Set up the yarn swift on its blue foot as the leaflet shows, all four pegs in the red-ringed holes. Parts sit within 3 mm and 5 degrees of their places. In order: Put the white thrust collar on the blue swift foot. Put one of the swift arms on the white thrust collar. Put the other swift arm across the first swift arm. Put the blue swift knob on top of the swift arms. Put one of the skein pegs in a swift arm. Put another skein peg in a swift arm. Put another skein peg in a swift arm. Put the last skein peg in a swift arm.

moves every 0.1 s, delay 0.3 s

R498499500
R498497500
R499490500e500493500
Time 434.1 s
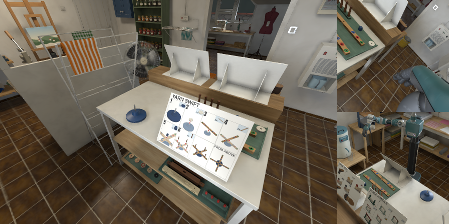C537 R640573285500600500535500594096t515488623i521606624m504606625r487607622l472604602e618564192 E521538

R499481499e500484500
R498475500e500474499
R498474500e500473499
R498475500e500477500
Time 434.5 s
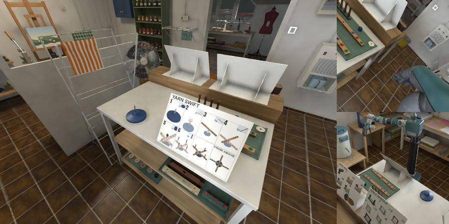C537 R640572285500600500535500594096t515488623i521606624m504606625r487607622l472604602e618563192 E521538

R499478500e500480501
R499478500e500481501
R499481500e500486502
R498489500e500494503
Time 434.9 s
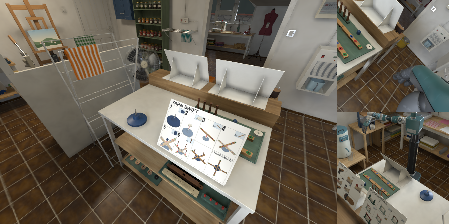C537 R640571285500600500535500594096t515488623i521606624m504606625r487607622l472604602e618561191 E521538

hold
hold
hold
hold
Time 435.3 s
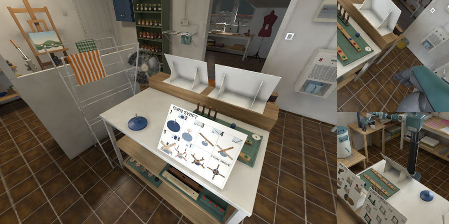C537 R640574285500600500535500594096t515488623i521606624m504606625r487607622l472604602e618564192 E521538

hold
R498498500 B502501501
B508504505
B516509511
B524514517
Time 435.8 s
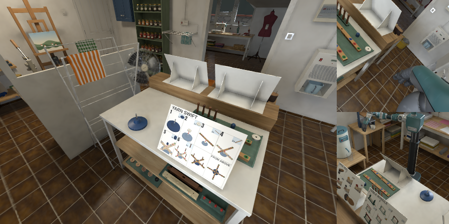C537 R640573285500600500535500594096t515488623i521606624m504606625r487607622l472604602e618564192 E521538

B531519522
B537523526
B542526529
B546528532
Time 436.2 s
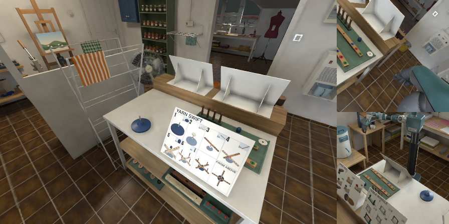C537 R640573286500600500535500594096t515488623i521606624m504606625r487607622l472604602e618564193 E521538

B550530535
B552532537
B553533538
B553534538
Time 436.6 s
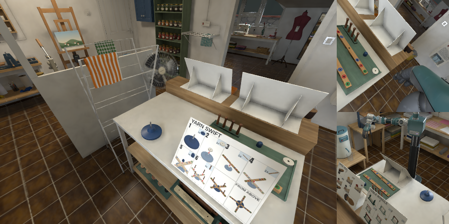C537 R640573286500600500535500594096t515488623i521606624m504606625r487607622l472604602e618564192 E521538

B553533537
B551531536
B548529534
B544527530
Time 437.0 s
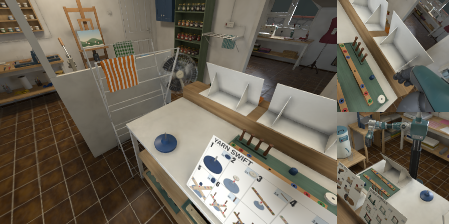C537 R640573285500600500535500594096t515488623i521606624m504606625r487607622l472604602e618564192 E521538

B538523526
B532519523
B526515519
B519511513
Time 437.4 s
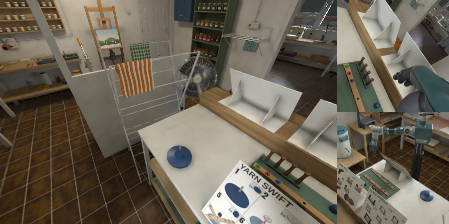C538 R640573285500600499535501594096t515488623i521606624m504606625r487607622l472604602e618564191 E521538

B511507507
hold
hold
hold
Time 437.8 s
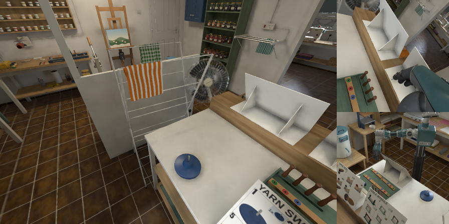C538 R640573285500600499535501594096t515488623i521606624m504606625r487607622l472604602e618564191 E521538

hold
hold
hold
hold
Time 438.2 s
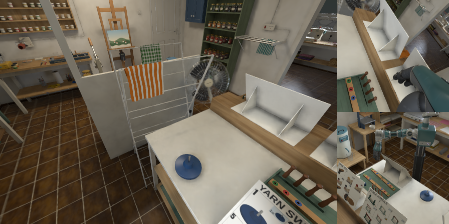C537 R640573285500600500535500594096t515488623i521606624m504606625r487607622l472604602e618564192 E521538

hold
hold
E496502
E476509
E445521
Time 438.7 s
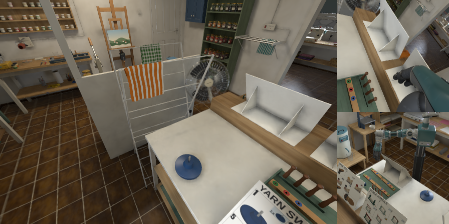C537 R640573285500600500535500594096t515488623i521606624m504606625r487607622l472604602e618564192 E521538

E412533
E390541
E386543
E402537
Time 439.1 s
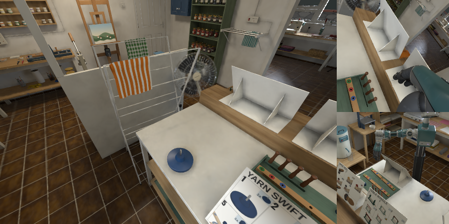C540 R631572304500600500523500597096t515488623i521606624m504606625r487607622l472604602e622563208 E514541

E435524
hold
hold
hold
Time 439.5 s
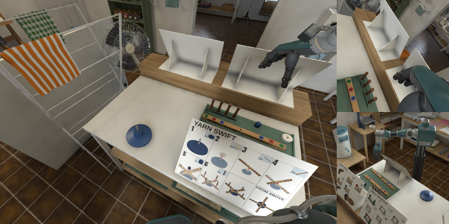C550 R584568357500600500477500597096t515488623i521606624m504606625r487607622l472604602e618559267 E488550

hold
hold
hold
hold
hold
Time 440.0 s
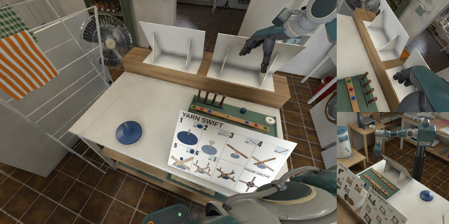C552 R575568363500600500470500595096t515488623i521606624m504606625r487607622l472604602e615558276 E483552

Ri501500500m501500500r500484501l500495502
Ri502500500r500456492l502471507
Rm502500500r502437465l506442492
Ri502500500r503451448l507441464
Rr503477456l505465455
Rl501491468
Rr500500495l500501486
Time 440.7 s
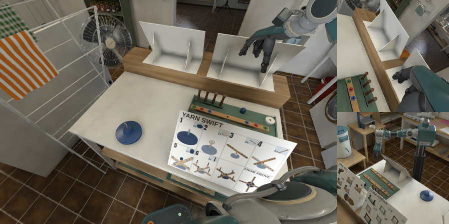C552 R575568363500600500470500595096t515488623i523605624m505606625r488551602l475560605e615558276 E483552

Rr500500496l501500494
hold
R499501500r500500498l500500498
R499505503499501501500r500500499
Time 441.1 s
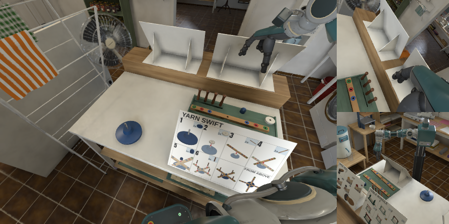C552 R574568363500600500470500595096t515488623i524605624m506606625r490540569l478539563e615558276 E483552

R499509505498501502500
R500512507498502503500e499503502
R501517509498502504500e499502502
R502520510498503504500e500500500
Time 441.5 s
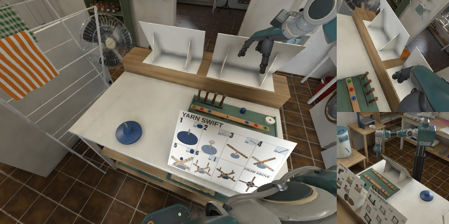C552 R575570365499600499471501596096t515488623i524605624m506606625r490540567l479539560e615558276 E483552

R503523511498504504500e500500500
R505527512497505504500e499500503
R508530513497506504500e499500503
R510533513497506504500e500498501
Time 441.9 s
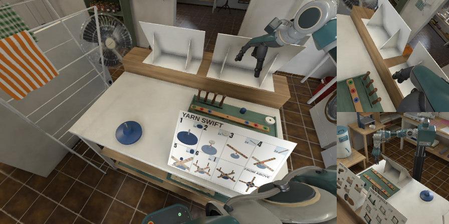C552 R575578369493600495474503597096t515488623i524605624m506606625r490540566l479539560e614559277 E483552

R513536511497507504500e500499500
R517538510498509504500e500500501
R521541508498510503500e500500501
R525541507498510502500e500499500
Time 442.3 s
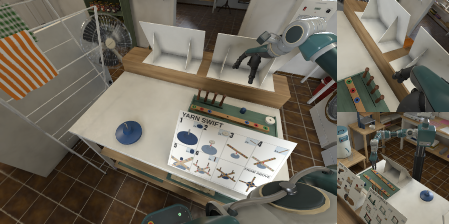C552 R580593375486598490484507598096t515488623i524605624m506606625r490540566l479539560e614558278 E483552

R528541504498511501500e499501503
R532540502499511500500e500500501
R535540499500512499500e500500501
R539537496500512497500e500501501
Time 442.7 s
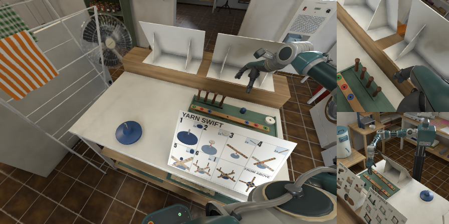C552 R590611379480597489499511599096t515488623i524605624m506606625r490540566l479539560e614558278 E483552

R541536493500511496500e500501501
R543532491501511496500e500501501
R544528489501511495500e500501500
R543524487501510494500e500502501
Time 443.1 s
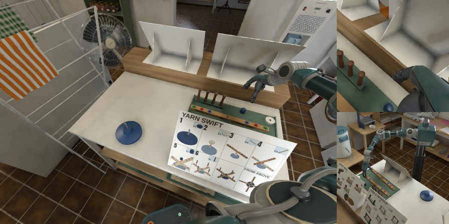C552 R604627379480598491514512598096t515488623i524605624m506606625r490540566l479539560e614558278 E483552

R542520487502509494500e500501501
R540517486502508494500e500500501
R538513486501507493500e499501502
R534509486501507493500e500501501
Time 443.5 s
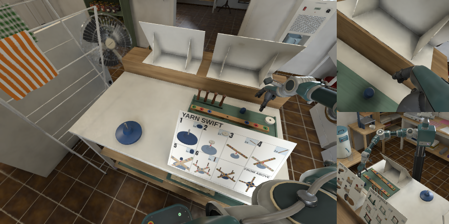C552 R624639375486599495529509595096t515488623i524605624m506606625r490540566l479539560e614558278 E483552

R529507487502506494500e500502501
R524504489502504495500e500503502
R519503490501503496500e500502504
R514502492501502497500
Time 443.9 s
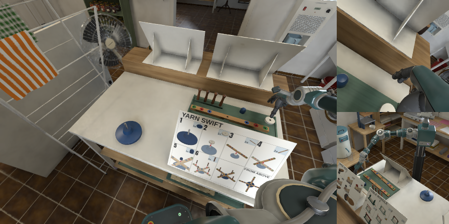C552 R640645370494600498540504591096t515488623i524605624m506606625r490540566l479539560e614557277 E483552

R508500495501502498500
R503500496
R499498497500500499500
R497498498
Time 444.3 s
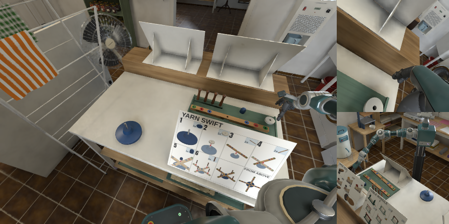C552 R650647367499600500545500589096t515488623i524605624m506606625r490540566l479539560e614557277 E483552

hold
hold
hold
hold
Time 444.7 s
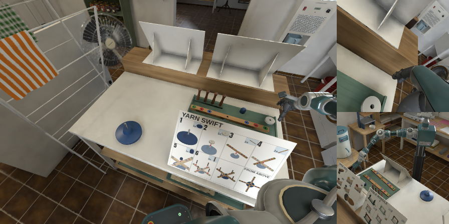C552 R650647367500600500545500590096t515488623i524605624m506606625r490540566l479539560e614557277 E483552

R496498497
R495497496
hold
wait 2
R498503499t500503501i500494501m500497500
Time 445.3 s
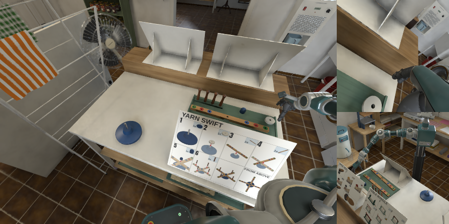C552 R649646366500600500545500590096t515488623i524605624m506606625r490540566l479539560e615557276 E483552

R498507499t500509501i500488501m500491500
R497508498t500512501i500486501m500488500
R497508498t500511500i500488500m500488500
R498508498t500511500i500496500m500488500
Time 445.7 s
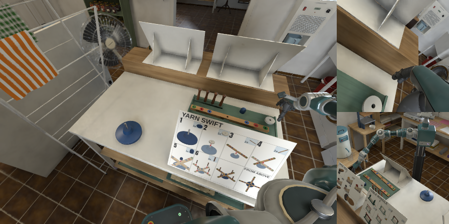C552 R649648367500600500545500589096t515489623i524602625m506605625r490540566l479539560e614557277 E483552

R498508499t500506500i500496500m500495500
R497508499t500505500m500495500
R497508498t500505500i500497500m500499500
R498508498t500502500i500499500m500498500
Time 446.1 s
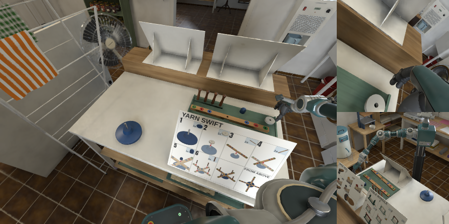C552 R650652367500600500545500589071t515504624i524589626m506590625r490540566l479539560e613559279 E483552

R497508499t500506500i500497500m500497500r500501499
R497508499t500499500i500500499m500499500r500501500
R497507499i500500499
R497508498i500501500
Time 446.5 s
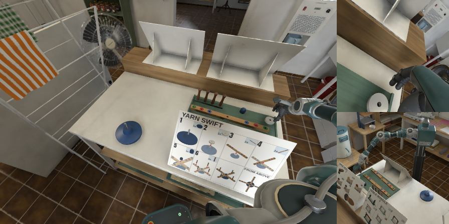C552 R649656367500600500545500590064t515508624i524586626m506587625r490540566l479539560e612561281 E483552

R497508498
R497511498
R497513498t500503500i500496500m500497500
R498515498t500505500i500495500m500495500
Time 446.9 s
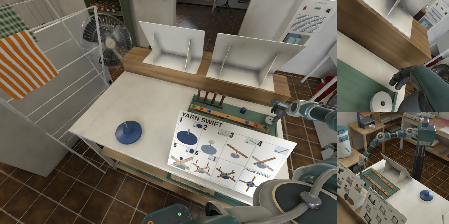C552 R649661367500600500545500590064t515507624i524586625m506586625r490541566l479539560e610565283 E483552

R497513498t500505500i500495500
R497507497t500505500i500495500m500495500
Rt500504500i500495500m500495500
Rt500504500i500495500m500495500
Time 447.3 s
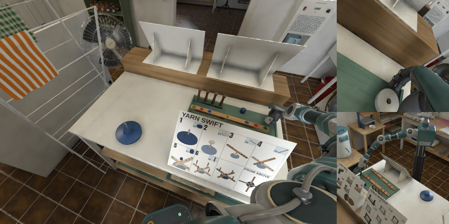C552 R649667367500600500545500590057t515510624i524582625m506583625r490541566l479539560e608570285 E483552

Rt500504500i500495500m500495500
Rt500504500i500495500m500495500
Rt500501500i500499500m500499500
Rt500509499i499497499m500497499r500500499l500500499
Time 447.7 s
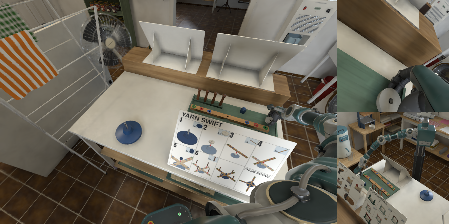C552 R649668367500600500545500590047t515514624i524576625m506577626r490541566l479539560e607571286 E483552

Rt501517498i499494499m500494498r500500497l501500497
R497493499t501522496i499491498m500491497
R497486499t501520496r500500497
R497479499t501521496i499489498m500489497r500500497l501500497
R497477498
R497480498r499500497
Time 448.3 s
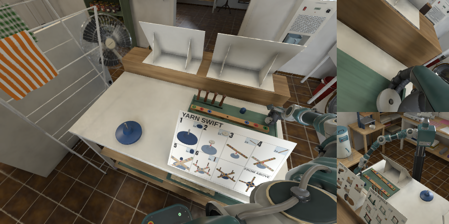C552 R649667367500600500545500590044t515517624i524575625m506576625r491541564l479539557e608569285 E483552

R497486498r499500497l500500498
R497492498
Rr500501497l500501498
hold
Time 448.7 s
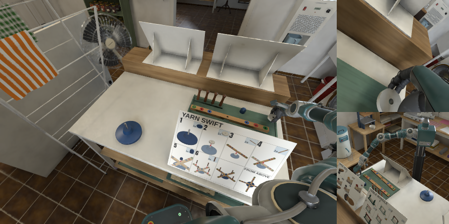C552 R650660368500600500545500589044t515517624i524575625m506576625r490540560l480539555e611564283 E483552

hold
R491496505r500501499l500501499e496499508
R483494513500501500500e494499512
R474491523
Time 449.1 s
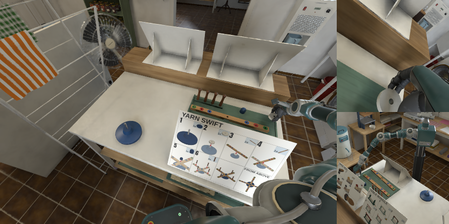C552 R650659367500600500545500590044t515517624i524575625m506576625r490541558l479540552e611564282 E483552

R468490527500501500500r500501499l500501499
R461488530500501500500
R456486530500501500500
R453483526500501500500
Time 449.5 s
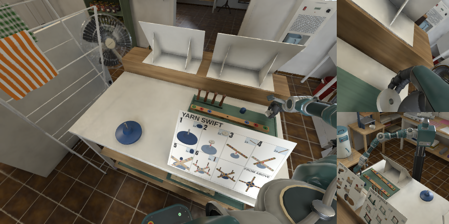C552 R644657373500600500545500589044t515517624i524575625m506576625r490542557l479541551e609563286 E483552

R451482519
R449481511
R448480503500498500500
R448479496500496500500e503490497
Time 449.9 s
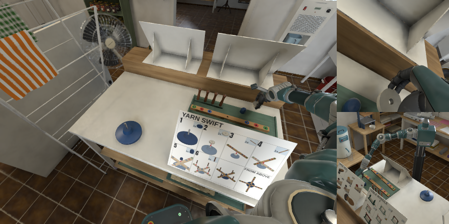C552 R625650387500600500547500588044t515517624i524575625m506576625r490542556l478542551e605561293 E483552

R448481490500495501500e504490495
R448482485500494501500
R449483481500492500500
R449485479499491500500
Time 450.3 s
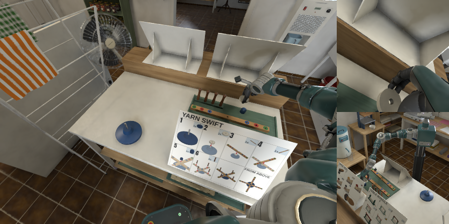C552 R603642388501600500544499590044t515517624i524575625m506576625r490542556l478542551e607557291 E483552

R449487479499489500500
R448488480500487501500
R448490479500486501500
R448492480499485500500
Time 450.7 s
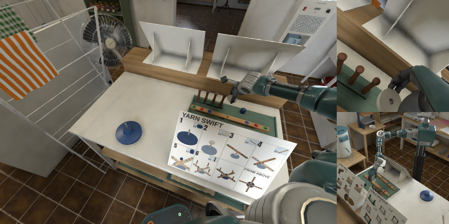C552 R584636382501600500534500594044t515517624i524575625m506576625r490542556l478542551e609556288 E483552

R447493482499484500500e495496510
R446495483500483500500
R445496485500482501500
R445498485499481501500
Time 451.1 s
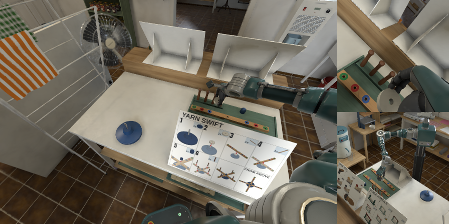C552 R562632374500600500515500599044t515517624i524575625m506576625r490542556l478542551e609555288 E483552

R445498487500481500500
R446499488500481500500
R446500488500481501500e481500522
R446501488500481501500e477499524
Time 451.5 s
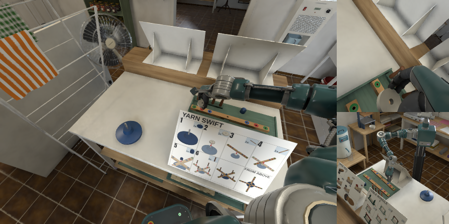C552 R536630366500600500484500599044t515517624i524575625m506576625r490542556l478542551e603555297 E483552

R446500489500481500500e476499524
R447501488500482500500e474503523
R446501488500482501500e471503523
R446501487500481501500e468500523
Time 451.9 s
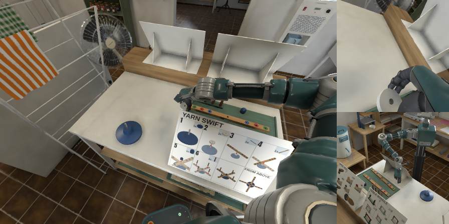C552 R513630362500600500457500590044t515517624i524575625m506576625r490542556l478542551e593555307 E483552

R446501487501481500500
R446501486501481500500
R446501485500481500500
R447501485500481501500e459497518
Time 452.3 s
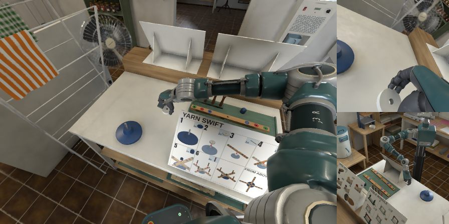C552 R493631357500600500437500577044t515517624i524575625m506576625r490542556l478542551e583556315 E483552

R448501486500482501500
R449501487500482501500
R451502488501481500500
R454502490501482500500
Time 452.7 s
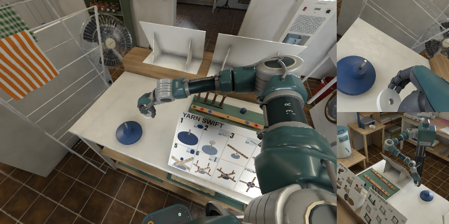C552 R468632351500600500415500553044t515517624i524575625m506576625r490542556l478542551e562555325 E483552

R459502493500484501500
R469502496500488501500
R480502497500491500500
R490500498
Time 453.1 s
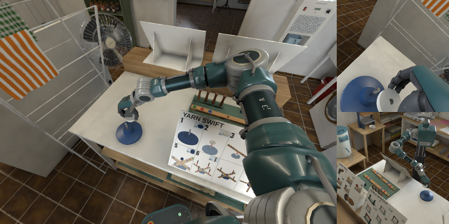C552 R448633347501600501404500528044t515517624i524575625m506576625r490542556l478542551e545556328 E483552

R497499498501499501500
hold
hold
hold
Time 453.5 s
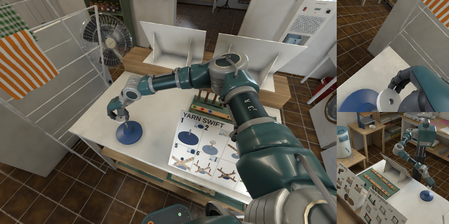C552 R440634346500600500402500518044t515517624i524575625m506576625r490542556l478542551e540558328 E483552

hold
R500501499
R501501499
hold
R500500498
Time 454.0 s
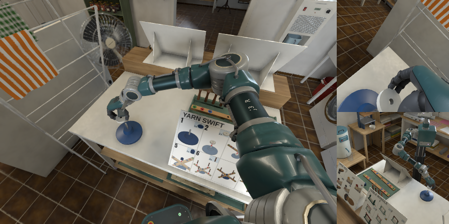C552 R440634346500600501402499518044t515517624i524575625m506576625r490542556l478542551e540558328 E483552

Re499498500
hold
R500501499
R502509499500500499500
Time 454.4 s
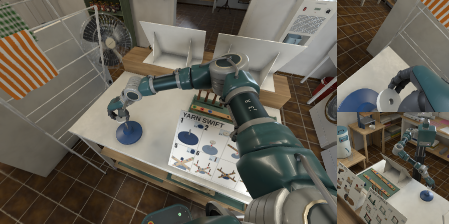C552 R441634346500600501402499518044t515517624i524575625m506576625r490542556l478542551e541558328 E483552

R504515499
R503517499
R502516499
R501513498
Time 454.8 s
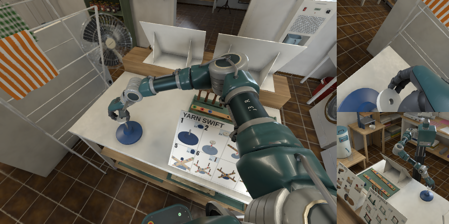C552 R441636347500600501402500518044t515517624i524575625m506576625r490542556l478542551e540559329 E483552

R500510498
R500508498
R500509498
R499512498e496507499
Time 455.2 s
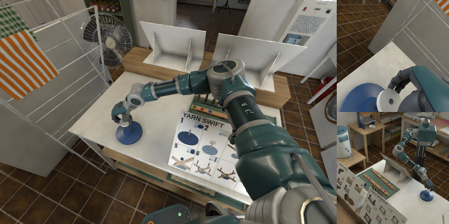C552 R443643347500600501402500518044t515517624i524575625m506576625r490542556l478542551e540563328 E483552

R500517498e494508499
R500519498
R500519498
R500517498
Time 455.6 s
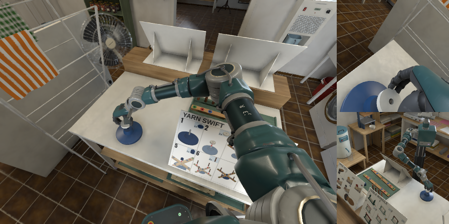C552 R442648347500600501402500518044t515517624i524575625m506576625r490542556l478542551e539566328 E483552

R500514498t503521496r499501500
hold
R500502498
hold
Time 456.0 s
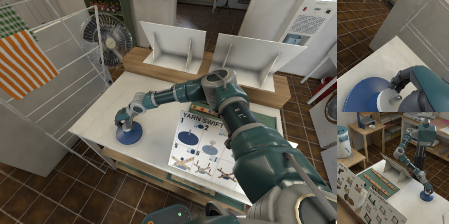C552 R443655347500600501402500518044t515517624i524575625m506576625r490542556l478542551e538570327 E483552

hold
Rt501514498i499493499m500493499
Rt500503500i500498500m500498500
Rt500499500i500501500m500501500
Rt500499500i500501500m500501500
Rt500498500i500502500m500502500
Rt500498500i500502500m500502500
Rt500494500i500506500m500506500r500499502l500499501
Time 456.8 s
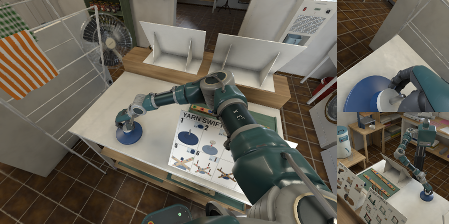C552 R442657347500600501402500518047t515515624i524576625m506577625r490543556l478542551e537571327 E483552

Rt500496500r500500504l501497503
Rm500503500r500499504l501498505
hold
Rr501497504l500500502
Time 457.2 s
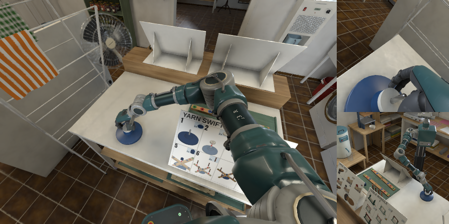C552 R443657347500600501402500518054t515512624i524581625m506582626r490543557l478541551e537571327 E483552

Rr500498504l500501503
Rr500499504l500500503
Rr500500502
Rr500500502
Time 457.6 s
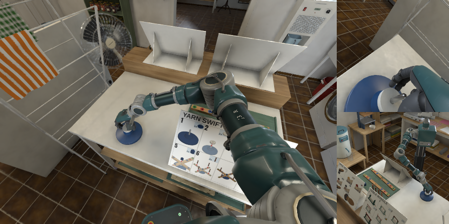C552 R443657347500600501402500518058t515510624i524583625m506583626r490542561l479539555e537571327 E483552

R499497498t500504500i500496500m500496500l501500502
R499489498t500505500i500495500m500495500
R500478499t500505500i500495500m500495500
R501466499t500504500i500496500m500496500e507479504
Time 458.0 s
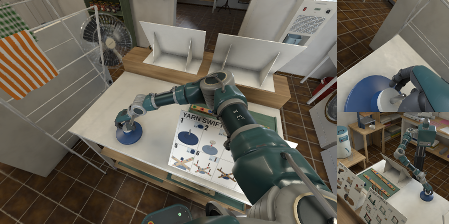C552 R443657347500600501402500518058t515510624i524583625m506583626r490540565l478539558e537571327 E483552

R506458500500498499500t500503500i500498500l500500499e511475504
R520459501500495499500t500499500l500499500e527477501
R535466503500491500500t500502500i500499500m500498500e540487497
R547475505500490500500t500501500m501500500e547494493
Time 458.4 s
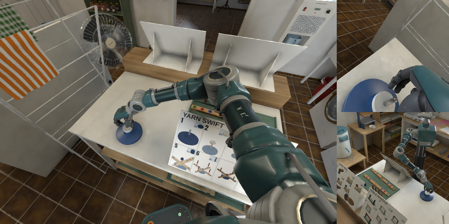C552 R443646347500600501402500518047t515516624i524577625m506577626r490540566l479539560e541563328 E483552

R552482507499491500500e546499490
R553488507499491499500m500501500e545502487
R553492507500491499500e542504485
R553495507500490500500e538506484
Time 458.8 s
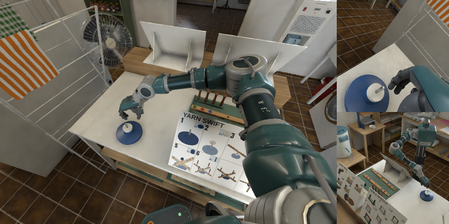C552 R459633349500600501400500505044t515517625i524576625m506576626r490540566l479539560e560558326 E483552

R554497507500490500500e535505483
R555501507499490499500e532505482
R555502506499489499500e526505484
R554505504500487499500e522506485
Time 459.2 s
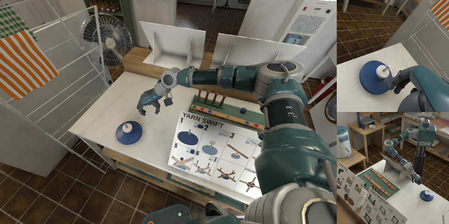C552 R482629352500600501400500491044t515517625i524576625m506577626r490540566l479539560e577559319 E483552

R553507503500486499500e519505486
R553509501500485499500e516503488
R553511499500484499500
R553513496500483499500
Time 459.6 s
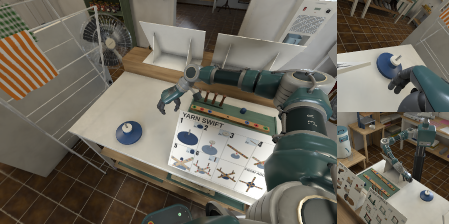C552 R505631355500600501403500474044t515517625i524576625m506577626r490540566l479539560e587562312 E483552

R552514493500482499500
R551515491499481500500
R550516489499481500500e507502492
R550518487500481499500e507501492
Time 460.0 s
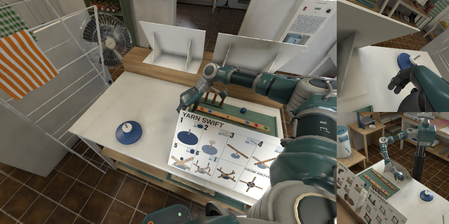C552 R528636355500600501413500451044t515517625i524576625m506577626r490540566l479539560e593563306 E483552

R549519486500481499500e505503494
R548521485500482499500
R545522486500482499500
R540522486500483499500
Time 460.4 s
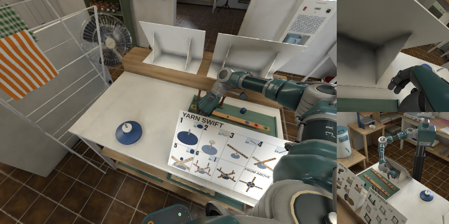C552 R548642351499600500427500432044t515517625i524576625m506577626r490540566l479539560e596564304 E483552

R532520489500486499500
R522515492500490499500
R513509494500494499500
R505504497
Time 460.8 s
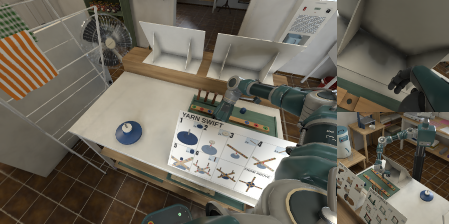C552 R567652346499600500448500415044t515517625i524576625m506577626r490540566l479539560e598566301 E483552

hold
hold
hold
hold
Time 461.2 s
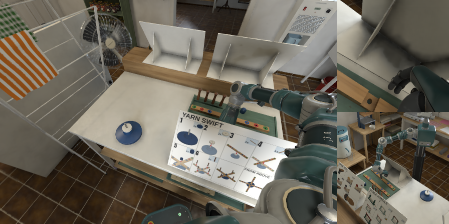C552 R574657344500600500456500410044t515517625i524576625m506577626r490540566l479539560e598568301 E483552

hold
R499498499
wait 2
R500505500
R501512501
R500518501
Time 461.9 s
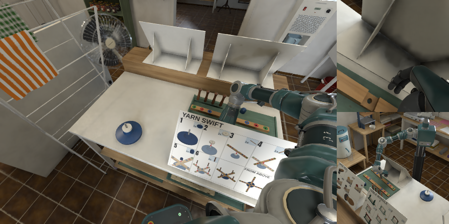C552 R574657344500600500456500410044t515517625i524576625m506577626r490540566l479539560e598568301 E483552

R500520500t500503500i500497500m500497500
R500518499t500505500i500495500m500495500e489509508
R500513499t500505500m500495500
Rt500505500i500495500m500495500
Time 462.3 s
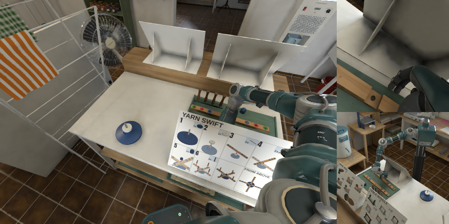C552 R574663345500600500456500410044t515517625i524576625m506577626r490540566l479539560e594572303 E483552

R499501498t500504500i500495500m500494500
Rt500504500i500495500
Rt500505500i500495500m500494500
Rt500505500i499500500m500499500
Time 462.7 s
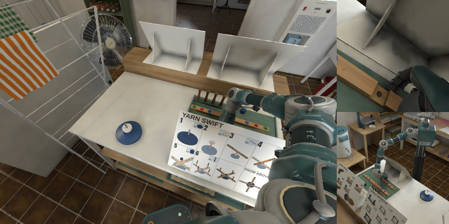C552 R574668345500600500456500410034t515522625i524571625m506571626r490540566l479539560e592573304 E483552

Rt501514496i499493498m500493497r500500499l500501499
Rt502529490i498486496m500486494r500500497l501500497
R499498499t504539482i498480492m499480490
R499492499i497480493r500500497l501500497
R499486499t504538483i497479493m499479491r500500497l501500497
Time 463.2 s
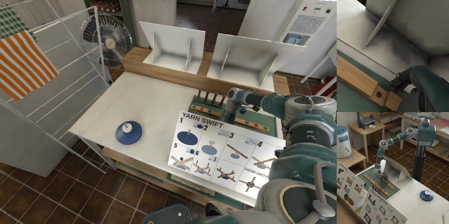C552 R574668345500600500456500410026t515526625i524567625m506567626r490540566l479539559e592573304 E483552

R499479498i497479493
R499475498r500500497l500500498
R500479499r500500497l500500498
R499485499
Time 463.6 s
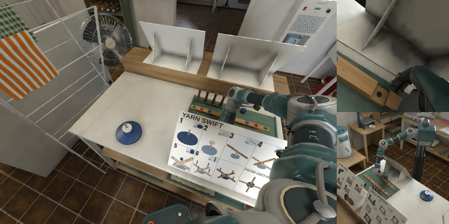C552 R574665345500600500456500410024t515528624i523566625m506566625r490540562l479539556e594572303 E483552

R499492499r500501497l500501498
R499496499
hold
hold
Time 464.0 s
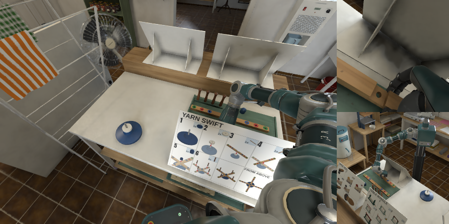C552 R574657345500600500456500410024t515527624i524566625m507566625r490540559l479539553e597568301 E483552

R495492501t505539482r499501499l500501499
R491483504500502500500
R486472508500504500500
R483465511499505500500r500502499l500501499
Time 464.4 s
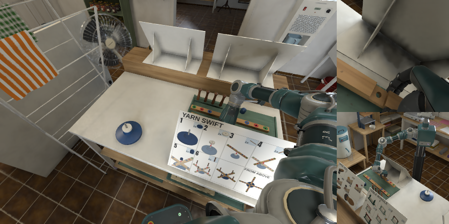C552 R574656345500600500456500410024t515527624i524566625m507566625r490541557l479540552e597568301 E483552

R480459515500505500500e495487509
R478455517500506500500
R477453518500506500500
R477454518499507500500
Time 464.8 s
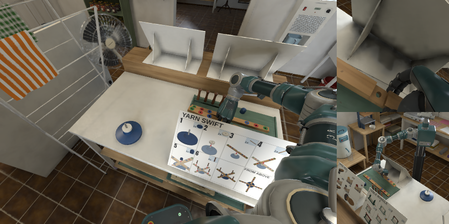C552 R568644350500600500451500413024t516527624i524566625m507566625r490542556l478541551e597563303 E483552

R477455518499507500500
R476455518500508500500
R473455517500509500500e486485513
R471456515500510500500
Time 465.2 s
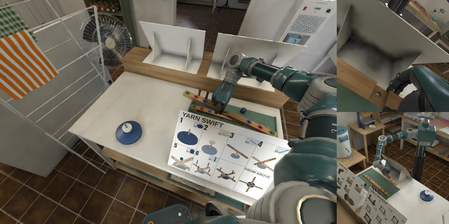C552 R559624358500600499443499418024t516527624i524566625m507566625r490543556l478542551e593558307 E483552

R468458512500511499500
R465461509499512499500
R459465506499513500500
R455469502500515500500
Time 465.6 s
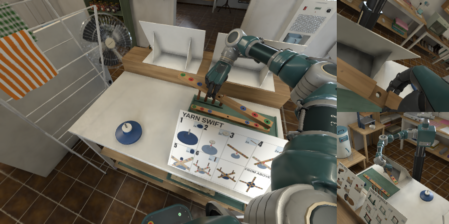C552 R549607365500600499434499425024t516527624i524566625m507566625r490543556l478542550e589553310 E483552

R452476497500517500500e495490502
R450482493500518501500e497491501
R449490490500518501500e496495503
R448496488499518500500e495499503
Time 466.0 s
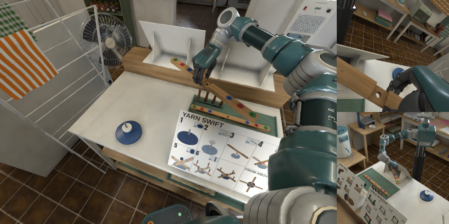C552 R533592368501600498420499440024t516527624i524566625m507566625r490543556l478542550e584549314 E483552

R448503487499518500500e495501503
R448509486500518500500e493500504
R449514486500518501500e490500506
R450517487500517501500
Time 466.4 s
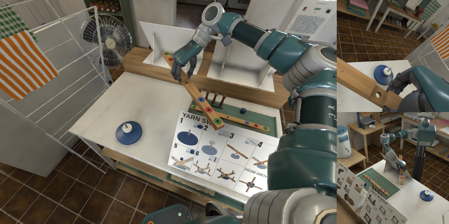C552 R511588365500600498407499463024t516527624i524566625m507566625r490543556l478542550e583546315 E483552

R451520488500516500500
R452525489500516500500
R454528491500515501500e478503511
R455530492500515501500e473501512
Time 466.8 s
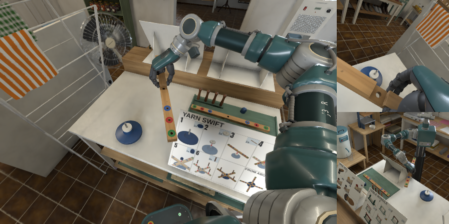C552 R487594359499600497400499491024t516527624i524566625m507566625r490543556l478542550e576545319 E483552

R457534492500514500500e469502512
R459536493500513500500
R462538495500512500500
R464539496500511500500
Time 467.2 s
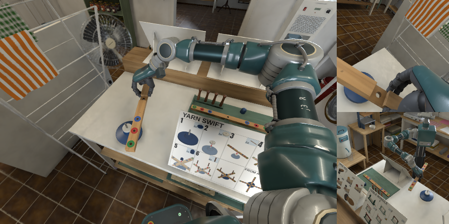C552 R470605356499600496401499511024t516527624i524566625m507566625r490543556l478542550e568547323 E483552

R469537496501509500500
R475533496501508500500e470510505
R483525496501506500500
R488517497500504500500
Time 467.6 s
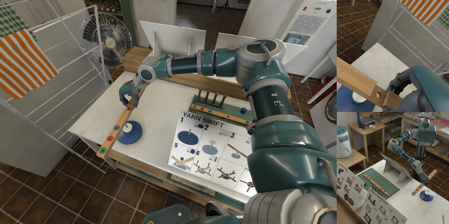C552 R452622354498600496405500531024t516527624i524566625m507566625r490543556l478542550e550550328 E483552

R494508498
hold
hold
hold
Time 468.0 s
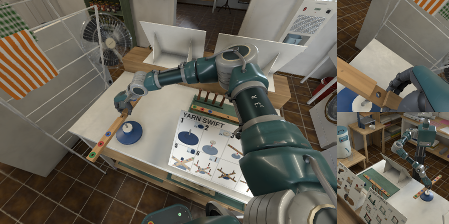C552 R446632353498600496408500538024t516527624i524566625m507566625r490543556l478542550e543553328 E483552

hold
hold
hold
R500500498
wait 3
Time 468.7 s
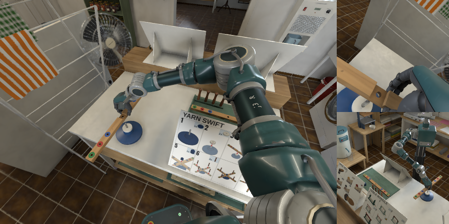C552 R445632354498600496408500538024t516527624i524566625m507566625r490543556l478542550e543553328 E483552

R499508498
R499517498
R499521498
R499518498
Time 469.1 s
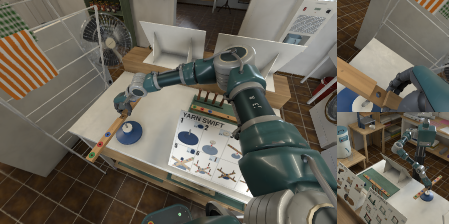C552 R445634354498600496408500539024t516527624i524566625m507566625r490543556l478542550e542554329 E483552

R500515498t506539482
R500511498e495506500
R500509498
R499508498
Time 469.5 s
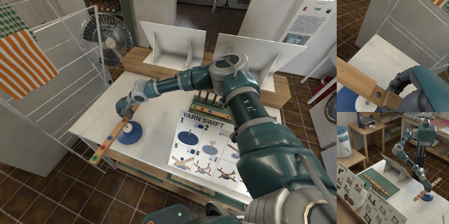C552 R445642353498600496408500538024t516527624i524566625m507566625r490543556l478542550e541559328 E483552

R499513498
R499517498
R499518498
R500515498
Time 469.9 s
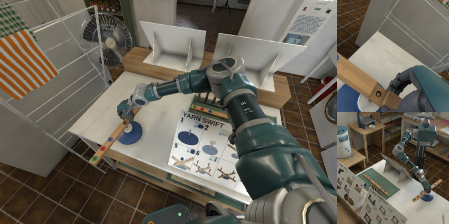C552 R445647354498600496408500538024t517527624i524566625m507565625r490543556l478542550e540562328 E483552

R500509498
Rt503539482
hold
hold
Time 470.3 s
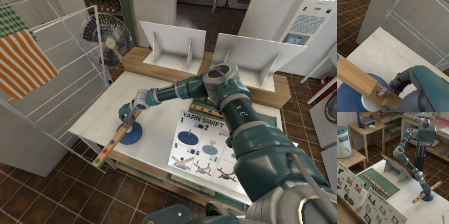C552 R445653353498600496408500538024t518527624i524566625m507565625r490543556l478542550e538566327 E483552

Rt501521493i499489497m499490496
Rt501500500i500500501m500499500
Rt500499500i500501500m500501500
Rt500499500i500502500m500502500
Rt500499499i500502499
Rt500498500i500503500m500502500
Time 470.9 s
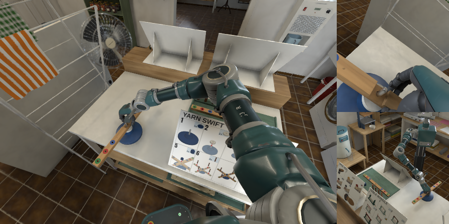C552 R445653354498600496408500538025t517526624i524567626m507566625r490543556l478542550e538566328 E483552

R499500498t499494500i499506500m500506500r500499504l500499503
Rt498496500i499504500m500505500
Rt498498500i500501500m499503500r500498507l501498506
Rl501499503
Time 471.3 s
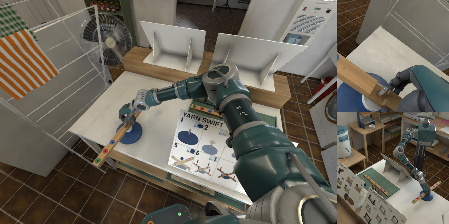C552 R445654354498600496408500538030t517524624i524569626m507568626r490543556l478542550e538566327 E483552

Rt499501500r500500504
Rr500500502l500500502
Rr500500502
hold
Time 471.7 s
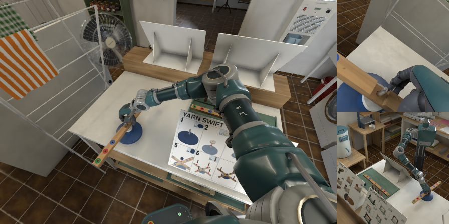C552 R445654353498600496408500538037t516520624i524572626m506573626r490541563l478540556e538566327 E483552

Rr500500502l500500502
R500495498t500496500i500504500m500504500r500499501
R500486498
R503474499500501500500t500497500e505482503
R508465500500503500500l501499501
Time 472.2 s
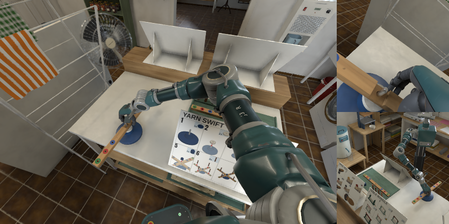C552 R445654353498600496408500538037t515521624i524572626m506573626r490541565l478540558e538566327 E483552

R520463501500506499500
R535468503500510499500
R547475504500512500500
R552482504500512500500e547487490
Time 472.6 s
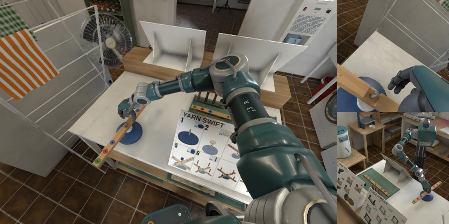C552 R450640354498600496410500543044t515517624i524576626m506577626r490540566l479539560e545557328 E483552

R553487504500511499500e544489487
R552491504500511499500e544493484
R554494503499512499500e543496481
R555495503499512499500e543497478
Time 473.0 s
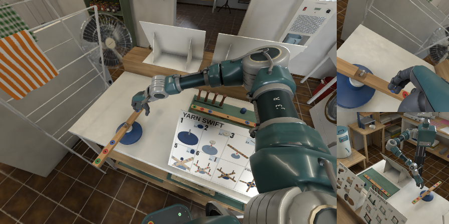C552 R468632356497600497417499557044t515517624i524576626m506577626r490540566l479539560e560552325 E483552

R555497502500512499500e540497476
R554498502500513499500e538501474
R554499502500513499500e536501472
R555500502500514499500
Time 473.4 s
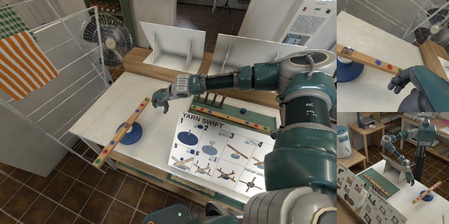C552 R494630358497600497430500572044t515517624i524576626m506577626r490540566l479539560e584550315 E483552

R555501502500514499500
R555503502500515498500
R555504501500516498500
R554505501500516499500
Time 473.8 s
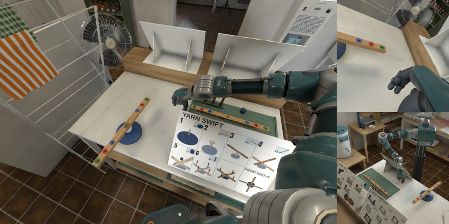C552 R515629360497600498445500583044t515517624i524576626m506577626r490540566l479539560e596550305 E483552

R554507502500517499500
R554509502501518499500
R553511502501518499500
R553514502500518499500
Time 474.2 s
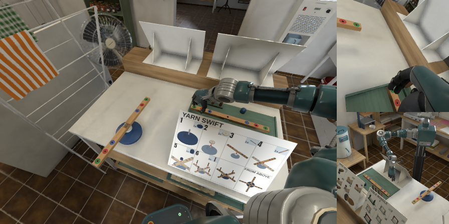C552 R542632362498600498469501595044t515517624i524576626m506577626r490540566l479539560e609553289 E483552

R552517503500518499500
R551519503500519499500
R549521503501519499500
R548524504501519498500
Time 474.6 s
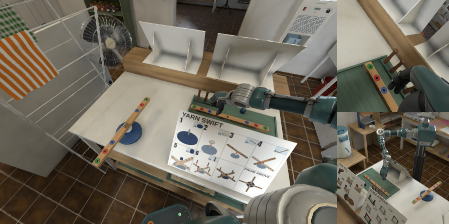C552 R562637363498600499492501600044t515517624i524576626m506577626r490540566l479539560e613554282 E483552

R544525505500517498500e497502508
R537525505500515499500e495500513
R528520504501512499500
R519514502501509499500
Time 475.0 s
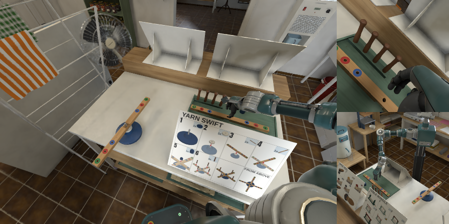C552 R583648366499600500521501598044t515517624i524576626m506577626r490540566l479539560e614555279 E483552

R511509500500506499500
hold
R500500499500500500500
hold
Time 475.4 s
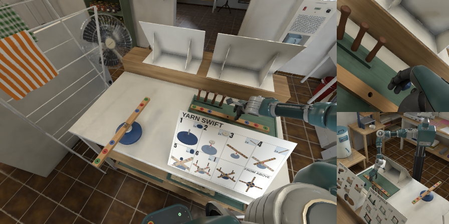C552 R595656367500600500536500593044t515517624i524576626m506577626r490540566l479539560e612556283 E483552

hold
R498506499
R497513500
R497519501e493510510
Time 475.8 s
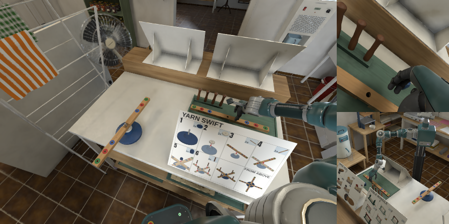C552 R595656368500600500537500593044t515517624i524576626m506577626r490540566l479539560e611556284 E483552

R498521500500501500500t500503500i500496500m500497500
R499519498t500505500i500494500m500494500
R499513499t500505500i500493500
R499506499t500505500i500493500m500494500
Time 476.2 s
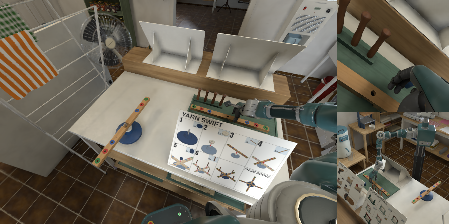C552 R595663368500600500537500593044t515517624i524576626m506577626r490540566l479539560e609558287 E483552

Rt500504500i500493500m500494500
R499499498t500504500i499499500m500494500
Rt500504500i499501499m500494499
Rt500506499i499493499m500496499l500500499
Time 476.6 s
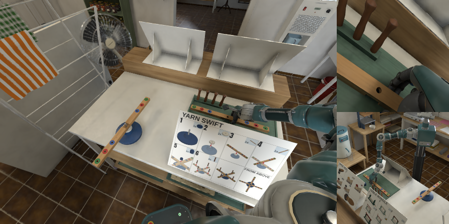C552 R595668368500600500538500593030t515524624i524568626m506569626r490540566l479539560e607561290 E483552

Rt502521493i499485496m500490495r500501498l500500498
Rt504535486i498479494m499483492r500500497l501500497
R499498499t504539483i497478492m499481491r500500497
R499492499t504539483r500500497l501501497
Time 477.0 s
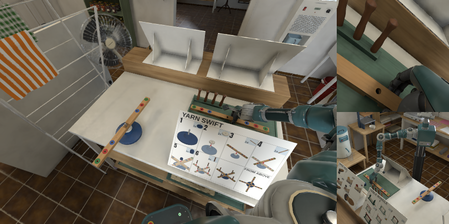C552 R595668368500600500538500593026t515525624i524566626m506566626r490540565l479539559e607561290 E483552

R499486499i496478492m499481492r500500497
R500479499r500500497l500500498
R500476498r500500497l500500498
R499478499
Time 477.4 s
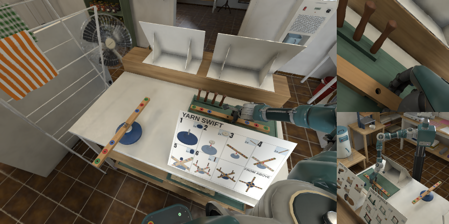C552 R595665368500600500538500593024t515527624i524565626m506565625r490540562l479540556e608560288 E483552

R499485499i498477491r500501497l500501498
R499492499
hold
Rr499501499l500501498
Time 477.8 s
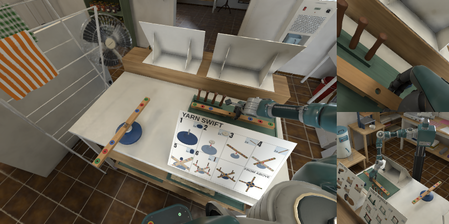C552 R595657368500600500538500593024t515527624i523565626m506565625r490540559l479540553e611558284 E483552

hold
R498498499
R491495500r500501499l500501499
R482492502
R470489504
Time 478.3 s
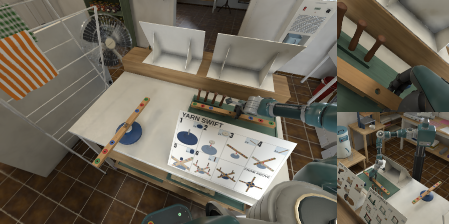C552 R595657368500600500538500593024t515526624i523565626m506565625r490541557l478541551e611557284 E483552

R461486506501500501500
R453483507e489498519
R450482507
R448481508
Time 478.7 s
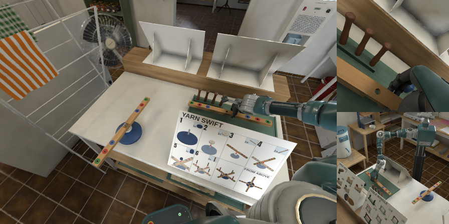C552 R585653370500600500538500593024t515526624i523565626m506565625r490542556l478542550e609558287 E483552

R448483507500501501500
R447484506
R446485505e476500527
R446486505e472498529
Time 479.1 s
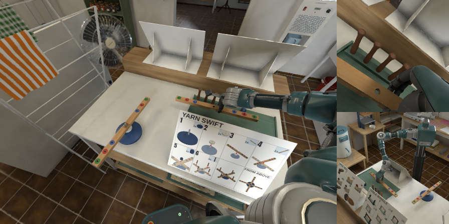C552 R567647373500600501538500593024t515526624i523565626m506565625r490542556l478542550e605557294 E483552

R446487505501500501500e470499528
R446488504e468500527
R446489503
R446490503500501501500
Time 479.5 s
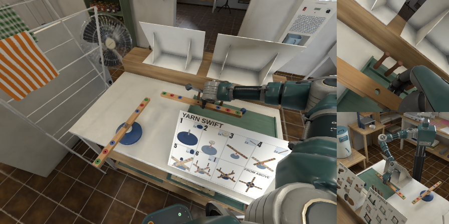C552 R542641376499600501539500592024t515526624i523565626m506565625r490542556l478542550e592557308 E483552

R446490502
R445491500e460499521
R445491499501500501500
R445491499
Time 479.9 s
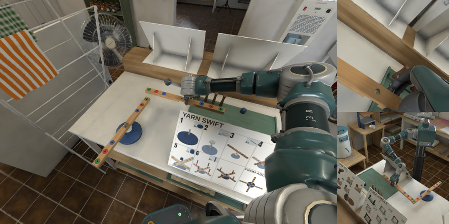C552 R522636378498600501539499592024t515526624i523565626m506565625r490542556l478542550e581557316 E483552

R446492497
R446493494501500501500e456503511
R446493491e454500509
R446494486500501501500e455500506
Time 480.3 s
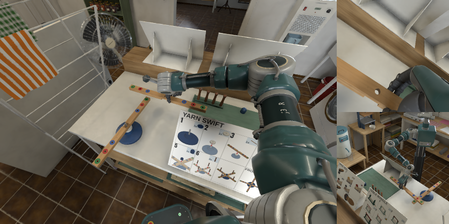C552 R496632378497600502539499592024t515526624i523565626m506565625r490542556l478542550e558557326 E483552

R448495482
R452497474501500501500
R457499467501500501500
R464503459e471507497
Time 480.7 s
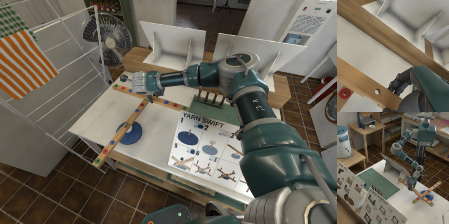C552 R473630374497600502540499591024t515526624i523565626m506565625r490542556l478542550e539558328 E483552

R472506455501501501500e474505497
R480509456
R487510461
R492507471
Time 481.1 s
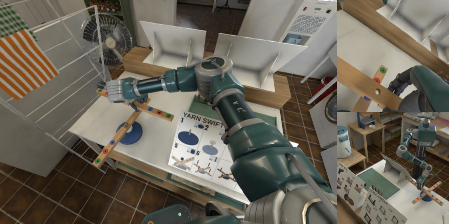C552 R458631362496600503541499591024t515526624i523565626m506565625r490542556l478542550e529561328 E483552

R495505480
R497502489
hold
hold
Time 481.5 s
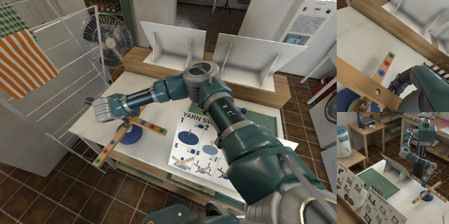C552 R452634346495600504541498591024t515526624i523565626m506565625r490542556l478542550e523564327 E483552

hold
R499508500500500501500
R499517500
R499521500e495511497
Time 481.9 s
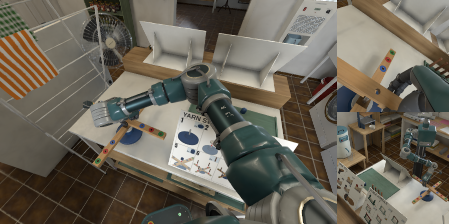C552 R451635344495600504541498591024t515526624i523565626m506565625r490542556l478542550e522565326 E483552

R499518500i497476491m499482493r500501500e495509497
R499514499e497507498
R500511498
R500508499
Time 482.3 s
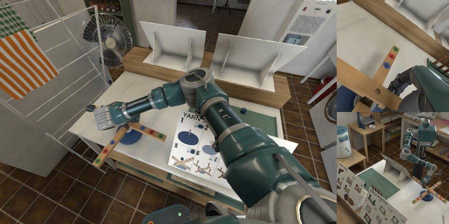C552 R450643344495600504541499591024t515526624i523565626m506565625r490542556l478542550e521568326 E483552

R500507499
R500508499
R500510498
R499512498
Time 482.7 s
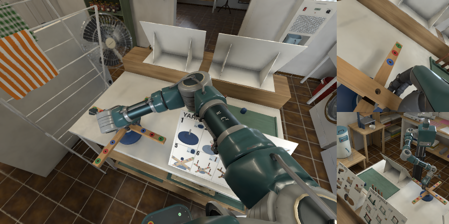C552 R451648344495600504541499591024t515526624i523565626m505565626r490543556l478542550e520571325 E483552

R500512499
R500508499
hold
hold
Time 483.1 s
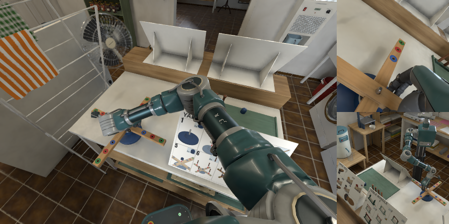C552 R451652344495600504541499591024t515526624i523565626m505565626r490543556l478542550e520574324 E483552

Rt502521494i499488496m501491497
Rt499500500i500499500m500499500
Rt500499500i500501500m500501500
Rt500499500i500502500m499502500
R499501498t500499500i500502500m499502500
Rt500498500i500503500m500503500
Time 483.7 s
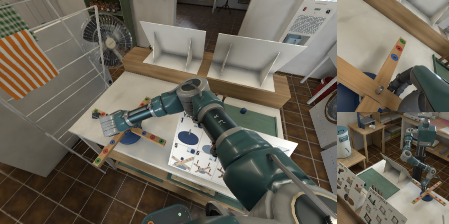C552 R451653345494600504541499591026t515524625i524566626m505565626r490543556l478542550e519575324 E483552

Rt500495499i500507499m500506499r500498503l500499503
Rt500497499i500505499m501505499r500497504
Rt500499500r500499505l501498506
Rm501501500r500499503l501499503
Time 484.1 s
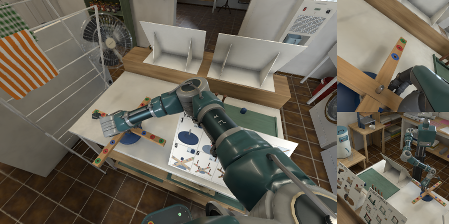C552 R451654344494600504541499591033t515522624i524570626m505569626r490543557l478542551e519575324 E483552

Ri500499500r500500502l501498504
Rt500501500r500500502l501499503
Rr500500502
Rr500500502l500500502
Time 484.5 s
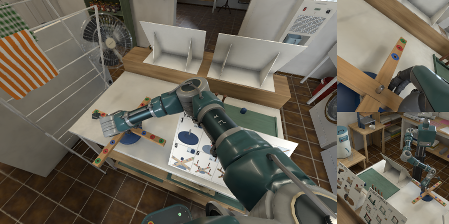C552 R450654344494600504541499591037t515521624i524572625m506573625r490541563l479539558e519575324 E483552

Rr500500502
R500494499t500496500i500505500m500504500r500500502
R500486499r500500502e501490503
R502475500500501500500e504484505
R508465502499503500500e512479507
R521464507499504499500
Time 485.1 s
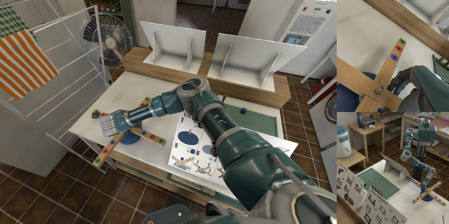C552 R451651344494600504541499591042t515519624i524576625m506576625r490540565l479539559e520573324 E483552

R537471513500505499500
R547480516500505499500
R551485516499504499500e546486503
R552487516499504499500e547485500
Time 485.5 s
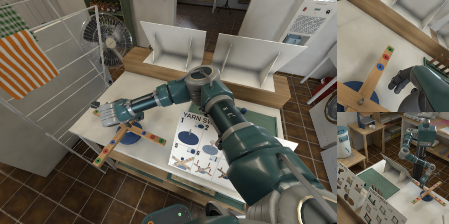C552 R460637348495600504546499589045t515517624i524577625m506577625r490540566l479539559e530565328 E483552

R552490515500504499500e547486497
R552493515500504499500e548491493
R553494514500504499500e548493490
R553495514500504499500e545491488
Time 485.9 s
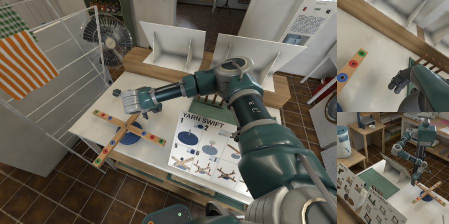C552 R482632355496600503552499586045t515517624i524577625m506577625r490540566l479539559e549559328 E483552

R554497513499504499500e544493485
R554499513499504499500e544495482
R554501512500504499500e541498480
R554503511500504499500e538497479
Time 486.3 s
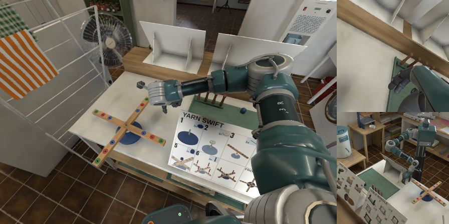C552 R505630361497600503557500583045t515517624i524577625m506577625r490540566l479539559e569556322 E483552

R554504510500504499500e535497478
R554505509500504499500e533498477
R554506509500504500500
R555507509500504499500
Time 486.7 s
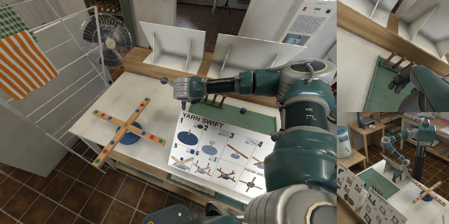C552 R528632367498600502561500579045t515517624i524577625m506577625r490540566l479539559e585555314 E483552

R555508508500504499500
R554509508500504499500
R553510508500504499500e517498482
R553510508500504499500
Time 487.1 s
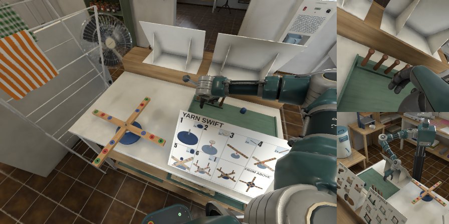C552 R549634371498600501565500576045t515517624i524577625m506577625r490540566l479539559e594555306 E483552

R553509508500504499500
R554511508500504499500
R554512508500504500500
R553513508500504500500
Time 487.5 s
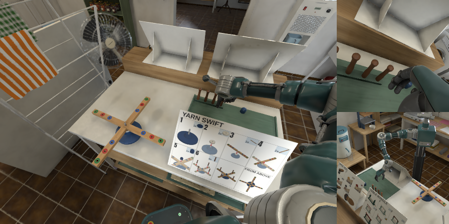C552 R572639375499600501570500572045t515517624i524577625m506577625r490540566l479539559e602554298 E483552

R551515508501504499500e499504502
R547516509501504499500e495505507
R542516508500503499500e493507509
R533514505500503499500
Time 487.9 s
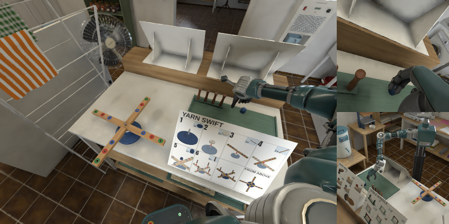C552 R598646380499600500574501567045t515517624i524577625m506577625r490540566l479539559e605557294 E483552

R523510503
R512506502
R504501500
hold
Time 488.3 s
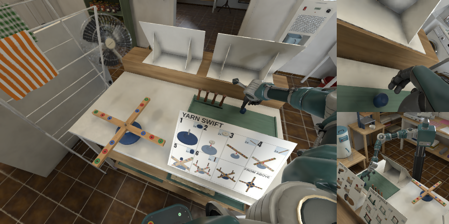C552 R612652383500600500577501564045t515517624i524577625m506577625r490540566l479539559e603559296 E483552

hold
R499499498500501500500
hold
hold
R499507501
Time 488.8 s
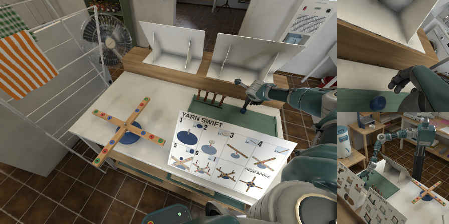C552 R614653384500600500577500564045t515517624i524577625m506577625r490540566l479539559e602560297 E483552

R500515503
R499521502
R499523500t500504500i500497500m500497500
R499520498t500506500i500495500m500495500
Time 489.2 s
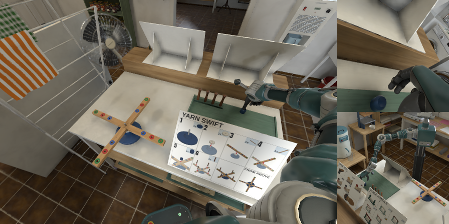C552 R615655384500600500578500563045t515517624i524577625m506577625r490540566l479539559e602561298 E483552

R499514498
R499507498t500504500i500495500m500495500
Rt500504500i500495500m500495500
Ri500495500m500495500
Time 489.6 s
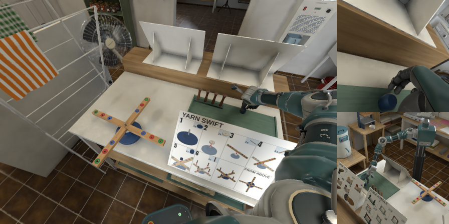C552 R615664385500600500577500563039t515520624i524575625m506574625r490540566l479539559e597566301 E483552

Rt500504500i500495500m500495500
Rt500499500i500495500m501500500
Ri500495500
Rt500504499i500499499m500498499
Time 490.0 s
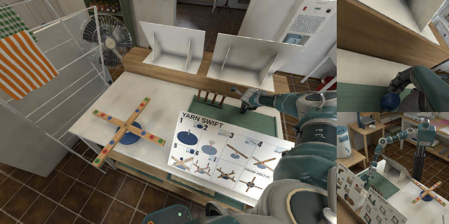C552 R615666385500600500577500563028t515525624i524568625m506568625r490540566l479539559e596567302 E483552

R500498498t501512498i499498499m500494499r500500498l500500499
R499493498t501513498i499498499r500500497l501500497
R499487498t501509498
R499481498t501510498i500495499m500494498r500500497
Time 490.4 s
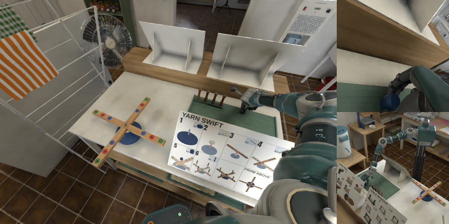C552 R615666385500600500577500563027t515524624i524565625m506568625r490540566l479539559e596567302 E483552

R499479498t501511497i499494498m499493497r500500497l501501497e505488497
R499481499
R499486499t500512497r500500497
R499493498r500500497l500500498
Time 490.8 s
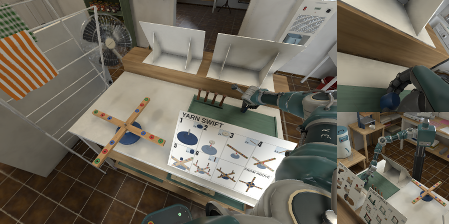C552 R615661385500600500578500563025t515526624i524566625m507567626r490540562l479539556e599563300 E483552

Rt500513497l500500498
Ri500494499m500493498r500501497
Rl500501499
Rt500514497l500501499
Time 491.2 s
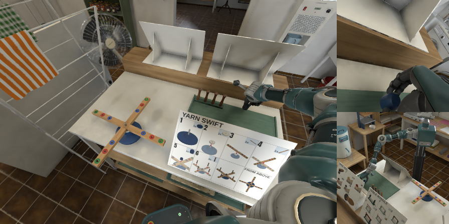C552 R615656385500600500578500563025t515526624i523565625m506567625r490540559l479540554e600561299 E483552

Rt501514496m500492497r499501499
R499498499l500501499
Rt501514496i499494498r499501499
Rt501515496r500502499
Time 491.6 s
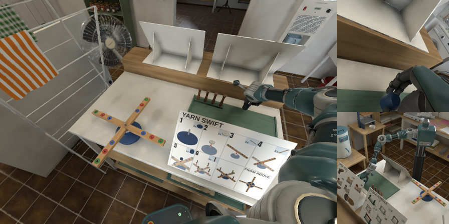C552 R615656385500600500578500563024t515527624i524565625m506567625r491541557l479541552e600561299 E483552

Ri499493498
hold
Rm500491497
R494497497t500516495
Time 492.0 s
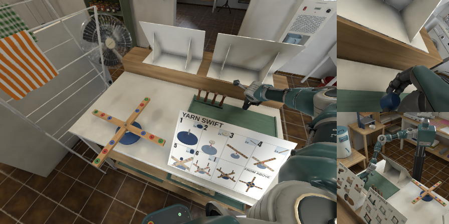C552 R615656385500600500577500563024t515527624i524565625m506567625r490542556l478542551e600561299 E483552

R486494496
R476491494
R465488493500499500500
R457485492
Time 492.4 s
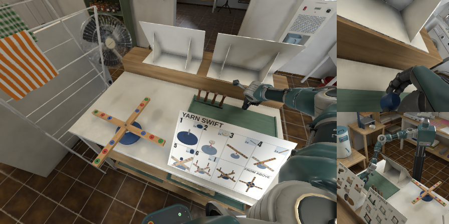C552 R613656385500600500577500563024t515527624i524565625m506567625r490543556l478542551e600561299 E483552

R451484491500499500500
R447485490e495494507
R446485491499499500500
R446485492
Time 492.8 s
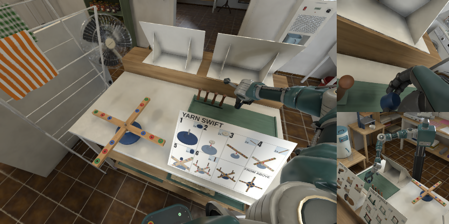C552 R595649381500600500577500564024t514527624i524565625m506567625r490543556l478542551e602558298 E483552

R447486491500499500500
R446487491500499500500
R446487490e482498518
R446488490499499500500e480496519
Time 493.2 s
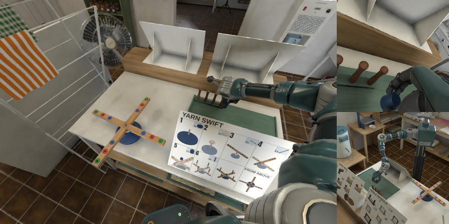C552 R575644378501600500576500565024t514527624i524565625m506567625r490543556l478542551e599557301 E483552

R446489491e476496521
R446490490499499500500t502515496i498493498m500490496
R445490489
R446491488500499500500
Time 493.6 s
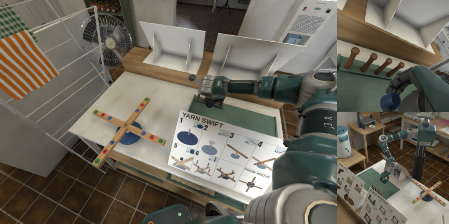C552 R550638374501600500575499566024t514527624i524565625m506567626r490543556l478542551e590556310 E483552

R446491488500498500500e466500520
R446492488e464499519
R445492488e461500518
R446493487499499500500
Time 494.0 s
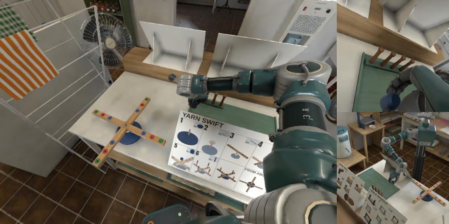C552 R530635370501600500574499567024t516527624i523565625m506567625r490543556l478542551e581556316 E483552

R446494486t500516496
R447495486500499500500
R446495485e455503509
R446496485500499500500e453502507
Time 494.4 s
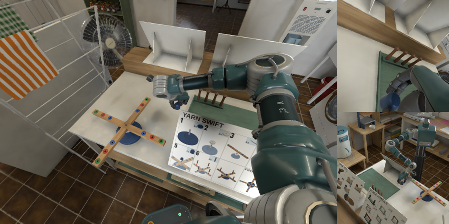C552 R507632365502600499573499569024t516527624i523565625m506567625r490543556l478542551e564556324 E483552

R446497484e453504504
R447499484499499499500e451505501
R447499484
R447501484500499500500
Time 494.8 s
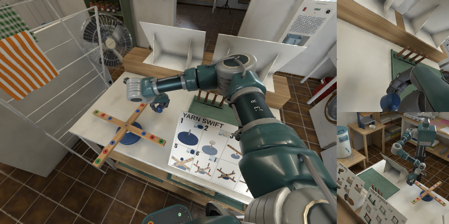C552 R484630359502600499572499569024t515527624i523565625m506566625r490543556l478542551e545558328 E483552

R447504484500498500500
R451506484
R456508486
R466508489501499501500
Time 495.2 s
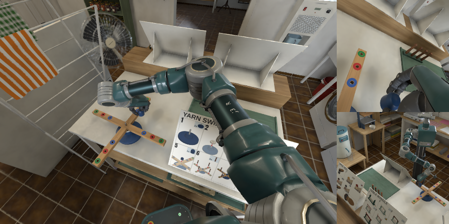C552 R459630352503600498571499571024t515527624i523565625m506566625r490543556l478542551e519561326 E483552

R477507492t499516496e479516489
R487503495e488515492
R496502498500500500500
R500500499
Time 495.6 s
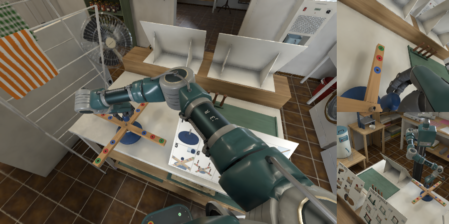C552 R445633348503600499570499572024t515527624i523565625m506566625r490543556l478542551e507565322 E483552

hold
R500499499
hold
hold
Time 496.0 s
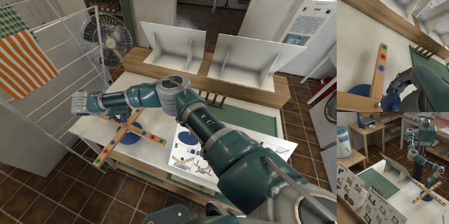C552 R442635347503600499570499572024t514527624i523565625m506567625r490543556l478542551e504569320 E483552

R500500499
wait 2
R500506500500500499500e498509497
R499513501e497517494
R499515500
R500513500t502516496
R500511499
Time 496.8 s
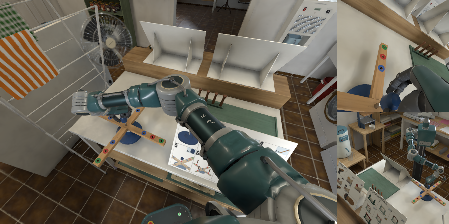C552 R442637348503600499570499572024t514526624i523565625m506567625r490543556l478542551e503573319 E483552

R500508499
R500508499
R500509499
R500510498
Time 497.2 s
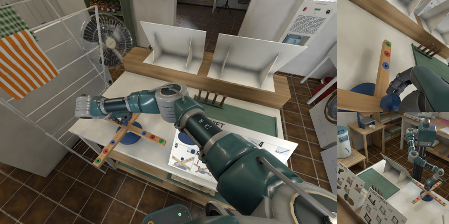C552 R442642348503600499570499572024t514526624i523565625m506566625r490543556l478542551e503575318 E483552

R500510499
R501507499e499508497
hold
hold
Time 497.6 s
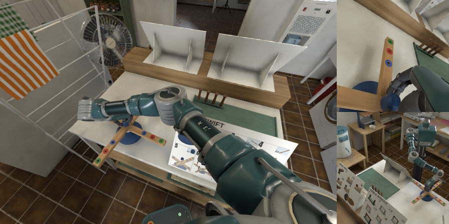C552 R442646348503600499570499572024t514526624i523565625m506566625r490543556l478542551e502578316 E483552

hold
Rt500508498i500497499m500495498
Rt501500500i500500501m500499500
Rt500499500i500501500m500501500
Rt500499500i500502500m500502500
Rt500499500i500502499m500503500
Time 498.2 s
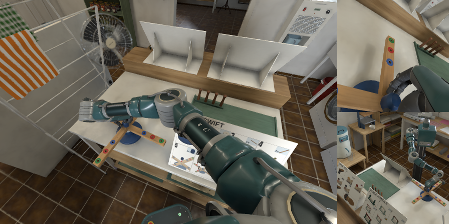C552 R442647349503600499570499572025t514525624i524565625m506566625r490543556l478542551e502579316 E483552

Rt500498500i500503500m500503500
Rt500496500i500505500m500504500r500498504l500500502
Ri500505500l500499503
Rt501498500i500504500r500498507l501498506
Rr500500504
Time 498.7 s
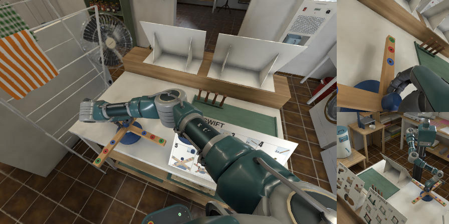C552 R442648348503600499570499572031t514523624i523568625m506570625r490543556l478542551e502579316 E483552

Rr500500504l500500503
Rr500500502l500500502
Rr500500502l500500502
Rr500500502
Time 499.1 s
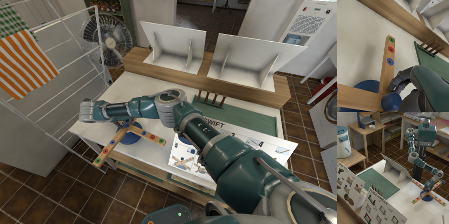C552 R442648348503600499570499572037t515520624i523572625m506572625r490541562l479540556e502579316 E483552

hold
R500495499t500502500i500501500r500499501l500499501
R499486499t500506499i500499500m500498500r500499500
R504477501500499500500t500502500r500499501
R513471505500498500500t500504499i500499500
R526473512501497500500t501509499i500496500m500496499r500500498l501501498
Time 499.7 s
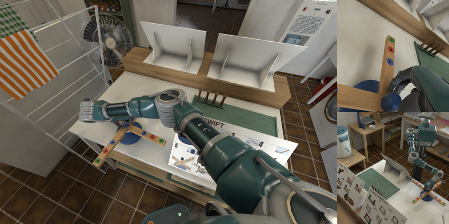C552 R442646348503600499570499572036t515521624i523573625m506572625r490541566l478539559e502578317 E483552

R539481517501496501500t500500501i500501500m501500500r499500500l501500500
R548489520500496501500t500504500i500498500m500497500r500500499l500500499e551490516
R552492520500497500500t499494501i500501501m500502501r500500501l500500501e551488513
R551494519500498500500e550491508
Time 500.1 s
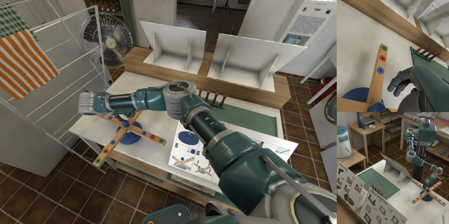C552 R450635352503600500567498574026t516528623i523570625m506569624r490540565l479539559e516573323 E483552

R551495518500498500500r500500501e551493504
R551497517500497500500e549492501
R552498517500497500500e549491498
R552498516500498500500
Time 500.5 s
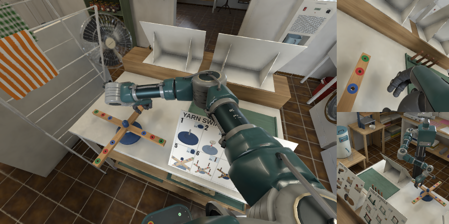C552 R469632360502600500564499577030t515525624i524571626m506570625r490540566l479539559e532570327 E483552

R552498515500498500500
R552499514500498500500
R553499514500498500500e545491486
R553499513501497500500
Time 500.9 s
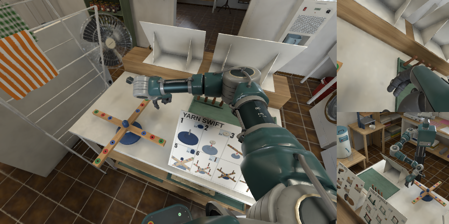C552 R491632368502600500561499579032t515523625i524571626m506570625r490540566l479539559e553566326 E483552

R553499513
R553500513500498500500
R553499513500498500500e534493480
R553499513501498500500e531492480
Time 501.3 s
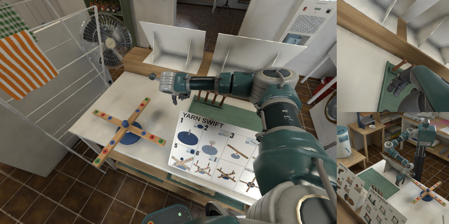C552 R517632375501600500558499582033t515523625i524571626m506570625r490540566l479539559e577563318 E483552

R553499513501498500500e528493480
R552500514500498500500
R552500514500498500500
R552501515501498500500
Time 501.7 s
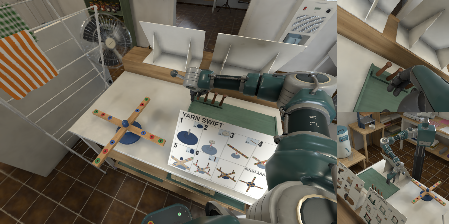C552 R537632381501600500556500583033t515523625i524571626m506570625r490540566l479539559e587561312 E483552

R553503514501498500500
R549505513501498500500
R543507511501498500500e506499494
R534508508
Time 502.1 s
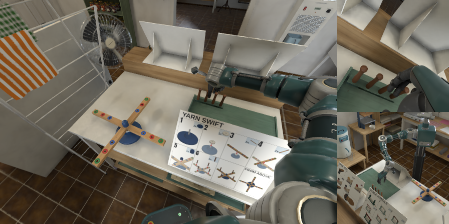C552 R559632388501600500553500585033t515523625i524571626m506570625r490540566l479539559e596559304 E483552

R523505506500499500500
R512504502
R504501500
hold
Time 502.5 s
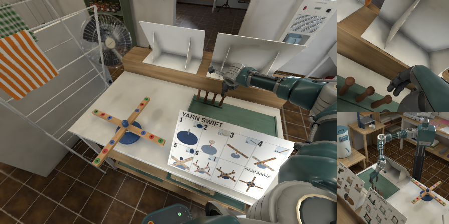C552 R578636393500600500551500586033t515523625i524571626m506570625r490540566l479539559e600559300 E483552

hold
hold
hold
R499507500
R499517502
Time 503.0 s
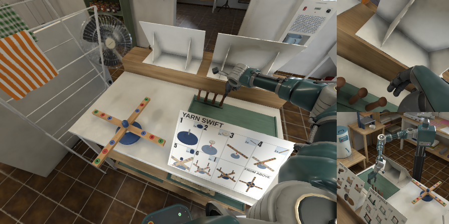C552 R582637394500600500550500587033t515523625i524571626m506570625r490540566l479539559e600560300 E483552

R499527501
R500532499
R499534498
R499533498t500504500i500496500m500497500
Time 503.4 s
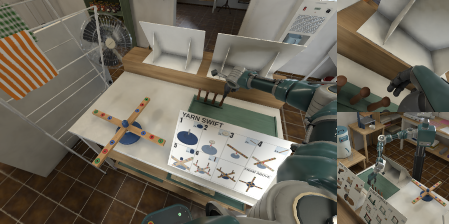C552 R582644395500600499550500587033t515523625i524571626m506570625r490540566l479539559e598562302 E483552

R499526498t500506500i500493500m500495500
R500518498
R500508498t500505500i500493500m500495500
Rt500505500i500493500m500495500
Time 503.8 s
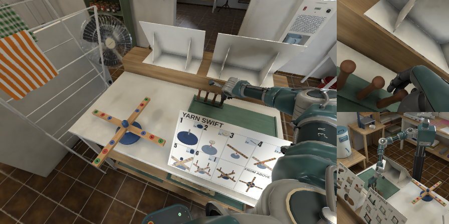C552 R582657395500600499550500587029t515525625i524569626m506569625r490540566l479539559e595567304 E483552

Ri500493500m500495500
Rt500505500i500493499m500495500
Rt500500499i500498499m500495500
Rm500495500
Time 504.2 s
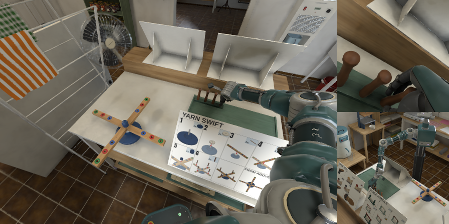C552 R582660395500600500550500587016t515531625i524560626m506563625r490540566l479539559e593570305 E483552

Rt501505499i499496499m500499499
R499498499t501510498i499495499m500499499r500500497l500500498
R499494499t501509498e499496502
R499488498m500498499r500500497l501500497
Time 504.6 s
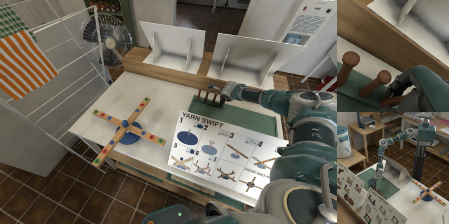C552 R582660395500600500550500587013t515530624i524558625m506558626r490540566l479539559e593570304 E483552

R499483498t501506499r500500497
R499482498l501501498
R500484498
R499488499r500501498l500501498
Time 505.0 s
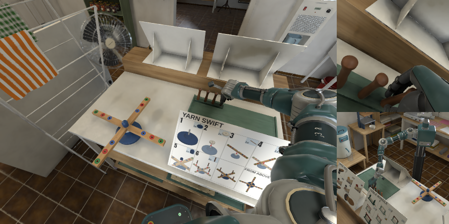C552 R582656395500600500550500587011t515533624i524558626m506560626r490540563l479539556e594567304 E483552

R499493499t501507498
Ri499495498
Rr500501499l500500499
Rm500497498
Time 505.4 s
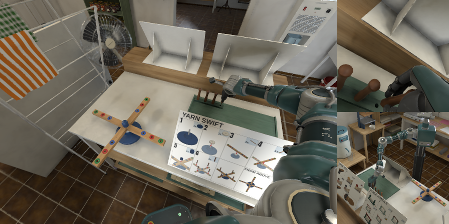C552 R582651395500600500550500587011t515533625i524557626m506560626r490541560l479540554e596565303 E483552

R499498497r499501499
R493495493500498500500
R486491487500496500500t501508498r500501499
R477487479500494500500l500501499
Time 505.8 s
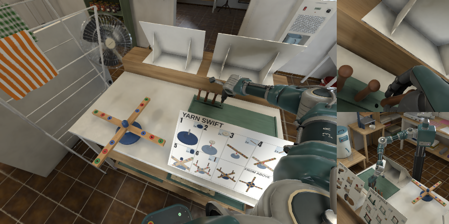C552 R582651395500600500550500587011t515533625i524557626m506560625r490542559l479540554e596565303 E483552

R470483473500491500500m500497499r500500499
R462481471500489500500i499495499
R457480471500487500500r500500499e508490492
R453481474500486500500
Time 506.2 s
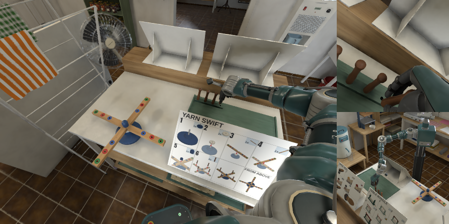C552 R575647389500600500544500590011t515533625i524557626m506560625r490542559l478541553e599563300 E483552

R451483477499485500500
R449485480499484500500
R447487483499483500500
R446488484500483500500
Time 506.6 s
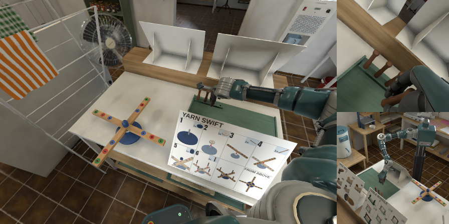C552 R554638376501600500523500597011t515533625i524557626m506560625r490542558l478541552e603560296 E483552

R445490484500483500500e486498516
R446492484499483500500
R446493484499482500500
R446495482500482500500
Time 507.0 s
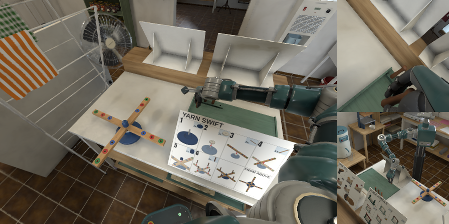C552 R531633369501600500498500600011t515533625i524557626m506560625r490542558l478541552e599560302 E483552

R447496480500482500500e479502518
R448497478500483500500e478500518
R448497476500483500500e476500518
R449498474500484500500i499494498
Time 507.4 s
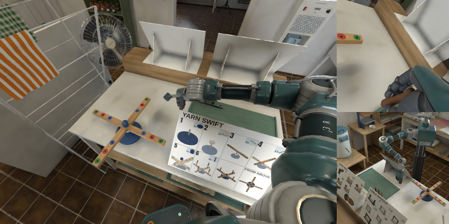C552 R509631362502600500471501596011t515533625i524557626m506560625r490542558l478541552e590560310 E483552

R450498472500484500500
R450498471499484501500
R451498470499484500500e469501516
R452498470500485500500
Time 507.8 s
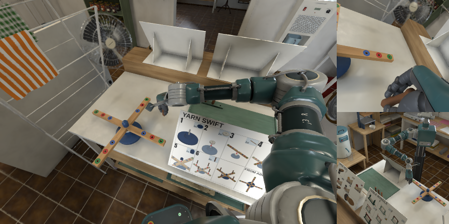C552 R487630351503600501448501586011t514533625i524557626m506560625r490542558l478541552e579562317 E483552

R452498469500485500500
R452499469500485500500
R452501469500484500500e461503510
R452502469500484501500e458502508
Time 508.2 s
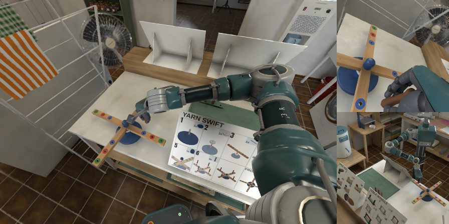C552 R467629339503600500430502571011t514533625i524557626m506560625r490542558l478541552e564563324 E483552

R452503469500484501500e458503506
R453506469499484500500e458504504
R454508470500484500500
R459510472500485500500
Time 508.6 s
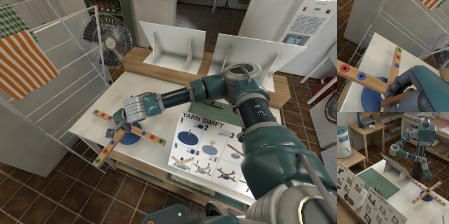C552 R449631328503600501417502555011t514533625i524557626m506560625r490542558l478541552e551564327 E483552

R466512475500487500500
R476510482500491501500
R484507488500494501500
R492503493
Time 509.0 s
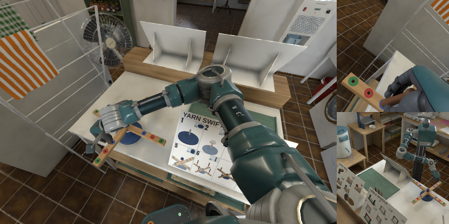C552 R431635316504600501406503535011t514533625i524557626m506560625r490542558l478541552e532566328 E483552

R498501497500499500500
Rt503508498m500498500
hold
hold
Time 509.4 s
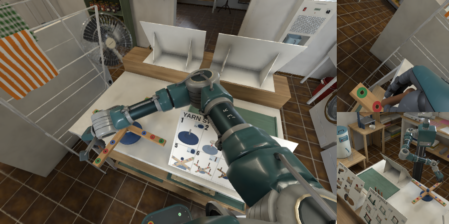C552 R425637311503600501404503527011t514533625i524557626m506560625r490542558l478541552e525569326 E483552

R500503498499500499500
R501507498498500498500e498498500
R501508498
R499505499
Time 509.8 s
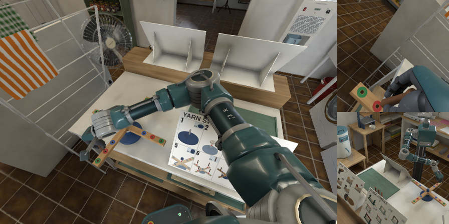C552 R425637311503600501404503527011t515533625i524557626m506560626r490542558l478541552e525569326 E483552

R500505498
R500505498
R500506499
R499507499
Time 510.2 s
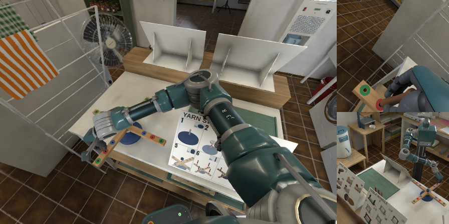C552 R426641311505600499404505527011t515533625i524557626m506560626r490542558l478541552e524570326 E483552

R499508498
R500507498
R500504499
hold
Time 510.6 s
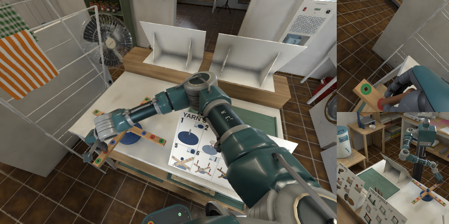C552 R426643311505600499404505527011t515533625i524557626m506560626r490542558l478541552e524571326 E483552

hold
Rt501507498m500497499
Rt501506499i499495498m500498499
Rt500502500i500498500m500499500
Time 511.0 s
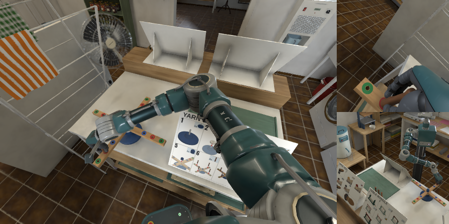C552 R426645311505600499404505527011t515533625i524557626m506560626r490542558l478541552e524573325 E483552

Rt500499500i500501500m500501500
Rt500499500i500502500m500502500
Rt500498500i500502500m500503500
Rt500498500i500503500m500503500
Rt500495500i500507500m500505500r500499501l500499501
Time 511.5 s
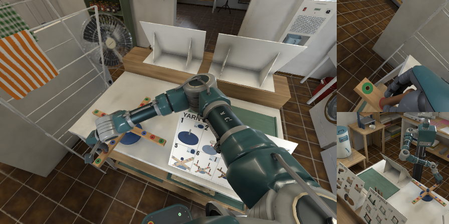C552 R426645311505600499404505527013t515531625i525557626m506560626r490542558l478541552e524573325 E483552

Ri499509499m500505499r500500503
Rr500500504l501497503
Ri499503500m500502500r500500504l501498503
Rt500500499i500501500r500500503l501499505
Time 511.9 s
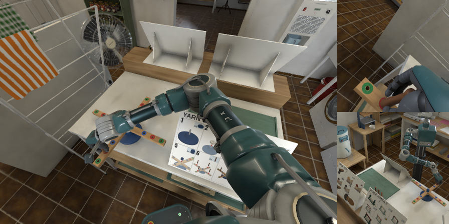C552 R426645311505600499404505527021t515528625i525562626m506565626r490542558l478541553e524573325 E483552

hold
Rr500500502
hold
Rl500500501
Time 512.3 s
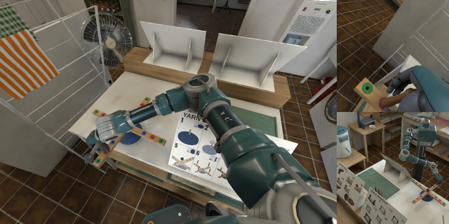C552 R426645311505600499404505527026t515526625i524567626m506568626r490542563l479539557e524572325 E483552

Rr500499501
hold
R499499499t500497500i500503500m500503500
R499491499r500499501
R499480499
R500468499
R501459499e502474505
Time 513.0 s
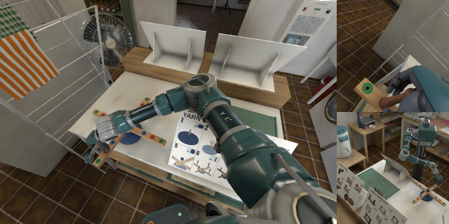C552 R426644311505600499404505527029t515525624i524569625m506569626r490541565l479539559e524572325 E483552

R508455503500504500500e510470506
R517457509500508500500e518474505
R530469518500512500500e530481504
R541482524500514500500e540488502
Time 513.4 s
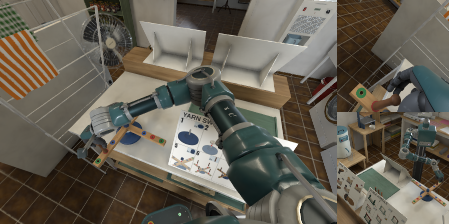C552 R426630312505600499404504528032t515523624i524571625m506571626r490540566l479539559e527562328 E483552

R546491527500514499500e547493500
R547496528500514499500e547495497
R546500528500514499500e544499494
R546502527501514500500e544501491
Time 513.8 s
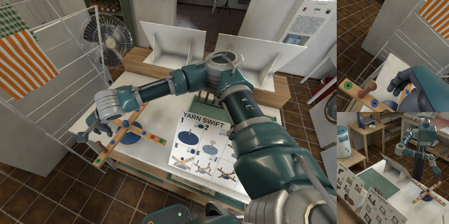C552 R440618320504600499411504545032t515523624i524571625m506571626r490540566l479539559e543556329 E483552

R546504527501513500500e542499489
R547505527500514499500
R547505527500514499500
R546506527501514500500
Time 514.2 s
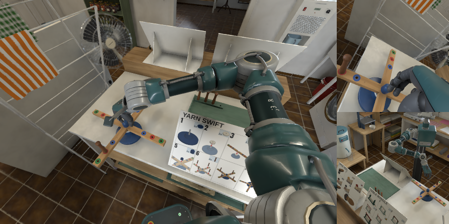C552 R458618331503600499420503560032t515523624i524571625m506571626r490540566l479539559e557556326 E483552

R546506527501515500500
R547506527501516499500e530499483
R547506527501516499500e527498483
R546506527501516500500e527500482
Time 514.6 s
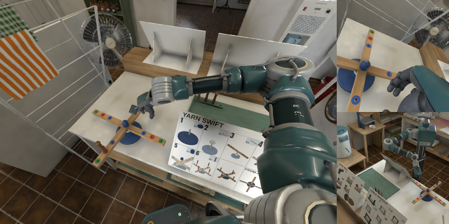C552 R480620345502600498437503577032t515523624i524571625m506571626r490540566l479539559e578556318 E483552

R546506527500516500500e523502483
R547505527501516500500e520499484
R547505527501517500500e516500486
R546504526501517500500
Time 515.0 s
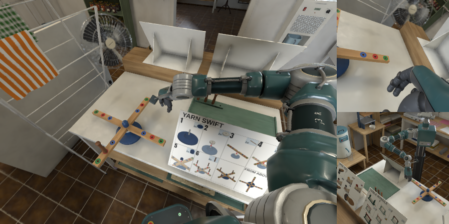C552 R501623357502600498457502590032t515523624i524571625m506571626r490540566l479539559e589556311 E483552

R546505526500517499500
R547504527501517499500
R547504527501517500500
R547505526501516500500e506499494
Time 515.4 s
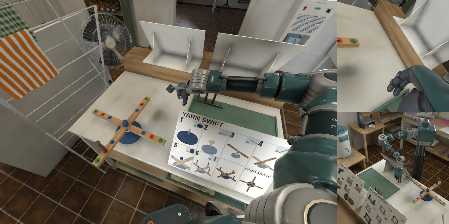C552 R521625369501600498481502598032t515523624i524571625m506571626r490540566l479539559e596556305 E483552

R546506526501516500500e502498498
R545507527501517500500
R545509526501517499500
R545511525501516499500
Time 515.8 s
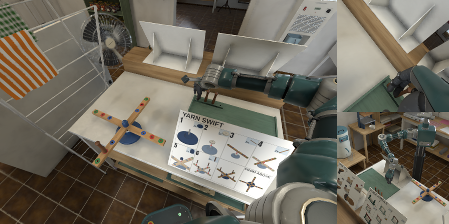C552 R541628382500600499506501600032t515523624i524571625m506571626r490540566l479539559e598556302 E483552

R540512522501515500500
R534512518501514500500
R524509513501510500500
R515506508501506499500
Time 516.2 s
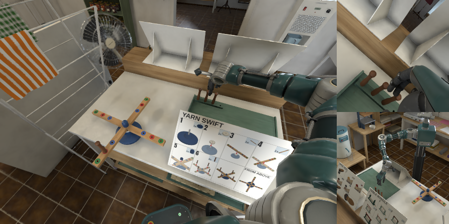C552 R561633394500600499530501595032t515523624i524571625m506571626r490540566l479539559e597559304 E483552

R507503503501504499500
hold
R499499499
hold
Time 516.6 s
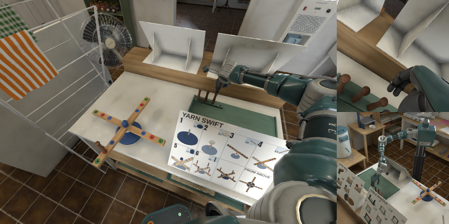C552 R570636399500600500542500591032t515523624i524571625m506571626r490540566l479539559e595560305 E483552

R499500499
R499508499
R499517499e493503506
R499526499e490508508
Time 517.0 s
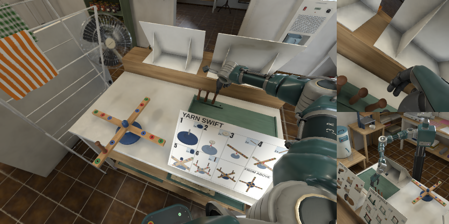C552 R570637400500600500543500590032t515523624i524571625m506571626r490540566l479539559e594561305 E483552

R499531499
R499535497
R499533498t500503500i500497500m500496500
R499526498t500505500i500495500m500494500
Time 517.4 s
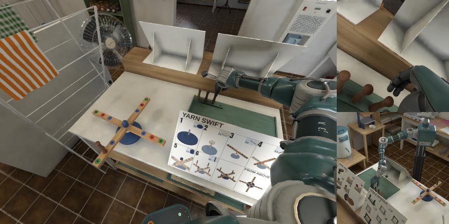C552 R570648400500600500543500590032t515523624i524571625m506571626r490540566l479539559e591564308 E483552

R499517498i500495500
R500507498t500504500i500495500m500494500
Rt500503500i500495500m500494500
R499499499t500503500i500495500m500494500
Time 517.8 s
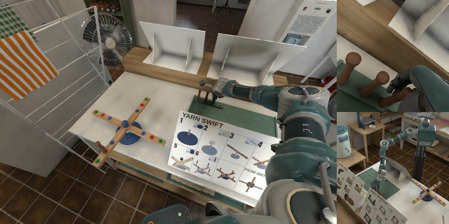C552 R570660400500600500543500590024t515527624i524566625m506566626r490540566l479539559e587570309 E483552

Rt500503500i500495500m500494499
Rt500504500i500495500m500494499
Rt500504500i500494500m500494500
Rt500499500i500496500m499500500
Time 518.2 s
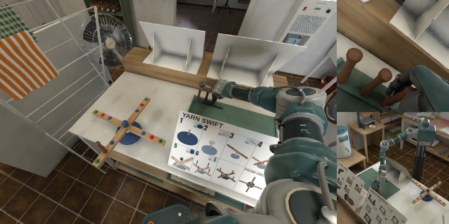C552 R570660400500600500543500590014t515530624i524561626m506559626r490540566l479539559e587571309 E483552

R499498498t500505499i499498499m500499499
R499494498t501509497i499498498m500497497r500500497l500500498
R499488498t501508498i499499499m500498499l501500497
R499483499i499497499m500497499
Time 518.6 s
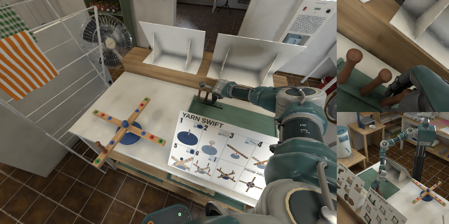C552 R570660400500600500543500590013t515530625i524557626m506557626r490540566l479539559e587571309 E483552

R500482498t500505499i499495499r500500497l501501497
R500484498m500496499
R499488499
R499493499i499497499r499501498l500501499
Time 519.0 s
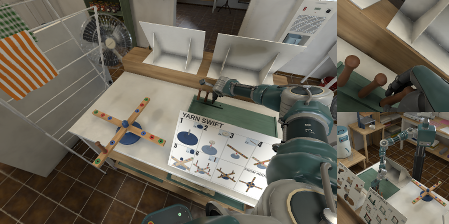C552 R570654400500600500543500590011t515532624i524559626m506557625r490540563l479539556e589568308 E483552

hold
hold
hold
R493495493500499500500e502495499
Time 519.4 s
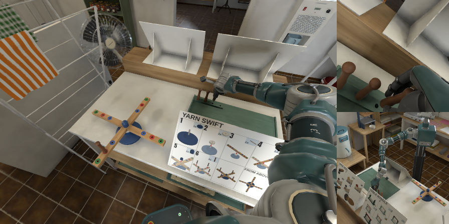C552 R570651400500600500543500590011t515531624i524558626m506556626r490541560l479540554e590567308 E483552

R485491486500498500500e505493498
R476487479500497500500e507493496
R468484474500496500500
R460482472500494500500
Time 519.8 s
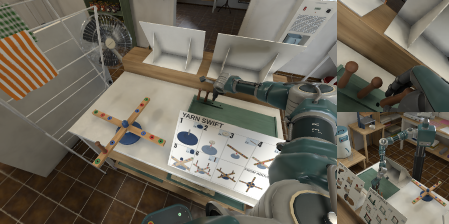C552 R567649397500600500542500591011t515531624i523558626m506556626r490541560l479541554e592565307 E483552

R455483472499493500500t500508498i500496499r500501499
R451484476499492500500m500496498l500500499
R447486481499492501500r500501498e490496510
R445490486499491501500t500508498l500500498e484496515
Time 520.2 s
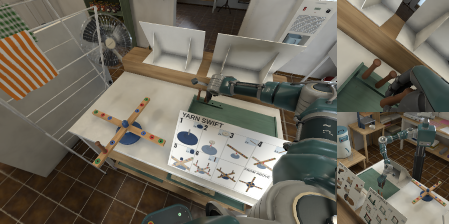C552 R551643386500600500535500594011t515531624i524558626m506556626r490541560l479541554e595562305 E483552

R444492490499490500500
R444495493499489500500
R443496496500488500500
R444497497500488500500
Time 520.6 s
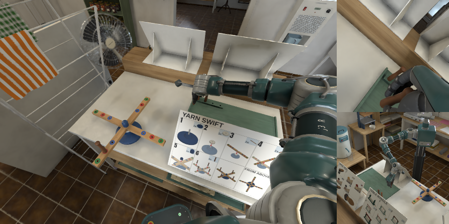C552 R532638380500600500524500597011t515531624i524558626m507556625r490542558l478541553e591561309 E483552

R443497497500489501500e466502519
R443498496500489501500e464501518
R443497495500488500500e463502516
R444497494500488500500e465503513
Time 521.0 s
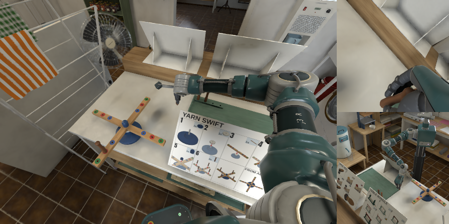C552 R505637379500600499505501600011t515531624i524558626m507556625r490542558l478541552e575563319 E483552

R444496493500489501500e462504512
R444496491500490501500e462503510
R444496490500489501500e459502509
R444496490500489500500
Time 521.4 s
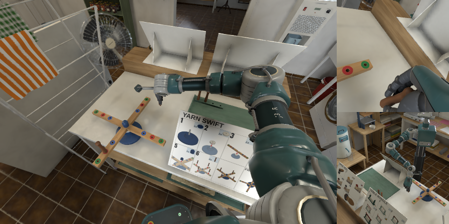C552 R484636377501600499489501599011t515531624i524558626m507556625r490542558l478541552e564564324 E483552

R444495490500490500500
R444496490500490501500
R444497491500490501500e456502499
R445499491500490500500e452500497
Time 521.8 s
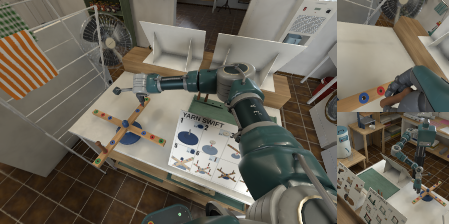C552 R460634373501600498474502596011t515531624i524558626m507556625r490542558l478541552e547564327 E483552

R444500492500489500500
R444503492500489501500
R446505491500490501500
R452506490501491501500
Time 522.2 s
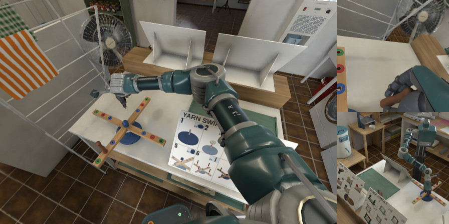C552 R433633370501600497457503590011t515531624i524558626m507556625r490542558l478541552e522566326 E483552

R459508490501492501500e460515480
R470508492501494500500e468512481
R481506493500496500500e477508486
R492502496
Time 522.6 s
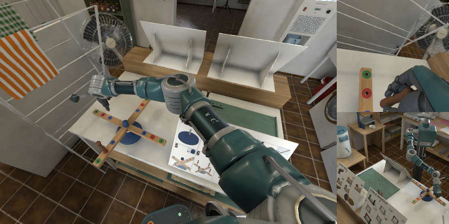C552 R412636366501600497445503583011t515531624i524558626m507556625r490542558l478541552e503571319 E483552

hold
R501499499
hold
R500499499501499500500
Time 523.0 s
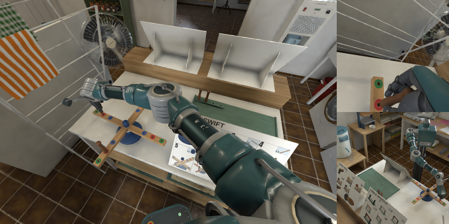C552 R407638365501600497442503581011t515531624i524558626m507556625r490542558l478541552e498573316 E483552

hold
R500501499499500500500
R500504500498500500500
R500506500498500500500
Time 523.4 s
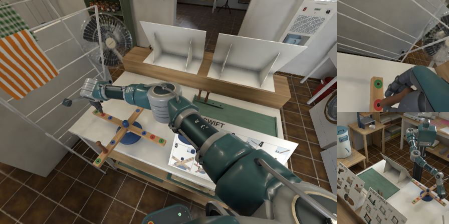C552 R407638365501600498441502581011t515531624i524558626m507556625r490542558l478541552e497573316 E483552

R500506499t501508498i499496498l500501500
R501506499
R501506498
R501507498
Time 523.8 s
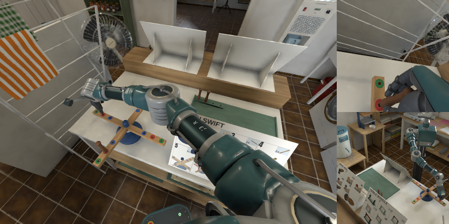C552 R407640365501600495441505581011t515531624i524558626m507556625r490542558l478541552e496574314 E483552

R500508498
R500506499
hold
hold
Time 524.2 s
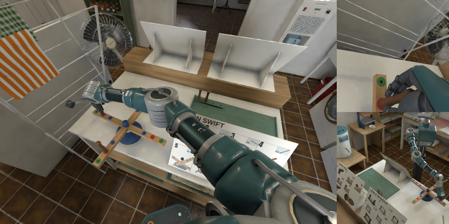C552 R407643365501600495441505581011t515531624i524558625m507556625r490542558l478541552e495575313 E483552

R501499498
hold
hold
hold
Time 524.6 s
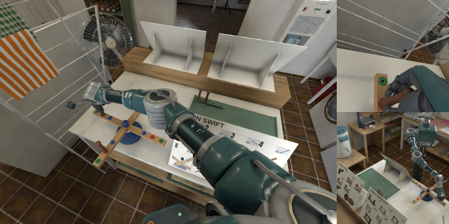C552 R406644365501600495441504581011t515531624i524558625m507556625r490542558l478541552e494576313 E483552

hold
R502499498
hold
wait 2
Rt500506499i499497500m499497499
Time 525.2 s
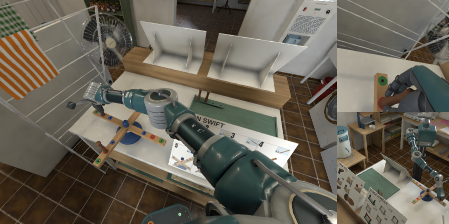C552 R407644365501600495441504581011t515531624i524558625m507556625r490542558l478541552e495576313 E483552

Rt500502500i500499500m500499500
Rt500499500i500501500m500501500
Rt500499500
Rt500498500i500502500m500502500
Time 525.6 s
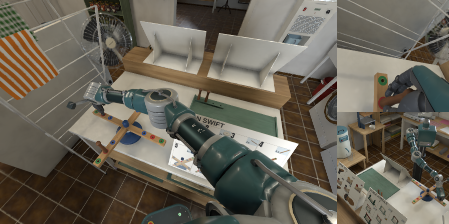C552 R407644365501600495441504581011t515531625i524558626m506556626r490542558l478541552e495576313 E483552

Rt500498500i500503500m500503500
Rt500494500i500507500m500508500r500500501l500499501
Rt500496500m500509500r500499504l501499504
Rt500498500l500500503
Rt500501500r500500504l500500503
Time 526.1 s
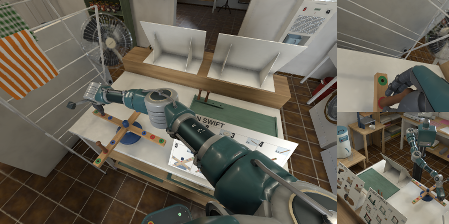C552 R407644365501600495441504581017t515528625i524561626m507559626r490542558l478541552e495576313 E483552

Ri499501500r500501503
Rr500500502l500500502
Rr500500502
hold
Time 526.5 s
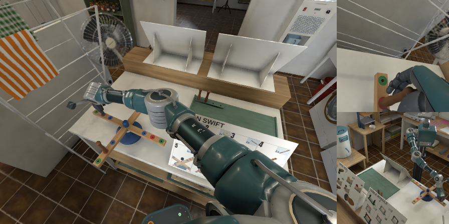C552 R407644365501600495441504581026t515526625i524567626m507567626r490541562l478541556e495576313 E483552

Rr500500502l501500501
Rr500499501
Rr500499501
R500498498t500498500i500502500m500502500r500499501l500499501
R500490499t500497500i500504500m500504500
R500480499
R501468499
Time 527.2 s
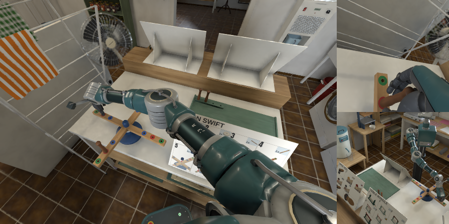C552 R407644365501600495441504581026t515526625i523567626m507567626r490541565l479541558e495576313 E483552

R503459499499501500500l501499501
R509454501500504500500e514475513
R519456504500507500500e520473516
R534468507500510500500
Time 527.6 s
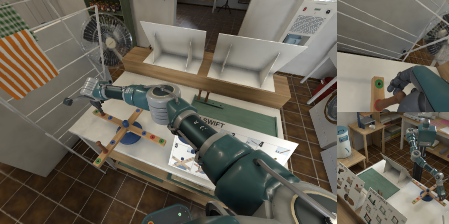C552 R407634365501600495441504581033t515523625i523571626m507571626r490540566l478540559e498570317 E483552

R547482510500513500500
R554492511500513499500
R554497511500511499500
R554501511500511499500e542497508
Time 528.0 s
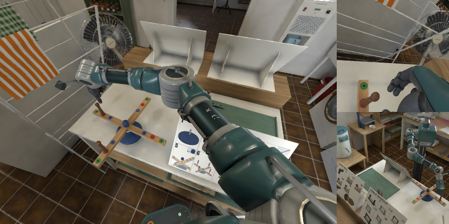C552 R415619367500600496449504586033t515523625i523571626m507571626r490540566l479539560e508562323 E483552

R553503511500511499500
R553504511501510499500
R553506511500509500500
R553506512500509499500e539501498
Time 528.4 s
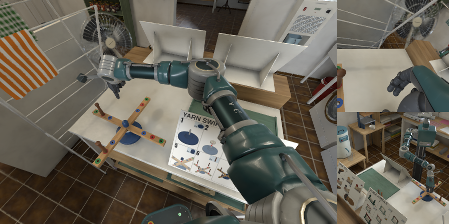C552 R438617372500600496466504594033t515523625i523571626m507571626r490540566l479539560e527561328 E483552

R553507511500509499500e538499496
R552506511501510499500e537500494
R552506511501509499500e534502493
R552507511500509499500e532501492
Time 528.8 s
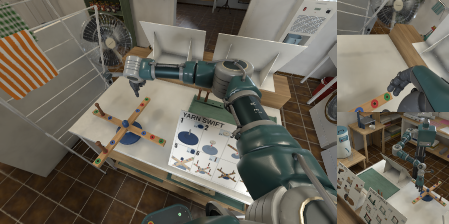C552 R464620379500600497481503598033t515523625i523571626m507571626r490540566l479539560e549561327 E483552

R553507512500509500500e531501491
R553506512501509500500e531502489
R553505512501509499500e528501489
R552504512500508499500e527499488
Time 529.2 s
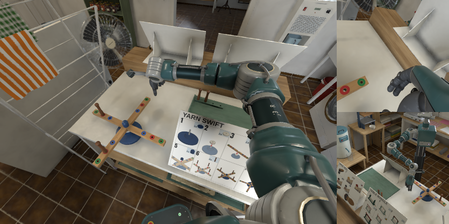C552 R486623384500600498495502600033t515523625i523571626m507571626r490540566l479539560e564561324 E483552

R552505512500508499500e526500487
R552505513501508499500e522502488
R552505513501508500500e521500488
R552506513501508500500
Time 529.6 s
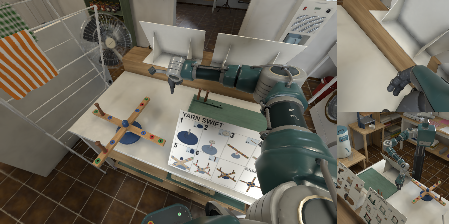C552 R509626390500600498508502600033t515523625i523571626m507571626r490540566l479539560e577561318 E483552

R552507513501509499500
R552509512500509499500
R550510512501508500500
R545512510501507500500e508502493
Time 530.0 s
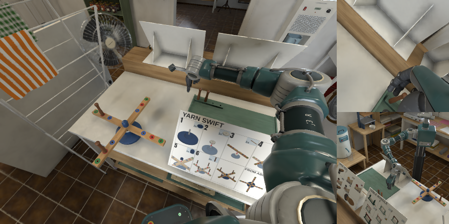C552 R529628396499600499519501598033t515523625i523571626m507571626r490540566l479539560e583561314 E483552

R538512508501507499500
R527510506500505499500
R517507504500503499500
R508502502501502500500
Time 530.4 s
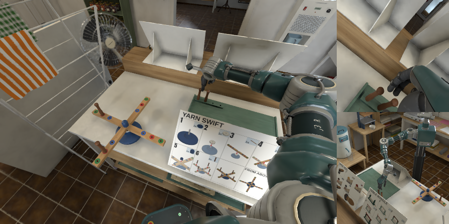C552 R552634402500600500532500595033t515523625i523571626m507571626r490540566l479539560e588563310 E483552

hold
hold
hold
hold
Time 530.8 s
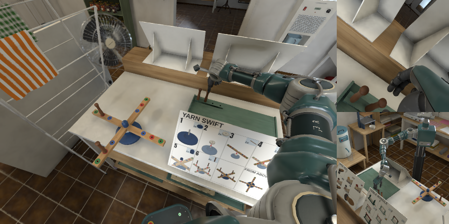C552 R559637404500600500536500593033t515523625i523571626m507571626r490540566l479539560e588564310 E483552

hold
R498499498
hold
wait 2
R499508499
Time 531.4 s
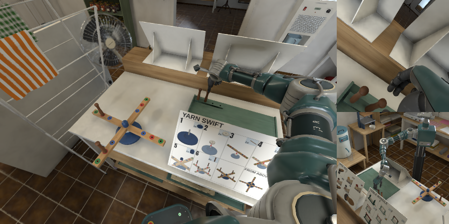C552 R559637404500600500536500593033t515523625i523571626m507571626r490540566l479539560e588564310 E483552

R499518499
R499527499
R499532499
R499535498
R500533498t500504500i500496500m500496500e487514505
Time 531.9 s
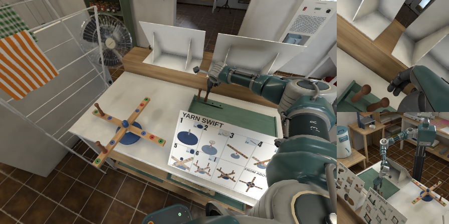C552 R559642405500600500536500593033t515523625i523571626m507571626r490540566l479539560e586567311 E483552

R499526498t500506500i500494500m500494500
R499517498t500506500m500494500
R500508497t500506500i500494500m500494500
R500501498t500505500i500494500m500494500
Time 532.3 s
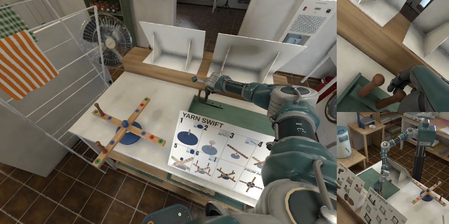C552 R559655405500600500536500593032t515524625i523571626m507571626r490540566l479539560e583572312 E483552

Rt500505500i500494500m500494500
Rt500505500i500494500m500494500
Rt500501499i500498499m500493499
Rt500505498i500497499m500497498r500500499l500500499
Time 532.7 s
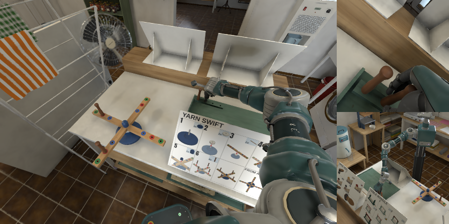C552 R559660404500600500536500593015t515532625i523562626m507562626r490540566l479539560e581574312 E483552

Rt501509497i499496499m499497498r500500497l500500498
R499498498t500508498i500498499m499499498l500500497
R499493498r500500497
R500488499m500498499r500500497l501500497
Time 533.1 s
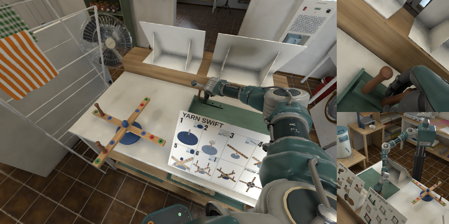C552 R559660405500600500536500593012t515531625i524559625m507558626r490540566l479539560e581574312 E483552

R500484499i499497499l501501498
R499482499
R499484498m500497499r500501498l500501499
R499487498i499496499l500501499
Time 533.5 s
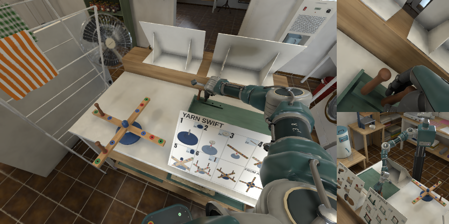C552 R559658404500600500536500593011t515533624i524560625m506560625r490540563l479539556e582573312 E483552

hold
R499497499r500501499l500500499
Rt501506498l500500499
Rr500501499
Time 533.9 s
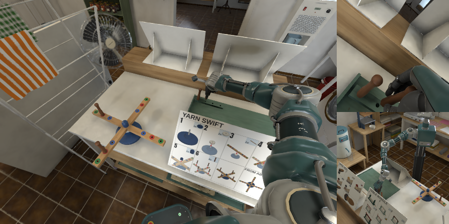C552 R559651405500600500536500593011t515534624i524560625m506560625r490541560l479540554e584570311 E483552

R499498497t501507498
R497494491500497500500m500497499r500501499
R493490485500495500500
R485485478500492500500
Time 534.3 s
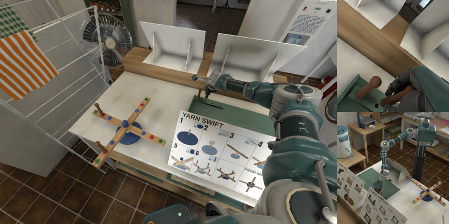C552 R559651405500600500536500593011t515534624i524560625m506560625r490542559l479541553e585570311 E483552

R476483473500490500500i499495499r499500499l500501499e514488492
R468482470500489500500m500496498
R461483469500488500500
R457484470499487500500
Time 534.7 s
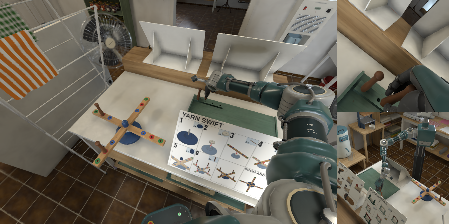C552 R554646398500600500527500596011t515534624i524560625m506560626r490542559l478541553e591566307 E483552

R455485471499487500500
R455486473499487500500
R454487474500487500500e494496506
R453487474500486500500e492495508
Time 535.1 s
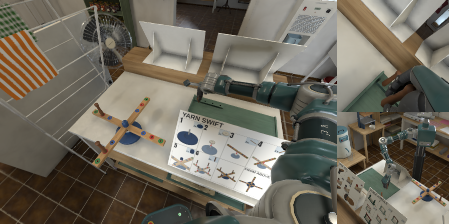C552 R540640386500600500512500599011t515533624i523560626m506559625r490542558l478541552e593564306 E483552

R453488473499485500500
R454490472499485500500
R455492471500485500500
R456493469500484500500
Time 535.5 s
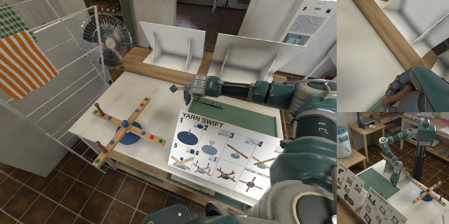C552 R519634374501600500489500599011t515533624i523560626m506559625r490542558l478541552e590563309 E483552

R457495466500483501500e488499509
R460498462499483501500
R463500460499484500500
R467504457500484500500t500507498m500497499
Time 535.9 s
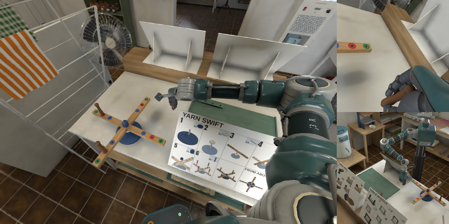C552 R500631361501600500466500594011t515533624i523560626m506559625r490542558l478542552e584564313 E483552

R470507456500484500500
R476510459500485500500e489506505
R482511466500488500500
R488510474500491501500
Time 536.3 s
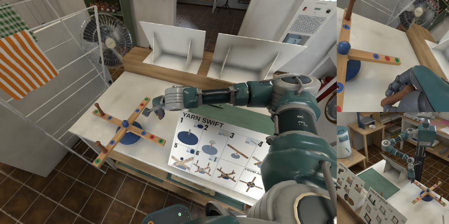C552 R485632344501600500444500583011t515533624i523560626m506559625r490542558l478541552e579566316 E483552

R493508483499494500500
R496504491500497500500
R498501496500499500500
hold
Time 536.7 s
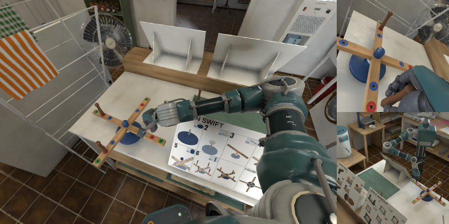C552 R478636331501600500431500573011t515533624i523560626m506559625r490542558l478542552e576569318 E483552

hold
R501504499499500502500
R502508498498500504500
R502508498
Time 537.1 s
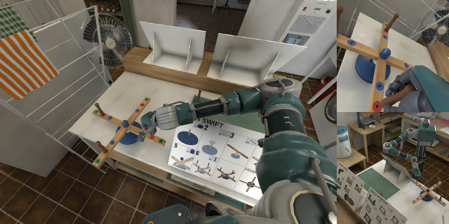C552 R478637330501600500430501572011t515533624i523560626m506559625r490542558l478541552e576569318 E483552

R501506499
R499505499500500501500
R499505499
R500506499500500500500
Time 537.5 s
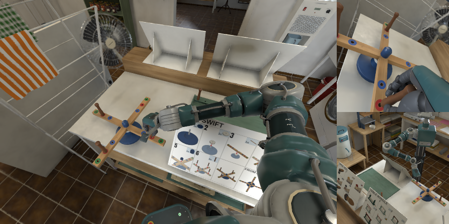C552 R478640330497600498430499572011t515533624i523560626m506559625r490542558l478541552e577571316 E483552

R500507499
R499507498
R499507498
R500505499
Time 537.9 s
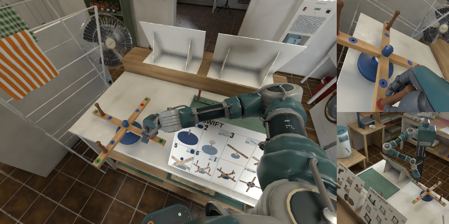C552 R478643330497600498430499572011t515533624i523560626m506559625r490542558l478541552e578573316 E483552

hold
hold
hold
Rt500504499i500497499m500499500
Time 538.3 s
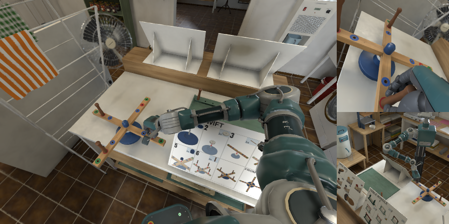C552 R479645330496600498430499571011t515533624i523560626m506559625r490542558l478542552e577574315 E483552

Rt499500500i500499500m500499500
Rt500499500i500501500m500501500
Rt500498500i500502500m500502500
Rt500498500i500503500m500503500
Rt500497500i500503500m500503500
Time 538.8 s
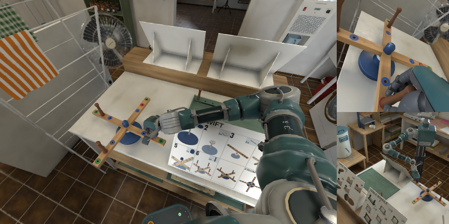C552 R479645330496600498430499572012t515533624i524560626m506560626r490542558l478542552e578574315 E483552

Rt500495500i500506500m500506500r500499502l500500502
Rr500499505l500500503
Rr500500504l501498505
Rr500500504l500499503
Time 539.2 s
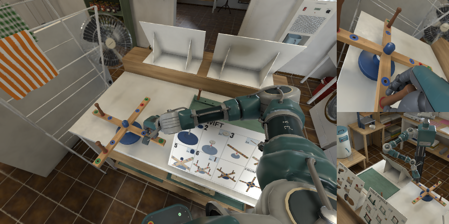C552 R479645330497600498430499572018t515530624i524563626m506563626r490542558l478542552e577574315 E483552

hold
Rr500500502l500500502
Rr500500502
hold
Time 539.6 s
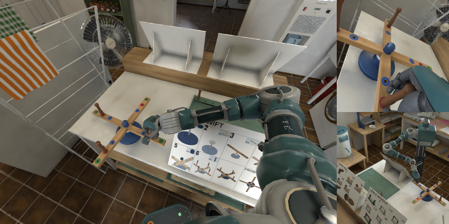C552 R479645330496600498430499572026t515526624i524568626m506567626r490541563l478540557e577574315 E483552

Rr500499501
Rl501499501
Rr500499501
R499495498t500496500i500503499m500503499
R499486498
R499475499i500503500m500503500e503484503
R499465499
R501457502500502500500
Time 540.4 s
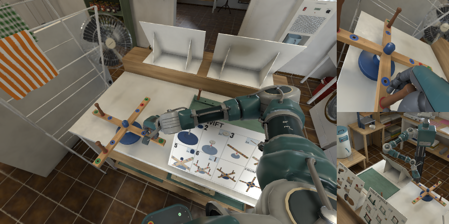C552 R478644330496600498430499571029t514525624i524569625m506569625r490540566l479539560e578573315 E483552

R505454508500505500500
R514461518500508499500
R523475530500511499500e516481492
R530488538500513499500
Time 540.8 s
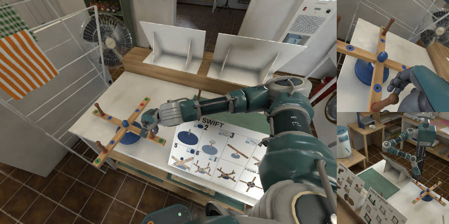C552 R479628331496600498432499573034t514522624i524571626m506571625r490540566l479539560e580564316 E483552

R533496540500513499500
R533501540500512499500
R533504539500513499500
R534506539501513499500
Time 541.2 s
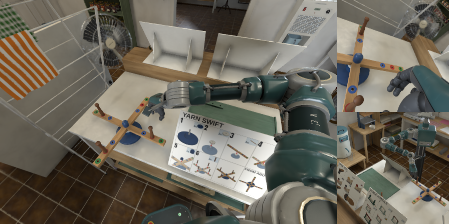C552 R490619345497600498445500583034t514522624i524571626m506571625r490540566l479539560e587559312 E483552

R535507538501513499500e509498493
R535508538501514499500e505499496
R535509537500514499500e502502498
R534510537500514499500e501502499
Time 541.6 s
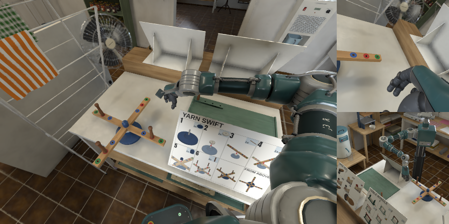C552 R504621362498600499462500592034t514522624i524571626m506571625r490540566l479539560e592558309 E483552

R535509537501515499500e497503502
R535509537501516499500e496503503
R535509536501516499500
R534511536501517499500
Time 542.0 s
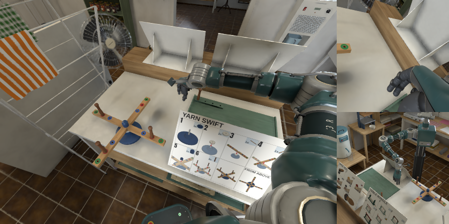C552 R518625377498600499479501598034t514522624i524571626m506571625r490540566l479539560e592559308 E483552

R534512536501517499500
R532513533501516499500
R527514528501515499500
R520513521501512499500e483506511
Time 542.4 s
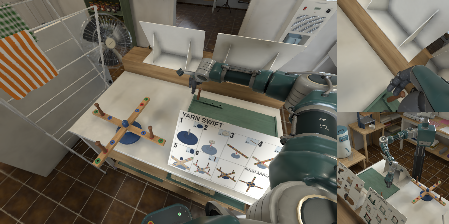C552 R533629394499600499503501600034t514522624i524571626m506571625r490540566l479539560e589560310 E483552

R513509514500508499500
R508505507501505499500
hold
hold
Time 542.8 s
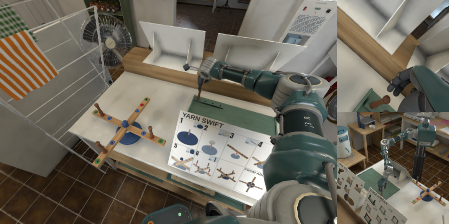C552 R545635407500600500525500597034t514522624i524571626m506571625r490540566l479539560e582564314 E483552

R499499498500500500500
hold
hold
R499507499
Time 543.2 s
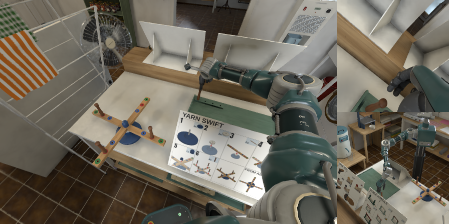C552 R547637409500600500529500596034t514522624i524571626m506571625r490540566l479539560e581564315 E483552

R499517500
R500527500
R500532499
R500535497
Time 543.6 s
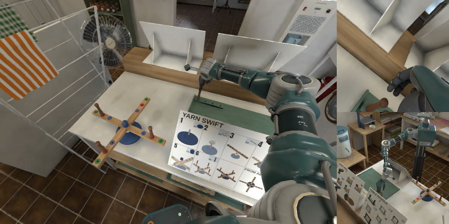C552 R547639409500600500529500596034t514522624i524571626m506571625r490540566l479539560e580565315 E483552

R499533497t501504500i500496500m500497500
R499526498t501506500i500494500m500495500
R499518498i500494500m500495500
R500508498t500505500i500494500m500494500e493503503
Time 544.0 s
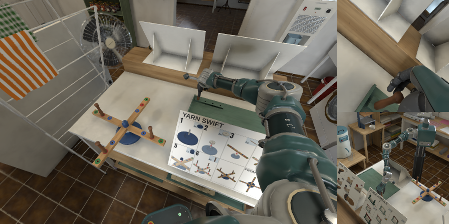C552 R547655409500600500529500596033t514523624i524570626m506570626r490540566l479539560e575573316 E483552

Rt500504500i500494500m500494500
Rt500504500i500494500m500494500
Rt500504500i500494500m500494500
Rt500504500i500493500m500494500
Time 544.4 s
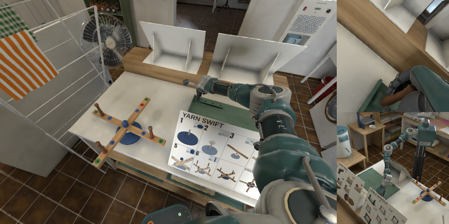C552 R547660409500600500529500596018t515530624i524563626m506563626r490540566l479539560e573575317 E483552

Rt499500500i500498500m500499500
Rt500505498i499497498m500498498r500500499l500500499
R499499498t501509497i499497498m500497498r500500497l500500497
R499494498m500497498l501500497
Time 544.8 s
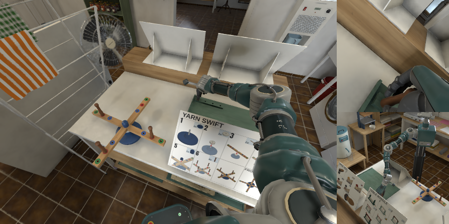C552 R547660409500600500529500596012t515531625i525558627m506558626r490540566l479539560e573575317 E483552

R499488499i499495499m500496499r500500497
R499483499r500500497l501501497
R499482498
R500484498r500500497
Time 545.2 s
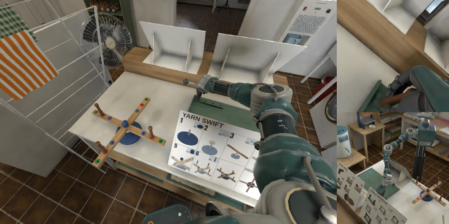C552 R547659409500600500529500596011t515532624i524558626m506559625r490540563l479539557e573575317 E483552

R499487499r500501497l500501498
R498492499
hold
hold
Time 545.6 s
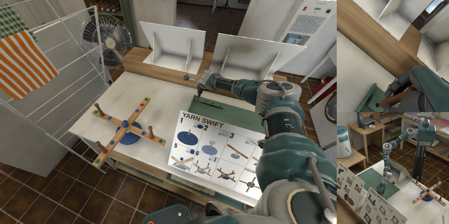C552 R547652409500600500529500596011t515532624i524558626m507558626r490540560l479540554e576572316 E483552

Rr500501499l500500499
R499499498
R492496496500499500500
R483493494500497500500
R472490492500495500500
R463489489500494500500
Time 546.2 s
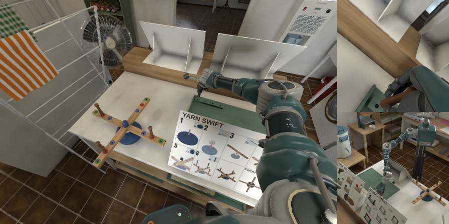C552 R547651409500600500529500596011t515532624i524558626m507558626r490542558l478541552e576571316 E483552

R454488486500492500500e491495506
R450488485500491500500e488494508
R449489484500491499500e485498508
R449490484500492499500e483499508
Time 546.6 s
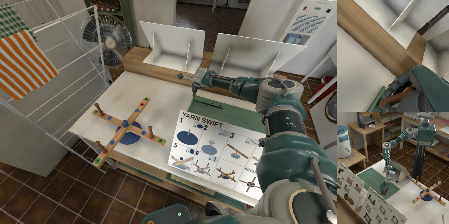C552 R536648406500600500523500597011t515532624i524558626m507558626r490542558l478541552e576570317 E483552

R448490484500492500500e480498509
R449489484500491500500e481497508
R450489484500491500500
R449490484500491500500
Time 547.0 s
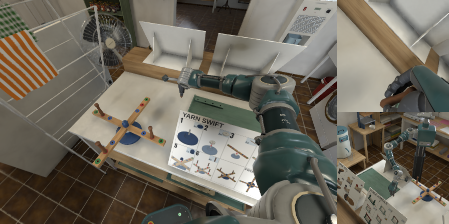C552 R515643400501600500510500599011t515532624i524558626m507558626r490542558l478541552e570568320 E483552

R449490484500492500500
R449491483500492500500e473498507
R449493483500491500500e470498507
R449495484500490500500e469501505
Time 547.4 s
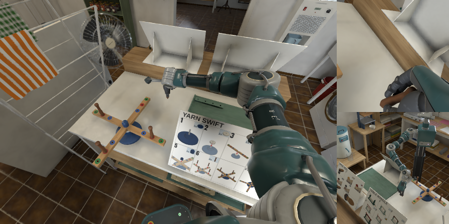C552 R491638393501600501495499600011t515532624i524558626m507558626r490542558l478541552e558568324 E483552

R455499485500491500500e472503503
R462502487500492500500e474504502
R473504490500493500500e481504501
R482504493500495501500
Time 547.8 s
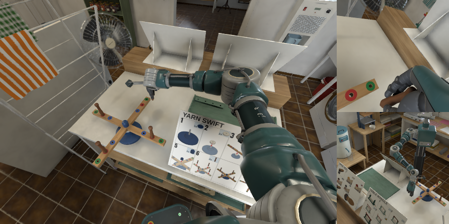C552 R472636387501600501484500599011t515532624i524558626m507558626r490542558l478541552e549567326 E483552

R492502496
R497500498
hold
hold
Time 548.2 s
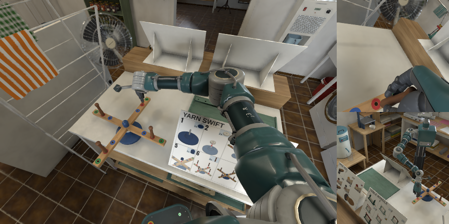C552 R460638383501600501473500596011t515532624i524558626m507558626r490542558l478541552e541569327 E483552

R499503499500500499500
R498506499500500498500
R498507499
R499506499
R500506499
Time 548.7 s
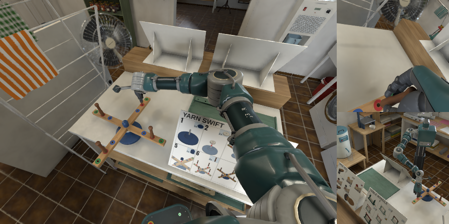C552 R459638383501600501473500596011t515532624i524558626m507558626r490542558l478541552e540569327 E483552

R500507498t502507499i499495498m499496498
R500508498
R500508499
hold
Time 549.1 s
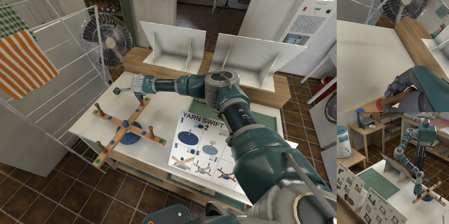C552 R459641383503600500473500596011t515532624i524558626m507558626r490542558l478541552e539571327 E483552

R499501498
hold
hold
Rt500506498i499496499m500498499
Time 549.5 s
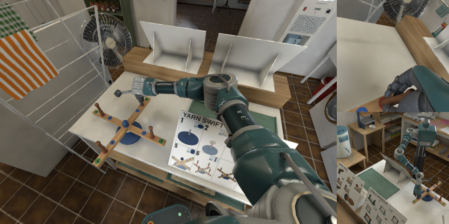C552 R459644383503600501473500596010t516532625i524557626m506558625r490542558l478541552e538572326 E483552

Rt500502500i500499500m500499500
Rt500499500i500501500m500501500
Rt500498500i500501500m500501500
Rt500498500i500502500m500502500
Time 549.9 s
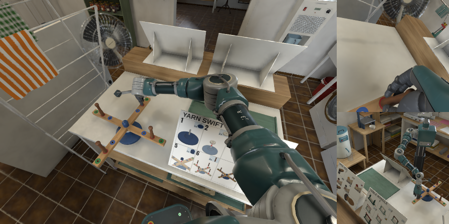C552 R459644383503600501473500596011t516532625i524557626m506558625r490542558l478541552e538572326 E483552

Rt500498500i500503500m500503500
Rt500495500i500507500m500507500r500500501l500500501
Ri499508500m500507500r500499504
Rt499497500l501498505
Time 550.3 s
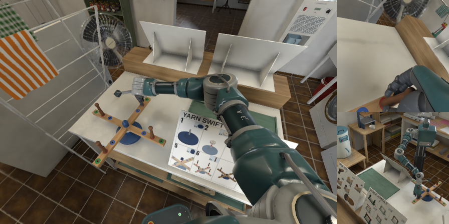C552 R459644383503600501473500596014t516530625i525559626m506559625r490542558l478541552e538572326 E483552

Rt499500500r500500504
Rm501501500r500501503l500500503
Rr500500502l500500503
Rr500500502l500500502
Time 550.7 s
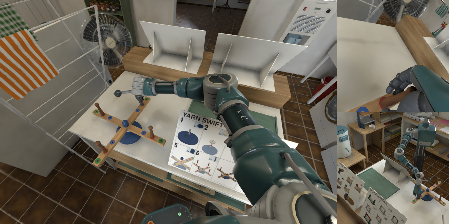C552 R459645383503600501473500596026t516526625i524567626m506567625r490541561l479540555e538572326 E483552

Rl500500502
Rr500500502l500500501
Rr500499501
Rr500499501
R499498499t500498500i500501500m500502500
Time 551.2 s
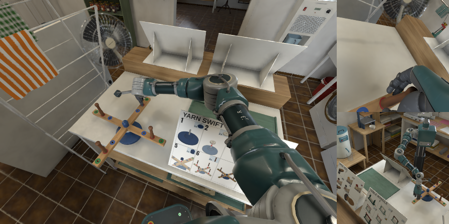C552 R459644383503600501473500596026t515526625i524568626m507567625r490541565l478539559e538572326 E483552

R499492499t500493500i500507500m500507500
R499483499t500488500i500511500m500512500
R500472499e504484503
R500463499
R499455498
R501453496
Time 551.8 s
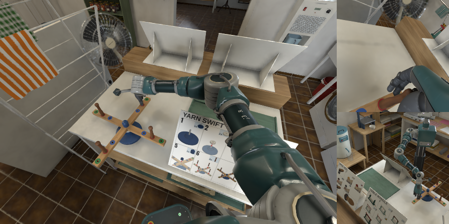C552 R459641383502600501473500596038t515520625i524574626m507574625r490540566l478539559e539571326 E483552

R508456487e515478502
R515464477e523479500
R518473472e526483498
R517481473e523489497
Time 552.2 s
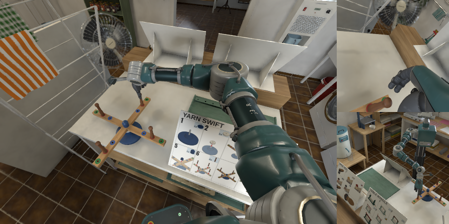C552 R460621382502600501473500596050t515514625i524579626m507580625r490540566l478539559e544560328 E483552

R513489479
R508493485
R504496492
hold
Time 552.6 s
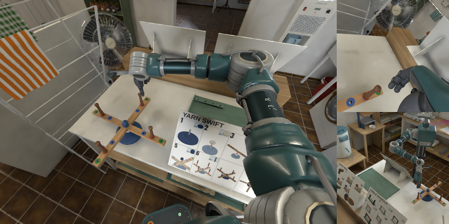C552 R467610372502600501473499596050t515514625i524579626m507580625r490540566l478539559e554553327 E483552

hold
hold
hold
hold
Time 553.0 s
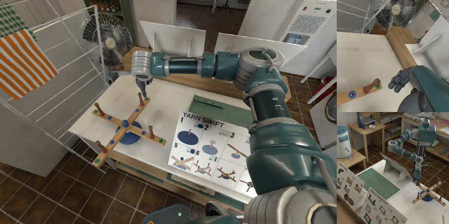C552 R469609369503600501473500596050t515514625i524579626m507580625r490540566l478539559e556553327 E483552

hold
hold
hold
hold
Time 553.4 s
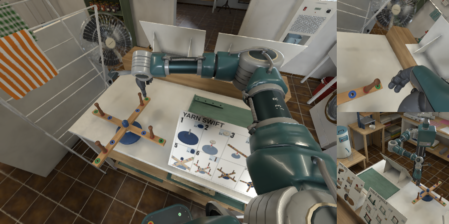C552 R469609369503600501473500596050t515514625i524579626m507580625r490540566l478539559e556553327 E483552

hold
hold
hold
hold
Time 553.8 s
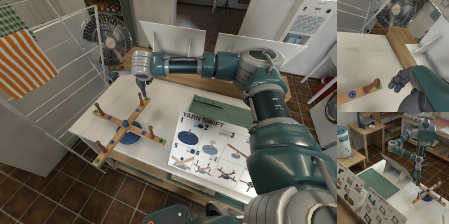C552 R469609369503600501473500596050t515514625i524579626m507580625r490540566l478539559e556553327 E483552

done
